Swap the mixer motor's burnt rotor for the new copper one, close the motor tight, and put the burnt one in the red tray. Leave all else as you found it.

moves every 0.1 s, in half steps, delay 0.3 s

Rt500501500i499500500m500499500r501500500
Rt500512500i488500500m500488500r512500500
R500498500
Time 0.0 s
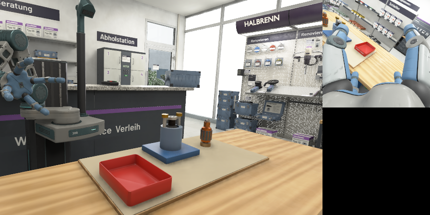C508 R394511422589507455455530415161t500407658i593500658m500593658r407500658e325462490

R500496500t500511499i489500499m500489499r511500499
Rt500511499i490500499m500490499r510500499
Rt500512500i489500500m500489500r511500500
Rt500512500i488500500m500488500r512500500
Rt500513500i488500500m500488500r512500500
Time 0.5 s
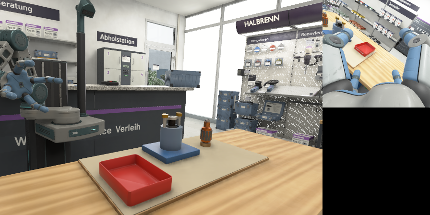C508 R394510422589507455455530415144t500419658i581500658m500581658r419500658e325462490

R500496500t500512500i488500500m500488500r512500500
R500486500t500512500i488500500m500488500r512500500e500486500
R500474500t500512500i488500500m500488500r512500500e500472498
R500468500t500512500i488500500m500488500r512500500e500466498
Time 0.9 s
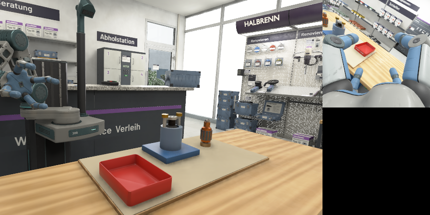C508 R394510422589507455455530415115t500434657i568500658m500568658r432500658e325462490

R500476500t500512500i488500500m500488500r512500500e500474498
Rt500512500i488500500m500488500r512500500e498488500
R502498500t500512500i488500500m500488500r512500500
Rt500512500i488500500m500488500r512500500
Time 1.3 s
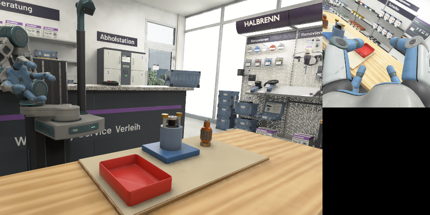C508 R394505422589507455455530415086t500450657i554500658m500554658r446500658e325457491

Rt500512500i487500500m500487500r513500500
Rt500505500i487500500m500487500r513500500
Rt500505500i489500500m500489500r511500500
Rt500504500i494500500m500494500r506500500
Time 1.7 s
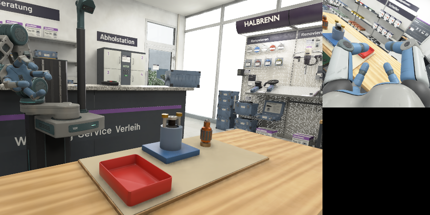C508 R394504422589507455455530416057t500465658i540500658m500540658r460500658e325455490

Rt500504499i496500498m500496498r504500498
R502500500500498502500t500511496i486500494m500486494r514500494
R510504501499496504500t500501500i499500500m500499500r501500500
R518506500497494508500t500498501
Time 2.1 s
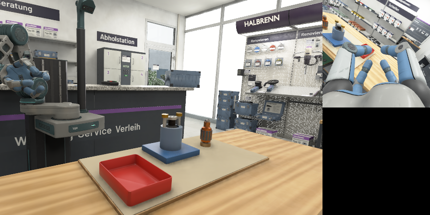C508 R394504422589507455455530415035t500473658i527500658m500527658r473500658e325455491

R528510500496492512500
R534512500496488514500e522492489
R542516501494486517500e526490485
R548520500493484521500e530492488
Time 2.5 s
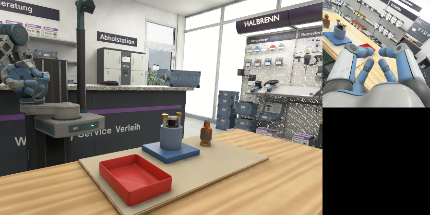C508 R396505422590509458457527414027t500477657i523500656m500523656r477500656e326455490

R552520505493482523500e534492490
R556522505491480525500e539492493
R562524504490480529500e543492493
R566526504490480531500e547492496
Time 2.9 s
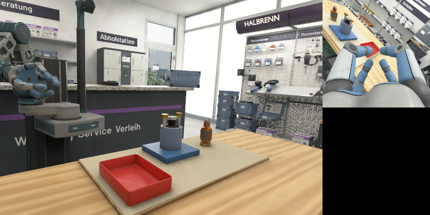C508 R405509423592519466463519409031t500475657i525500657m500525657r475500657e331454487

R565524508488480531500e551492498
R565524508486480532500e556494505
R567522511486480534500e557496509
R569518513486482534500e559498514
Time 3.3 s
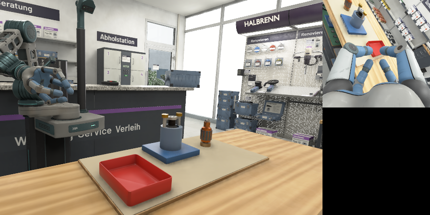C508 R418514424591536478475506403031t500475657i525500657m500525657r475500657e340452486

R567512515484484532500e558498520
R566508519484484530500e557502525
R565504524484486530500e556504531
R563500528484488530500e553506539
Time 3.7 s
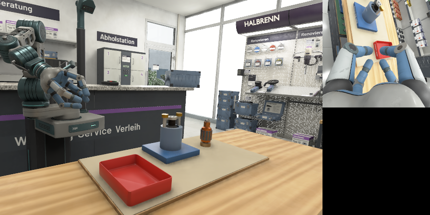C508 R432520426582555487490491401031t500475657i525500657m500525657r475500657e352451487

R560494534484488528500e549508543
R555488539485490524500e545510546
R551484545485494522500e540510551
R546484550487496521500e536512553
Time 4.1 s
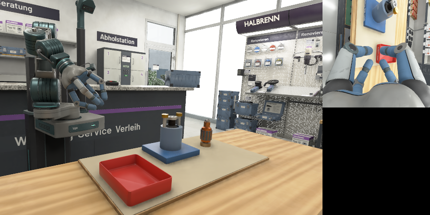C508 R445521431570571487504479402031t500475657i525500657m500525657r475500657e364452493

R544484552490498517500e530514550
R538482553490498515500e526514550
R531480558492500513500e520514551
R525482560495500511500e514514548
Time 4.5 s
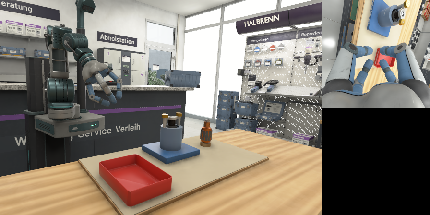C508 R455519440558580483514470406031t500475657i525500657m500525657r475500657e373454503

R521482559495500509500e510514546
R515484556495502507500e507512543
R511484556497502508500e503512541
R506486551e502512534
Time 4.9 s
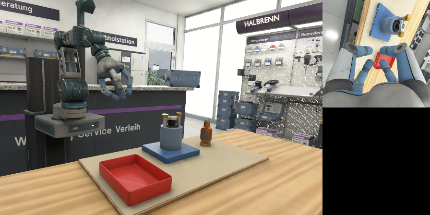C508 R462515452550584479517466407031t500475657i525500657m500525657r475500657e377457514

R504488545499500504500e500512530
R501490538499500504500e499508526
R502492533
R501494524500502502500
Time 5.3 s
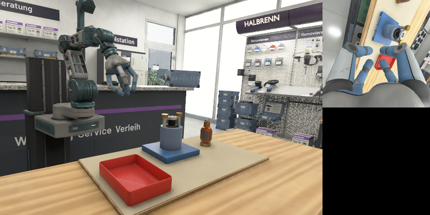C508 R464511464546586476518465408031t500475657i525500657m500525657r475500657e378460523

R500496516
R499498508
hold
hold
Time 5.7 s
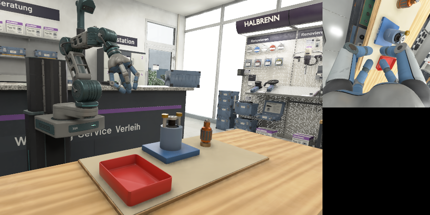C508 R465510471544586475518465408031t500475657i525500657m500525657r475500657e377461527

hold
hold
B506500500
B518500500
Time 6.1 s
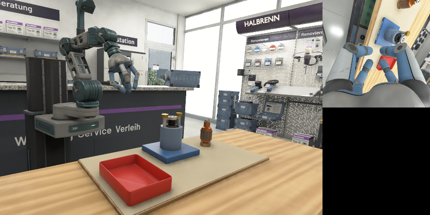C508 R464509472543587475518465408031t500475657i525500657m500525657r475500657e377462528

B532500500
B545500499
B553500499
B558500499
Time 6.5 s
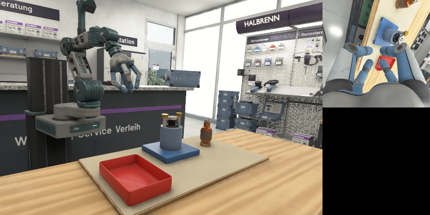C508 R468509469544586475518464408031t500475657i525500657m500525657r475500657e379462526

B558500500
B554500500
B546500500
B535500499
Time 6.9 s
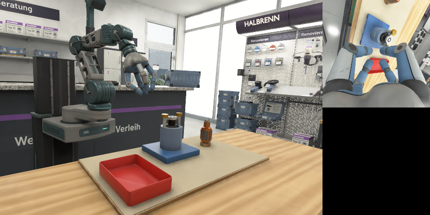C508 R487509454543587475518465408031t500475657i525500657m500525657r475500657e397462512

B521500500
hold
hold
hold
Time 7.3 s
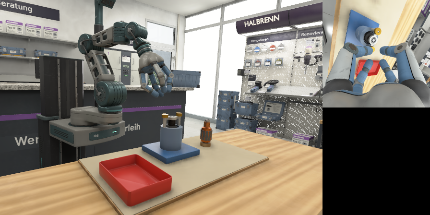C508 R502510442543587475518465408031t500475657i525500657m500525657r475500657e413462499

hold
hold
hold
R500504498514522500500
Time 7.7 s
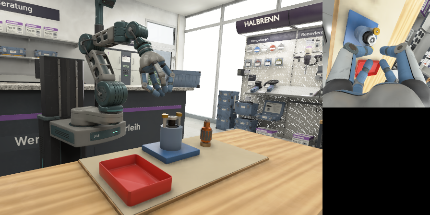C508 R502509442543587475518465408031t500475657i525500657m500525657r475500657e415462498

R503510492529546498500
R503516490536568499500
R504518488542580499500
R505520489542588499500
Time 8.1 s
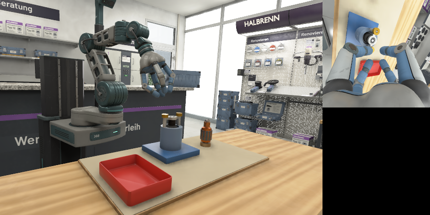C508 R502510442541588477507471405031t500475657i525500657m500525657r475500657e416461498

R504520486540592501500
R504518488538592505500
R505518489533594506500
R505520489529596508500
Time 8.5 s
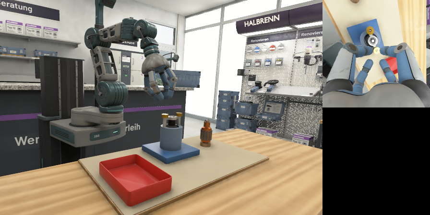C508 R503514439529594483451500413031t500475657i525500657m500525657r475500657e424456493

R504520488527596510500
R504520488523596511500
R504520488518594514500
R503516492514582514500
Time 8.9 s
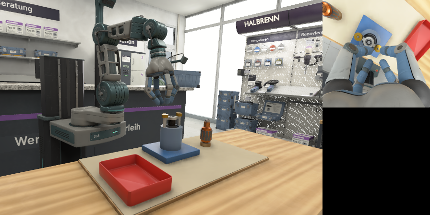C508 R503518438515599491406511467031t500475657i525500657m500525657r475500657e435452487

R503512492509564511500
R501508494503536506500
R500504498502512502500
R500500500500502500500
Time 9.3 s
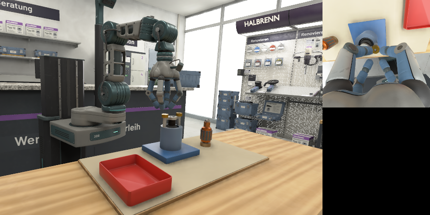C508 R504522436502600499405502531031t500475657i525500657m500525657r475500657e446451482

hold
hold
R506514501
R510528499
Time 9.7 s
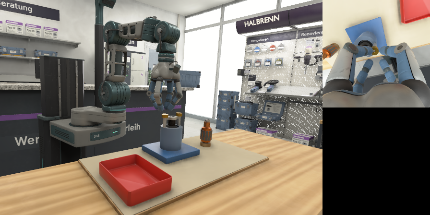C508 R504523435500600500409500541031t500475657i525500657m500525657r475500657e449451481

R508530499
R504526501
R500522500
R500520500
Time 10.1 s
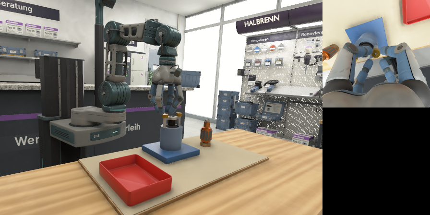C508 R505527435500600500409500541031t500475657i525500657m500525657r475500657e450451480

R500514498
hold
Rr497500502
Rr497500503
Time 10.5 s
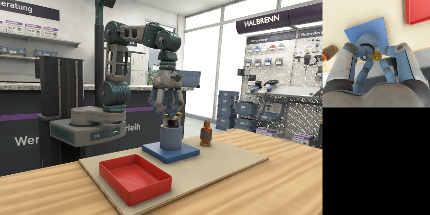C508 R506530435501600500408500540031t500475657i525500657m500525657r476500656e451451480

hold
R499504496r496500503
R499496496r496500503
Rr496500503
Rt500504500i495500500m500495500r504500501
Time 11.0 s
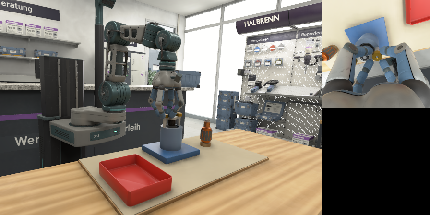C508 R506530435501600501408500540031t500475657i525500657m500525657r476500656e451451480

Rr506500499
Rt500504500i495500500m500495500r507500499
Rt500504500i495500500m500495500r507500499
Rt500505500i501500500m500499500r506500500
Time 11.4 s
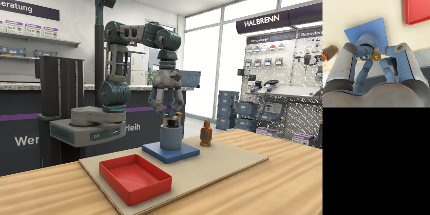C508 R505529435500600500409500541030t500476657i525500657m500525657r474500658e450451480

Rt500503498i494500497m500494497r506500497
Rt500509495i483500491m500483491r516500491
Rt500515491i473500485m500474485r525500485
R500500500500494500500t500513492i477500487m500477487r522500487
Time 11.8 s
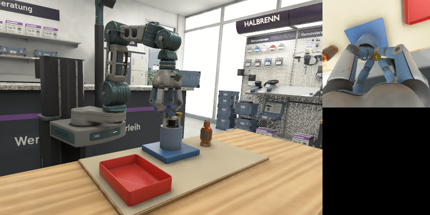C508 R505529435500600500409500541022t500480658i521500658m500521658r480500658e450451480

R500500500500460500500t500513493
R500500500500420500500i477500487
R500498500500394500500t500514493i475500486m500476486r523500486
R500498500500384498500t500515492i474500484m500475485r525500485
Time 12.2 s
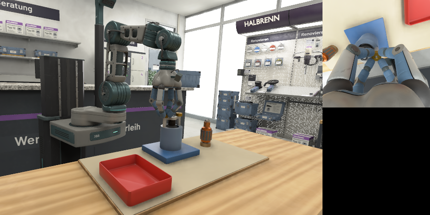C508 R505530435500600500408500539019t500481656i520500657m500519657r482500657e451451480

R500500500500380498500
R500498500500378500500i474500485
R500498500500378500500
R500500500500378500500
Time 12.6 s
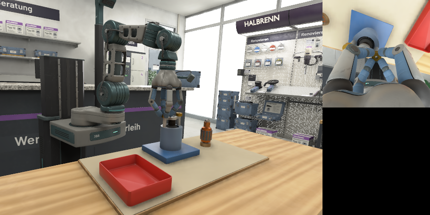C508 R505530435500600500404500471019t500481656i520500657m500519657r482500657e448451477

R500498500500378498500
R500498500502378500500e483500472
R500498500502378500500
R502500500500378500500
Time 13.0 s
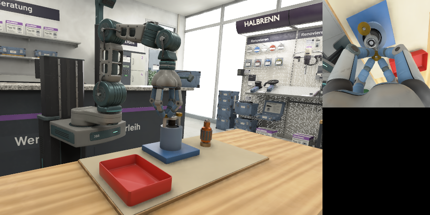C508 R505530435500600499463499407019t500481656i519500657m500519657r482500657e445451473

R502498500500380500500
R500498500500380500500
R500500500500378500500
R500498502500378500500
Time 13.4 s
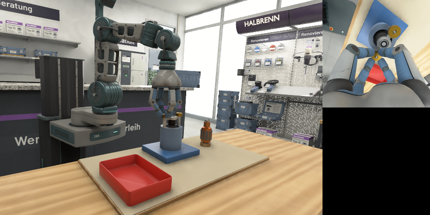C508 R505530435500600500550500413019t500481656i519500657m500519657r482500657e442451468

R500498502500378500500
R500500502500378500500
R500498502500380500500
R500498502500380502500
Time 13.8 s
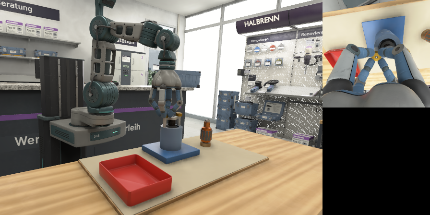C508 R505529435500600500599500484019t500481656i519500657m500519657r482500657e440451464

R500500502500378502500
R500500502500378500500t500514493m501475485
R500498502500378500500
R500498502500380500500m501475485
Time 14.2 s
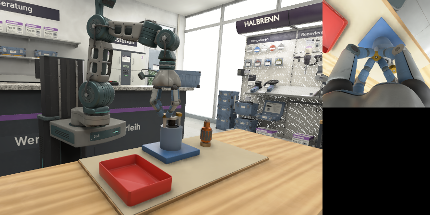C508 R505529435500600500574500567019t500481656i519500657m500519657r482500657e439452460

R498500500500388500500m501475485
R498498500500404500500m501475486
R498498500500442500500m501475485
R500500500500478500500m502475486
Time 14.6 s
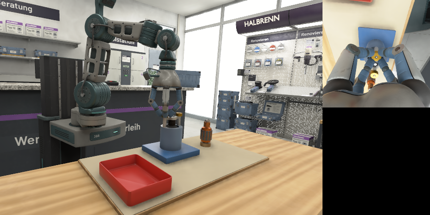C508 R505529435500600500494500600019t500481656i519500657m500519657r482500657e438452458

Rm502475485
Rm502475485
Rt500511495i480500489m501481490r519500489
R500498500500496500500t500504498i493500497m500493497r507500497
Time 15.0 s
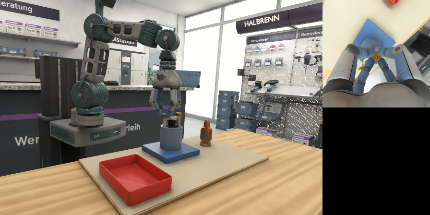C508 R505529435500600500450500586019t500481656i519500657m500519657r482500657e438452456

R500498500500500500500t500499500i501500500m500501500r499500500
R498500500500536500500t500497500i503500500m500503500r497500500
R498500500500576500500
R500500500500600500500
R500500500500608500500
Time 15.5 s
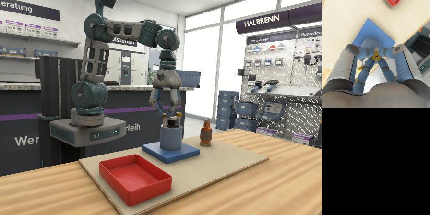C508 R505529435500600500449500586021t500480656i521500657m500520657r481500657e438452456

R500500500500612500500t500501500
R500500500500612500500
R500500500500612500500
R500500500500612500500
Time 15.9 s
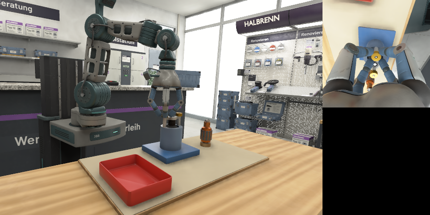C508 R505529435500600500513500599026t500478656i523500657m500522657r478500657e438452458

R500500500500612500500
R500500500500612500500
R500500500500612500500
R500500500502612500500
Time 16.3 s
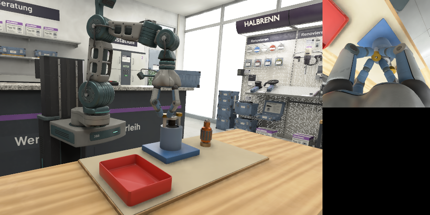C508 R505529435500600500582500558025t500479656i523500657m500522657r478500657e439451461

R500500500502612500500
R500500500500612500500e507500511
R500500502500612500500
R500500500500612500500
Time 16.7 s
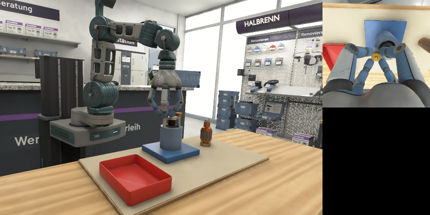C508 R505529435501600500598500479025t500478656i523500657m500522657r478500657e441451465

R500500500500612500500
R500500500500612500500
R500500500500612500500
R500500500500612500500m500501500r499500500
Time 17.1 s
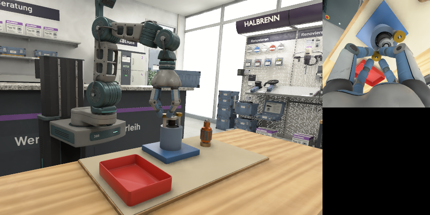C508 R505529435501600500550500414025t500479656i523500657m500522657r478500657e442451468

R500500500500612500500
R500500500500612500500
R500500500500612500500t500499500i501500500r499500500
R500500500500612500500t500502501i496500500m500496500r504500500
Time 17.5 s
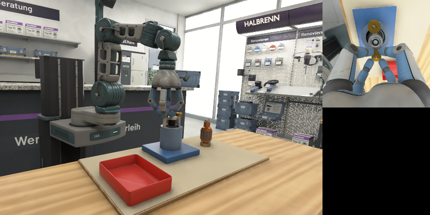C508 R505530435500600500470500404025t500479656i523500657m500522657r478500657e445451472

R500500500500608500500
R500500500500596500500t500503501r504500500
R500500500500562500500t500501500i499500500m500499500r501500500
R500500500500522500500t500503498i495500497m500495497r506500497
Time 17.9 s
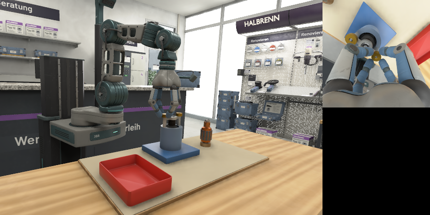C508 R505530435500600500410500457025t500478657i523500657m500522657r478500657e448451476

R500500500500468500500t500506497i490500495m500490495r510500495
R500500500500422500500t500507496i488500494m500488494r512500494
R500498500500396500500m500489495
R500498500500388500500
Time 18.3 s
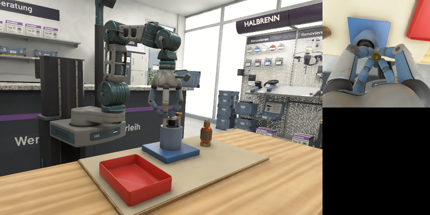C508 R505529435500600500400500503022t500480658i521500657m500521657r480500658e449451478

R500498500500384500500e483500476
R500498500500384500500
R500498500500384500500
R500498500500384498500
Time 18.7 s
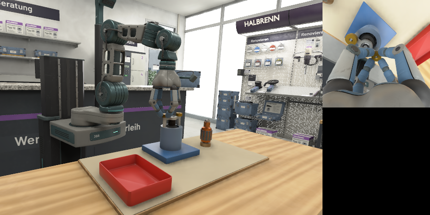C508 R505530435500600500420500440020t500481656i520500657m500520657r481500657e447451476

R500498500500384498500
R500498500500384500500
R500498500500384500500
R500498500500384500500
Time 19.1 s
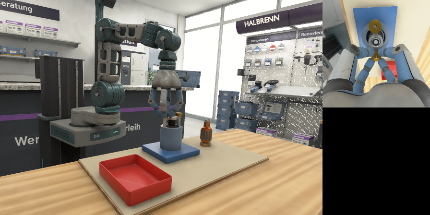C508 R505530435500600500493500400020t500481656i520500657m500520657r481500657e444451471

R500498500500384500500
R500498500500384500500
R500498500500384500500
R500498502500384500500
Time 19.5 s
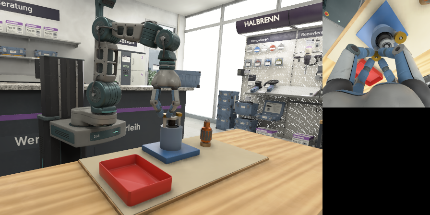C508 R505530435501600500571499430020t500481656i520500657m500520657r481500657e441451467

R500498502500384502500
R500498502500384502500
R500498502500386500500
R500498502500384500500
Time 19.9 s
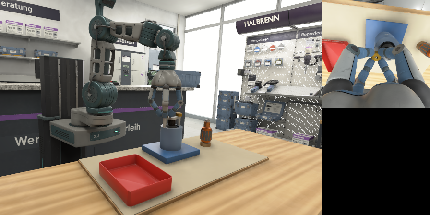C508 R505530435501600500600499508020t500481656i520500657m500520657r481500657e440451463

R500498500500384500500
R500498500500384500500
R500498500500384500500
R500498502500386500500
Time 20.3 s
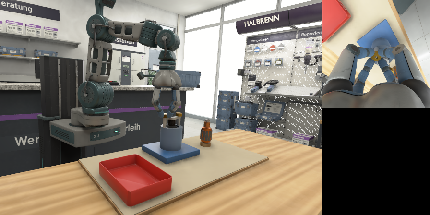C508 R505529435500600500560500580020t500480656i520500657m500520657r481500657e439452460

R500498500500392500500
R500498500500404500500
R500498500500440500500
hold
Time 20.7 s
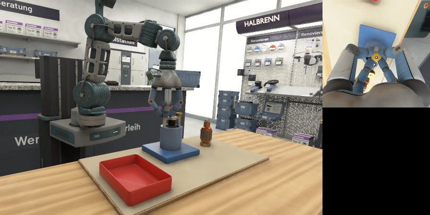C508 R505529435500600500479500598020t500480656i520500657m500519657r481500657e438452457

hold
hold
hold
hold
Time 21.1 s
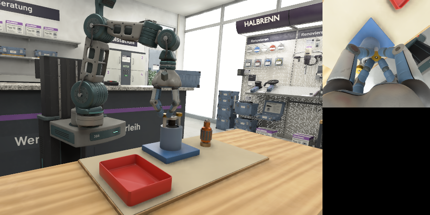C508 R505529435500600500438500578020t500480656i520500657m500520657r481500657e438452456

hold
R500496500
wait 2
R500498500500496498500t500504498i492500496m500492496r508500496
R500498500500498500500t500501500i497500499m500497499r503500499
R500496500500534500500t500499500i501500500m500501500r499500500
R500498500500576500500t500497500i503500500m500503500r497500500
R500498500500602500500
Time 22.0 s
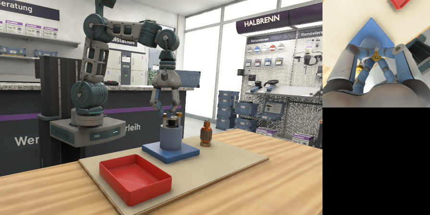C508 R505529435500600500437500578021t500480656i520500657m500520657r481500657e437452456

R498500500500612500500t500499500
R500500500500616500500r498500500
R500500500500616500500t500499500i501500500m500501500
R500500500500616500500r498500500
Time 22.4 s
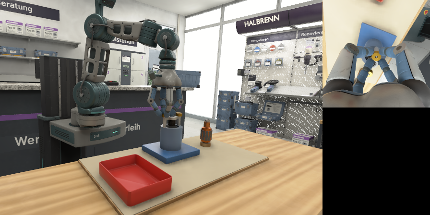C508 R505529435500600500489500599026t500477657i523500657m500522657r478500657e438452457

R500500500500616500500t500498501m500501501
R500500500502616500500i501500501m500501501
R500500500502616500500
R500500500500616500500e505500509
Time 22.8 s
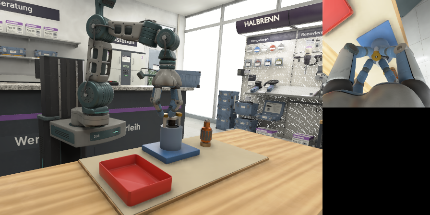C508 R505529435501600500568500573028t500477657i524500657m500523657r476500657e438452460

R500500502500614500500
R498500500500614500500
R500500500500616500500
R500500500500616500500
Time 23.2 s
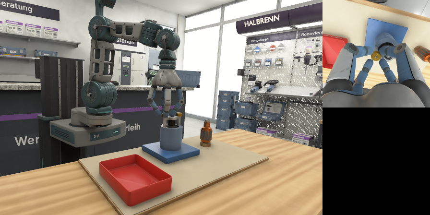C508 R505529435500600500600500497030t500475658i525500658m500524658r476500657e440451463

R500500500502616500500
R500500500502616500500
R500500500500616500500
R500500500500616500500
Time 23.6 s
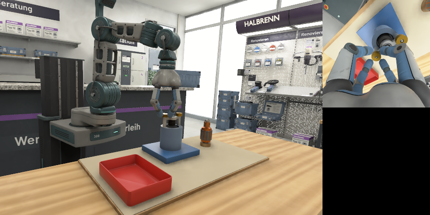C508 R505529435500600500564500423030t500475658i525500658m500524658r476500657e441451466

R500500500500616500500
R500500500500614500500
R500500500500614500500
R500500500500616500500
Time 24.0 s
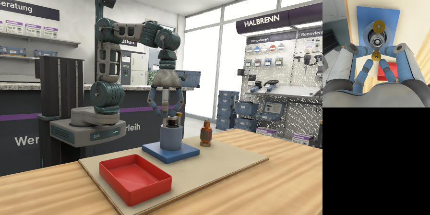C508 R505529435500600500483500401030t500475658i525500658m500524658r476500657e444451471

R500500500500616502500t500505500i494500500m500494500r504500501
R500500500500608502500
R500500500500596500500t500506500i494500500m500494500r504500501
R500498500498564500500i499500500m500499500r506500500
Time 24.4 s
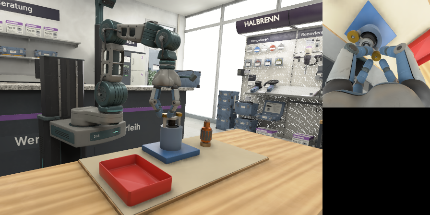C508 R505529435500600500415501448030t500475658i525500658m500524658r476500657e447451475

R500498502498522500500t500502499i497500499m500497499r503500499
R500500500500468500500t500505497i492500496m500492496r507500496
R500500500500422500500t500507496i487500494m500487494r510500495
R500498500500396500500t500508496i486500493m500486493r511500494
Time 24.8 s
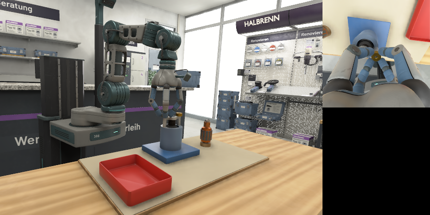C508 R505529435500600500400500503022t500480658i521500659m500521659r480500659e449451478

R500498500500388500500t500508496i486500493m500486493r512500494e483498476
R500498500500384500500
R500498500500384500500
R500498500500384500500
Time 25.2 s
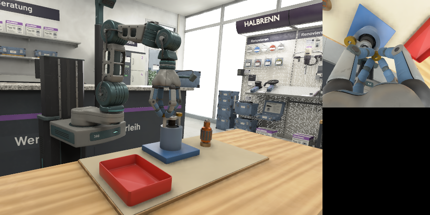C508 R505529435500600500414500448020t500481657i520500658m500520658r481500657e448451477

R500498500502384500500
R500498500502384500500
R500498500500384500500
R500498500500384500500
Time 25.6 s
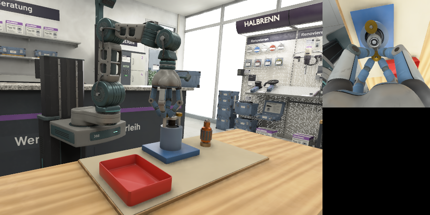C508 R505529435500600500483500401020t500481657i519500658m500519658r481500657e445451472

R500498500500384500500
R500498500500384500500
R500498500500384500500
R500498500502384500500
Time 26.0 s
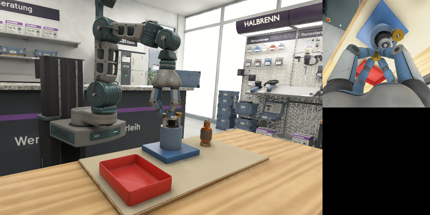C508 R505529435500600500563500422020t500481657i519500658m500519658r481500657e442451468

R500498500502384500500
R500498500500384500500
R500498500500384500500
R500498500500386500500
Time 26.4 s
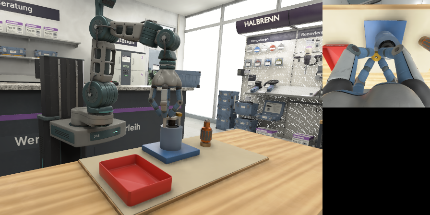C508 R505529435500600500600500497020t500481657i519500658m500519658r481500657e440451464

R500498500500386500500
R500498500500384500500
R500498500500384500500
R500498500500384498500
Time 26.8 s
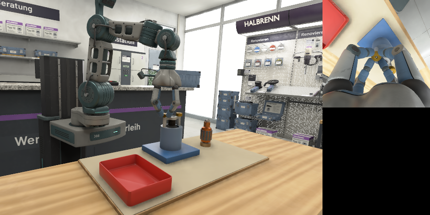C508 R505529435500600500568500573020t500481657i519500658m500519658r481500657e439451460

R500498500500386498500
R500498500500390500500
R500498500500404500500
R500498500500440500500
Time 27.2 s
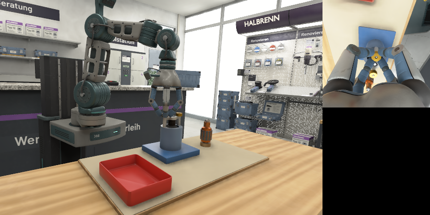C508 R505529435500600500490500599020t500481657i519500658m500519658r481500657e438452458

hold
hold
hold
R500498500500496500500t500504498i493500497m501493497r506500497
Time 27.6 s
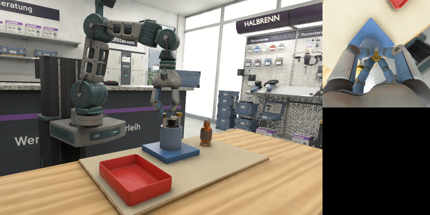C508 R505529435500600500438500578020t500481657i519500658m500519658r481500657e438452456

R500498500500500500500t500501500i501500500m500501500r501500500
R500498500500536500500t500498500i502500500m500502500r498500500
R500498500500576500500t500496500i504500500m500504500r496500500
R500498502500602500500
R500500502500612500500
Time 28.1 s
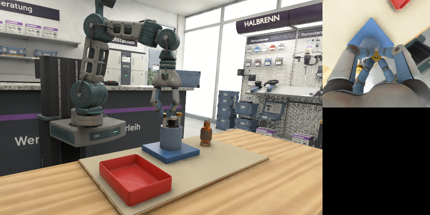C508 R505529435500600500437500578021t500480657i520500658m500520658r480500658e438452456

R500502500500616500500i502500500m500502500
R500500500500616500500t500499500r499500500
R500500500500616500500
R500500500500616500500
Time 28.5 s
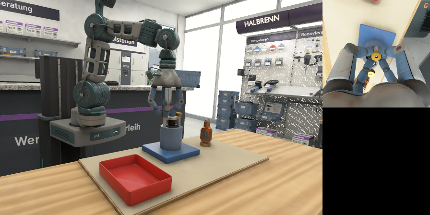C508 R505529435500600500500500600029t500476657i524500658m500524658r477500658e438452458

R500500500500616502500m500500499
R500500500500614502500
R500500500500614500500e503500508
R500500500500616498500
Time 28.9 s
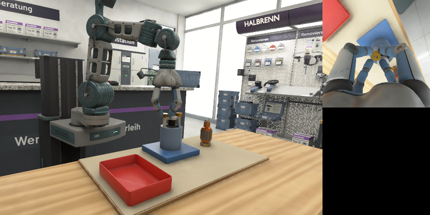C508 R505529435501600500575500566031t500476657i525500658m500525658r476500658e439451461

R498500498500616500500
R500500500502616500500
R500500502500616500500
R498498500500616500500
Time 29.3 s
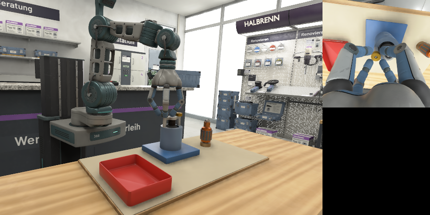C508 R505529435500600500599500487031t500476657i525500658m500525657r476500658e440451463

R500498500500616500500
R500500500500616500500
R500500500500616500500
R500500500500614500500
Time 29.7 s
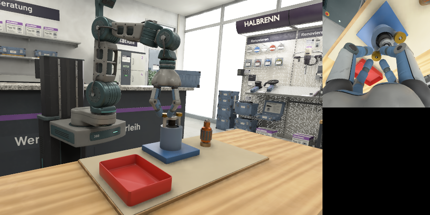C508 R505529435500600500555500416031t500476657i525500658m500525657r476500658e442451467

R500500500500614500500
R500500500500616500500
R500500500500616500500
R500500500500614500500t500504500i494500499m500496500r505500500
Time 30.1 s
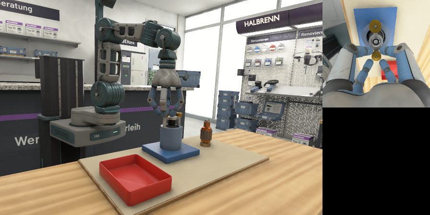C508 R505529435500600500473500404031t500476657i525500658m500525657r476500658e444451472

R500500500500608500500
R500500500500598500500t500505501i494500500r505500500
R500500500500564500500t500505500i499500500m500496500r506500500
R500500500500522502500t500500499i501500500m500496501r501500500
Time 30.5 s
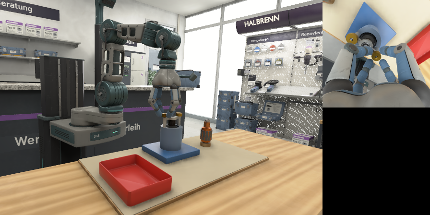C508 R505529435500600500410500457029t500476657i524500658m500524657r476500658e447451476

R500500500500468502500t500503498i496500498m500498499r503500498
R500500500500422500500t500506497i490500496m500494497r508500496
R500500498500396498500t500508497i487500495m500491495r510500495
R500500500500388498500i487500495m500490495r511500495e481500477
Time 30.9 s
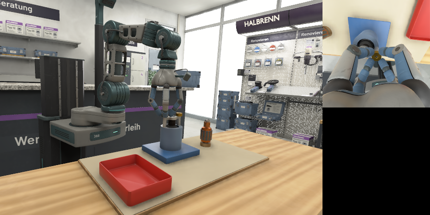C508 R505529435500600500400500503022t500480658i522500658m500521658r480500659e449451478

R500498500500384500500t500508497i487500494m500489494r513500494
R500498500500384500500m500488494
R500500500500384500500
R500498498500384500500i487500494
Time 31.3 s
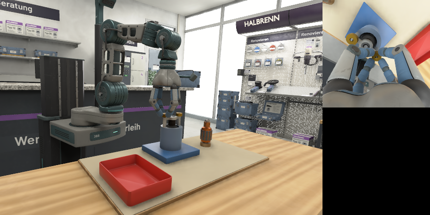C508 R505529435500600500420500440020t500481657i520500658m500521657r481500658e447451475

R500498498500384500500
R500500500500384500500
R500498500500384498500
R502498500500384500500
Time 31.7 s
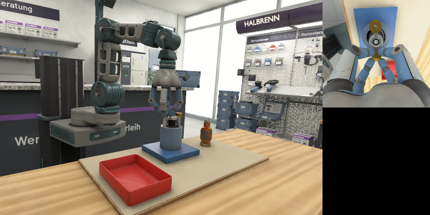C508 R505529435500600500494500400020t500481657i520500658m500520657r481500658e444451471

R502500500500384500500
R502500500500384500500
R502498500500384500500
R502498500500384500500
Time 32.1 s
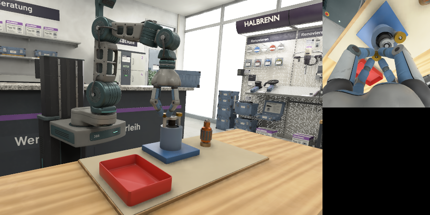C508 R505529435500600500571500430020t500481657i520500658m500520657r481500658e441451467

R502500500500384500500
R502498500500384500500
R500498502500384500500
R500500502500384500500
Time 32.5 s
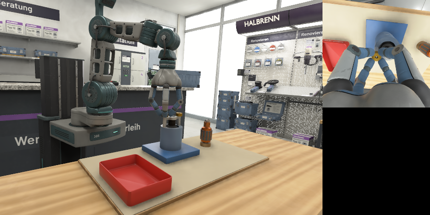C508 R505529435500600500600500507020t500481657i520500658m500520657r481500658e440451463

R500500502500384500500
R500498502500384500500
R500498502500384500500
R500500502500386500500
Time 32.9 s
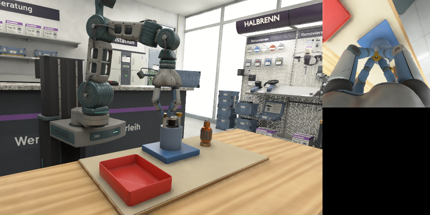C508 R505529435500600500560500580020t500481657i520500658m500520657r481500658e439452460

R500498502500392500500
R500498502500404500500
R498500502500440500500
hold
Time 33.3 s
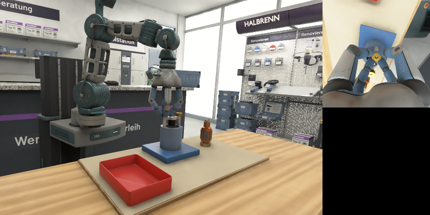C508 R505529435500600500479500598020t500481657i520500658m500520657r481500658e438452457

R498500500502496500500
hold
hold
R500498502500498500500t500505498i490500496m500491496r510500496
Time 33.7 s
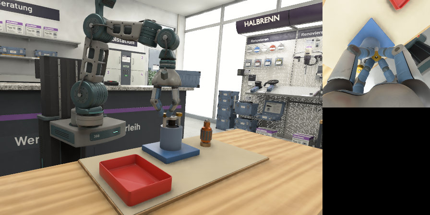C508 R505529435500600499438501578020t500481657i520500658m500520657r481500658e437452456

R500498502500500500500t500502500i497500499m500497499r503500499
R498500502500536500500t500499500i501500500m500501500r499500500
R498500500500578500500t500497500i503500500m500503500r497500500
R500500500500602500500t500496499i504500499m500504499r496500499
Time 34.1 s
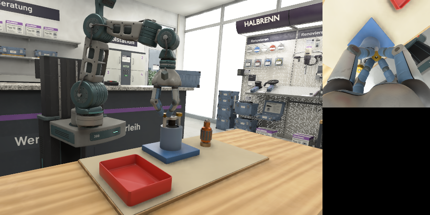C508 R505529435500600500437500578020t500481657i520500658m500520657r481500658e437452456

R500500500500612500500
R500500500500616500500m500501500r497500500
R500500500502616500500t500499500i501500500
R500500500502616500500m500500501
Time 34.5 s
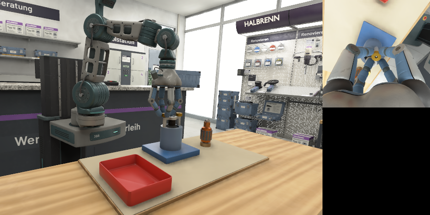C508 R505529435500600500479500598026t500478658i523500658m500523657r478500658e437452457

R500500500500616500500
R500500500500616502500
R500500500500616502500e507500507
R500500500500616500500
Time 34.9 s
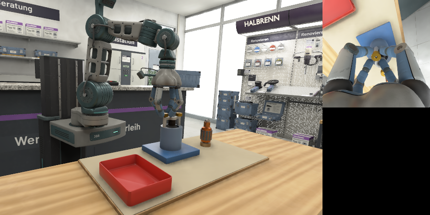C508 R505529435501600500560499580029t500476657i525500657m500524657r476500658e438452460

R500498500500616500500
R500498500500614500500
R500500500500614500500
R500500500500616500500
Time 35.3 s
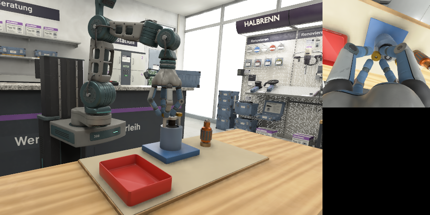C508 R505529435500600500600500507030t500476657i525500657m500524657r475500658e440451462

R500500500500616500500
R500500500500616500500
R500500500500616500500
R500500500500616500500
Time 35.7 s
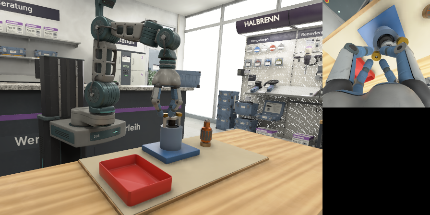C508 R505529435500600500571500430030t500476657i525500657m500524657r475500658e442451466

R500500500500616500500
R500500500500616500500
R500500500500614500500
R500500500500614500500
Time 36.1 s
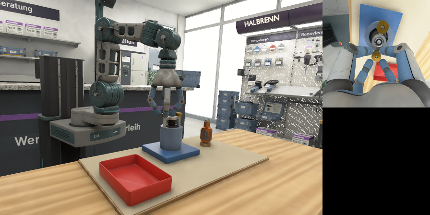C508 R505529435500600500494500400030t500476657i525500657m500524657r475500658e444451470

R500500500498614500500t500504500i495500500m500495500r505500500
R500500500498610500500
R500500500500598500500t500505500i495500500m500495500r506500500
R500500500500562500500t500505500i495500500m500499500r506500500
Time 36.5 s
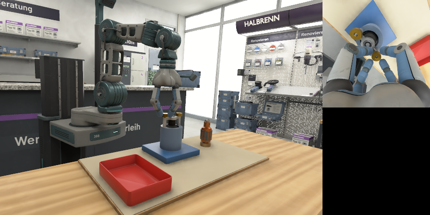C508 R505529435500600501421501439030t500476657i525500657m500524657r475500658e447451475

Rt500501500i497500499m500497499r503500499
R500500500500468500500t500504498i493500496m500492496r507500496
R500500500500422500500t500506496i488500494m500487494r512500494
R500500500500396500500t500507496i487500494m500487494r512500494e485500478
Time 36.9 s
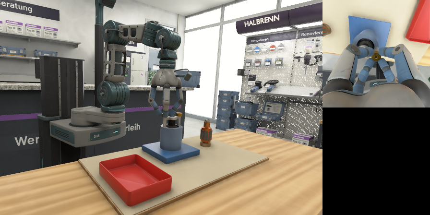C508 R505529435500600500400500501022t500480658i521500658m500521658r480500658e449451478

R500498500500388500500i488500494r512500494
R500498500500384500500
R500498500500384500500
R500498500500384500500
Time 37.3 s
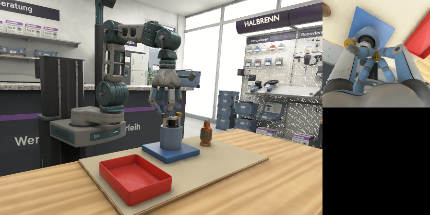C508 R505529435500600500410500457020t500481657i520500657m500520657r481500658e447451476

R500498500500384500500
R500498500500384500500
R500498500500384500500
R500498500502384500500
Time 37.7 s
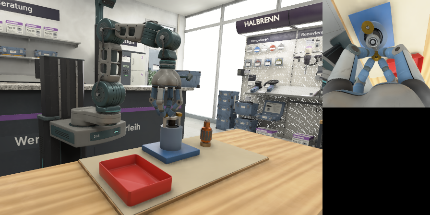C508 R505529435500600500473500404020t500481657i520500657m500520657r481500658e444451472

R500498500502384500500
R500498500500384500500
R500498500500384500500
R500498500500384500500
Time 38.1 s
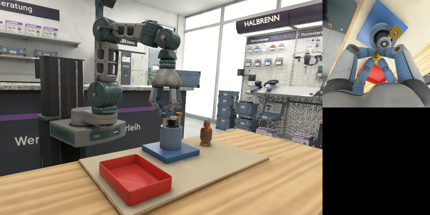C508 R505529435500600500555500416020t500481657i520500657m500520657r481500658e442451468

R500498500500384500500
R500498500500384500500
R500498500500386500500
R500498502500386500500
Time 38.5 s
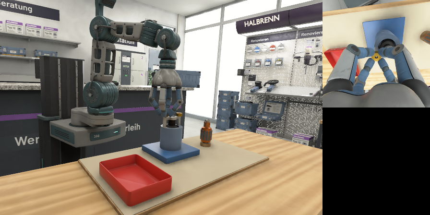C508 R505529435500600500599500486020t500481657i520500657m500520657r481500658e440451464

R500498502500384500500
R500498500500384500500
R500498500500384500500
R500500500500384500500
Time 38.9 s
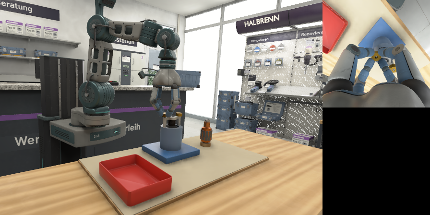C508 R505529435500600500576500565020t500481657i520500657m500520657r481500657e439452460

R500500500500386500500
R500500500500392500500
R498498500500404500500
R500496500500436500500
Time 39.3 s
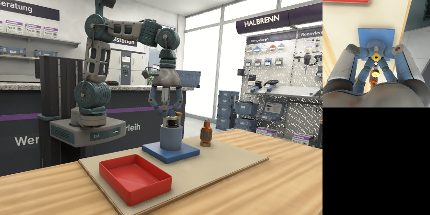C508 R505528435500600500500500600020t500481657i520500657m500520657r481500657e438452458

R500494500500470500500
hold
hold
hold
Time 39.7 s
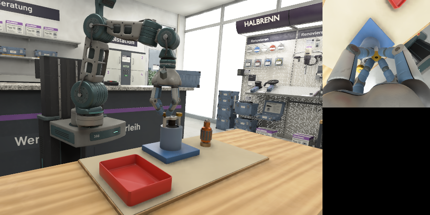C508 R505528435500600500438500579020t500481657i520500657m500520657r481500657e437452456

hold
hold
R500502500
hold
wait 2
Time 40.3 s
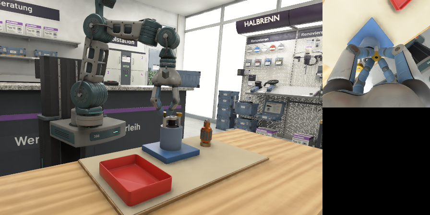C508 R505528435500600500435500576020t500481657i520500657m500520657r481500657e437452456

R500482498500512498500
R503470492500532498500
R515478462500566500500
R531494431500594502500
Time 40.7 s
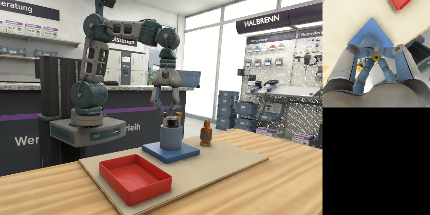C508 R505528435500600500436500577020t500481657i520500657m500520657r481500657e437452456

R539508414500610502500
R537516416500614500500
R532530425500614498500
R526544437498614500500
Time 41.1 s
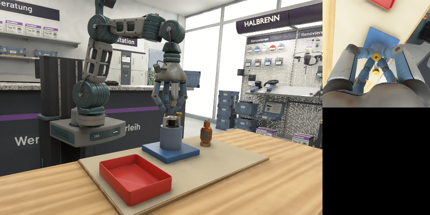C508 R510524425500600500484500599020t500481657i520500657m500520657r481500657e442453454

R522558450498614500500
R519570460498616500500
R514578466498616500500
R512582469498614500500
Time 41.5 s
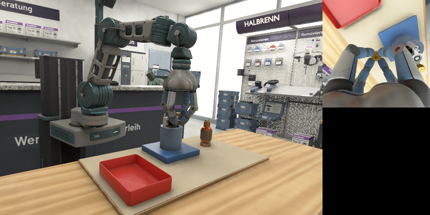C508 R516532410499600500564500577020t500481657i520500657m500520657r481500657e454457448

R511584473498614498500
R511586475500610498500
R508578485500592500500
R503566492500568500500
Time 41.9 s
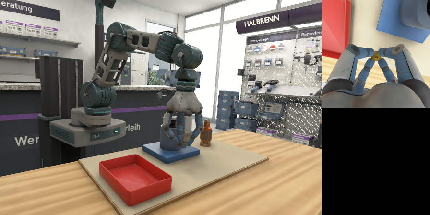C508 R519548402499600500600501503020t500481657i520500657m500520657r481500657e463462444

R500546498498538500500
R500526500498514498500
R500512500
hold
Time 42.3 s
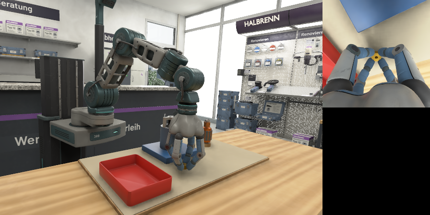C508 R521564399500600501584501445020t500481657i520500657m500520657r481500657e470467440

hold
R498500500t500505498i491500496m500491496r509500496
R498498500t500502500i497500499m500497499r503500499
Rt500499500i501500500m500501500r499500500
R500498500t500497500i503500500m500503500r497500500
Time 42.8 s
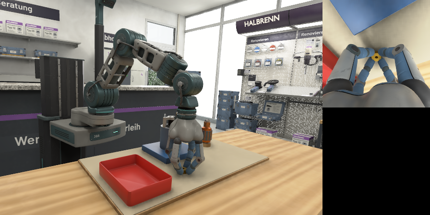C508 R521567399501600500582499443020t500481657i520500657m500520657r481500657e470468439

Rt500495500i505500500m500505500r495500500
Rt500490500i509500500m500509500r490500500
Rt500493500i507500500m500507500r492500500
Ri504500500
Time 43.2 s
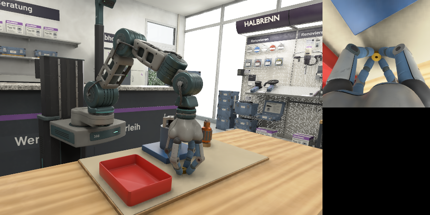C508 R520566399500600500582500443025t500478657i522500658m500522658r479500658e470468439

R500488500500506500500
R500474502500516500500t500503500i496500500m500496500r504500500
R499450508500536500500t500502500i496500499m500495499r505500499
R500430516500556500500i498500500m500497500r503500500e481478522
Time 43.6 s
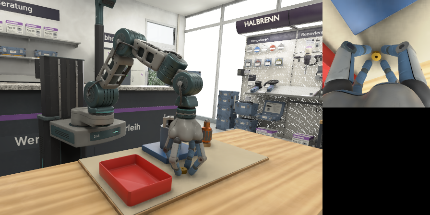C508 R521566399500600500582500443040t500470657i529500658m500529658r470500658e470468439

R500420528500578500500t500502500i497500499m500497499r503500499e480472532
R499418540502594500500i499500500m500499500r501500500
R500420548502602500500t500502499i497500499m500497499r503500499
R500420550502604502500t500501500i500500501m500501500r500500501
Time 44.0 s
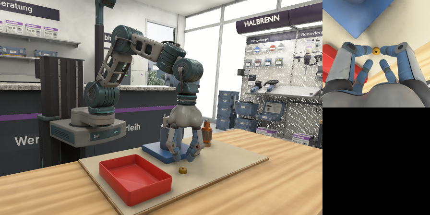C508 R521554402501600499560499420034t500472657i526500657m500526657r474500657e467464443

R498422550502604502500
R497428552500604500500
R499440558500602500500r499500500
R500454564502602500500
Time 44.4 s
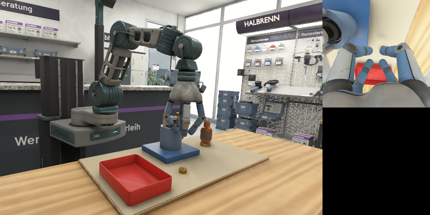C508 R520537412500600500489500401031t500475657i525500657m500524657r476500657e464458453

R499470572502604502500
R498482578502604502500
R500490581500602500500
R498494578500598500500
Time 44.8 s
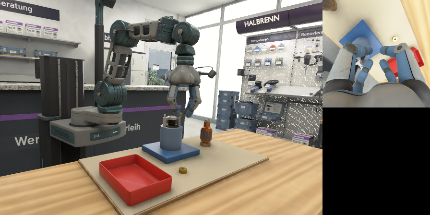C508 R520525425501600500424501435032t500475657i525500658m500526657r475500658e461454464

R498498564500578500500
R499500542500552502500
R499500520502528502500
hold
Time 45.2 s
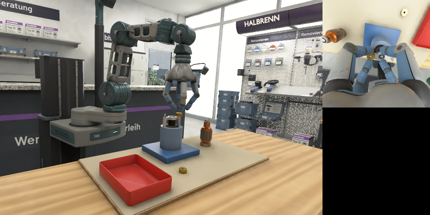C508 R520523442501600500400501502032t500475657i525500658m500526657r474500658e458452477

hold
R500500500
R500500500500498500500
R500506500500488500500
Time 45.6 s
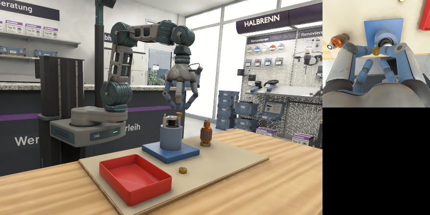C508 R520523446500600500402500520032t500475657i525500658m500526657r474500658e457452482

R500514500500476500500
R500520500500472500500
R500522500500478500500
R500522500500488500500
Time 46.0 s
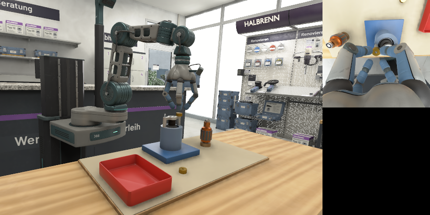C508 R520524446500600500401500514032t500475657i525500658m500526657r474500658e457452481

R500518500
R500512500
hold
hold
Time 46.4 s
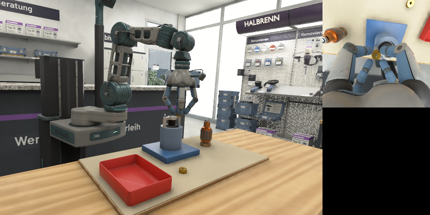C508 R520528446500600500400500501032t500475657i525500658m500526657r474500658e458452480

hold
Rt500504501i494500500m500496501r505500500
hold
Rt500505500i494500500m500495500r505500500
Rt500506500i494500500m500494500r506500500
Rt500506500i499500500m500494500r505500500
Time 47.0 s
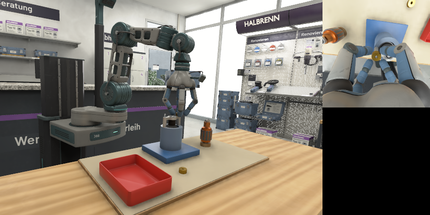C508 R520529446500600500400500501031t500475657i524500658m500525657r475500658e458452480

Rt500503498i494500497m500496498r504500498
Rt500509494i484500491m500486492r514500492
Rt500515490i474500485m500477486r523500486
R500500500500484498500t500513493i479500488m500481489r519500489
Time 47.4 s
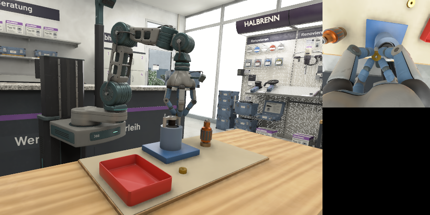C508 R520529446500600500400500501022t500480659i521500659m500521659r480500659e458452480

R500500500500448498500t500512494i479500489
R500498500500412500500r518500490
R500498500500390500500t500513494i477500488m500479489r521500489
R500498500500382500500t500515493i475500486m500476487r523500487
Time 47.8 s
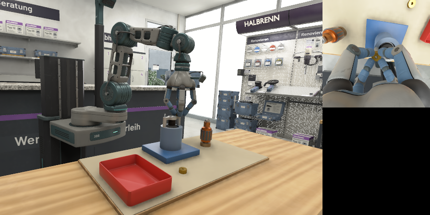C508 R520530446500600500400500497019t500481657i519500658m500519657r481500657e458452480

R500498500500380500500t500517492i472500484m500474485r526500485
R500498500500378500500t500517491
R500498500500378500500
R500498500500378500500
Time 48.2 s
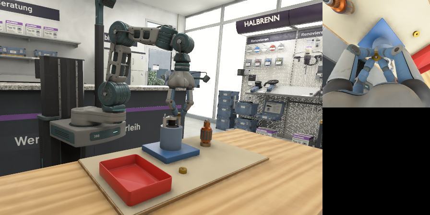C508 R520530446500600500429500430019t500481657i519500658m500519657r481500657e456452477

R500498500502378500500
R500498500502378500500
R500500500500380500500
R500500500500380500500
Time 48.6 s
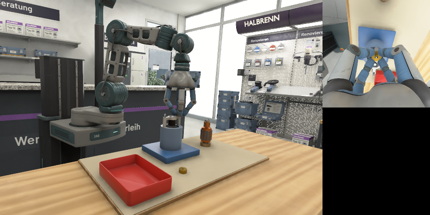C508 R520529446500600499510499401019t500482657i519500658m500519657r481500657e454452473

R500498500500378500500
R500498500500378500500
R500498500500378500500
R500498500500378500500
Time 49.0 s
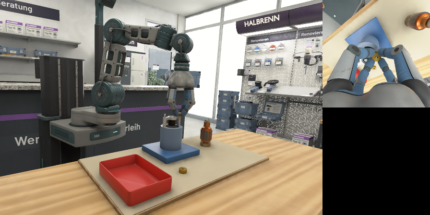C508 R520529446500600500584500445019t500482657i519500658m500519657r481500657e452452469

R500498500500380500500
R500500500500380500500
R500500500500378500500
R500498500500378500500
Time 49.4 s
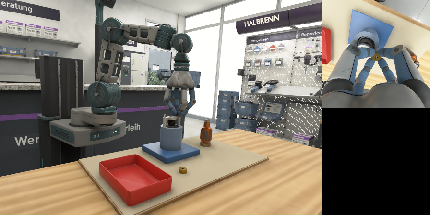C508 R519529446500600500595500532019t500482657i519500658m500519657r481500657e451452466

R500498500500378500500
R500498502500378500500
R500498502500380500500
R500498502500382500500
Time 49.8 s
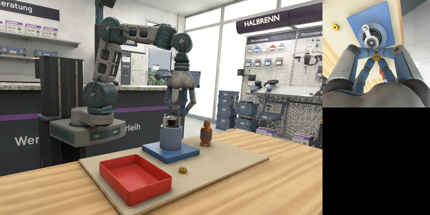C508 R520529446500600500535500594019t500482657i519500658m500519657r481500657e450453462

R500498502500390498500
R500500500500412498500
R500500500500452500500
hold
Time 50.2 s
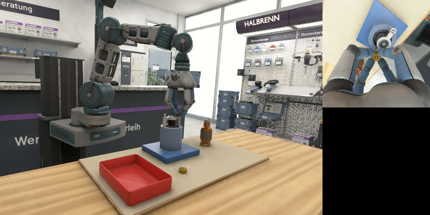C508 R520529446499600500449500586019t500482657i519500658m500519657r481500657e450454460

Rt500513494i478500488m500479489r521500489
Rt500511494i480500489m500482490r519500490
R500500502500500498500t500507497i487500494m500489495r512500495
R500500502500496498500t500501499i498500499m500498499r502500499
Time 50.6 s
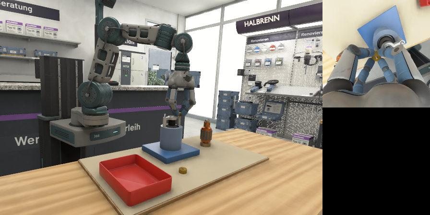C508 R520529446500600500419500559019t500482657i519500658m500519657r481500657e450454459

R500500500500508500500t500499500i501500500m500502500r498500500
R500500500500548500500t500497500i503500500m500504500r496500500
R500500500500586500500t500497500i503500500
R498500500500606500500
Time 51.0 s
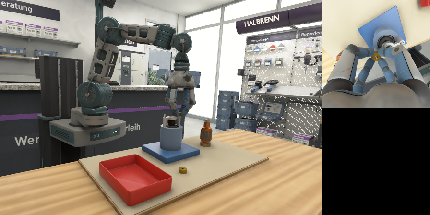C508 R520529446500600500419500559021t500480657i520500658m500520657r480500658e449454459

R500500500500614500500i503500500
R500500500500618500500t500499500r499500500
R500500500500618500500t500499500i502500499
R500500500502618500500i500500499
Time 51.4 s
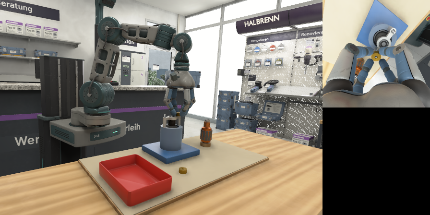C508 R520529446500600500469500595028t500477657i523500658m500524657r477500657e449453460

R500500500502618500500t500499500m500501500e503500504
R500500500500616502500
R500500500500616502500
R500500500500618500500
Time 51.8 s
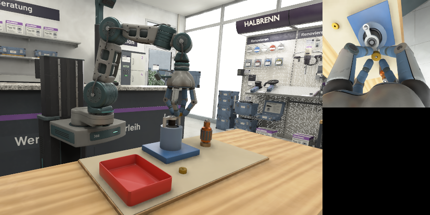C508 R520529446501600500553499585029t500476657i525500657m500524657r476500657e450453463

R500500500500618500500
R498500500500618500500
R500500500500616500500
R500500500500616500500
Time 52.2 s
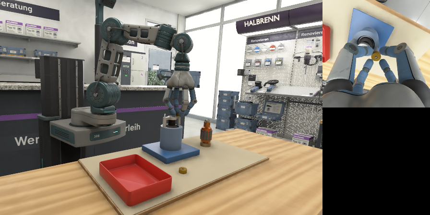C508 R520529446500600500599500515030t500476657i525500657m500525657r476500657e451453465

R500500500500618500500
R500500500500618500500
R500500500500616500500
R500500500500616500500
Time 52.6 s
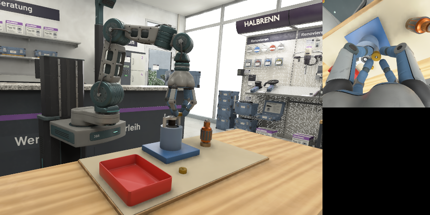C508 R520529446500600500575500434030t500475657i525500657m500525657r476500657e452452469

R500500500500618500500
R500500500500618500500
R500500500500616500500
R500500500500616500500
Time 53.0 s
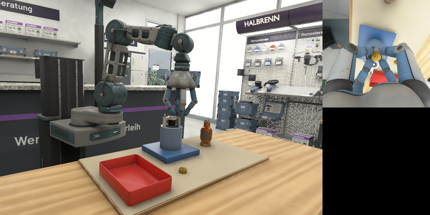C508 R520529446500600500499500400030t500475657i525500657m500525657r476500657e454452473

R500498502498614500500t500505500i496500500m500496500r505500500
R500500502498608500500
R500500500500588500500t500505500i496500500m500496500r505500500
R500500498500552500500t500505500i496500500m500495500r505500500
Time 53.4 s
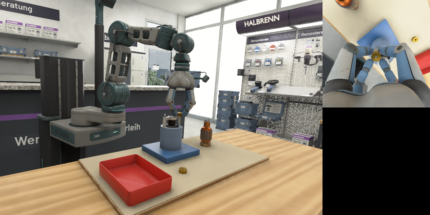C508 R520529446500600501423500436030t500476657i524500657m500525657r476500657e456452477

R500500498500506500500t500501499i498500499m500498499r502500499
R500500500500454500500t500504497i494500497m500494497r508500496
R500500500500414500500t500507496i490500495m500490495r512500494
R500500500500392500500t500508496i489500494m500488494r513500493e487498478
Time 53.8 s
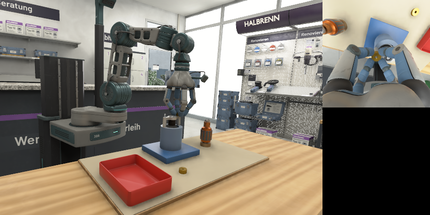C508 R520529446500600500402500482022t500480658i521500658m500521658r480500658e457452480

R500498500500386500500t500507497i489500495
R500498498500384500500
R500498498500384500500r512500494
R500498500500384498500
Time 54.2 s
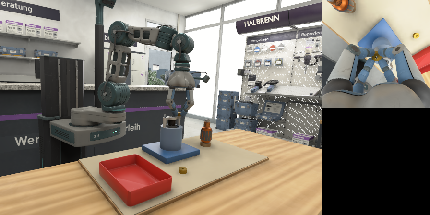C508 R520530446500600500431500427020t500481657i520500657m500520657r481500657e456452477

R500498498500384500500
R500498500500384500500
R500498500500384500500
R500498500500384500500
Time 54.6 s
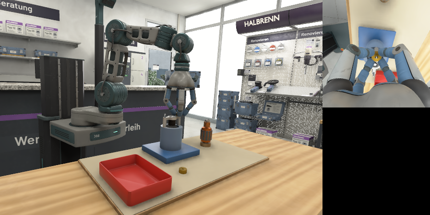C508 R519530446500600500510500400020t500481657i520500657m500520657r481500657e454452473

R502498500500384500500
R502498500502384500500
R500498500500384500500
R500498500500384500500
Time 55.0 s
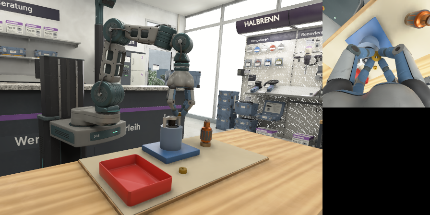C508 R519529446500600500581500442020t500481657i520500657m500520657r481500657e452452469

R500498500500384500500
R500498500500384500500
R500498500500384500500
R500498502500384500500
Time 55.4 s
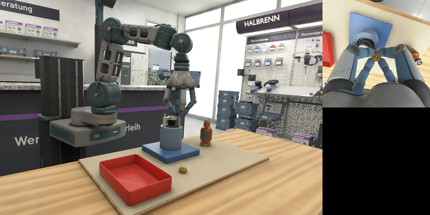C508 R520529445500600500597500523020t500481657i520500657m500520657r481500657e451452466

R500498502500384500500
R500498502500384500500
R500498502500384500500
R500498502500384500500
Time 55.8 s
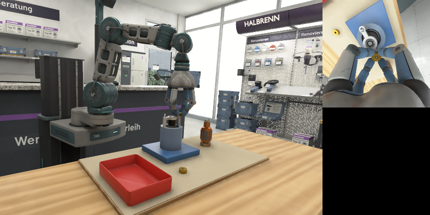C508 R520529446500600500546500589020t500481657i520500657m500520657r481500657e450453463

R500498500500386500500
R498498500500394498500
R498498500500414498500
R498498500500452500500
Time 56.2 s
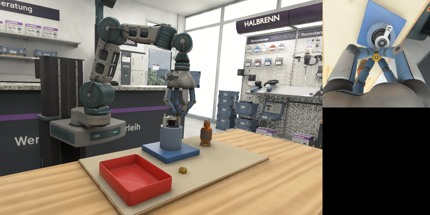C508 R520529446500600500463500593020t500481657i520500657m500520657r481500657e450453460

hold
hold
hold
Rm499489495
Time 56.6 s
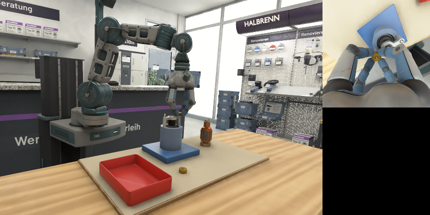C508 R520529446500600500423500564020t500481657i520500657m500520657r481500657e449454459

Rt500504498i494500497m499494497r508500496
R500498500500496500500t500501500i499500500m500499500r501500500
R500498500500508500500t500498500i502500500m500502500r498500500
R500498500500548500500t500497500i503500500m500503500r497500500
R500500502500586500500
R500500500500606500500
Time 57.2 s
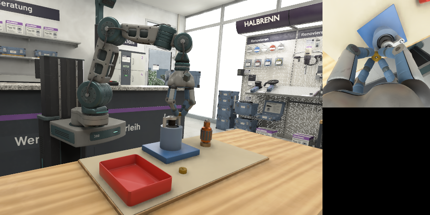C508 R520529446500600500422500563021t500480657i520500657m500521657r480500657e450454459

R500500500500612500500t500498500r498500500
R500500500500616500500i501500500m500501500
R500500500500616500500
R500500500500616500500r499500500
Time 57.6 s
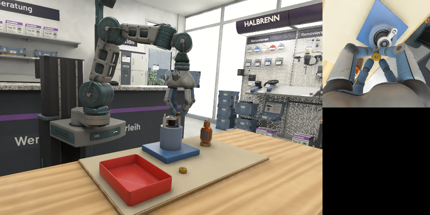C508 R520529446500600500465500594027t500478657i523500657m500523657r478500657e450453460

R500500500500616500500
R500500500500616500500
R498500500500616500500
R500500500502616500500
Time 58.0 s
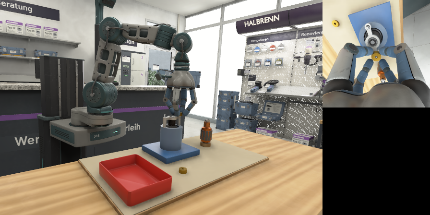C508 R520529446501600500548500588029t500476657i524500657m500524657r476500657e450453463

R500500500502614500500
R500500500500614502500e505500509
R500500500500616502500
R500500500500616500500
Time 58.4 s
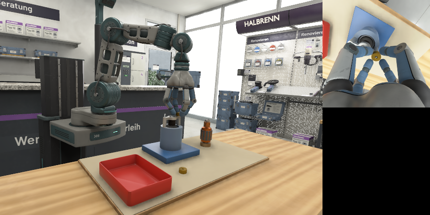C508 R520529446501600500598499521029t500476657i524500657m500524657r476500657e451452466

R500500500500616500500
R500498500500616500500
R498500500500616500500
R498500500500616500500
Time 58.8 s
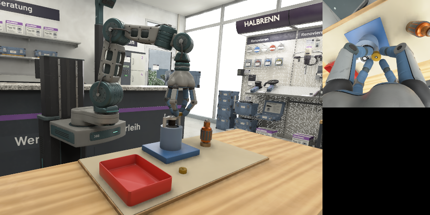C508 R520529446500600500581500441029t500476657i524500657m500524657r476500657e452452468

R500500500500616500500
R500500500500616500500
R500500500500614500500
R500498500498614500500
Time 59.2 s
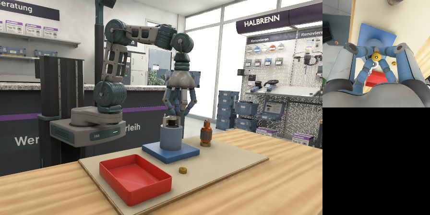C508 R519529446500600500508500400029t500476657i524500657m500524657r476500657e454452472

R500500500498614500500t500504500i496500500m500496500r505500500
R500500500500608500500
R500500500500588500500t500504500m500496500r505500500
R500500500500552500500t500504500i496500500m500496500r505500500
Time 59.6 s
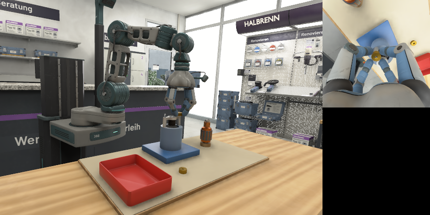C508 R520529446500600500430500428029t500476657i524500657m500524657r476500657e456452477

R500500500500506500500t500501500i499500500m500499500r502500499
R500500500500452500500t500502498i494500497m500495497r506500497
R500500500500412500500t500505497i490500495m500490495r510500495
R500500500500392500500t500507497i488500494m500488494r513500494
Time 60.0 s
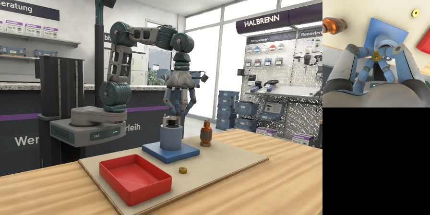C508 R520529446500600500402500482023t500480657i521500658m500521658r480500658e457452480

R500498500500386500500r512500494
R500498500500384500500
R500498500500384500500t500506497
R500498500500384500500
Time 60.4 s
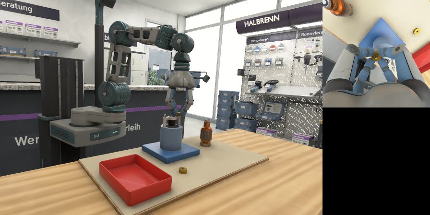C508 R520529446500600500424500435021t500481657i520500657m500520657r481500657e456452477

R500498500500384500500
R500498500500384500500
R500498500500384500500
R500498500502384500500e491502473
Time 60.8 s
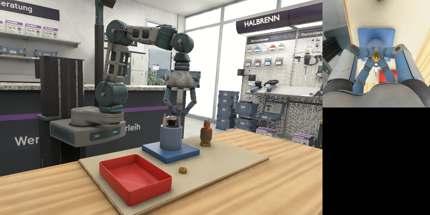C508 R520529446500600500499500400020t500481657i520500657m500520657r481500657e454452474

R500498500502384500500
R500498500500384500500
R500498500500386500500
R500498500500384500500
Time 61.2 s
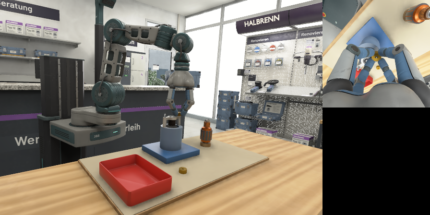C508 R519529446500600500575500434020t500481656i520500657m500520657r481500657e452452469

R500498500500384500500
R500498500500384500500
R500498500500384500500
R500498502500384500500
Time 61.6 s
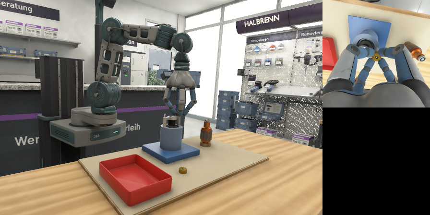C508 R520529446500600500599500513020t500481656i520500657m500520657r481500657e451452465

R500498502500386500500
R500498500500384500500
R500498500500384500500
R500498500500384500500
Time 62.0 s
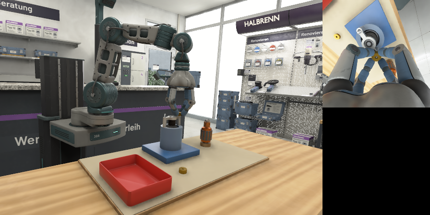C508 R520529446500600500555500583020t500481656i520500657m500520657r481500657e450453462

R500498500500386500500
R498498500500394500500
R498498500500414498500
R498498500500452498500
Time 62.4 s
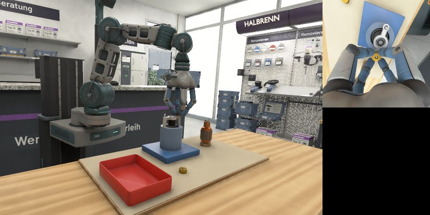C508 R520529446500600500473500596020t500481656i520500657m500520657r481500657e450454460

hold
hold
hold
hold
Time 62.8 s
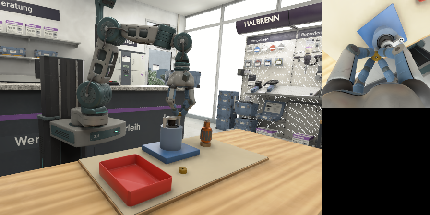C508 R520529446500600500423500564020t500481656i520500657m500520657r481500657e449454459

R500498500500496500500t500503499i493500497m500493497r507500497
R500498500500500500500t500501500i499500500m500499500r501500500
R500498500500536500500t500498500i502500500m500502500r498500500
R500500500500576500500t500497500i503500500m500503500r497500500
R500500500500602500500
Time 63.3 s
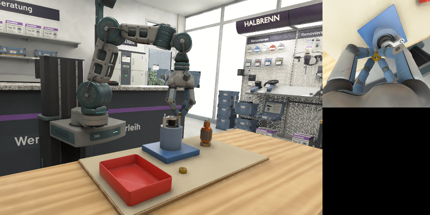C508 R520529446500600500422500563020t500481657i520500657m500520657r481500657e449454459

R500500500500612500500
R500500502500616500500t500499500i501500500r498500500
R500500500502616500500t500499500i501500500m500501500r498500500
R500500500502616500500
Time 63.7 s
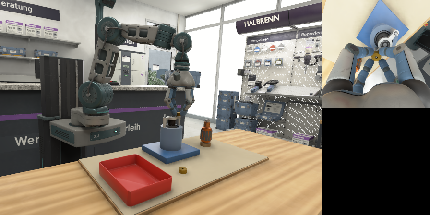C508 R520529446501600500459500591026t500478657i523500657m500523657r478500658e449454460

R500500500500616502500t500499500i501500500
R500500500500616502500m500501500
R500500500500616500500
R498500500500616500500
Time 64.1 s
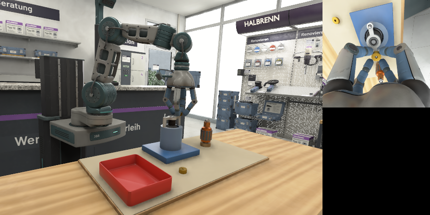C508 R520529446501600500542499591028t500477657i524500657m500524657r476500658e450453462

R500500500500614500500
R500500500500614500500
R500500500500616500500
R500498500500616500500
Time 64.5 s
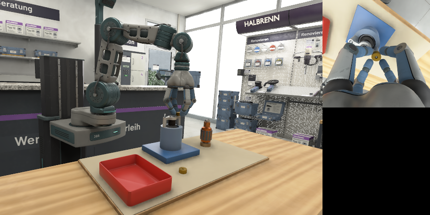C508 R520529446500600500596500528030t500476657i524500657m500524657r476500658e451452465

R500500500500616500500
R500500500500616500500
R500500500500616500500
R500500500500614500500e505500511
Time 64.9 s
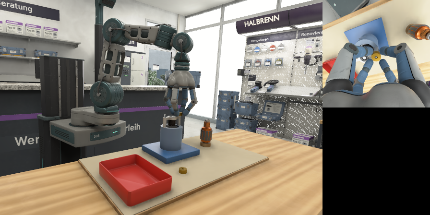C508 R520529446500600500584500446030t500476657i524500657m500524657r476500658e452452469

R500500500500614500500
R498500500500616500500
R500500502500616500500
R500500500500616500500
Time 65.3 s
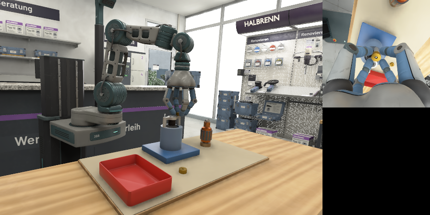C508 R520529446500600500515500401030t500476657i524500657m500524657r476500658e454452472

R500498498500614500500t500504501i496500501m500496501r505500500
R500498500500608500500
R500500502498598500500t500504500i495500500m500495500r505500500
R500500500498564500500t500506500i494500500m500494500r501500500
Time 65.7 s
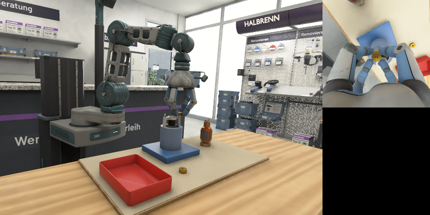C508 R520529446500600500435500424030t500476657i524500657m500524657r476500658e455452476

R500500500500522500500t500502499i497500499m500498499r502500499
R500500500500468500500t500504498i493500497m500493497r507500497
R500500500500422500500t500507496i489500494m500488494r512500494
R500500500500396500500t500506497m500489495r511500495
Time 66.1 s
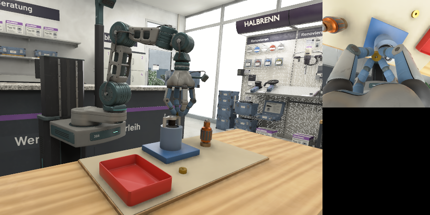C508 R520529446500600500402500481022t500480658i521500658m500521658r479500658e457452479

R500500500500388500500t500507497i489500495m500489495r511500495
R500500500500384500500i488500494m500488494r512500494
R500498500500384500500t500508496m500487493r513500494
R500498500500384500500i487500494m500487494
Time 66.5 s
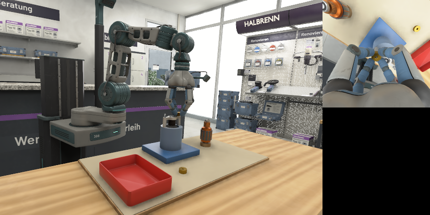C508 R520529446500600500420500440020t500481657i520500658m500520658r480500657e456452477

R500498500500384500500
R500498500500384500500
R500498500502384500500
R500498500502384500500
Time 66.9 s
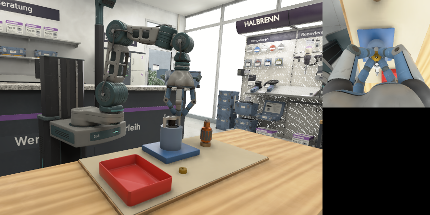C508 R520529446500600500493500400020t500481657i519500658m500520657r481500657e454452474

R500500500500384500500
R500498500500384500500
R500498500500384500500
R500500500500384500500
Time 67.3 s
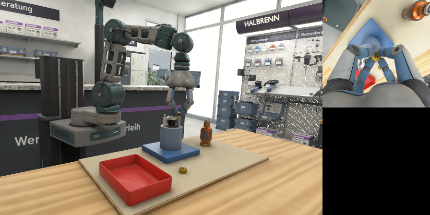C508 R520529446500600500570500429020t500481657i519500658m500520658r481500657e452452470

R500498500500384500500
R500498500500384500500
R500500500500384500500
R500498500500384500500
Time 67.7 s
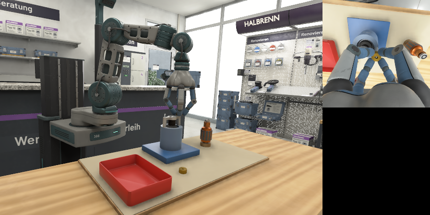C508 R520529446500600500600500507020t500481657i519500658m500520658r481500657e451452466

R500498500500386500500
R500498500500386500500
R500498500500384500500
R500500500500384500500
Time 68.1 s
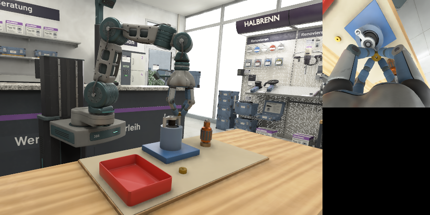C508 R520529446500600500560500580020t500481657i519500658m500520658r481500657e450453463

R500498502500384500500
R500498500500390498500
R500500500500404498500
R500498500500442500500
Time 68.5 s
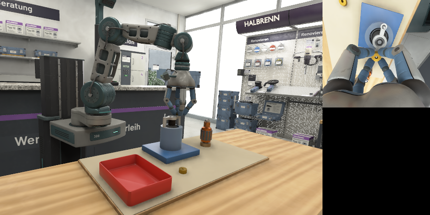C508 R520529446500600500480500598020t500481657i519500658m500520658r481500657e450453461

R500498500500478500500
hold
hold
R500500500500496500500t500505498i490500495m499490495r509500496
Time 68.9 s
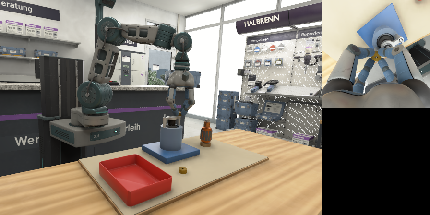C508 R520529446500600500424500565020t500481657i519500658m500520658r481500657e450454459

R500498500500500500500t500502500i497500499m500497499r503500499
R500498500500536500500t500499500i501500500m500501500r499500500
R500500500500576500500t500497500i503500500m500503500r497500500
R500500500500602500500t500496500i504500500m500504500r496500500
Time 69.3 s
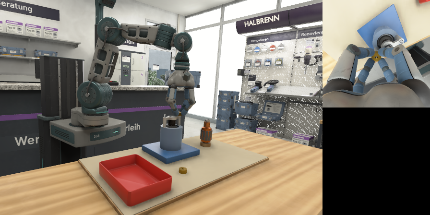C508 R520529446500600500422500563020t500481657i520500658m500520658r481500657e449454459

R500500502500612500500t500497500
R500500500500616500500
R500500500500616500500
R500500500500616500500
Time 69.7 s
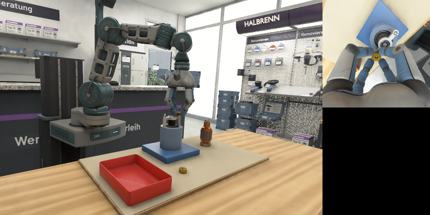C508 R520529446500600500459500591026t500478657i523500658m500523658r478500658e449454460

R500500500500616502500e503498504
R500500500500616500500t500499500
R498500498502616500500
R500500500502616500500
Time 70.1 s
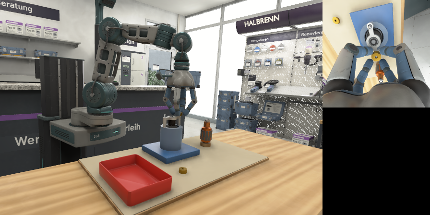C508 R520529446501600500542500591030t500476658i524500658m500525658r476500658e450453463

R500500500500616500500
R500500500500614500500
R500500500500616500500
R500500500500616500500
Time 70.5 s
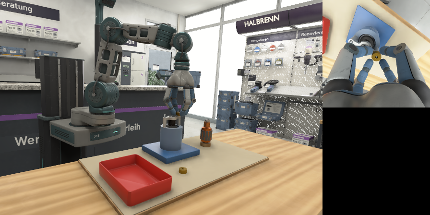C508 R520529446500600500596500528031t500475658i525500658m500525658r476500658e451452464

R500500502500616500500
R500498500500616500500
R500500500500614500500
R500500500500614500500
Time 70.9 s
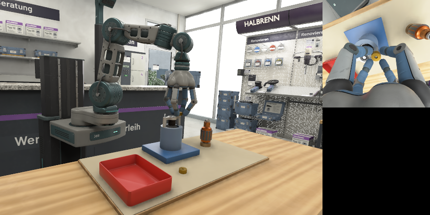C508 R520529446500600500584500446031t500475658i525500658m500525658r476500658e452452468

R498500500500616500500
R498500500500616500500
R500500500500616500500
R502500500500616500500
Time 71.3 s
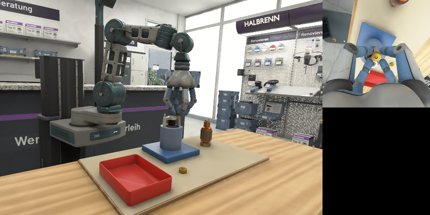C508 R520529446500600500515500401031t500475658i525500658m500525658r476500658e453452472

R500500500500614500500t500505500i493500500m500494500r506500500
R500500500500608500500
R500498502500596500500t500505500i493500500m500494500r506500500
R500500502500564500500t500503500i498500499m500496499r501500499
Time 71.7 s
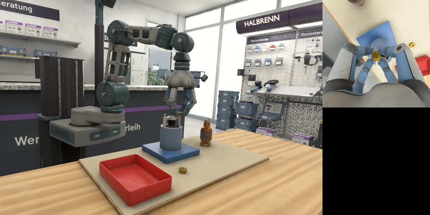C508 R520529446500600500435500424031t500475658i525500658m500525658r476500658e455452476

R500500500500522500500t500503498i493500496m500493497r506500497
R500500500498468500500t500506497i488500494m500489495r511500495
R500500500498422500500t500507496i486500493m500488493r512500494
R500498500500396500500m500488494r512500494
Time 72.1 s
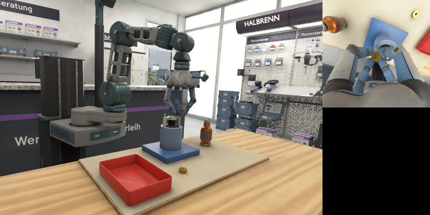C508 R520529446500600500402500481022t500479658i521500659m500521659r479500659e457452479

R500498500500388500500t500507497i486500493m500487494r513500494
R500498500500384500500m500487494
R500498500500384500500
R500498500500384500500
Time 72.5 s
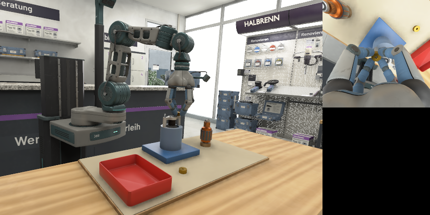C508 R520529446500600500420500440020t500480657i519500658m500519658r480500657e456452477

R500498500500384500500
R500498500500384500500
R500498500502384500500
R500498500502384500500e491502475
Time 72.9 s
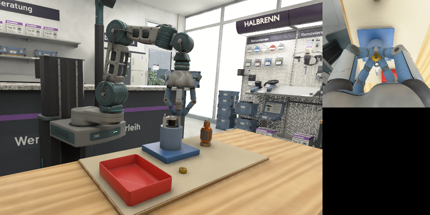C508 R520529446500600500493500400020t500480657i519500658m500519658r480500658e454452474

R500498500500384500500
R500498500500384500500
R500498500500384500500
R500498500500384500500
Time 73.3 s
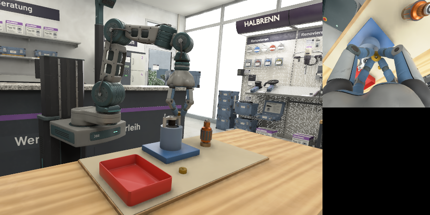C508 R520529446500600500571500429020t500480657i519500658m500519658r480500658e452452469

R500498500500386500500
R500498500500384500500
R500498500500384500500
R500498500500384500500
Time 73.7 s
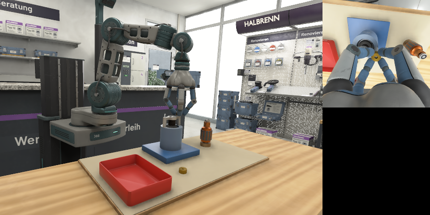C508 R520529446500600500600500507020t500480657i519500658m500519658r480500658e451452466

R500498500500384500500
R500498500500384500500
R500500500500384500500
R500500500500384500500
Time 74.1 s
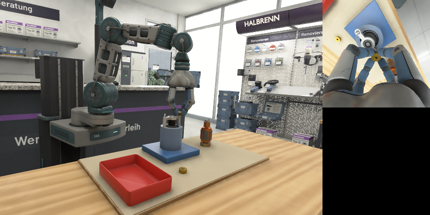C508 R520529446500600500560500580020t500480657i519500658m500519658r480500658e450453463

R500498500500386500500
R500500500500392500500
R500500500500404500500
R500496500500436498500
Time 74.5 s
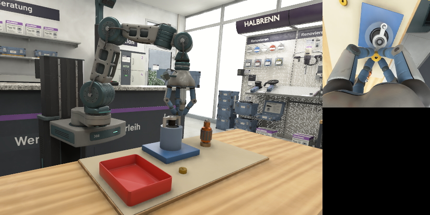C508 R520529446500600500479500598020t500480657i519500658m500519658r480500658e450453460

R500494500500472498500
R500496500500492500500
hold
hold
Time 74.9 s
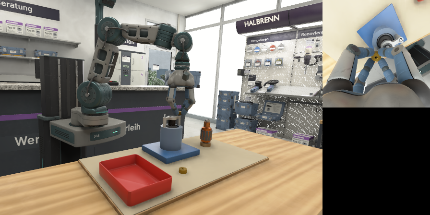C508 R520528446500600500423500564020t500480657i519500658m500519658r480500658e449454459

hold
R500484500500508500500
R505472495500518500500
R530478474500540500500
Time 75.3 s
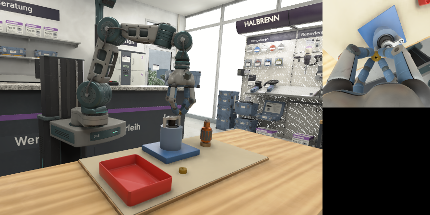C508 R520528446500600500421500561020t500480657i519500658m500519658r480500658e449454459

R558494453500564500500
R579510435500584500500
R586524430500594500500
R577550437500602500500
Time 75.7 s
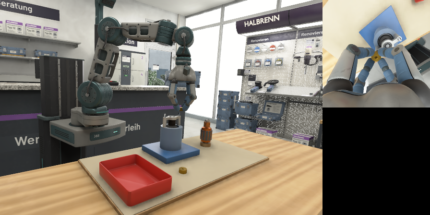C508 R522524444500600500431500572020t500480657i519500658m500519658r480500658e452454459

R563576448500606500500
R547596460498606498500
R538608469498604498500
R529610476498596500500
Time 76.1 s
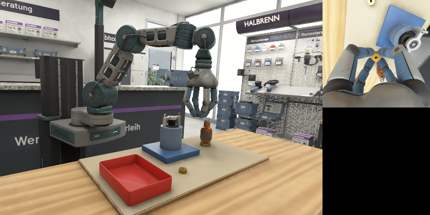C508 R539529430499600501491499600020t500480657i519500658m500519658r480500658e471463454

R525602481498584500500
R513584490498564498500
R504564497498542498500
R500540500500520498500
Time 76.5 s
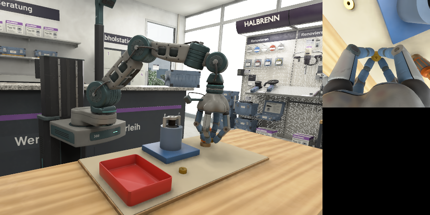C508 R547551423499600501562500579020t500480657i519500658m500519658r480500658e483472450

R500524500
R500510500
R500502500498500500500
hold
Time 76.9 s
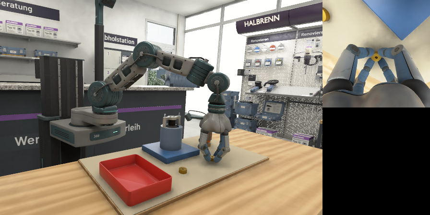C508 R549565421500600500584500554020t500480657i519500658m500519658r480500658e487477449

R500502500500500500500
hold
hold
R500500500t500505498i490500496m500490496r510500496
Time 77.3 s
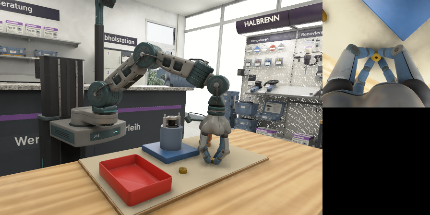C508 R549566421500600500585500553020t500480657i519500658m500519658r480500658e487477449

R500498500t500502500i497500499m500497499r503500499
Rt500499500i501500500m500501500r499500500
Rt500497500i503500500m500503500r497500500
Rt500495499i505500499m500505499r495500499
Rt500490499i510500499m500510499r491500499
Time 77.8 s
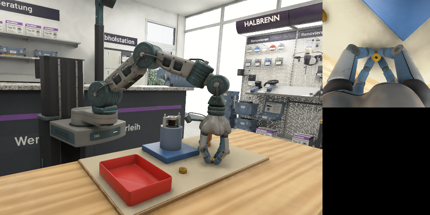C508 R549566421500600500585500553021t500480658i520500658m500520658r480500658e487477449

Rt500493500i508500500m500508500
R500498500i505500500m500505500r495500500
R500486500500506500500m500501500
R500470500500514500500t500495500i505500500m500505500r495500500
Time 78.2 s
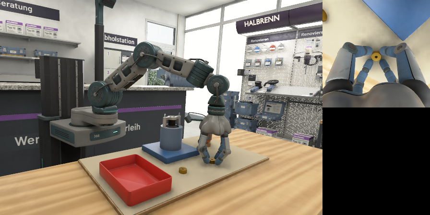C508 R549566421500600500585500553036t500472657i527500657m500527657r473500657e487477449

R494448503500532500500t500494500i506500500m500506500r494500500
R487426506500552500500
R476410513500576500500
R465404518500592500500
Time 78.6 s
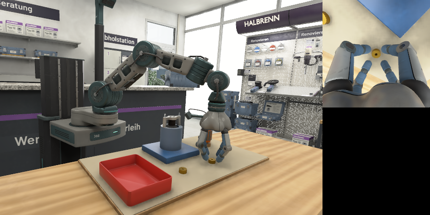C508 R549562421500600500588500547045t500468657i532500658m500532658r468500657e486476449

R459404521502600502500
R457404521502604502500
R453416524502604502500
R444430529500604500500
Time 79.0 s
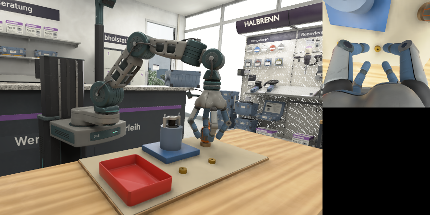C508 R544543424501600499599499490053t500464657i535500658m500536658r464500657e480467454

R431452536500604500500
R422470540502602500500
R420484542502598502500e428474543
R422492540502592502500
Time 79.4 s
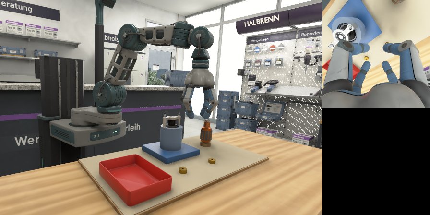C508 R533526430501600499564499424053t500464657i536500658m500536658r464500657e470458462

R438498530502570502500
R461498521502544502500
R483500510502522502500
hold
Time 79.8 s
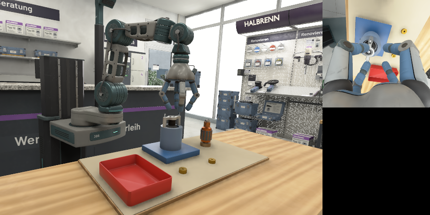C508 R516523438501600500501500400053t500464657i536500658m500536658r464500657e454452472

R498500500500500500500
hold
hold
R500512500
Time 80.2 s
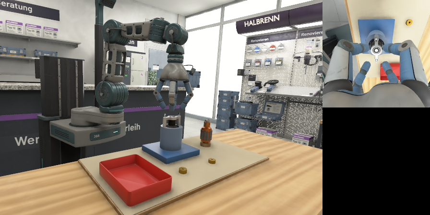C508 R512523440500600500486500401053t500464657i536500658m500536658r464500657e450451475

R500524500
R500536500
R500540500
R500536500
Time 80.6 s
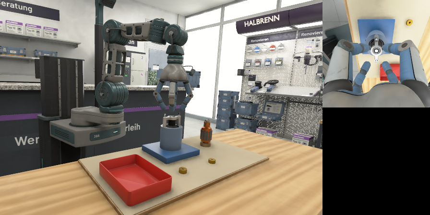C508 R512525440500600500486500401053t500464657i536500658m500536658r464500657e450451475

R500528500
R500516500
hold
hold
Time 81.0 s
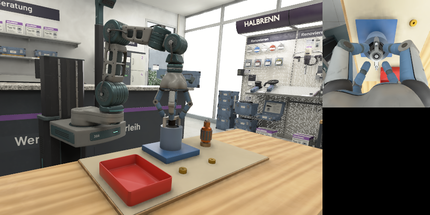C508 R512532440500600500486500401053t500464657i536500658m500536658r464500657e451452475

R498500500t500504500i495500500m500495500r505500500
hold
Rt500504500i495500500m500495500
Rt500504500i495500500m500495500r505500500
Rt500504500i495500500m500495500r505500500
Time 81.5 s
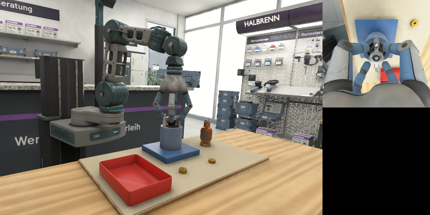C508 R512534440500600500486500401051t500465657i535500658m500535658r465500657e451452475

Rt500504500i495500500m500495500
Rt500504500i495500500m500495500r505500500
Rt500504500i499500500m500494500r505500500
R500500500t500504500m500500499r502500500
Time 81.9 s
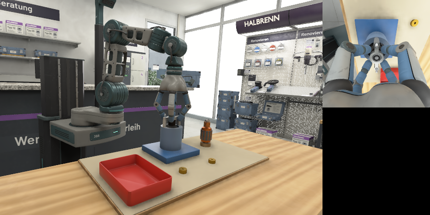C508 R512534440500600500486500401039t500470657i528500658m500529658r471500657e451452475

Rt500502499i493500497m500494497r504500498
Rt500507496i484500493m500485493r513500494
Rt500509495i481500491m500481491r517500492
Rt500510496i482500492m500482492
Ri482500492
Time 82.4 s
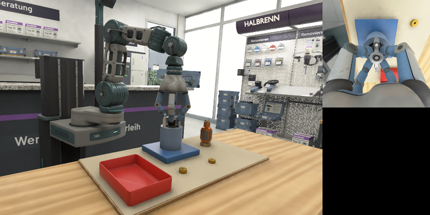C508 R512534440500600500486500401033t500474658i527500658m500526658r474500658e451452475

Rm500482492r517500492
Rt500510496i481500492
Rm500481492r518500492
R500496500i480500491m500480491r518500491
R500482500t500511495r519500491
R500466500i479500490m500480490
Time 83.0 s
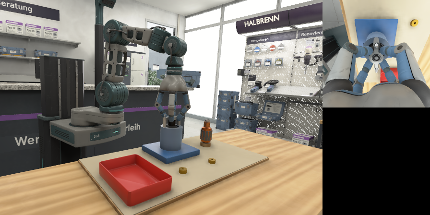C508 R512534440500600500486500401031t500475657i525500657m500525657r475500657e451452475

R500448500m500479490
R500436498r520500491
R510440487t500512495i477500489m500477489r521500490
R522456471t500513494i476500488m500477488r522500489
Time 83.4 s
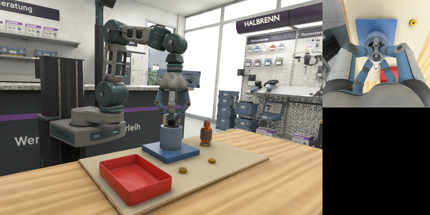C508 R512530440500600500486500401031t500475656i525500658m500525657r476500657e450451475

R546482439
R563506415
R568540408
R563568415
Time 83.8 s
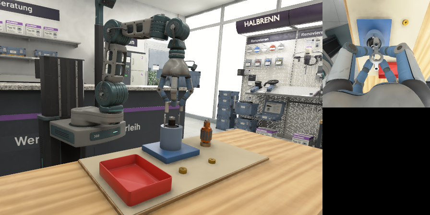C508 R515518437500600500486500401030t500475656i525500657m500525657r476500657e452452474

R549594436
R536614452
R527620465
R521616475
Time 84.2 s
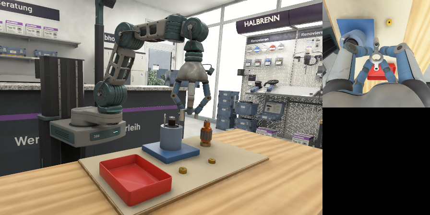C508 R528525420499600501486501401030t500475656i525500657m500525657r476500657e468458459

R512596483
R505576493
R500550498
R500528502
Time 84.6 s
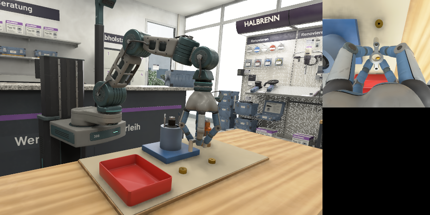C508 R534549411499600501486501401030t500475656i525500657m500525657r476500657e477466451

R500512502
hold
hold
R500498500t500509496i482500492m500482492r517500492
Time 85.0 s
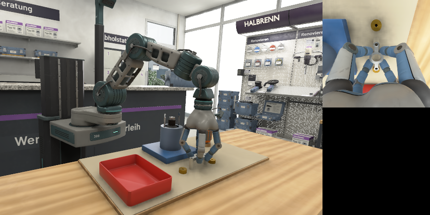C508 R535561410500600500486500401030t500475656i525500657m500525657r476500657e480469449

Rt500503499i494500498m500494498r506500498
Rt500499500i501500500m500501500r499500500
Rt500497500i503500500m500503500r497500500
Rt500495500i505500500m500505500r495500500
Rt500490500i510500499m500510499r490500500
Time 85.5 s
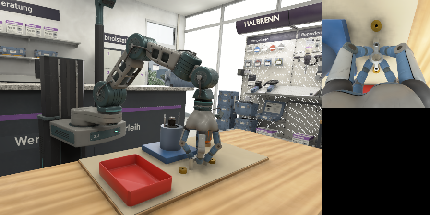C508 R535561410500600500486500401031t500475656i525500658m500525658r475500657e480469449

Rt500493500i508500499
R498494500t500496501i505500500m500505500r495500500
R498482500r498500500
R498464500
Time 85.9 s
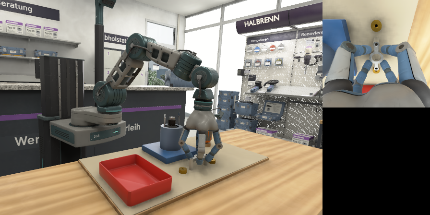C508 R535561410500600500486500401043t500469657i531500658m500531658r470500657e480469449

R498440504
R493420511
R485406522
R476400533
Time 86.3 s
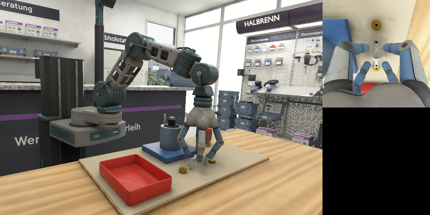C508 R535557410500600500486500401052t500465658i536500658m500536658r465500657e479468450

R468402542
R459414555
R447436570
R439460581
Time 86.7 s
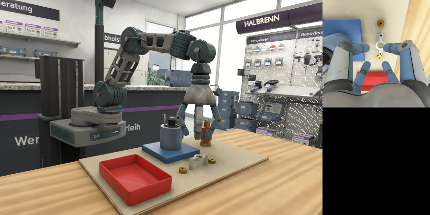C508 R532538415501600500486500401052t500465658i536500658m500536658r464500657e473462455

R439480583
R446494572
R461500550
R476500527
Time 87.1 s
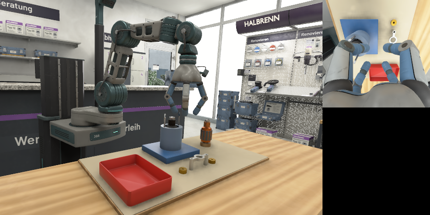C508 R521524429501600500486500401052t500465658i536500658m500536658r464500657e460454467

R491500511
R498500504
hold
hold
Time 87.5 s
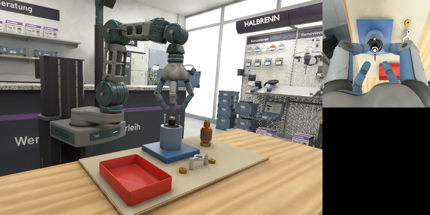C508 R513523440501600500486500401052t500465658i536500658m500536658r464500657e450451476

R500516500t500505500i494500500m500495500r505500500
R500534500
R500548500m500495500r505500500
R500556500t500504498i494500498m500494498r505500498
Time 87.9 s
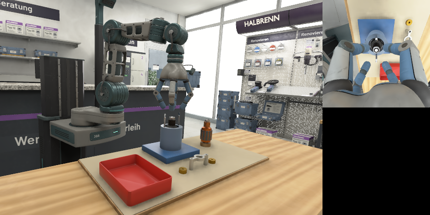C508 R512523440500600500486500401052t500465658i536500658m500535658r465500657e450451476

R500552500t500501500i499500500m500498500r501500500
R500540500
R498520500m500501501
R498506500
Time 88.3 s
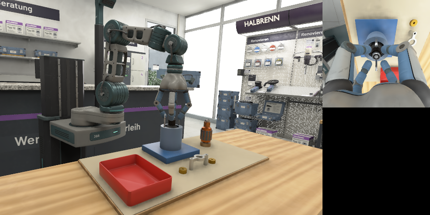C508 R512534440500600500486500401039t500471657i529500657m500529657r471500657e451452475

hold
Rt500505500i495500500m500495500r505500500
hold
Rt500505500i494500500m500494500r505500500
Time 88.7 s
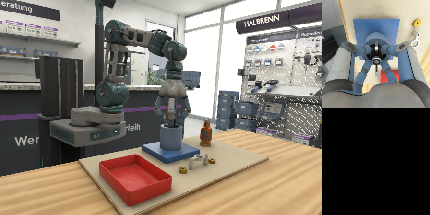C508 R512538440500600500486500401040t500470658i530500658m500530658r470500657e452452475

Rt500505500i494500500m500494500r505500500
Rt500505500i494500500m500495500r505500500
Rt500506500i497500500m500494500r505500500
Rt500500499i500500499m500499499r505500500
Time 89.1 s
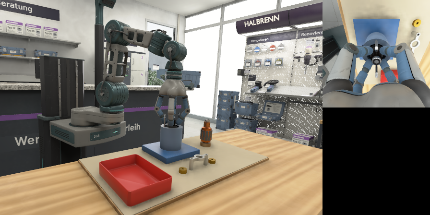C508 R512538440500600500486500401030t500476658i524500658m500524658r475500657e452452475

R500500500t500506497i491500496m500492496r506500497
Rt500514493i477500489m500479489r518500490
Rt500519490i471500484m500472484r525500485
hold
hold
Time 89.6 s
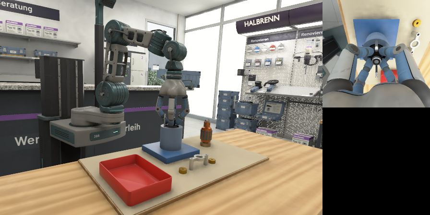C508 R512538440500600500486500401024t500479657i522500658m500522658r479500657e452452475

R500488500t500517491
R500474500
R500452500t500518490i471500483m500471483r525500485
R500432500t500521489i468500480m500468480r529500482
R500408500t500523487i465500477m500465477r532500479
R500396500i463500476m500464476r533500478
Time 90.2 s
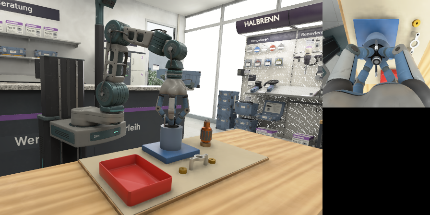C508 R512536440500600500486500401022t500480657i521500658m500521657r480500657e452452475

R498394500
R494400497
R481410490
R462428479
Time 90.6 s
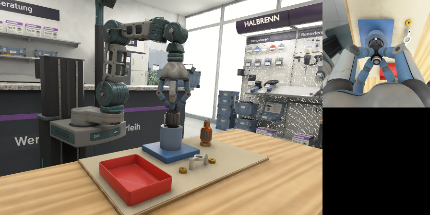C508 R513519440500600500486500401021t500480657i521500657m500520657r480500657e450451476

R430462463
R404498447
R400534445
R415560453e445502501
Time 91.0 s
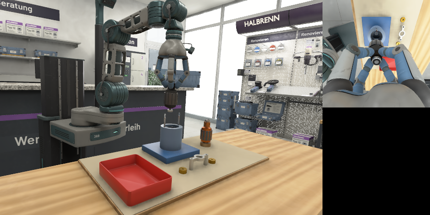C508 R509501438500600500486500401021t500480657i521500658m500520657r480500657e448451475

R440590468
R458606479
R472606486
R481596492
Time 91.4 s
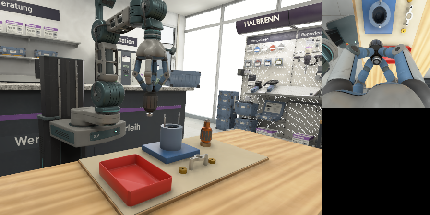C508 R489507427500600500486500401021t500480657i521500658m500520657r480500657e436451476

R489582495
R494568497
R498544500
R500522502
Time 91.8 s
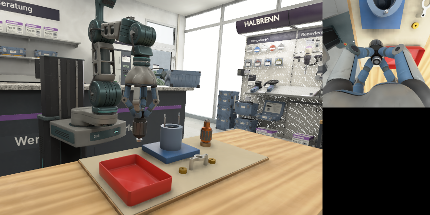C508 R482531424500600501486501401021t500480657i521500658m500520657r480500657e434452475

R500512502
R500508502
R500502500
hold
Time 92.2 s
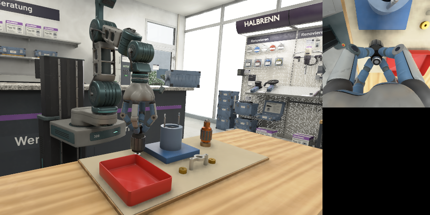C508 R482542423500600500486500401021t500480657i521500658m500520657r480500657e436451473

hold
R500500500t500512495i480500490m501480490r518500491
Rt500499500i499500500m500499500r499500500
Rt500498500i502500500m500502500r498500500
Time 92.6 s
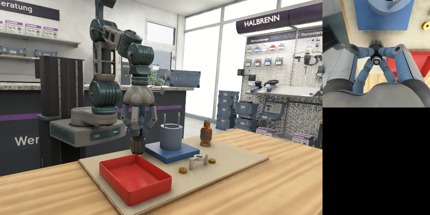C508 R482544423500600500486500401021t500480657i521500658m500520657r480500657e436451472

Rt500496500i504500500m500504500r496500500
Rt500492500i509500499m500509499r492500500
Rt500491500m500509499r490500500
Rt500495500m500506500
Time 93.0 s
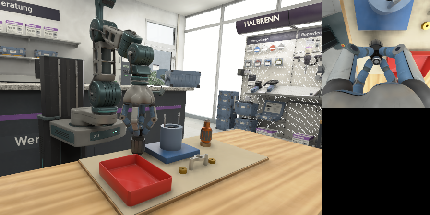C508 R482544423500600500486500401026t500478657i523500658m500523658r478500657e436451472

Ri502500500m500502500r497500500
R500492500
R500478500r501500500
R498456500
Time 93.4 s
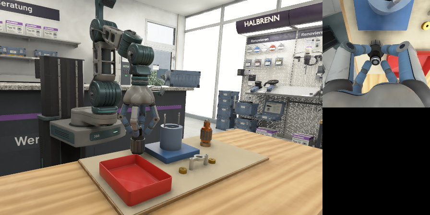C508 R482544423500600500486500401043t500469657i531500657m500531657r468500657e436451472

R498432500
R507420505
R521422511
R547438526
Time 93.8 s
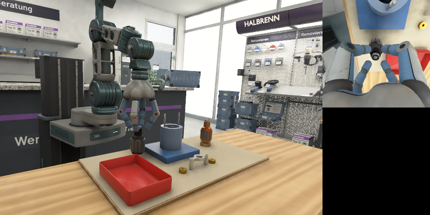C508 R482537423500600500486500401042t500470657i531500658m500531657r469500657e435451474

R579462542
R602480555
R607490560
R605496564
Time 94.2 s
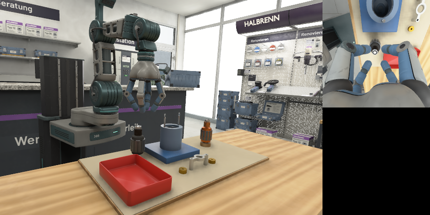C508 R488523427501600500486500401042t500470657i531500658m500531657r469500657e435452476

R605502564
R605508566
R602512568
R600514569
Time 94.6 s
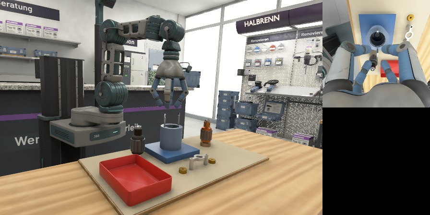C508 R511521440500600500486500401042t500470657i531500658m500531657r469500657e447451476

R600518569
R596518567
R591518562
R574514550
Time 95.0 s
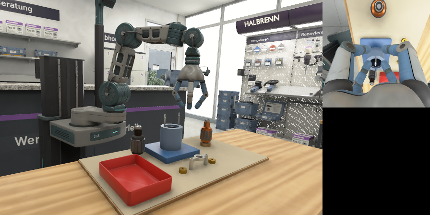C508 R533523455499600500486500401042t500470657i531500658m500531657r469500657e463453478

R552510535
R528504518
R509502505
hold
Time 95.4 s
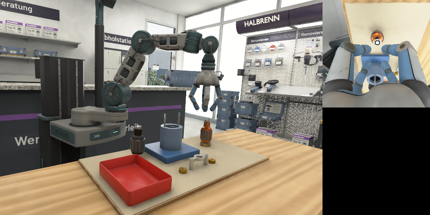C508 R551527467499600500486500401042t500470657i531500658m500531657r469500657e479459481

hold
hold
hold
R502518500
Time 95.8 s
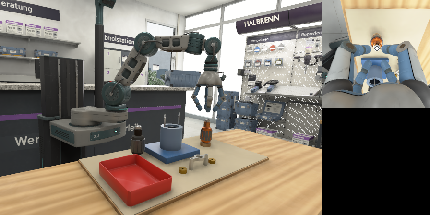C508 R553527468500600500486500401042t500470657i531500658m500531657r469500657e482461482

R504538501
R506556501
R504564501
R500558500
R500544500
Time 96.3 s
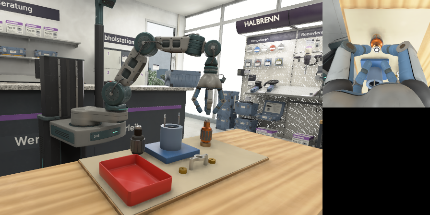C508 R553531468500600500486500401042t500470657i531500658m500531657r469500657e482461482

R500524500
hold
hold
Rt500505500i495500500m500495500r504500500
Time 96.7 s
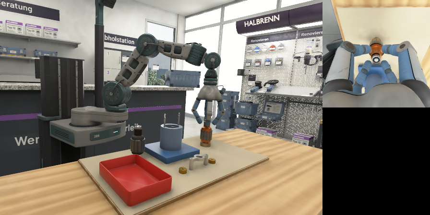C508 R554543469500600500486500401042t500470657i531500658m500531657r469500657e485463482

hold
Rt500505500i495500500m500495500r504500500
Rt500505500i495500500m500495500r504500500
Rt500505500i495500500m500495500r504500500
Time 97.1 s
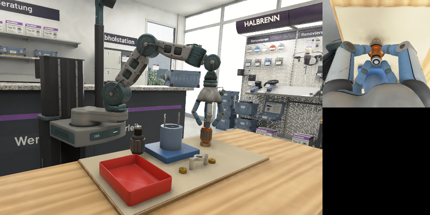C508 R554544469500600500486500401040t500471657i530500658m500530657r470500657e485463482

Rt500505500i495500500m500495500r504500500
Rt500502500i495500500m500495500r504500500
Rt500499500i499500500m500500499r504500500
Rm500500499r502500500
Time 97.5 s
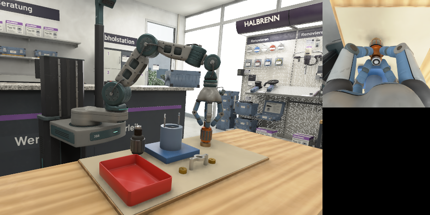C508 R554544469500600500486500401027t500477657i524500658m500524657r475500657e485463482

Rt500511495i485500493m500485493r512500494
Rt500519491i473500485m500472486r525500486
Rt500519490i472500484m500473485r525500485
Rt500518491i474500485r524500486
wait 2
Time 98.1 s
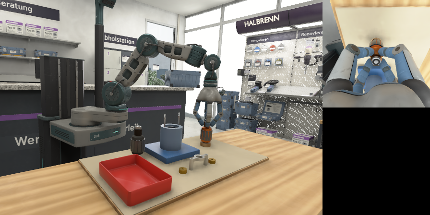C508 R554544469500600500486500401022t500480657i520500657m500520657r479500657e485463482

R498488500
R498474500
R500456500i472500483m500472484r525500485
R498442498t500521489i469500481m500469481r529500483
R491418493t500523487i466500478m500466478r532500480
R478390485t500524486i465500476m500465476r533500478
R457382472
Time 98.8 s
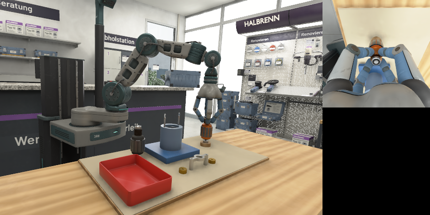C508 R554539468500600500486500401022t500480657i520500657m500520657r479500657e484462482

R441390460
R432400451
R424410448
R411434442
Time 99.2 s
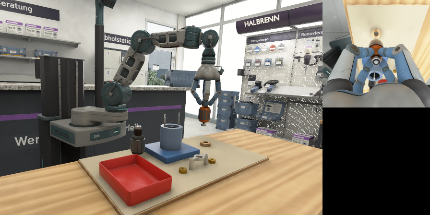C508 R548518464501600500486500401021t500480657i520500657m500520657r479500657e478459481

R401460435
R400482433
R409492438
R431496455
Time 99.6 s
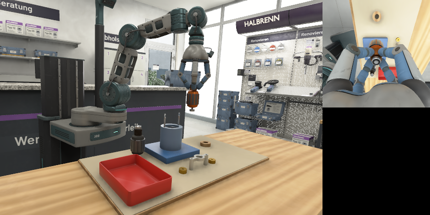C508 R531502453501600500486500401021t500480657i520500657m500520657r479500657e466454478

R455496470
R479496487
hold
hold
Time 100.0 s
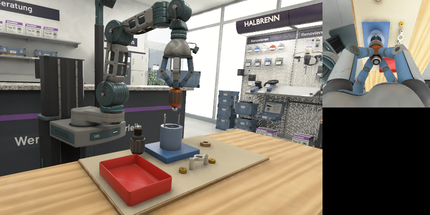C508 R514501441501600500486500401021t500480657i520500657m500520657r479500657e452452476

R500508500
R500526500
R500550500e490500497
R500564502
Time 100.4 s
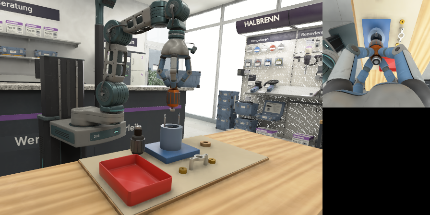C508 R512502440500600500486500401021t500480657i520500657m500520657r479500657e451451476

R498566500
R498558500
R498544502
R498532500
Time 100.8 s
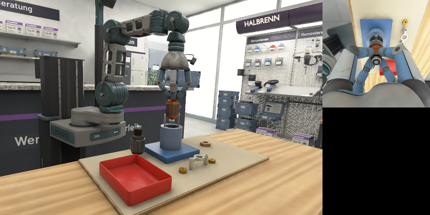C508 R513514440500600500486500401021t500480657i520500657m500520657r479500657e450452475

R498528500
R498532500
R500538502t500523487m499464476r533500479
R500538502
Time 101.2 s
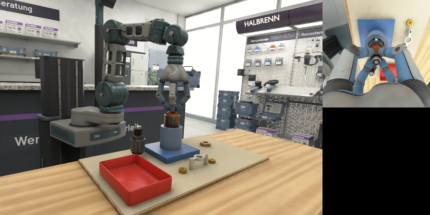C508 R512525440500600500486500401021t500480657i520500657m500520657r479500657e450451475

R500530500
R498518500
R498512500
R498510500
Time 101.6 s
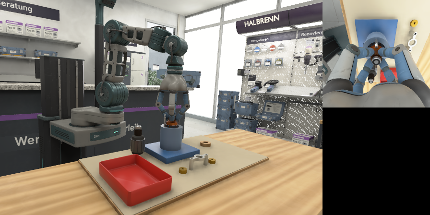C508 R513534440500600500486500401021t500480657i520500657m500520657r479500657e451452475

hold
R498500502
hold
hold
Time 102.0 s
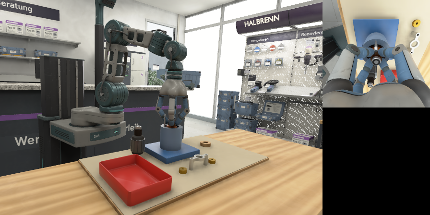C508 R513538440500600500486500401021t500480657i520500657m500520657r479500657e452452474

Rt500518491i473500484m499472483r525500486
R500498500t500506497i490500495m500490495r509500496
R500496500t500499500i501500500m500501500r499500500
Rt500497500i503500500m500503500r497500500
Rt500495500i505500500m500505500r495500500
Rt500491500i509500500m500508500r491500500
Rt500493500i508500500r493500500
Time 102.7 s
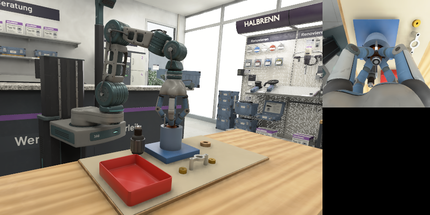C508 R512537440500600500486500401024t500479657i521500658m500522657r478500657e452452474

R498498500i505500500r496500500
R498486500
R500468500
R500450500
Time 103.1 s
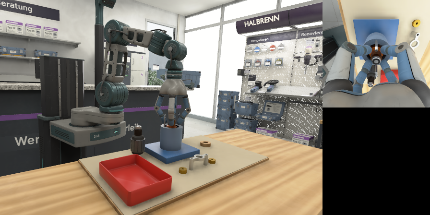C508 R512537440500600500486500401039t500470657i529500658m500529657r471500657e452452474

R502442496t500495500i505500500m500505500r495500500
R517452478
R534472454
R556496426
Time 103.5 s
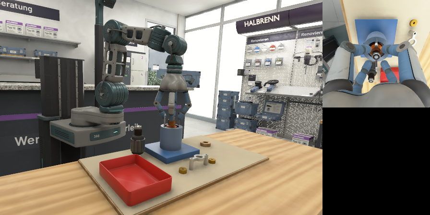C508 R512531440500600500486500401042t500469657i531500658m500531657r470500657e450452475

R568516410
R568548410
R559576421
R546594439
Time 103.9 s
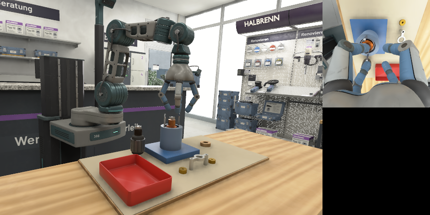C508 R519524431500600500486500401052t500465657i535500658m500535657r465500657e458453469

R534598456
R524580471
R514552482
R507526491
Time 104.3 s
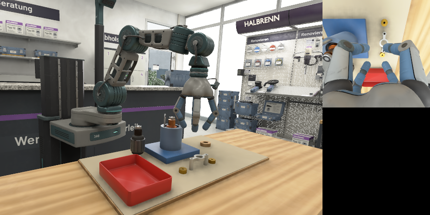C508 R531538415499600501486501401052t500465657i536500658m500535657r465500657e473462455

hold
hold
hold
R500512502
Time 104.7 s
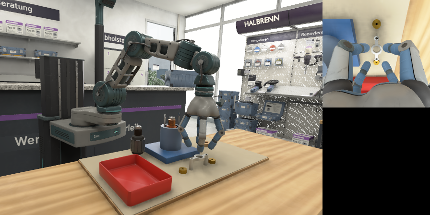C508 R535550410500600500486500401052t500465657i536500658m500535657r465500657e478467450

R500526502
R500536502
R500540500
R500536500
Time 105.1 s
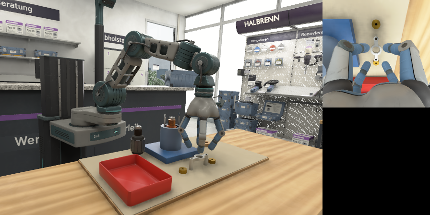C508 R535551410500600500486500401052t500465657i536500658m500535657r465500657e478467450

R500528500
R500514500
R500504500
hold
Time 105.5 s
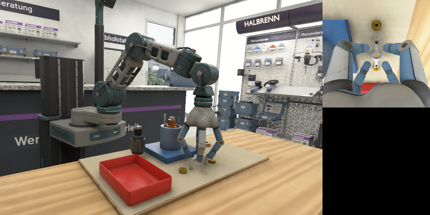C508 R535559410500600500486500401052t500465657i536500658m500535657r465500657e480469449

Rt500504500i494500500m500495500r504500500
hold
Rt500504500m500495500r504500500
Rt500504500i494500500m500495500r504500500
Rt500504500i494500500m500495500r504500500
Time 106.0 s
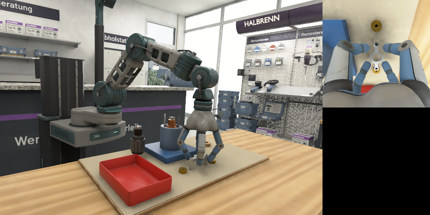C508 R535561410500600500486500401051t500465657i535500658m500535657r465500657e480469449

Rt500504500i494500500m500495500r504500500
Rt500504500i494500500m500495500r504500500
Rt500504500i500500499m500495500r504500500
Rt500501500i497500499m500498500r501500500
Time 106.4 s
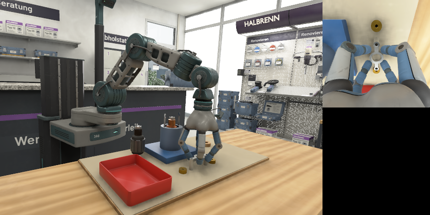C508 R535561410500600500486500401039t500471657i527500658m500528657r470500657e480469449

Rt500505497i488500495m500490495r509500496
Rt500510495i480500491m500482491r517500492
Ri483500492m500484492r516500493
hold
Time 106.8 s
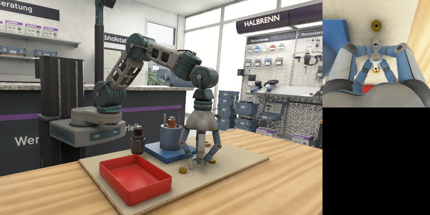C508 R535561410500600500486500401033t500473658i525500658m500525658r472500658e480469449

hold
R500484500m500486493
R500466500
R498442502
R496422503
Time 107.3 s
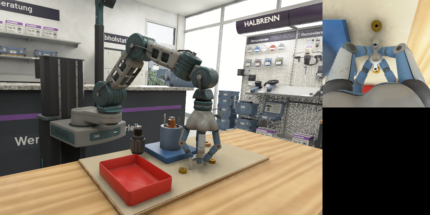C508 R535561410500600500486500401031t500474657i523500657m500524657r474500657e480469449

R488404515t500510496i482500492m500483492r517500492
R480394528t500512495i480500490m500481491r520500491
R473392537t500513494i478500489m500479489r522500489
R466396544
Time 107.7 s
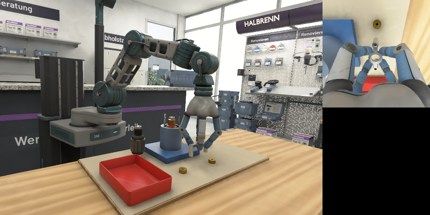C508 R534547411500600500486500401031t500474657i523500657m500524657r474500657e477466451

R454416563
R441440579
R435466586
R437486583
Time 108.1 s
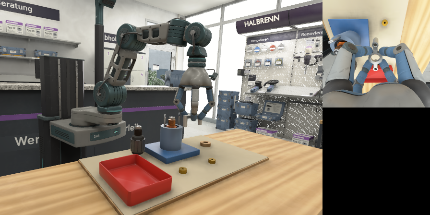C508 R528525419501600500486500401030t500474656i523500657m500523657r474500657e469459458

R452496562
R471500541
R486502518
hold
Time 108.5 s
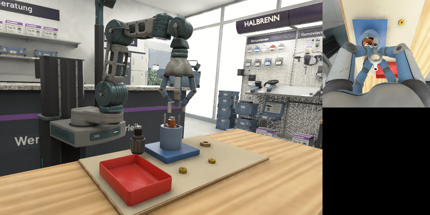C508 R515519437501600499486500401030t500474656i523500657m500523657r474500657e454452472

hold
hold
R502506498
R504514497
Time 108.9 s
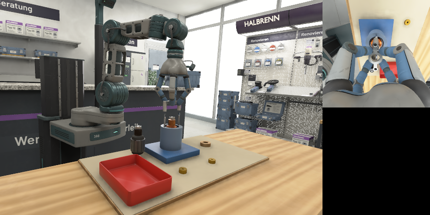C508 R512519440500600500486500401030t500474656i523500657m500523657r474500657e449451476

R504520497
R502524498
R500536500
R500546500t500511496i482499491m499483492r519499491
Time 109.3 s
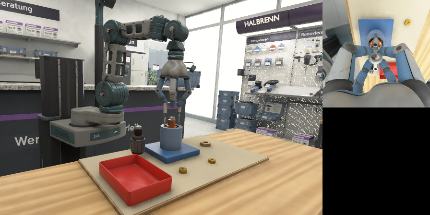C508 R513521440500600500486500401030t500474656i523500657m500523657r474500657e450452476

R500544500t500508497i485499493m499486494r515499493
R500534498i485499493r515499493
R500526498i485499493r515499493
R500520500i485499493m499486493r516499493
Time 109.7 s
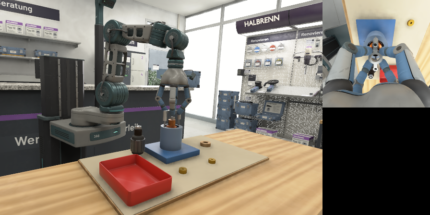C508 R513529440500600500486500401030t500474656i523500657m500523657r474500657e451452475

Ri485499493m499486493r516499493
R500502500i485499493m499486493r516499493
Rt500510496i483499492m499484492r518499492
Rt500512495i480499490m499481491r520499490
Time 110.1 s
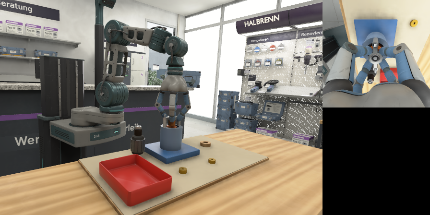C508 R513534440500600500486500401031t500474656i523500657m500524657r474500657e452452474

Rt500509496i484499493m499485493r516499493
R500500500t500503499i495500498m500495498r505500498
R500498500t500499500i501500500m500501500r499500500
Rt500497500i503500500m500503500r497500500
R500498498t500495500i505500500m500505500r495500500
Rt500492500i511500499m500510500r492500500
R500498500t500494501i509500500m500508501r495500501
Rt500497501m500505500
R500490500500496500500
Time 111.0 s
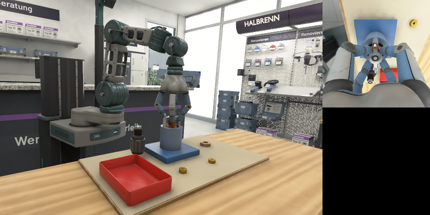C508 R513534440500600500486500401037t500471657i526500658m500527657r470500657e452452475

R500478500500494500500t500501500i499500500m500499500r501500500
R500462498500490500500t500502499i497500499m500497499r503500499
R501448494500484500500t500507498i490500497m500489497r511500497
R506458467500464500500t500503499i496500499m500496499r504500499
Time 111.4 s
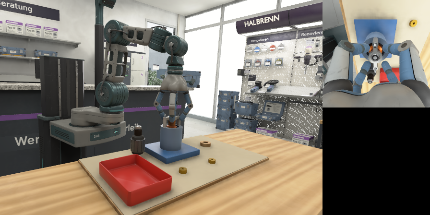C508 R513533440500600500487500401050t500465658i534500657m500534657r465500658e452452475

R513484431500440500500t500507498i490500496m500490496r511500496
R518510404500420502500t500500501i500500501m500500501r501500500
R520524394500408500500t500505498i492500497m500492497r509500497
R518540404500400500500t500499501i501500501m500501501r499500501
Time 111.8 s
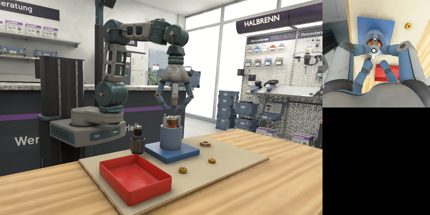C508 R513524437501600500502500400039t500470656i528500656m500527656r472500656e451452473

R514560419500396500500t500506498i492500497m500492497r508500497
R512578437498396498500t500499501i502500501m500501501r498500501
R511590449498396498500t500497502i506500503m500507503r493500503
R508592457498400498500i508500504
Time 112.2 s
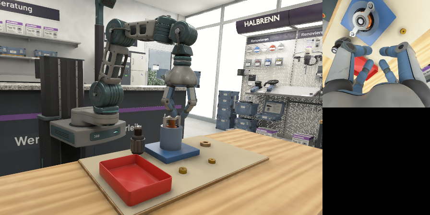C508 R517528416500600501562501422030t500473655i523500654m500523654r478500654e459456457

R507588461500406498500
R506570470500424500500r497500501
R505548480498448500500
R503526490498472498500
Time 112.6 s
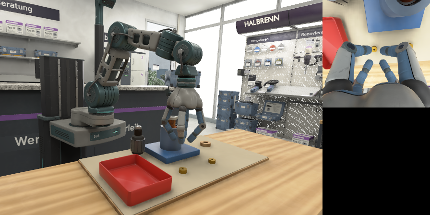C508 R520546404500600500599500486037t500471657i527500656m500527656r473500656e464461445

hold
hold
hold
R500502500
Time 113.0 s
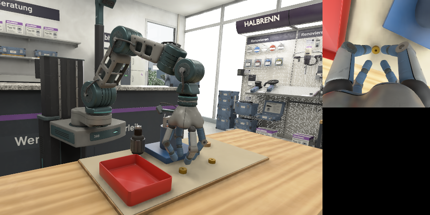C508 R521557400500600500596500528040t500471658i529500658m500529657r471500657e467466440

R500512500
R500524500
R500532502
R500532500
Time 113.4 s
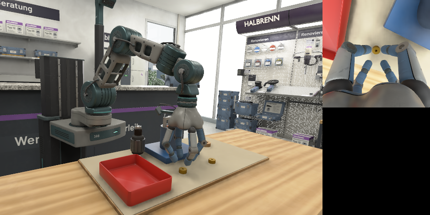C508 R521558399500600500596499528040t500471658i529500658m500529657r471500657e467466440

R498528500
R500522500
R500512500
hold
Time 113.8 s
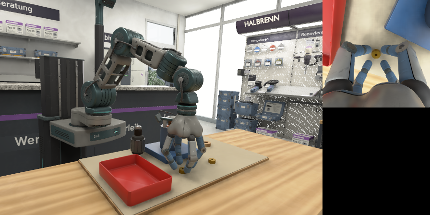C508 R521564399500600500596500528040t500471658i529500658m500529657r471500657e468467438

hold
Rt500505500i495500500m500496500r505500500
hold
Rt500505500i495500500m500496500
Rt500505500i495500500m500496500r505500500
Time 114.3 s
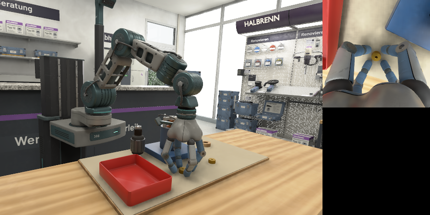C508 R521566399500600500596500528040t500471657i529500658m500529657r471500657e469468438

Rt500506500i495500500m500496500r505500500
Rt500506500i495500500m500496500
Rt500506500i495500500m500496500r505500500
Rt500506500i499500500m500495500r501500500
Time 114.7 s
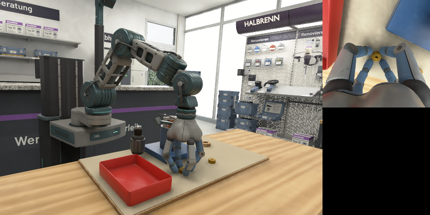C508 R520566399500600500596500528030t500476658i524500658m500525657r476500657e469468438

Rt500502499i498500499m500499499r501500499
R502504500500498500500t500505497i493500496m500494497r506500497
Rt500508495i488500494m500489494r511500494
Rt500509495i486500493m500487494r513500494
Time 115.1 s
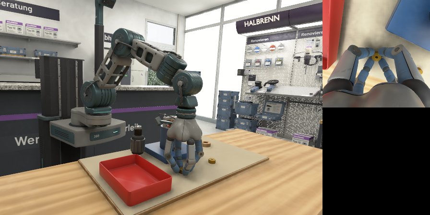C508 R520566399500600500596500528022t500481659i521500658m500522658r479500658e469468438

Rt500508496i487500494
hold
R500500500
hold
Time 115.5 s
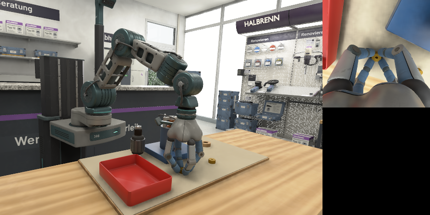C508 R520567399500600500596500529020t500482657i519500657m500521657r480500657e469468438

hold
R500482500500494500500
R500462502500482500500
R497432508500458500500
R492410517500432500500
R487394527500408500500
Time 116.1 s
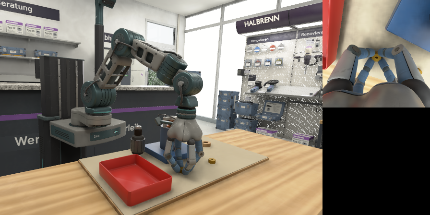C508 R520565400500600500595500530020t500482657i519500657m500521657r480500657e469468438

R483392536500392500500
R482396544500386500500
R480404550500386502500
R472426565500386502500
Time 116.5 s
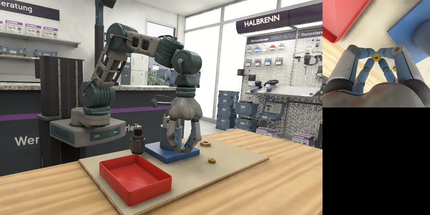C508 R519548403500600500572500570020t500482657i519500657m500521657r480500657e462462443

R466450580502386502500
R460472592502390502500
R460488592500398500500
R469496573500424500500
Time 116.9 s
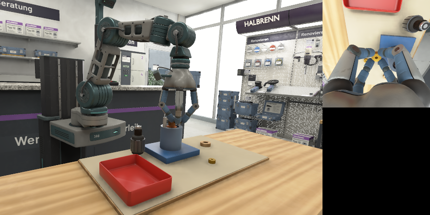C508 R514528414501600499496501600020t500482657i519500657m500521657r480500657e451456450

R478498548502452500500
R491502523502476502500t500507497i488501495m499487494r513501495
Ri488501495r513501495
Ri488501494m499487494r513501494
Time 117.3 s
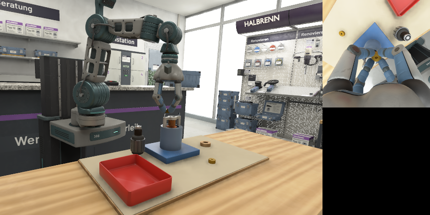C508 R506524432501600499431501573020t500482657i519500657m500521657r480500657e438452457

Ri488501494m499487494r512501494
Ri488501494m499487494r512501494
R500506498i488501494m499487494r512501494
R500512498i488501494m499487494r512501494
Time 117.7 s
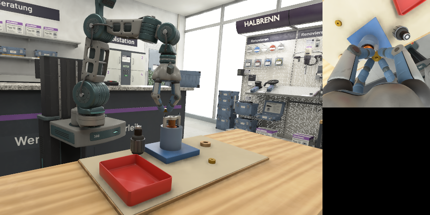C508 R505524435500600500424500565020t500482657i519500657m500521657r480500657e437452457

R500514498i488501494m499487494r512501494
R502514500i488501494m499487494r512501494
R500516502i488502494m499487494r512502494
R498514502i488502494m499487494r512502494
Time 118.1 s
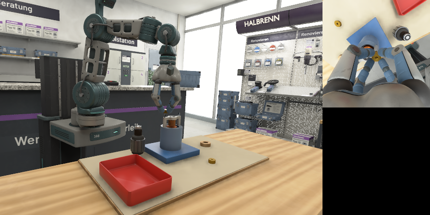C508 R505526435500600500424500565020t500482657i519500657m500521657r480500657e437452457

R498508502i488502494m499487494r512502494
Ri488502494m499488494r512502494
Ri488502494m499488494r512502494
Ri488502495r512502495
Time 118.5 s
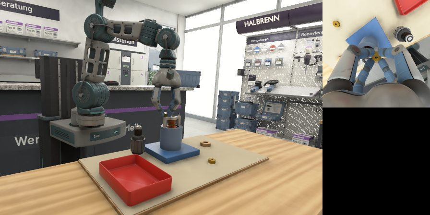C508 R505529434500600500424500565020t500482657i519500657m500521657r480500657e438452457

R498502502502506500500i488502495r512502495
R500502502502540500500i488502495m499488495r512502495
R500502502500578500500i488502494m499488494r512502494
R500502502500604500500i488502494m499488494r512502494
R500502502500616500500i488502494m499488494r512502494
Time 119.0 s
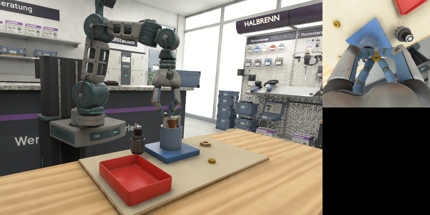C508 R505529435500600500425500566020t500482657i519500657m500520657r480500657e437452457

R500502502502620502500i488502494m499488494r512502494e505498507
R500502502502620502500i488502494m499488494r512502494
R500502502500620500500i488502495m499488495r512502495
R502502502500620500500i488502495m499488495r512502495
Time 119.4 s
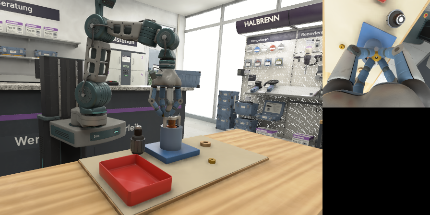C508 R505529434501600500484500599020t500482657i519500657m500521657r480500657e438452459

R502502502500620500500i488502495m499488495r512502495
R502502500500620500500i488502494m499488494r513502494
R502502500500620500500i487502494m499488494r513502494
R502504500500620500500i488502494m499488494r513502494
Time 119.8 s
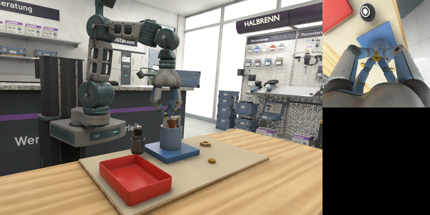C508 R505529435500600500566500575020t500482657i519500657m500520657r480500657e439451461

R502502500500620500500i488502494m499488494r512502494
R502502500502620500500i488502494m499488494r512502494
R502502498502620500500i488502494m499488494r513502494
R500502498500620500500i488502494m499488494r513502494
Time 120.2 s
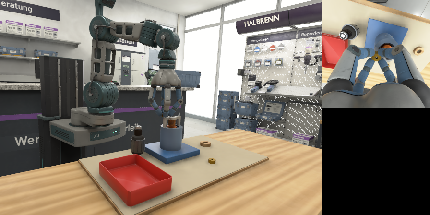C508 R505529435500600500600500498020t500482657i519500657m500520657r480500657e441451465

R500502498500620500500i488502494m499488494r512502494
R500502498500620500500i488502494m499488494r512502494
R500502498500618500500i488502494m499488494r512502494
R500502498500618500500i488502494r512502494
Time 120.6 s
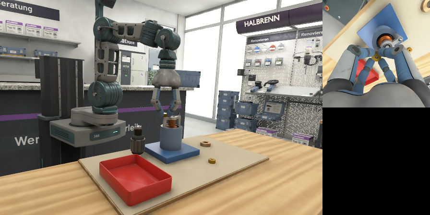C508 R505529435500600500563500422020t500482657i519500657m500520657r480500657e443451469

R500502498500618500500i488502494r512502494
R498502500500618500500i488502495m499488495r512502495
R498502500500620502500i488502495m499488495r512502495
R498502500500620502500i488502495m499488495r512502495
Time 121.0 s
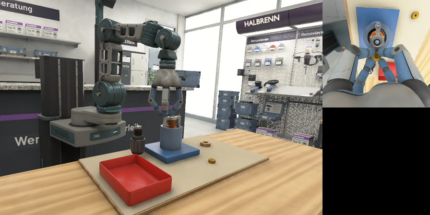C508 R505529435500600500481500402020t500482657i519500657m500520657r480500657e446451474

R498502500500618500500i487502494r512502494
R498502500500616500500i487502494m499488494r512502494
R498502500500610500500i487502494m499488494r512502494
R498502502500598502500i487502494r512502494
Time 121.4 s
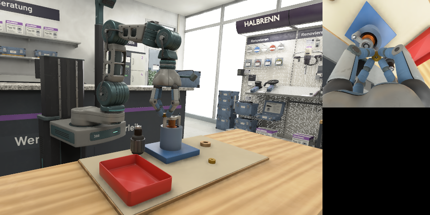C508 R506529435500600500412500452020t500482657i519500657m500520657r480500657e449451478

R498502502500560502500i487502494m499488495r512502494
R498502502500522500500i487502494m499488495r512502494
Ri487502494m499488495r512502494
Ri487502494r512502494
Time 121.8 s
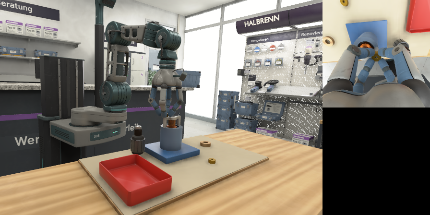C508 R505529435501600500404501529020t500482657i519500657m500520657r480500657e451451481

Rt500506498i490501496m500491496r509501496
R498502502502502502500t500502500i497500499m500497499r503500499
R498504502502500502500t500499500i501500500m500501500r499500500
R498504502500464500500t500497500i503500500m500503500r497500500e491500489
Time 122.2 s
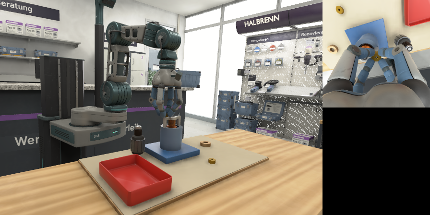C508 R505529435501600500408501539020t500481657i519500657m500520657r480500657e452451482

R498502502500422500500t500496500i504500500m500504500r496500500
R500500500500398500500t500498499
R502498500500390500500t500499499m500501500r499500500
R500500500500388500500t500498500
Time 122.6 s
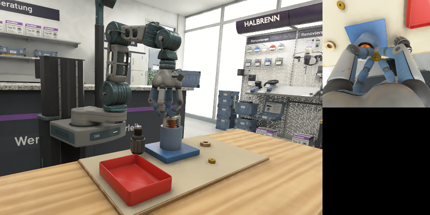C508 R505529435500600500403500523025t500478658i522500658m500522657r478500657e451451481

R498500498500388500500
R500500498500388500500t500499500r499500500
R500500500500388500500
R500500500502388500500
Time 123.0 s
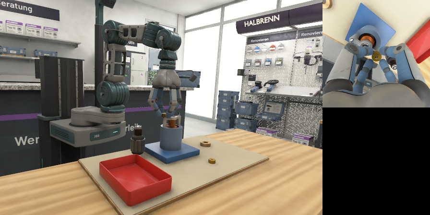C508 R505529435500600500416500446029t500476658i524500658m500524657r476500657e449451478

R500498500502390500500
R500500500500390500500
R500500500500388500500
R500500500500388500500
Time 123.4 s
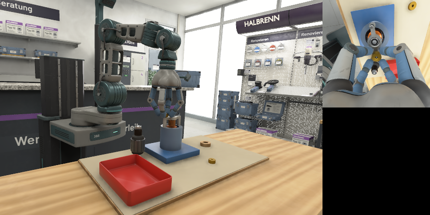C508 R505529435500600500483500401030t500476657i524500658m500524657r475500657e446451474

R500500498500388500500
R500500500500388500500m500501500
R500498500502388500500
R500500500502388500500
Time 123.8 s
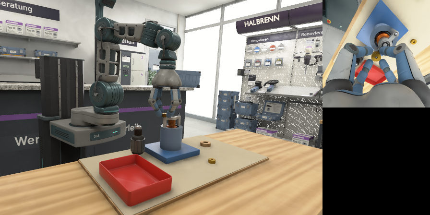C508 R505529435500600500561500421030t500476657i524500658m500524657r475500657e443451470

R500500500500388500500
R500498500500388500500
R500498500500390500500
R498500500500390500500
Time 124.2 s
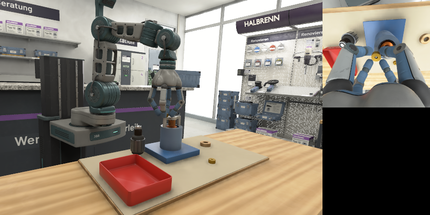C508 R505529435500600500600500491031t500476657i524500658m500525657r475500657e441451466

R500500500500388500500
R500500500500388500500
R500500500500388500500
R500500500500388500500
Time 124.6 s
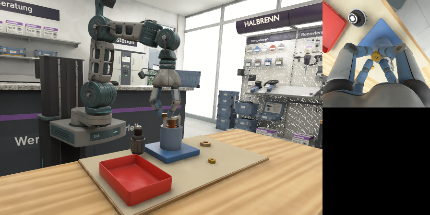C508 R505529435500600500574500567031t500476657i524500658m500525657r475500657e440451462

R500500500500390498500t500505500i494500499m500496500r504500500
R500500500500394498500
R498500500500404500500t500505500i494500500m500496500r504500500
R500500500500436500500t500500499i501500500m500496500r504500500
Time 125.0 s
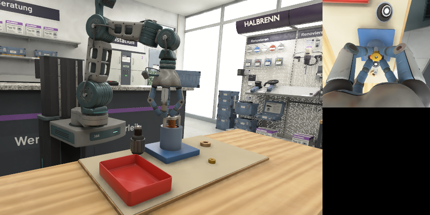C508 R505529435500600500501500600030t500476657i524500658m500525657r475500657e439452459

R502500500500478500500i501500500m500496501r499500500
R500498500500532500500t500502500i497500499m500500499r501500500
R500500500500578500500t500505499i491500497m500496498r505500498
R500500500500604500500t500508497i487500495m500491495r511500495
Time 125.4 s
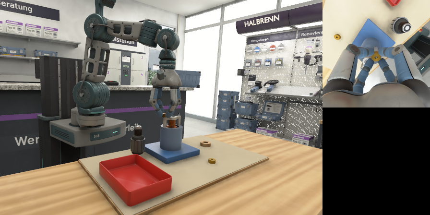C508 R505529435500600500447500585023t500479657i521500658m500521657r479500658e438452457

R500500502500614500500t500509496i486500494m500488494r513500494
R500500502500616500500
R500500500500618500500
R502500500500618500500t500507497
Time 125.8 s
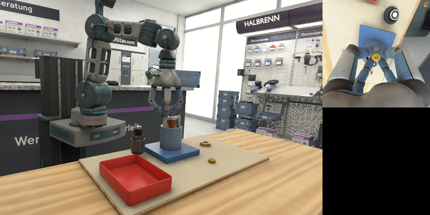C508 R505529435500600500502500600021t500481657i519500658m500520657r480500657e438452459

R502500500500618500500
R500500500500618500500
R500500500500618500500
R500500500500616500500
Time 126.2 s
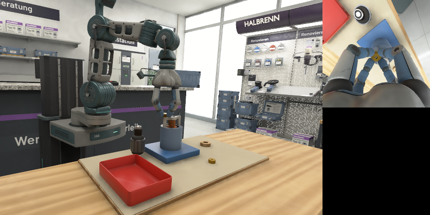C508 R505529435500600500577500564020t500481657i519500658m500520657r480500657e439451462

R500500500500616500500
R500500500500618500500
R500500500500618500500
R500500500500618500500e508500513
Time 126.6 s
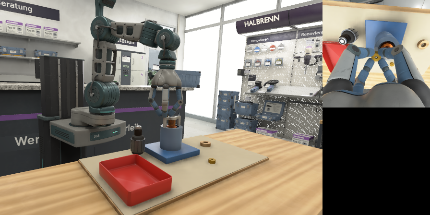C508 R505529435500600500598500483020t500481657i519500658m500520657r480500657e441451466

R500500500500618500500
R500500500500616500500
R498500500500616500500
R498500500500618500500
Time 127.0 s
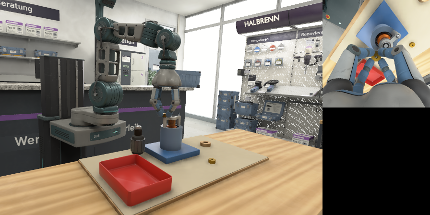C508 R505529435500600500550500414020t500481657i519500658m500520657r480500657e443451469

R498500500500618500500
R498500500500618500500
R498500500500616500500
R498500500500616500500
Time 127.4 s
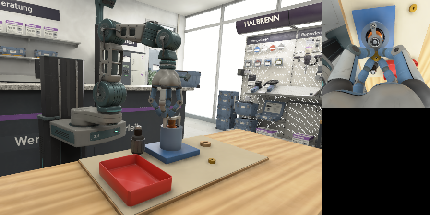C508 R505529435500600500467500406020t500481657i519500658m500520657r480500657e446451473

R498500500500616500500
R500500502500610500500
R500500502500598502500
R500498502500560502500
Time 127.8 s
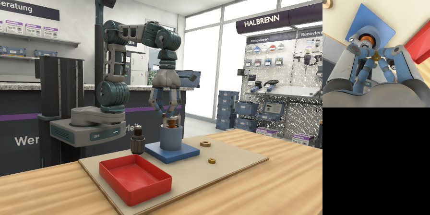C508 R505529435500600500407501464020t500481657i519500658m500520657r480500657e449451478

hold
R500500502500502500500
hold
hold
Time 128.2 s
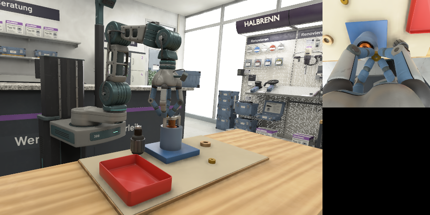C508 R505529435500600500402500520020t500481657i519500658m500520657r480500657e451451480

R500500502500502500500t500505498i490500495m500492496r509500496
R500500502500500500500t500502500i497500499m500497499r503500499
R500500502500464500500t500499500i501500500m500501500r499500500
R500500500500422500500t500497500i503500500m500503500r497500500
R500500500500396500500t500496500i503500500m500504500r496500500
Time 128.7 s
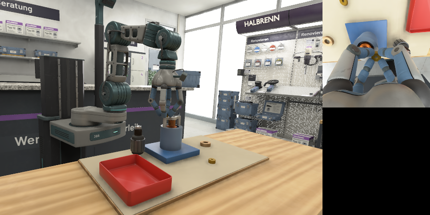C508 R505529435500600500402500521021t500481657i519500658m500520657r480500657e451451481

R500500500500386500500t500497500
R500498500500384500500m500500499r499500500e483500476
R498498500500384500500i502500500m500499500
R498500498500382500500m500500501r499500500
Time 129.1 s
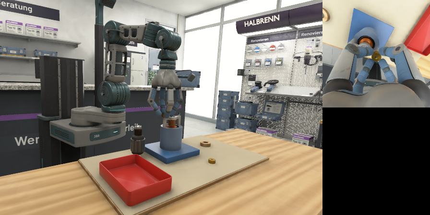C508 R505529435500600500407500464028t500477658i523500658m500523657r477500657e450451479

R500500500502382500500i501500499m500501501
R502500500502382500500
R500500498500384500500
R500500500500384500500
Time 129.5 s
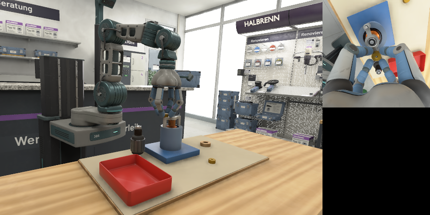C508 R505529435500600499467500406029t500476658i524500658m500524657r476500657e446451475

R500500500500382500500
R500500500500382500500
R500500500500384500500
R500500500500384500500
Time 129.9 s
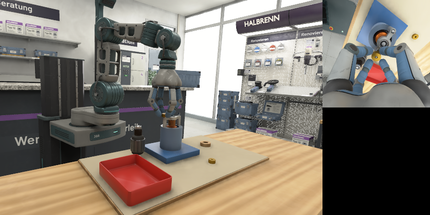C508 R505529435500600500550500413029t500476658i524500657m500524657r475500657e444451470

R500500500500382500500
R500500500500382500500
R500500500500382500500
R500500500500384500500
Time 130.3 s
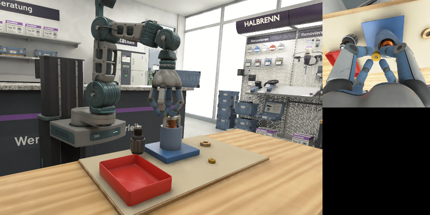C508 R505529435500600500598500482029t500476658i524500657m500524657r475500657e441451466

R500500500500384500500
R500500500500382500500
R500500500500382500500
R498500500500384500500
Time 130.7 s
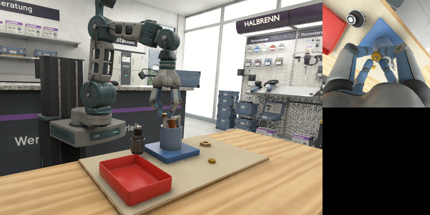C508 R505529435500600500578500563029t500476658i524500657m500524657r475500657e439451462

R500500500500384500500t500505500i496500500m500495500r505500500
R500498500500390500500
R500500500500402500500t500506500i496500500m500495500r505500500
R500500500500436500500t500500499i495500500r505500500
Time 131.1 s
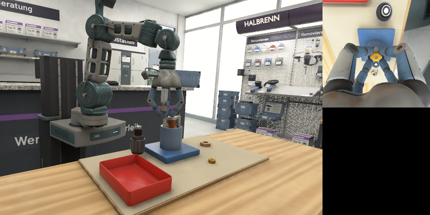C508 R505529435500600500502500600029t500476658i524500657m500524657r475500657e438452459

R500500500500478500500t500502499i499500500m500498499r501500500
R500500500500534500500t500505498i495500498m500493497r506500498
R500500500500578500500t500509497i490500495m500489495r510500495
R500500500500604500500t500510496i488500494m500486494r513500494
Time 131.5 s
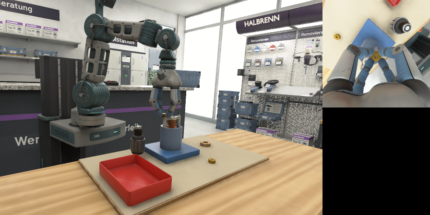C508 R505529435500600500446500584023t500479658i521500658m500521658r480500658e438452457

R500500500500614500500t500509496r512500494
R500500502500616500500
R500500502500616500500
R500500500500618500500
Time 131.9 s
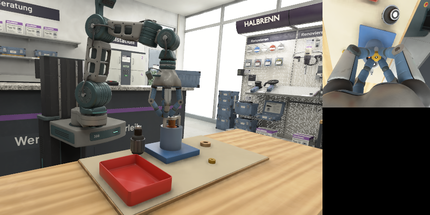C508 R505529435500600500502500600020t500481658i520500657m500520658r481500658e438452458

R500500500500618500500
R500500500500618500500
R500500500500618500500
R500500500500618500500
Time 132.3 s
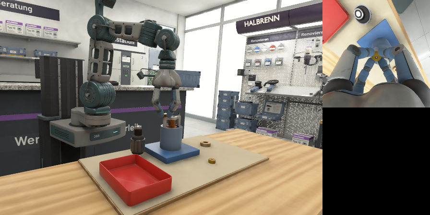C508 R505529435500600500577500564020t500481658i520500657m500520658r481500657e439451462

R500500500502616500500
R500500500502616500500
R500500500500618500500
R500500500500618500500
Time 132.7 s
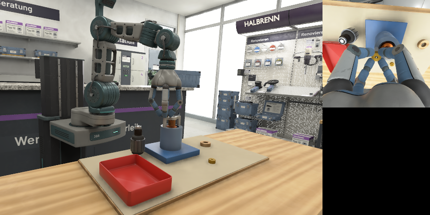C508 R505529435500600500598499482020t500481658i520500657m500520658r481500657e441451465

R500500500500618500500
R500500500500616500500
R500500500500616500500
R500500500500618500500e510500513
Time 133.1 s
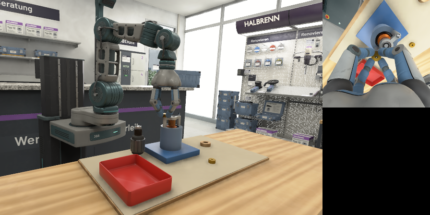C508 R505529435501600500551500414020t500481658i520500657m500520658r481500657e443451470

R500500500500618500500
R500500500500618500500
R500500500500618500500
R500500500500618500500
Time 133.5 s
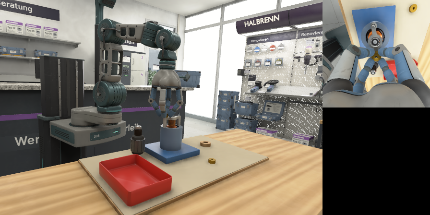C508 R505529435500600500467500406020t500481658i520500657m500520658r481500657e445451474

R500500500500616500500
R500500500500610500500
R500500500500596500500
R500500500500558500500
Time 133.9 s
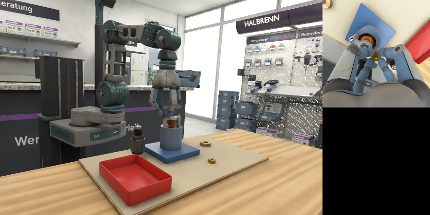C508 R505529435500600500407500464020t500481658i520500657m500520658r481500657e448451477

R500500500500522500500
hold
hold
R500500500500502500500t500506497i491500496m500490495r509500496
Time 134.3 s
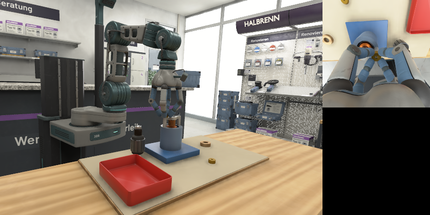C508 R505529435500600500402500519020t500481658i520500657m500520658r481500657e451451480

R500500500500500500500t500502499i497500499m500497499r503500499
R500500500500464500500t500499500i501500500m500501500r499500500
R500500500500424500500t500497500i503500500m500503500r497500500
R498500500500398500500t500496500i504500500m500504500r495500500
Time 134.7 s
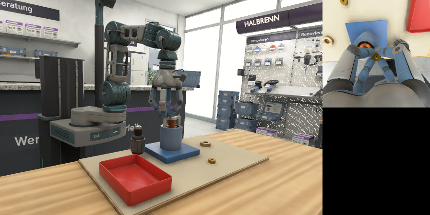C508 R505529435500600500402500521020t500481658i520500657m500520658r481500657e451451480

R500500500500386500500
R500500500500382500500t500497500i501500500r498500500
R500500500500382500500t500499500i501500500
R498500500500382500500
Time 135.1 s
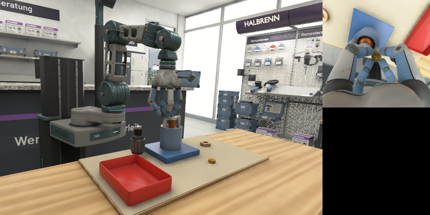C508 R505529435500600500407500464027t500477658i523500658m500523658r477500658e449451479

R498500500500382500500
R500500498500384500500
R500500498502384500500e483500472
R500500500502382500500
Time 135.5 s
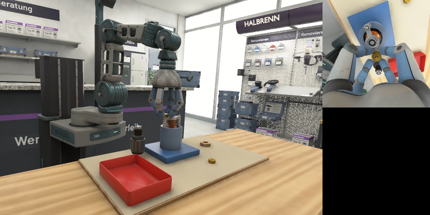C508 R505529435500600500467500405030t500475658i525500658m500524658r476500658e447451475

R500500500500382500500
R500500500500382500500
R500500500500382500500
R500500498500384500500
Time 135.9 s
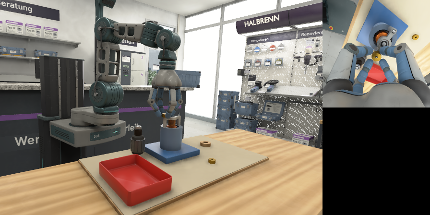C508 R505529435500600500551500414030t500475658i525500658m500525658r476500658e443451470

R500498500500384500500
R500498500500382500500
R500500500500382500500
R500500500500382500500
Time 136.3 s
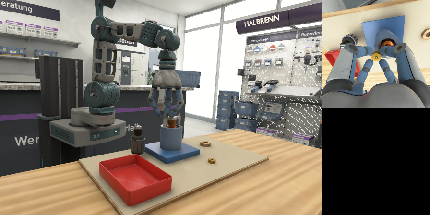C508 R505529435500600500599500483030t500475658i525500658m500525658r476500658e441451466

R500500500500382500500
R500500500500384500500
R500500500500384500500
R500500500500382500500
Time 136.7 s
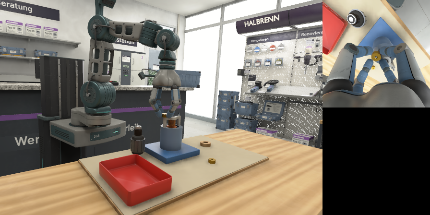C508 R505529435500600500576500565030t500475658i525500658m500525658r476500658e439451462

R500500500500384500500t500506500i495500500m500493500r506500500
R500500500500390500500
R500500500500402500500t500506500i495500500m500493499r506500500
R500500500500436500500t500501500i494500500m500498499r501500500
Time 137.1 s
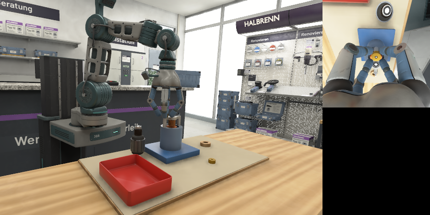C508 R505529435500600500501500600030t500476658i525500658m500524658r476500658e438452459

R498500500500478500500t500504498i495500498m500493497r505500498
R498500500500532500500t500507496i491500495m500488494r510500495
R500500500500578500500t500510495i488500493m500485493r514500493
R500500500500604500500
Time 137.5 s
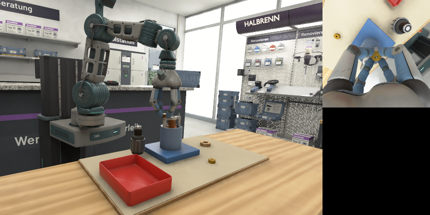C508 R505529435500600500445500584022t500480659i520500659m500521659r479500658e438452457

R500498500500614500500
R500498500500618500500
R500498500500618500500
R500498500500618500500
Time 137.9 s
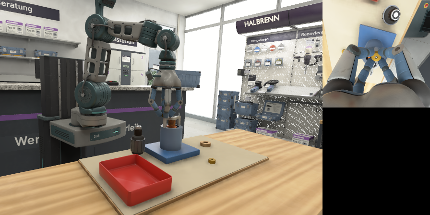C508 R505529435500600500500500600020t500481657i520500657m500519658r481500658e438452458

R500500500500616500500
R500500500500616502500
R500498500500618502500
R500500500500618500500
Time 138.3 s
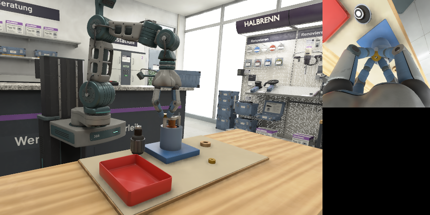C508 R505529435501600500576499565020t500481658i520500657m500519658r481500658e439452461

R500500500500618500500
R500498500500618500500
R500498500500618500500
R500498500500616500500
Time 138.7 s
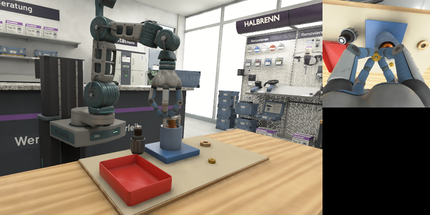C508 R505530435501600500599499484020t500481657i520500657m500519658r481500658e441451465

R500498500500616500500
R500498500500618500500
R500498500500618500500
R500498500500618500500
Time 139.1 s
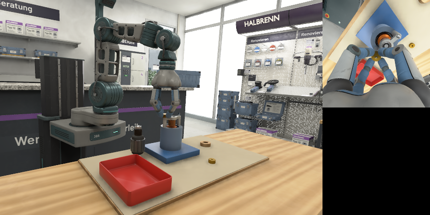C508 R505530435500600500552500415020t500481658i520500657m500519658r481500658e443451469

R500498500500618500500
R500498500500616500500
R500498500500616500500e508500513
R500500500500618500500
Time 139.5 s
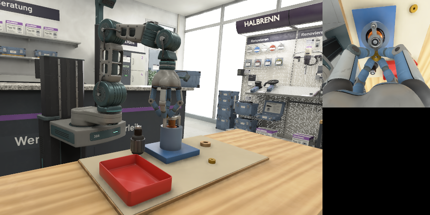C508 R505530435500600500468500405020t500481657i520500657m500519658r481500658e446451474

R500500500500616500500
R500500500500610500500
R500498500500598500500
R500498500498560500500
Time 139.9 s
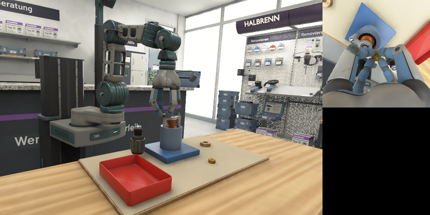C508 R505530435500600500407500462020t500481657i520500657m500519658r481500658e448451477

R500498500498522502500
hold
hold
hold
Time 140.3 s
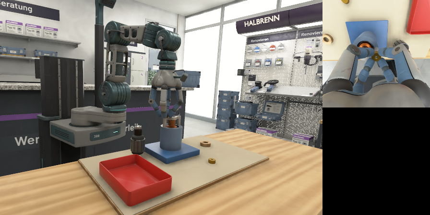C508 R505530435500600500402500518020t500481657i520500657m500519658r481500658e450451480

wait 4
R498496500500504498500t500504498i494500497m500493497r507500497
R498496500500500498500t500501500i501500500m500501500r501500500
R500498500500464500500t500498500i502500500m500502500r498500500
R500498500500424500500t500496500i504500500m500504500r496500500
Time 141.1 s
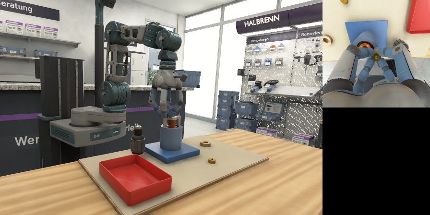C508 R505530435500600500402500519020t500481657i520500657m500519658r481500658e451451480

R498498500500398500500m500504500
R498500500500388500500m500504500r497500500
R500500500500384500500
R500500500500384500500m500500499
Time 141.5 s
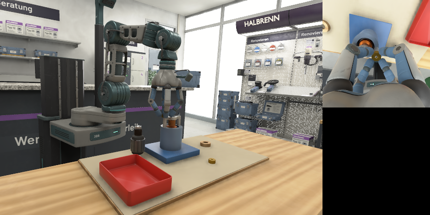C508 R505529435500600500401500483026t500477658i523500657m500523658r478500658e450451479

R500500500500384500500
R500500500500382500500
R500500500500382500500
R500500500500384500500
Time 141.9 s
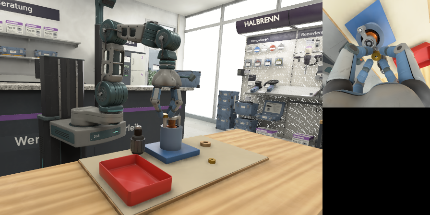C508 R505529435500600500448500415030t500476658i524500657m500525658r476500658e447451476

R500500500500384500500e487500472
R500500498500384500500
R498500498500384500500
R500500500500384500500
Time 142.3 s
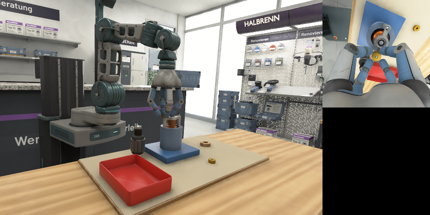C508 R505529435500600500531500405030t500476658i524500657m500524657r475500658e444451472

R500500502500384502500
R500500500500384502500t500506500i495500500m500495500r506500499
R500500500500390500500
R500500500500404500500t500506500i495500500m500495500r506500500
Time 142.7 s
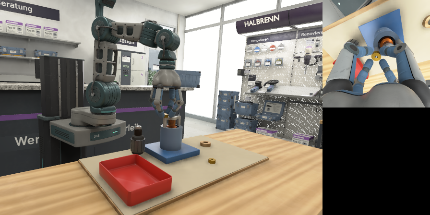C508 R505529435500600500592500461030t500476658i524500657m500524657r475500658e441451467

R500500500500438500500t500501500i495500500m500499500r501500500
R502500500500478500500t500504498i496500498m500495498r504500498
R500500500500532500500t500507496i492500495m500490495r509500495
R500500500500576500500t500508495i490500494m500488494r512500494
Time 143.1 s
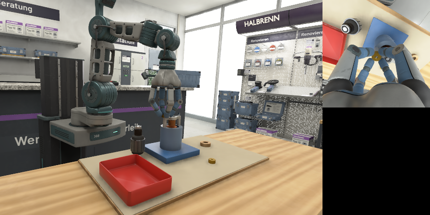C508 R505529435500600500594500534022t500480658i521500658m500522658r479500658e440451463

R500500500500602500500t500507497i491500496m500490496r509500496
R500498500500614500500t500507497i490500496m500489495r510500495
R500498500500618500500t500508497i489500495m500488495r511500495
R500498500500618500500m500487494r512500494
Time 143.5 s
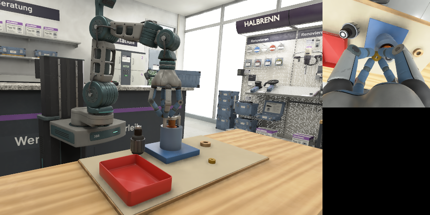C508 R505529435500600500600500504020t500481657i520500657m500520657r480500657e440451464

R500498500500618500500
R500498500500618500500
R500498500500618500500
R500498498500618500500
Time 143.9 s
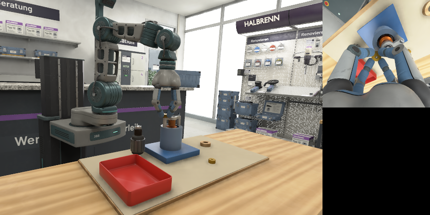C508 R505529435500600500568500427020t500481658i520500657m500520657r481500657e442451468

R500498498500618500500
R500498500498616500500
R500498500498616500500
R498498500500618500500
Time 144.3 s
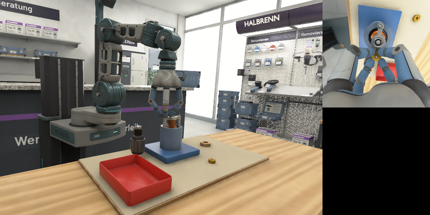C508 R505529435500600501488501401020t500481658i520500657m500520657r481500657e445451472

R498498500500618500500
R498498500500616500500e508500513
R498498500500610500500
R498498500500596500500
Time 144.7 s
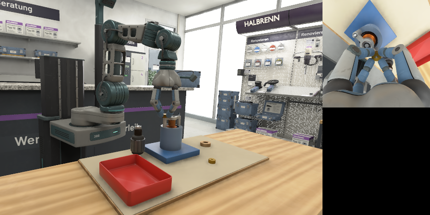C508 R505529435500600500417500445020t500481658i520500657m500520657r481500657e448451477

R498498500500560500500
hold
hold
R498498500500500502500
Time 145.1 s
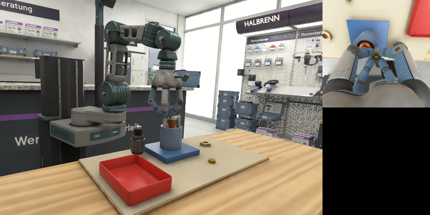C508 R505529435500600500401500516020t500481658i520500657m500520657r481500657e450451480

hold
hold
R498498500500502500500t500506497i491500496m500491496r509500496
R498498500500500500500t500502499i497500499m500497499r503500499
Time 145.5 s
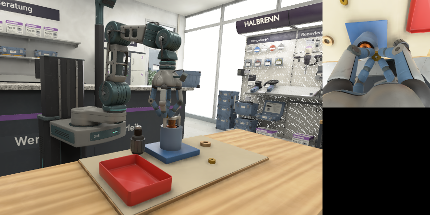C508 R505529435500600500402500521020t500481658i520500657m500520657r481500657e451451480

R498498500500464500500t500499500i501500500m500501500r499500500
R498498500500422500500t500497500i503500500m500503500r497500500
R498500500500396500500t500496500i504500500m500504500r496500500
R500500500500388500500
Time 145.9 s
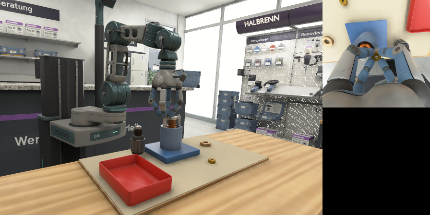C508 R505529435500600500402500518021t500480658i520500657m500521658r480500657e451451480

R500500500500384500500i501500500m500502500r499500500
R500500500500382500500t500499500
R500500500500382500500i501500500r499500500
R500500500502384500500
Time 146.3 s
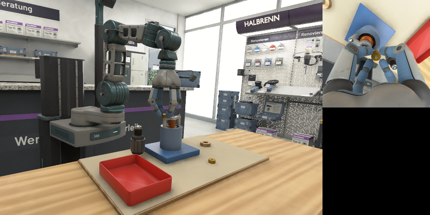C508 R505529435500600500416500446029t500476658i524500657m500524658r476500658e449451477

R500500500502384500500
R500500500500384500500
R500500500500384500500
R500500500500384500500t500506500i495500500m500495500r505500500
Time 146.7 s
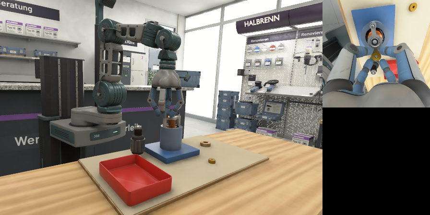C508 R505529435500600500487500401030t500476658i525500657m500525658r475500658e446451474

R500500500502390500500
R500500500502404500500t500506500i495500500m500495500r505500500
R500500500500438500500t500501499i495500500m500499500r505500500
R500500500500478500500t500504498i496500498m500495498r505500498
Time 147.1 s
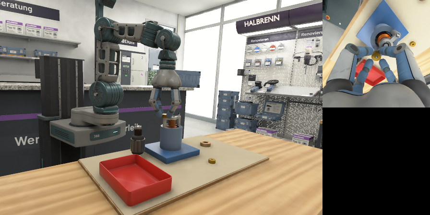C508 R505529435500600500566500425025t500478658i523500658m500523658r477500658e443451470

R500500500500532500500t500510495i487500493m500486493r513500493
R500500500500578500500t500515492i480500488m500478488r521500488
R500498500500604500500t500516492i478500488m500476487r522500488e504500513
R500498500500612500500
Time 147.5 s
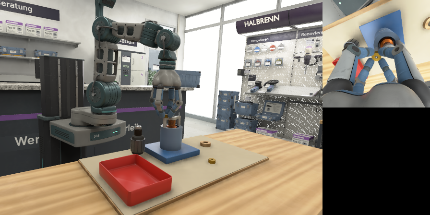C508 R505529435500600500587500451022t500480658i520500658m500521658r480500658e442451467

R500498498500614500500r521500488
R500498500500616500500
R500498500500616500500
R500498500498616500500
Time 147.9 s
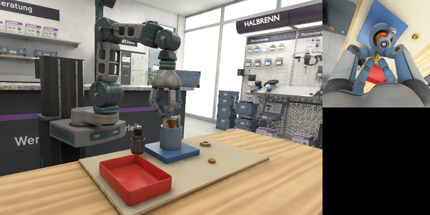C508 R505530435500600500530500405019t500482657i519500657m500520657r481500657e444451470

R500498500498618500500
R498498500500618500500
R498498498500618500500
R498498498500616500500
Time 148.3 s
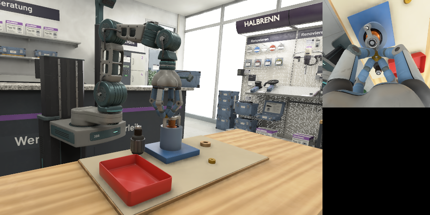C508 R505530435500600500448500414019t500482657i519500657m500520657r481500657e446451474

R498498500500610500500
R498498500500598500500
R498500500500562500500
hold
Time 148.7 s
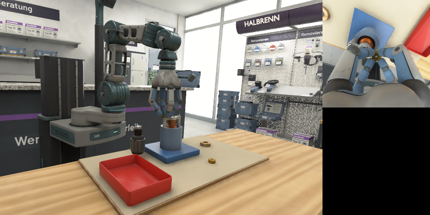C508 R505529435500600500402500482019t500482657i519500657m500520657r481500657e449451478

hold
R500506500500500502500t500513494i482500490m500480489r517500491
R500510500t500508496i488500493m500487493
hold
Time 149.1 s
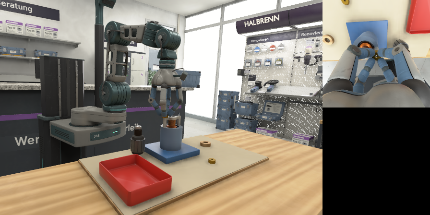C508 R505528435501600500402501519009t500486655i513500654m500514655r487500654e450451481

Ri487500492m500486492r514500492
R500504500t500503498i494500496m500493496r507500496
R500500500t500492501i507500501m500506500r494500501
R500498500t500484503i516500503m500516503r485500503
Rt500482504i517500504m500518504r482500504
Rt500489502m500512503r488500503
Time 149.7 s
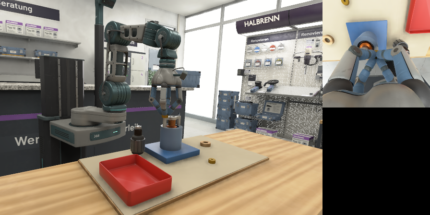C508 R505528435500600500402501519007t500487655i513500654m500513654r487500654e451451481

Rt500496500i505500501
hold
Rt500501500
hold
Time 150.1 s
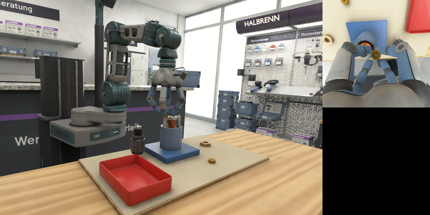C508 R505528435500600500402500519039t500470658i528500657m500528657r472500657e451451481

R500502502
hold
R500500500
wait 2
R502484500500488500500
R508470497500470500500
R540476487500438500500
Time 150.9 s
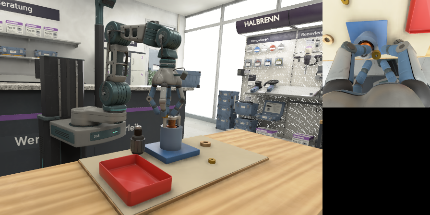C508 R505528435500600500402500518040t500471658i529500657m500529658r471500658e451451481

R572494477500408500500
R590510471500392500500
R590516471500386500500
R582528474500386498500
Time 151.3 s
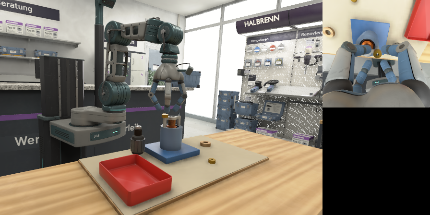C508 R509524434500600500400500495040t500471658i529500657m500529658r471500658e452452478

R573542477500386498500
R563556480500386498500
R555566481500386498500
R548572484500384498500
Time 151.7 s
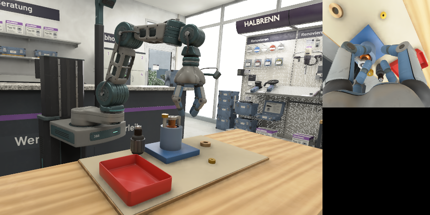C508 R527527428499600500436500423040t500471658i529500657m500529658r471500658e466456466

R544576485500384498500
R544576485500386498500
R542572485500392498500
R534556490500416498500
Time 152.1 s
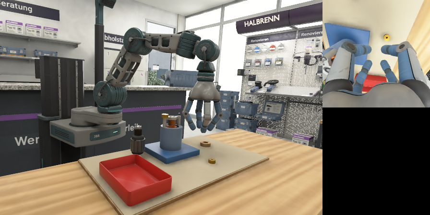C508 R539540424499600500515501401040t500471658i529500657m500529658r471500658e477463457

R521538493498444498500
R510518497498470498500
hold
hold
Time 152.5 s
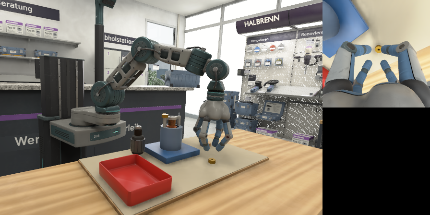C508 R548555422499600501579501438040t500471658i529500657m500529658r471500658e485473452

hold
hold
R500512500
R500524500
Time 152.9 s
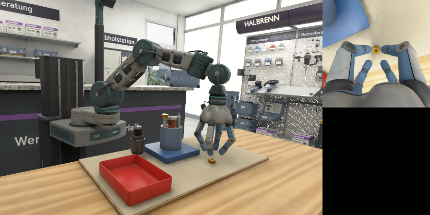C508 R549557421500600500586500449040t500471658i529500657m500529658r471500658e486474451

R500532500
R498532500
R498528500
R500522500
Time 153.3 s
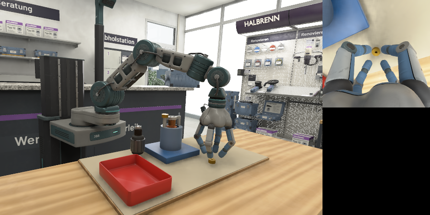C508 R549561421500600500586500449040t500471658i529500657m500529658r471500658e487475451

R502514500
hold
hold
Rt500505500i495500500m500495500r505500500
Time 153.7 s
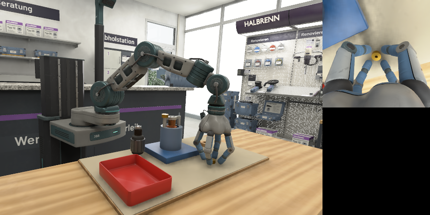C508 R549566421500600500586500449040t500471658i529500657m500529658r471500658e488476450

hold
Rt500506500i495500500m500495500r506500500
Rt500506500i495500500m500495500r506500500
Rt500506500i495500500m500495500r505500500
Rt500507499i495500500m500495500r506500500
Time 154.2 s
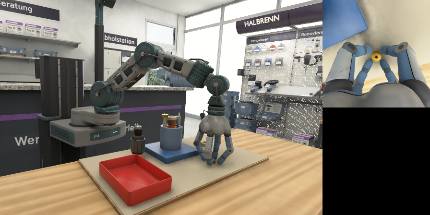C508 R549566421500600500586500449034t500473658i526500657m500526658r474500658e488476450

Rt500507499i495500500m500494500r506500500
Rt500504500i499500500m500500499r501500500
R500502500t500503498i495500497m500494497r506500497
Rt500506496i490500495m500489494r510500494
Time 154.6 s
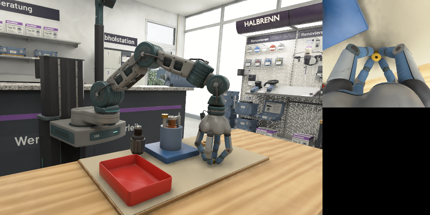C508 R549566421500600500586500449024t500479658i521500658m500521658r479500658e488476450

Rt500508495i487500493m500485493r514500492
Ri488500494r513500493
Rm500487494r512500494
Rt500507497
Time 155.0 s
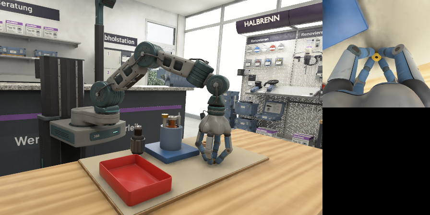C508 R549566421500600500586500449021t500481657i520500657m500521657r480500658e488476450

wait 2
R500484500500490500500
R500464500500476500500
R496438503500448500500
R489422509500422500500
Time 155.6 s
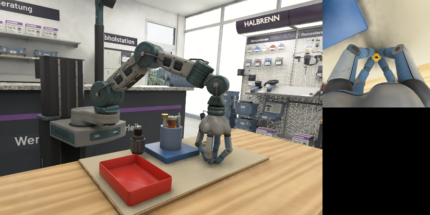C508 R549567421500600500586500449020t500481657i520500657m500520657r481500657e488476450

R482418514500402500500
R478422517500392502500
R478424517500390502500
R478424517500388500500
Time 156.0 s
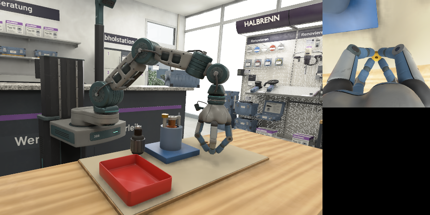C508 R548555422501600500598499483020t500481657i520500657m500520657r481500657e484472451

R475428519500388500500
R471436524500388502500
R466448530500388502500
R459460535500388500500e449478504
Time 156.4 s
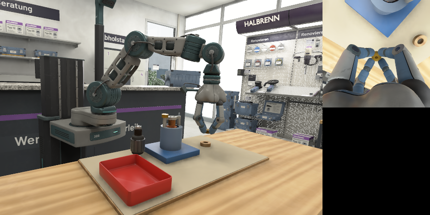C508 R544538426501600500581500559020t500481657i520500657m500520657r481500657e477466453

R451472540500388500500
R444482545500388502500
R441490551500388502500
R441496549502394502500
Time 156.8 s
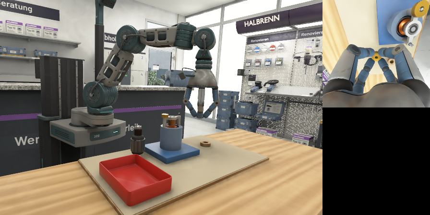C508 R536527432501600500511500599020t500481657i520500657m500520657r481500657e467461455

R451498538502416500500
R468498526502442500500i488501495r512501495
R484498514500470502500i488501495r512501495
Ri488501494r512501494
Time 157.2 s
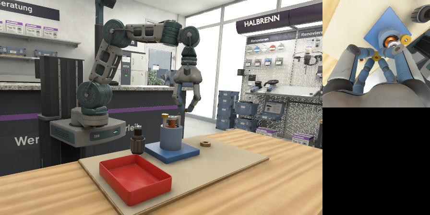C508 R524524442500600500436500576020t500481657i520500657m500520657r481500657e453456457

Ri488501494r512501494
Ri488501494r512501494
R500502500i488501494r512501494
R502506500i488501494r512502494
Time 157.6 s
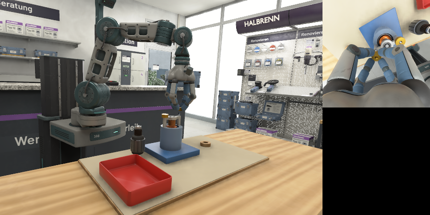C508 R519524446500600499417500556020t500481657i519500657m500520657r481500657e448454458

R502512498i488502494r512502494
R500514498i488502494r512502494
R500514500i488502494r512502494
R500514502i488502494r512502494
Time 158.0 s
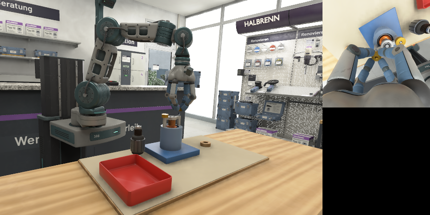C508 R520525446500600500418500557020t500481657i519500657m500520657r481500657e449454458

R498514502i488502494r512502494
R498508500i488502494r512502494
Ri488502494r512502495
Rt500507497i488502494r512502494
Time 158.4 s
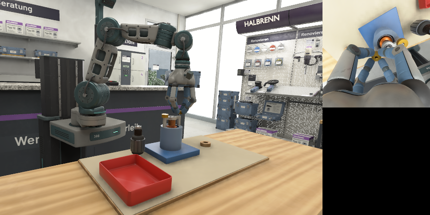C508 R520528446500600500418500557020t500481657i519500657m500520657r481500657e449455458

Ri488502494m500487494r512502494
R500502502500506500500i488502494r512502494
R500502500500540500500i488502494r512502494
R500502500500578500500i488502494r512502495
R500502500500604500500i488502494r512502495
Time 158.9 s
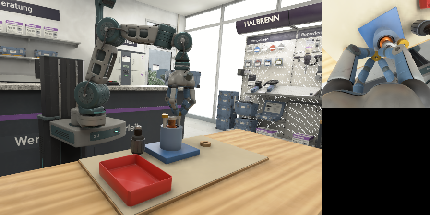C508 R520529446500600500418500557020t500481657i519500657m500520657r481500657e449455458

R500502502500616500500i488502494r512502494
R500502502500620500500i488502494r512502494
R500502500500620500500i488502494r512502494
R500502500500620500500i488502494r512502495
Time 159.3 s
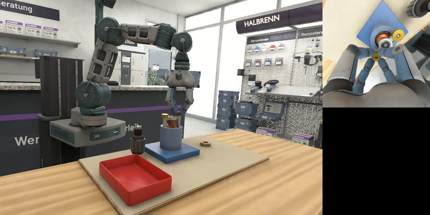C508 R520529446500600500453500588020t500481657i519500657m500520657r481500657e449454458

R500502500500620500500i488502494r512502494
R500502500500618500500i488502494r512502494
R500502500502618500500i488502494r512502494
R500502500502618500500i488502494r512502494e503498504
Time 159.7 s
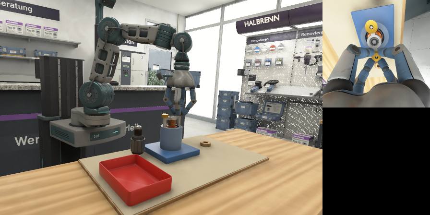C508 R520529446500600500538500592020t500481657i519500657m500520657r481500657e450453461

R500502500500618500500i488502494r512502494
R500502500500618500500i488502494r512502494
R502502500500620500500i488502495r512502495
R502502500500620500500i488502495r512502495
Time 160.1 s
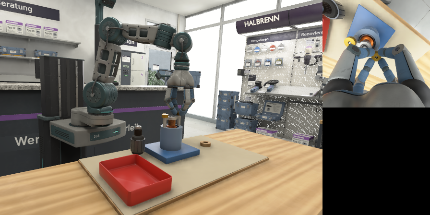C508 R519529446500600500595500530020t500481657i519500657m500520657r481500657e450453463

R500502500500618500500i488502495r512502495
R500502500500618500500i488502494r513502494
R500502500500618500500i488502494r513502494
R500502500500618500500i488502494r512502494
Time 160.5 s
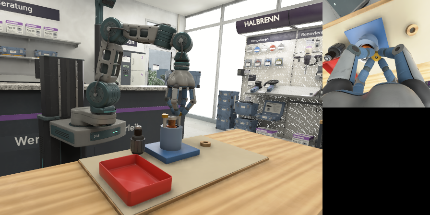C508 R520529446500600500584500446020t500481657i519500657m500520657r480500657e451452466

R500502500500620500500t500506497i488502494r512502494
R500502500500620500500i488502494r512502494
R500502500500618500500i488502494r512502494
R500502500500618500500i488502494r512502495e506500513
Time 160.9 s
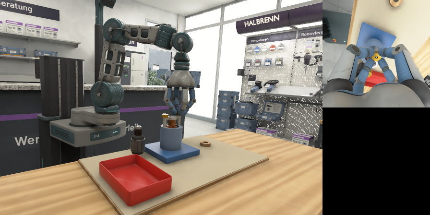C508 R520529446500600500514500401020t500481657i519500657m500520657r481500657e452452469

R500502500500618500500i488502494r512502495
R500502500500618500500i488502494r512502495
R500502500500618500500i488502494r513502494
R500502500500612500500i488502494r512502494
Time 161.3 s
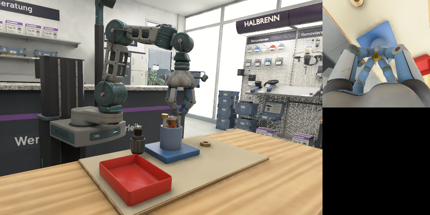C508 R520529446500600500433500426020t500481657i519500657m500520657r481500657e454452473

R500502500500598500500i488502494r512502494
R500502500500560500500i488502494r512502494
Rt500506498i488502495r512502495
Ri488502494r512502495
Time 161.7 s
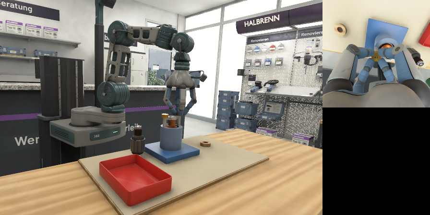C508 R520529446500600500400500502020t500481657i519500657m500520657r481500657e456452477

Ri488502495r512502495
R500502500500500500500t500505498i491502496m500490496r509502496
R500502500500504500500t500502500i497501499m500497499r503501499
R500502500500498500500t500499500i501500500m500501500r499500500
R500502500500462500500t500497500i503500500m500503500r497500500
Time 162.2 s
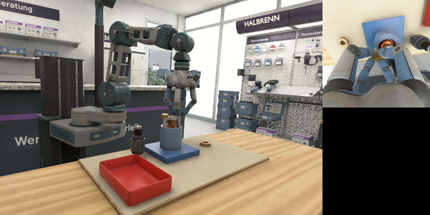C508 R520529446500600500404500528020t500481657i520500657m500520657r481500657e456452478

R500502500500422500500t500496500i503500500m500503500r496500500
R498502500500398500500t500497500
R498500500500388500500
R500498500500386500500i501500500m500501500
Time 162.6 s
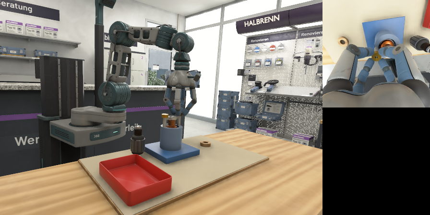C508 R520529446500600500402500520024t500479658i522500657m500522658r479500658e456452478

R500498500500386500500t500499500e489500474
R500500500500384500500i501500500
R500500498500384500500
R500500500500386500500
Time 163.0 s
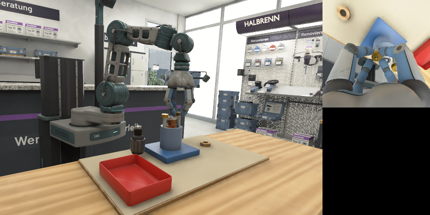C508 R520529446500600500417500444029t500476658i523500657m500524658r476500658e455452475

R500500500500386500500
R500500498502384500500
R500500500502384500500
R500500500500386500500
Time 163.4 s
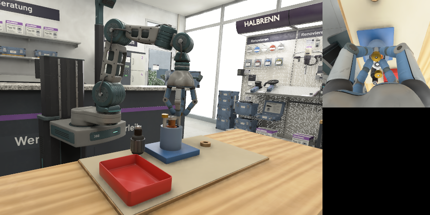C508 R520529446500600500487500401030t500475658i524500657m500524658r476500658e453452470

R500498500500386500500
R500500500500384500500
R500500500500384500500
R500500500500386500500
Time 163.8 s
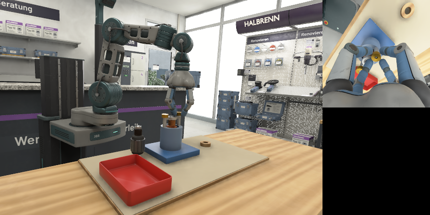C508 R520529446500600500566500425030t500475658i524500657m500524658r476500658e451452466

R500500500500386500500
R500500500500386500500
R500498500500384500500
R500500500500384500500
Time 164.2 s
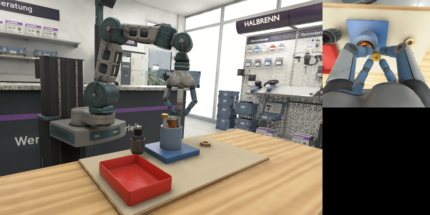C508 R520529446500600500600500500030t500475658i524500657m500524658r476500658e451453464

R500500500500386500500
R500500500500386500500
R500500500500384500500
R500500500500384500500
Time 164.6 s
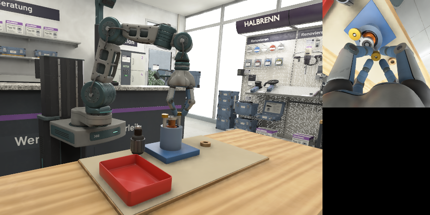C508 R520529446500600500566500575030t500475658i524500657m500524658r476500658e450453461

R500498500500386500500t500506500i495500500m500495500r506500500
R498498500500392500500
R498500500500404500500t500506500m500495500r506500500
R500500500500438498500t500500499i495500500m500494500r501500500
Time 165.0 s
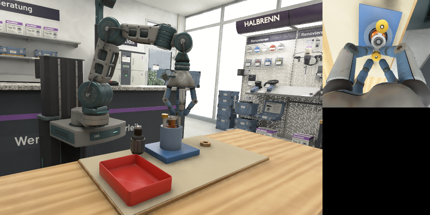C508 R520529446500600500487500599030t500475658i524500657m500524658r476500658e450454459

R500500500500478498500t500504498i496500498m500495498r506500497
R500500500500532500500t500507496i492500495m500491495r510500494
R500502500500576500500
R500500500500604500500t500507497i491500496m500491495r510500495
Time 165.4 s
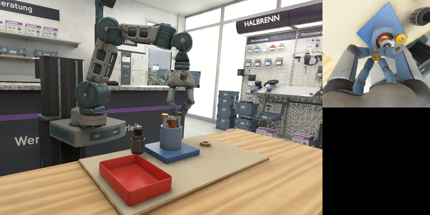C508 R520529446500600500429500570022t500479658i521500658m500520658r480500659e449454458

R500500500500614500500t500507497i490500496m500490495r511500495
R500500500500618500500t500508497i489500496m500489495r512500495
R500498500500618500500i489500495m500488494r513500494
R500500500500618500500
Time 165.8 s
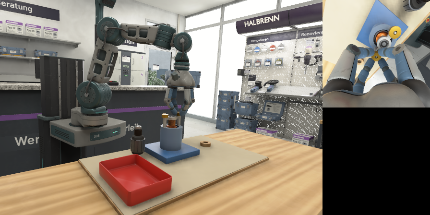C508 R520529446500600500466500594020t500480657i520500657m500520657r481500657e449454459

R500500500500616500500e502500502
R500500500500616500500
R500500500502618500500
R500500500502618500500
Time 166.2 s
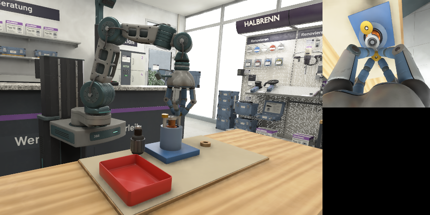C508 R520529446500600500550500587020t500481657i520500657m500519657r481500657e450453461

R500500500500616500500
R500500500500616500500
R500500500500618500500
R500500500500618500500
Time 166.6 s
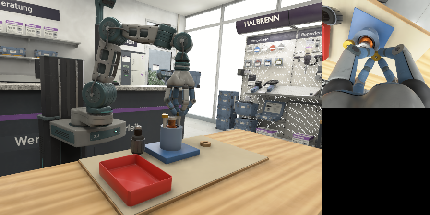C508 R520529446500600500598500518020t500481657i520500657m500519657r481500657e450453462

R500500500500618500500
R500500500500618500500
R500500500500618500500
R500500500500618500500
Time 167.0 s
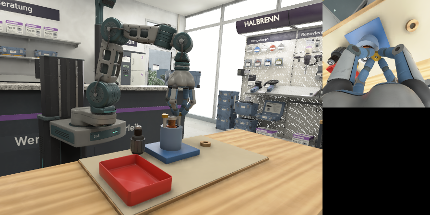C508 R520529446500600500578500437020t500481657i520500657m500519657r481500657e451452466

R500500500500616500500
R500500500500616500500
R500500500500618500500
R500500500498618500500
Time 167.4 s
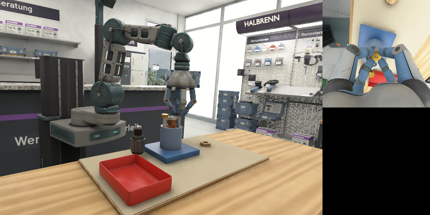C508 R520529446500600500502500400020t500481657i520500657m500519657r481500657e453452469

R500498500498616500500
R500498500500610500500
R500500500500596500500e505500509
R500500500500560500500
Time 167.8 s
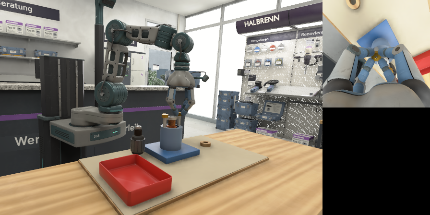C508 R520529446500600500426500433020t500481657i520500657m500519657r481500657e454452474

hold
Rt500507497i491500496m500490496r511500496
Rt500506497i492500496m500492496r509500496
R500498500500500500500t500504498i494500497m500494497r507500497
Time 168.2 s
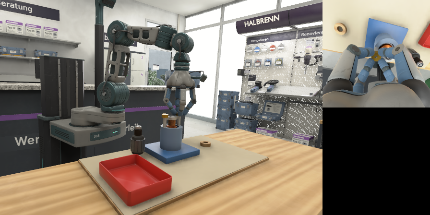C508 R520529446500600500400500493020t500481657i520500657m500519657r481500657e455452476

R500500500500504500500t500501499i498500499m500498499r502500499
R500500500500500500500t500499500i501500500m500501500r499500500
R500500500500464500500t500497500i503500500m500503500r497500500
R500500500500424500500t500496500i504500500m500503500r496500500
R500500500500398500500t500497500
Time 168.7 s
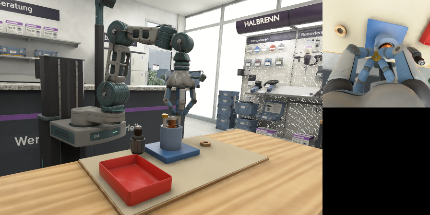C508 R520529446500600500400500496021t500480657i520500657m500520657r480500658e455452476

R500500500500388500500i501500500
R500500500500382500500m500501500
R500500500500382500500
R498500500500382500500m500501500
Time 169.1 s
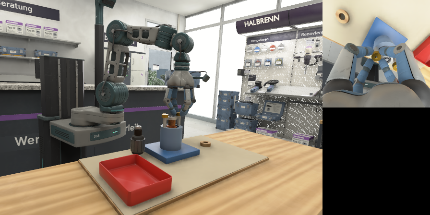C508 R520529446500600500413500451028t500476657i524500657m500523657r477500658e454452474

R500500500500382500500
R500500500500382500500i501500500
R500500500500384500500
R500500500500384500500
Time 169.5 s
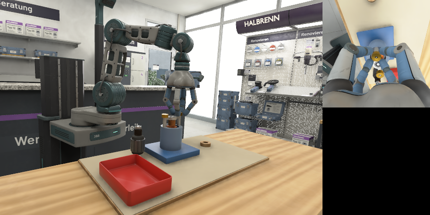C508 R520529446500600500481500402029t500476657i524500657m500524657r476500658e453452471

R500500498500382500500
R500500498500382500500
R500500500500382500500
R500500502500382500500
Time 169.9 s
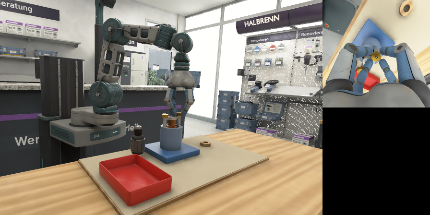C508 R520529446500600500562500422030t500476657i525500657m500524657r476500658e451452467

R500500500500384500500
R498498500500384500500
R498498500500382500500
R500500500500382500500
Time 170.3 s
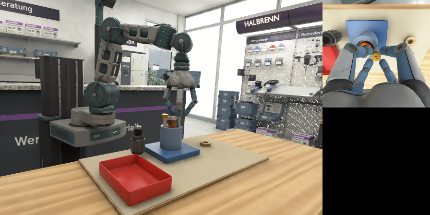C508 R520529446500600500600500497030t500476657i525500657m500524657r476500658e450453464

R502502500500382500500
R500500500500382500500
R500498500498384500500
R500500500498384500500
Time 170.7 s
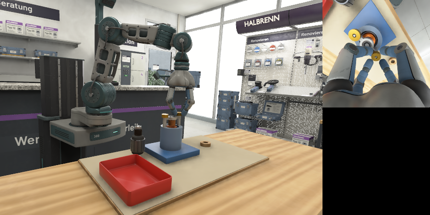C508 R520529446500600500567500574030t500476657i525500657m500525657r476500658e450453461

R500500500500384500500t500505500i496500500m500495500r506500499
R500500498500390500500
R498500500500402500500t500505500i496500500m500495500r506500500
R500500500500436500500t500501500i496500500r499500500
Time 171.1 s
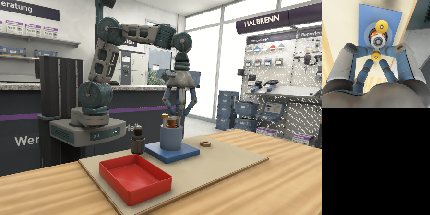C508 R520529446500600500487500599030t500476657i525500657m500525657r476500658e449454459

R500500500500478500500i495500501m500500499
R500500500500532500500t500504499i497500499m500495498r505500498
R500500500500578500500t500507497i493500496m500490496r511500496
R500500502500604500500t500508497i492500495m500489496r512500496
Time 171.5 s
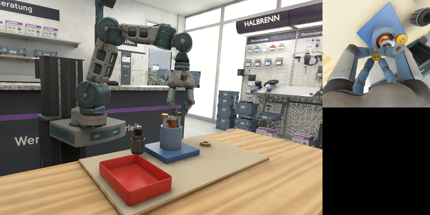C508 R520529446500600500428500569023t500479658i521500658m500521658r479500658e449454458

R500500502500614500500t500508496i490500495m500488495r511500495e498498502
R500500500500616500500i489500494m500488494r512500494
R500500500500618500500t500509496m500487494
R500500502500618500500t500508496
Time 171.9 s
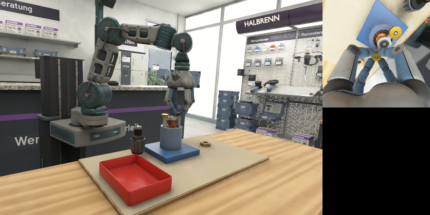C508 R520529446500600500465500594020t500481658i520500657m500520658r481500658e449454459

R500498500500618500500
R500498500500618500500
R500498500500618500500
R500498500500616500500
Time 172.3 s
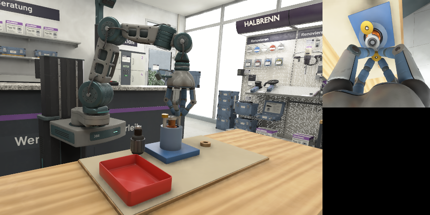C508 R520529446500600500549500587020t500481657i520500657m500520657r481500657e449453460

R500498500500616500500
R500498500500618500500
R500498502500618500500
R500498500502618500500
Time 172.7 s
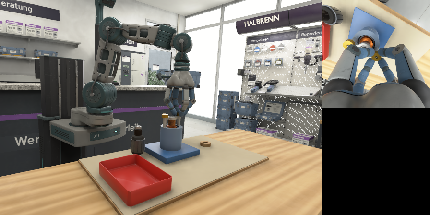C508 R520529446500600500598500519020t500481657i520500657m500520658r481500657e450453463

R500498500500618500500
R500498500500618500500
R500498500500616500500
R500498500500616498500
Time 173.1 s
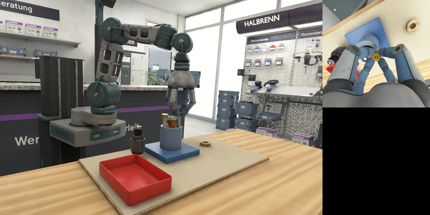C508 R520529446500600500578500438020t500481657i520500657m500520658r481500657e451452466

R500498500500618500500
R500498500500618500500e504500513
R500500500500618500500
R500498500500618500500
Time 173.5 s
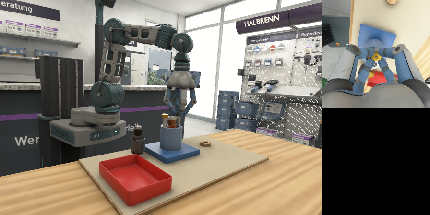C508 R520529446500600500504500400020t500481657i520500657m500520658r481500657e452452470

R500498500500616500500
R500498500498610500500
R500498500498596500500
R500498500500558500500
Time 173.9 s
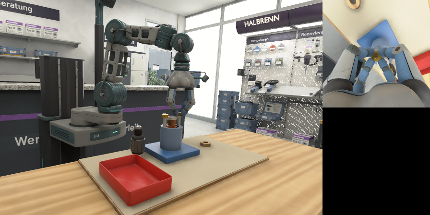C508 R520529446500600501426500433020t500481657i520500657m500520658r481500657e454452473

R500498500500522500500
hold
hold
hold
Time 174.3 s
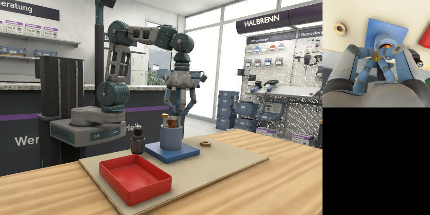C508 R520529446500600500400500492020t500481657i520500657m500520658r481500657e455452476

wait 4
R498496500500504500500t500504498i495500497m501493497r506500497
R498496500500500500500t500501500i501500500m500501500r501500500
R500498500500464500500t500498500i502500500m500502500r498500500
R500498500500424500500t500496500i504500500m500504500r496500500
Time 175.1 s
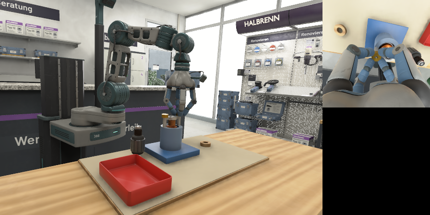C508 R520529446500600500400500494020t500481657i520500657m500520658r481500657e456452476

R498500498500398500500
R498500500500388500500i501500500
R500500500500384500500t500499500r498500500
R500500500500382500500t500499500i500500501
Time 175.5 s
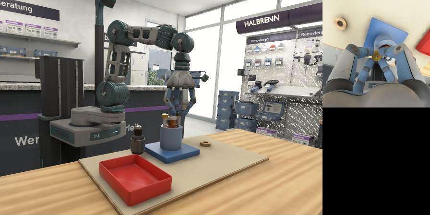C508 R520529446500600500405500468025t500478658i522500657m500522658r479500658e455452475

R500500500500382500500e489502474
R500500500502382500500
R498500500502384500500
R500500500500384500500
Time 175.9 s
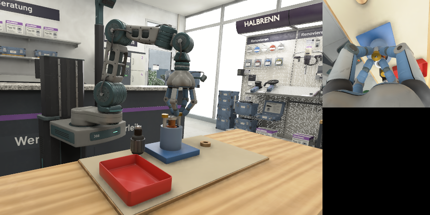C508 R520529446500600499461500408029t500476658i524500657m500524658r476500658e453452472

R500500500500384500500
R500500498500384500500
R500500500500382500500
R500500500500382500500
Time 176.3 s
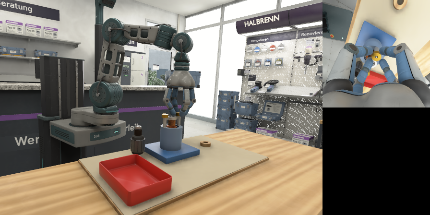C508 R520529446500600500544500410030t500475658i524500658m500524658r475500658e451452467

R500500500500384500500
R500500500500384500500
R500498500500382500500
R500498500500382500500
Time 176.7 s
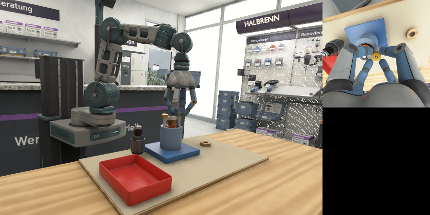C508 R520529446500600500597500476030t500475658i524500658m500524658r475500658e450453464

R500500500500384500500
R500502500500384500500
R500500500500384500500
R500500500500384500500
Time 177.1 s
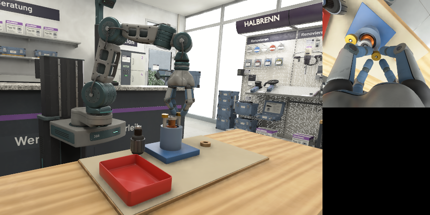C508 R520529446500600500581500558030t500475658i524500658m500524658r475500658e450453461

R500500500500382500500
R500498500500384500500t500505500i494500500m500494500r505500500
R500500500500390500500
R500500500500402498500t500505500i494500500m500494500r505500500
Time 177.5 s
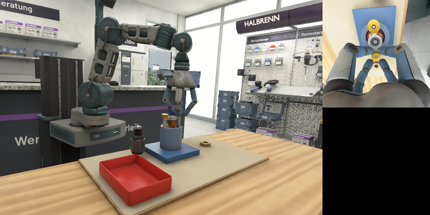C508 R520529446500600500510500600030t500475658i524500658m500524658r475500658e449454459

R500500500500436498500t500501500i499500500m500499500r505500500
R500500500500478500500t500503499i495500498m500495498r503500499
R500500500500534500500t500506497i490500495m500491495r508500496
R500500500500578500500t500507497i489500495m500489495r509500495
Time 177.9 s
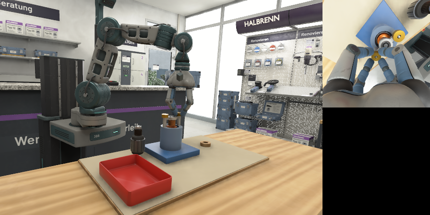C508 R520529446500600500435500576022t500479658i521500659m500520658r479500658e449454458

R500500500500604500500i489500495m500489495r509500495
R500500500500614500500t500507497i488500495m500488495r510500495
R500498500500616500500t500508496i487500494m500487494r511500495
R500498500500616500500i486500493r512500494
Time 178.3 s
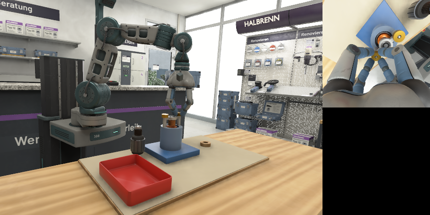C508 R520529446500600500448500586021t500480658i520500658m500519658r480500658e449454458

R500500500500618500500
R500498500500618500500e503498504
R500498500500618502500
R500498500500618500500
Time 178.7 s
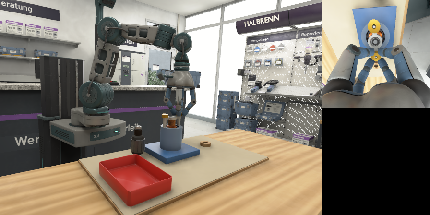C508 R520529446500600500530500596020t500480657i519500658m500519658r480500657e449453460

R500498500500618500500
R498498500500616500500
R500498500500616500500
R500498500500618500500
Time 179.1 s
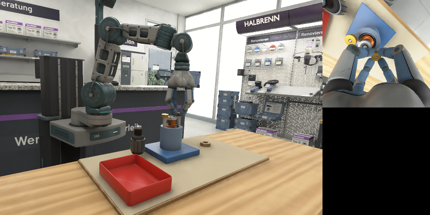C508 R520529446500600500592500539020t500480657i519500658m500519658r480500657e450453462

R500498500500618500500
R500498500500618500500
R498498500500618500500
R498498500500618500500
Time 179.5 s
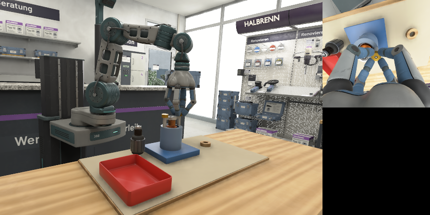C508 R520529446500600500589500455020t500480657i519500658m500519658r480500657e451452465

R500498500500618500500
R500498500500616500500
R500498500500616500500e502500512
R500498500500618500500
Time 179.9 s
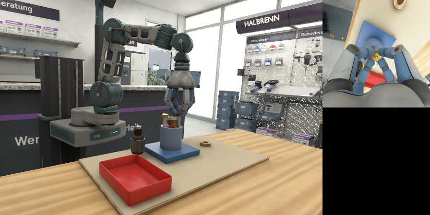C508 R520529446500600500524500403020t500480657i519500658m500519658r480500657e452452469

R500498500500618500500
R500498502500616500500
R500498500500610500500
R500498500500596500500
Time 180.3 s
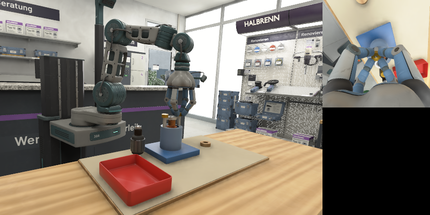C508 R520529446500600500441500419020t500480657i519500658m500519658r480500657e454452472

R500498500498560500500
hold
Rt500506497i489500494m500488494r510500495
Rt500505498i491500496m500490496r508500497
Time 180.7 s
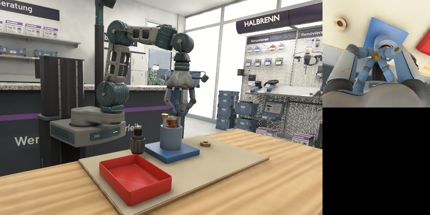C508 R520529446500600501401500485020t500480657i519500658m500519658r480500657e455452476

R500498500500500500500t500504499i493500497m500493497r506500498
R500498500500504500500t500502499i497500499m500497499r502500499
R500500500500500500500t500499500i501500500m500501500r499500500
R500500500500464500500t500497500i503500500m500503500r497500500
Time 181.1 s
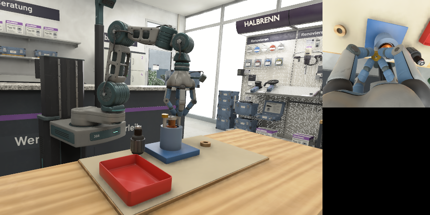C508 R520529446500600500400500495020t500480657i519500658m500519658r480500657e455452476

R500500500500424500500t500496500i504500500m500504500r496500500
R500500500500396500500
R500500500500384500500t500499500m500503500r499500500
R500500500500378500500r499500500
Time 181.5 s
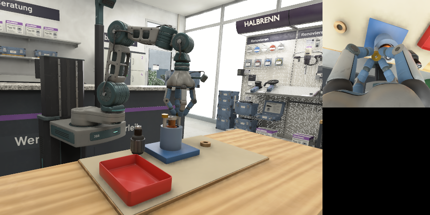C508 R520529446500600500402500478025t500478658i522500658m500522658r478500658e455452476

R500500500502378500500i501500499m500501499e489500472
R500500500502380500500
R498500498500380500500t500499500
R498500500500378500500
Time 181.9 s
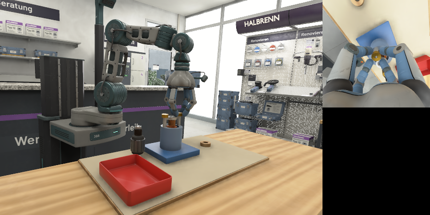C508 R520529446500600500452500412030t500476658i524500658m500525658r476500658e454452473

R500500500500378500500
R500500498500380500500
R500500500500380500500
R500500502500378500500
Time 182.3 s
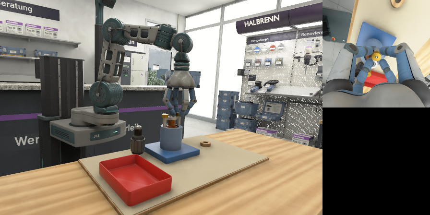C508 R519529446500600500539500408031t500475658i525500657m500525657r475500658e452452468

R500500500500378500500
R500500500500380500500
R500498500500380500500
R500498500500378500500
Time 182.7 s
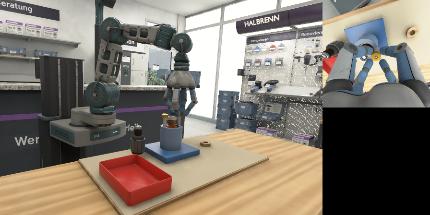C508 R520529446500600500596500472031t500475658i525500657m500525657r475500658e451452464

R500500500500378500500
R500502500500380500500
R500500500500380500500
R500498500500378500500
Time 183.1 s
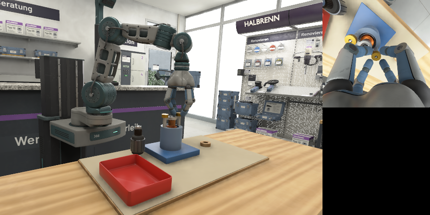C508 R520529446500600500582500558031t500475658i525500657m500525657r475500658e450453462

R500500500498378500500
R500500500498380500500
R500500500500380500500t500505500i496500500m500495500r506500500
R500500500500388500500
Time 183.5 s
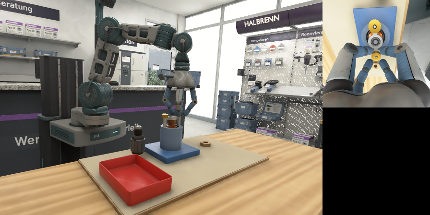C508 R520529446500600500506500600031t500475658i525500657m500525657r475500658e450454459

R500500500500402500500t500505500i496500500r506500500
R498498500500436500500t500505500i496500500m500495500r506500500
R498500500500478500500t500501500i499500500m500499500r502500499
R498500500500532500500t500506497i491500496m500491496r511500495
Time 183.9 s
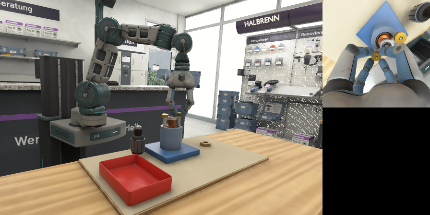C508 R520529446500600500430500571024t500479658i522500657m500521657r479500658e449454458

R498500500500578500500t500512493i483500491m500482490r519500489
R500500500500606500500t500516491i478500488m500478487r524500486
R500500500500618500500t500515492m500479488
R498498500500620500500i480500489
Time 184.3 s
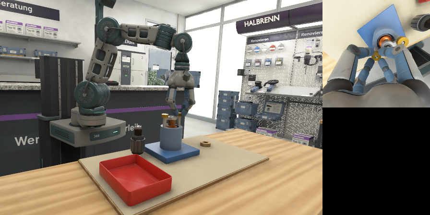C508 R520529446500600500429500570021t500480658i520500657m500520657r481500658e449454458

R498498500500620500500t500514493e500498502
R498498500500622500500
R498498500500622500500
R500498500500622500500
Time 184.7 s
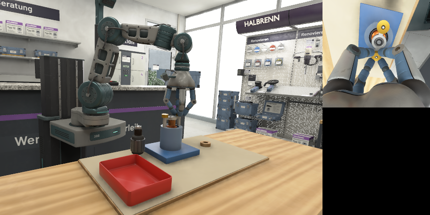C508 R520529446500600500506500600019t500481657i519500657m500519657r482500657e449454459

R500498500500622500500
R500498500500622500500
R500498502500622500500
R500498502500620500500
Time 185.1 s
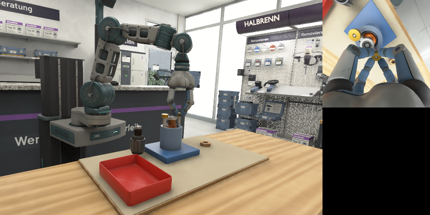C508 R520529446500600500582500558019t500481657i519500657m500519657r482500657e450453461

R500498500500620500500
R500498500500622500500
R500498500500622500500
R500498500500622500500
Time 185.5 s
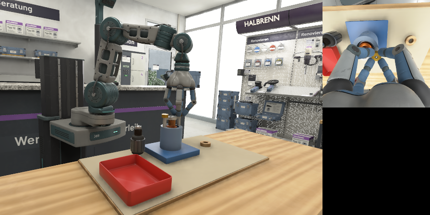C508 R520529446500600500596500473019t500481657i519500657m500519657r482500657e451453464

R500498500500622500500
R500498500500622498500
R500498500500620498500
R500498500500620500500e504500513
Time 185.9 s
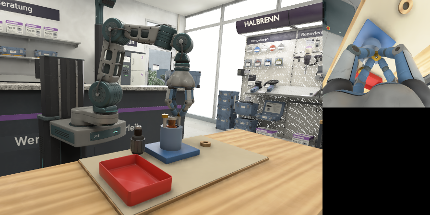C508 R519530446500600500539500408019t500481657i519500657m500519657r482500657e452452467

R500498500500622500500
R500498500500622500500t500509495i487500493m499486492r516500491
R500498500500622500500t500510495i485500493m499485492r518500491
R500498498500614500500t500511495i482500491m499482491r519500490
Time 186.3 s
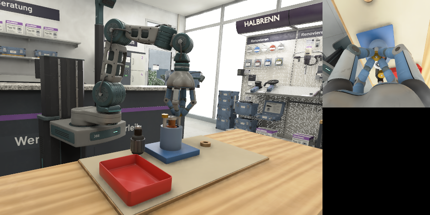C508 R520530446500600500453500412019t500481657i519500657m500519657r481500658e453452471

R500498498500598500500t500510496i484500492m499484492r517500491
R500498498500560500500
R498500498500524500500t500511495i482500491m499482491r519500490
Rt500512493i480500489m499479489r521500488
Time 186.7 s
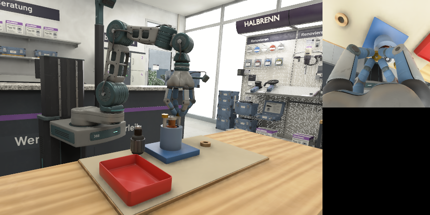C508 R520529446500600500403500476019t500481657i520500657m500520657r482500657e455452475

Rt500513493i479500488m500478488r522500487
Rt500510495i484500492m500484492r517500491
R498496498t500503499i495500498m500495498r506500498
R500494500t500498501i502500501m500502500r498500500
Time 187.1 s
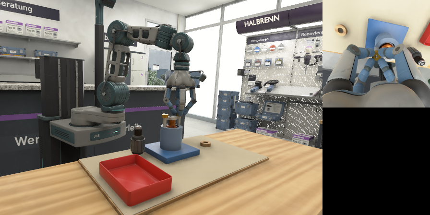C508 R520529446501600500400501494018t500482656i520500657m500519657r482500657e455452476

R500500500500500502500t500492503i510500503m500510503r491500503
R500500500t500490502i511500502m500511502r489500502
Rt500489501i510500501m500511501r483500502
Ri507500501m500508501r488500501
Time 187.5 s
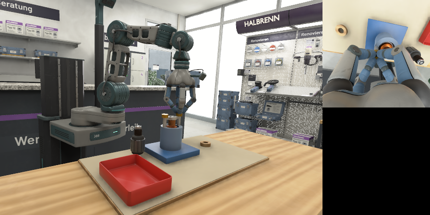C508 R520528446501600500400501495014t500484656i517500655m500516655r486500655e455452476

Ri505500501r493500501
Rt500498500r498500500
hold
R500502500
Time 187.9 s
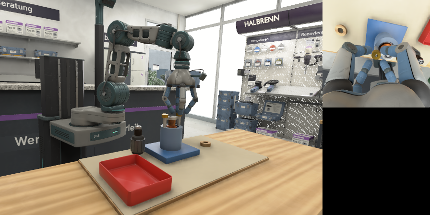C508 R520528446500600500400500495037t500472657i528500657m500528657r471500657e455452476

hold
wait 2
R500486500
R496474498
R477470487500504500500
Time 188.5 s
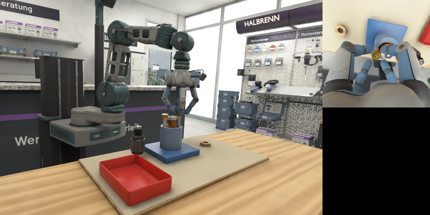C508 R520528446500600500400500495040t500471657i529500657m500529657r470500657e455452476

R453476472500508500500
R427486456500510500500
R410496446500512500500
R402504443500514500500e440500496
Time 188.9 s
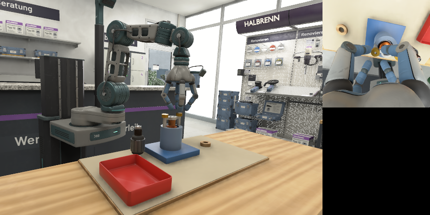C508 R518524445500600500400500496040t500471657i529500657m500529657r470500657e453452477

R404508443500514502500
R410516448500512502500
R423522456500510502500
R444520467500508500500
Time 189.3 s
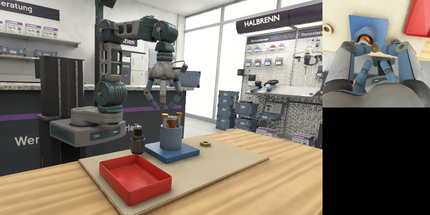C508 R500522434501600500400501505040t500471657i529500657m500529657r470500657e441451477

R466514480500506500500
R485506492
R496502498
hold
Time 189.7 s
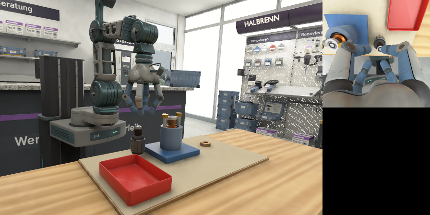C508 R484526425501600500401501512040t500471657i529500657m500529657r470500657e434452477

hold
R500518502t500499500i501500500m500501500
R500538502
R500556502m500501500
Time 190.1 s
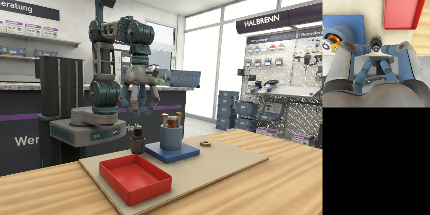C508 R482527423501600500401501514040t500471657i529500657m500529657r470500657e434452477

R500564502m500501500
R498558502
R498544502
R500524500
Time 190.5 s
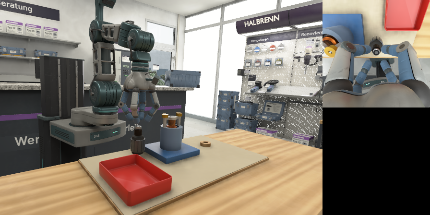C508 R482534424500600500401500514041t500470657i530500658m500530657r470500657e435451476

R500508500
hold
Rt500504500i495500500m500495500r505500500
hold
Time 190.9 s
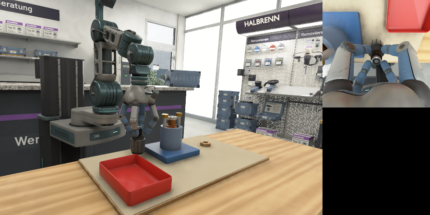C508 R482544424500600500401500514042t500470657i530500658m500530657r470500657e437451474

Rt500504500i495500500m500495500
Rt500504500i495500500m500495500r505500500
Rt500504500i495500500m500495500r505500500
Rt500504500i495500500m500495500r505500500
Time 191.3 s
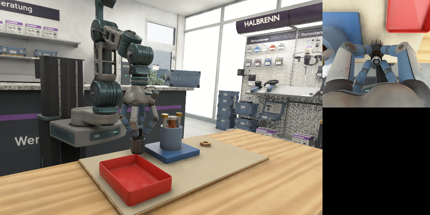C508 R482544424500600500401500514036t500472657i527500658m500527657r473500657e437451474

Rt500504500i499500500m500495500r505500500
Rt500501500i498500499m500499500r501500500
Rt500508496i484500493m500486493r514500493
Rt500515492i473500486m500475486r524500486
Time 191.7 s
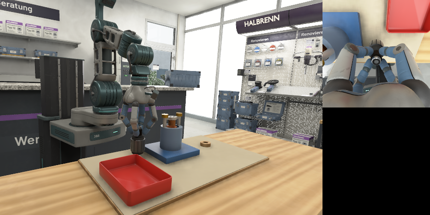C508 R482544424500600500401500514026t500477657i523500658m500522658r478500658e437451474

Rt500516491i472500484m500474485r526500485
Ri474500485
Ri474500485r524500486
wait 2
R500482500
R500462500
R500434498t500517491i471500482m500472483r528500483
R499414492496500498500t500519489i467500479m500469480r531500480
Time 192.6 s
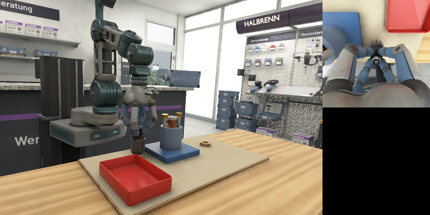C508 R482544424500600500401500514022t500479656i521500657m500520657r480500657e437451474

R498428469483502490500t500521488i464500476m500466477r534500477
R497456447472504480500
R496486435465504475500e463508521
R497502431463502475500e465510522
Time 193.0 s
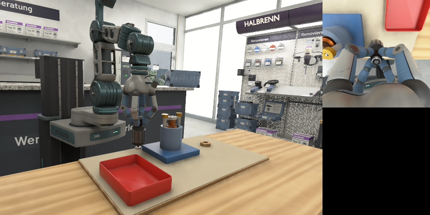C508 R482533423501600499401501514022t500479656i521500657m500520657r480500657e434452477

R495514431461502475500
R496518435463502475500
R498514451471502478500
R498510467478502483500
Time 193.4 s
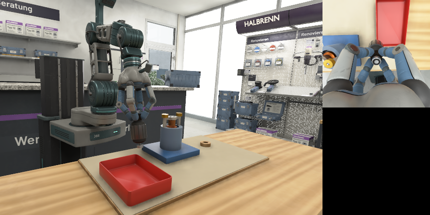C508 R482529410516596476403520514022t500479656i521500657m500520657r480500657e428453481

R499508476481502488500
R501508476481500488500e526500517
R501510476483500488500e565494526
R503510480485500490500e584490521
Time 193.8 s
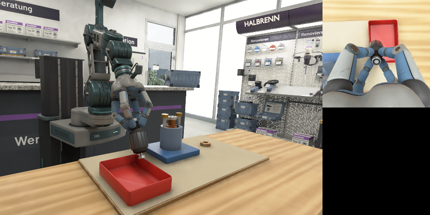C508 R481534398529585457407536509022t500479656i521500657m500520657r481500657e425454484

R500508484485502490500e577490512
R496508483485502490500e551494498
R496508483485500490500e530494486
R498510484485500490500e521498478
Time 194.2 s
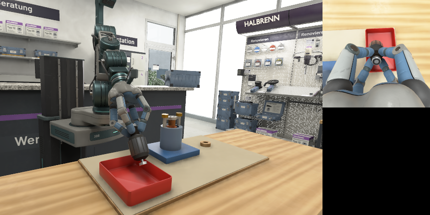C508 R482537393535578448410544505022t500479656i521500657m500520657r481500657e436453486

R498510484485502490500e515500474
R498514482485502488500e513500461
R496512481485500488500e508502457
R497506490489500493500e501506474
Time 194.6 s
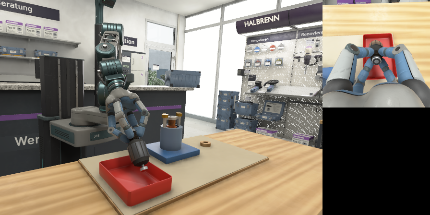C508 R482540388540570441413550501021t500479656i521500657m500520657r481500656e444451483

hold
R500494502
hold
hold
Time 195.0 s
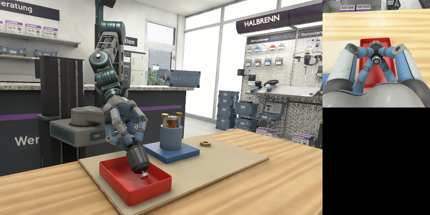C508 R481543385543563435417555498021t500479656i521500657m500520657r481500656e446451476

R498498502
R498508502496500498500
R498520500
R500528500e502508468
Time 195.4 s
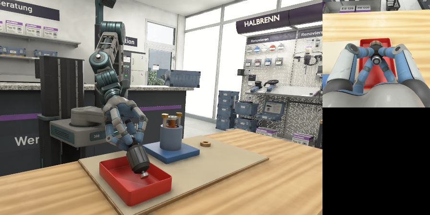C508 R481543385543562435417555497021t500479656i521500657m500520657r481500656e446451476

R500530500498502498500e506512472
R500524502
R498516502
R498514502i464500475m501466477r533500478
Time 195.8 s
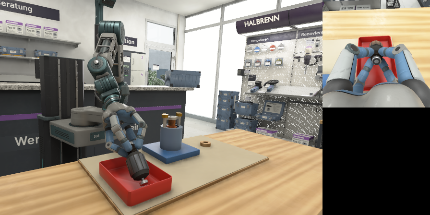C508 R481548384544562435417556497021t500479656i521500657m500520657r481500656e446452471

R498514502
R500512500
R500508500
hold
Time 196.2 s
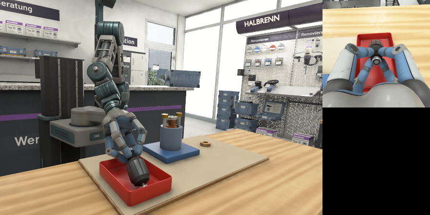C508 R481552384544561434417556497021t500480656i521500657m500520657r481500656e446454466

hold
R500508498504500502500t500515493i472500484m501473484r526500485e505506505
R500510498t500505498i490500496m500490496r509500496e505508505
R502510502t500499500i501500500m500501500r499500500e504506502
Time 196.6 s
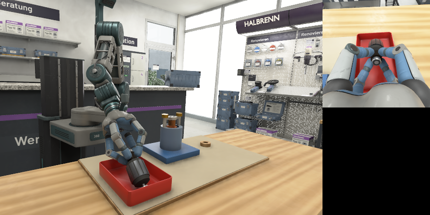C508 R481553384544560433418557497021t500480656i520500657m500520657r480500657e446454465

R500510500e502504500
R500506498t500497500i503500500m500501499r499500499e502506500
R502502500t500499500i501500500m500498499r502500499e502504500
R500502500t500493501i508500500m500506499r495500499e502504502
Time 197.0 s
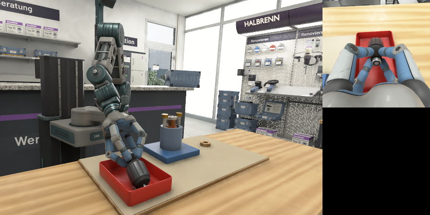C508 R481554384543561434417556498025t500479656i521500657m500523658r477500658e446456465

R500504500m500507499r494500499e502506502
R500506500t500494501m500507499r494500499e502504502
R500502502i503500500m500504499r496500499e502504502
R498490504m500501499e498500518
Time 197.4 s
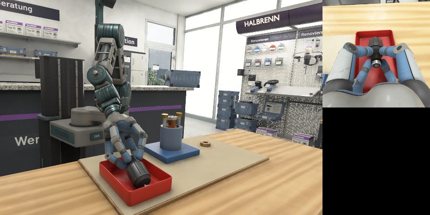C508 R481555384543561434417556498034t500475656i526500657m500527658r473500658e446456465

R495474507t500499500m500499500r500500501e501492536
R492458513r501500500e501486553
R488444517502500502500r502500500
R485428524505500505500m500499500r502500500
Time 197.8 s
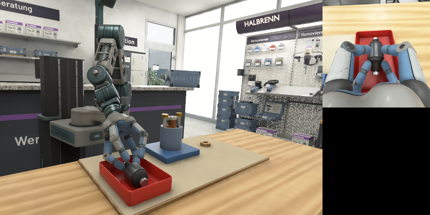C508 R481554384543561434417556498043t500471657i530500657m500533657r468500657e447457467

R480416530509500505500t500493500i508500500m500506500r494500500
R475404535513500508500t500481500i519500500m500518500r482500500
R473398539515500510500t500476500i524500500m500524500r476500500
R473400541513500508500t500482500
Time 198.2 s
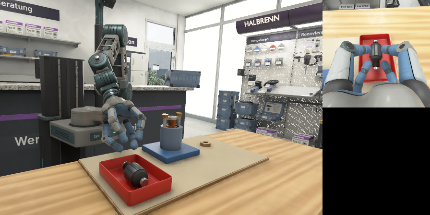C508 R478541389542564436416554499043t500470657i530500657m500531657r469500657e447453481

R475410539511498505500m500510500
R480436528507500505500
R488460517505500505500i502500500
R495482507
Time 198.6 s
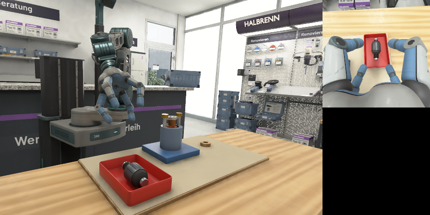C508 R472520398538572442413550504089t500446657i553500657m500553657r447500657e450451500

R498494500
hold
hold
hold
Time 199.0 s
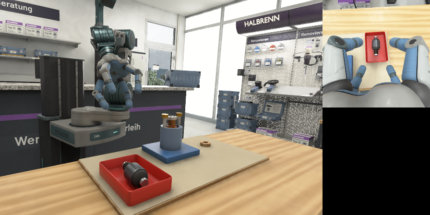C508 R470513401536574444412547505092t500445657i555500657m500555657r445500657e451452506

hold
hold
hold
hold
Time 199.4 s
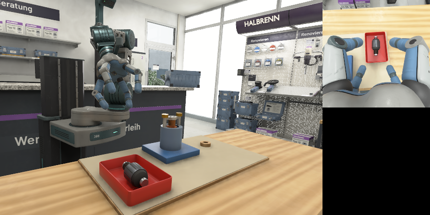C508 R470513401537574444412547505092t500445657i555500657m500555657r445500657e451452506

hold
hold
hold
hold
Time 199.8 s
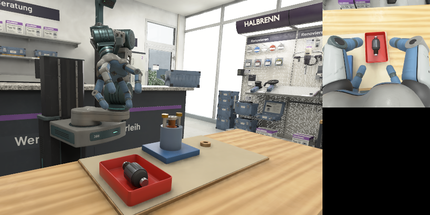C508 R470513401537574444412547505092t500445657i555500657m500555657r445500657e451452505

done
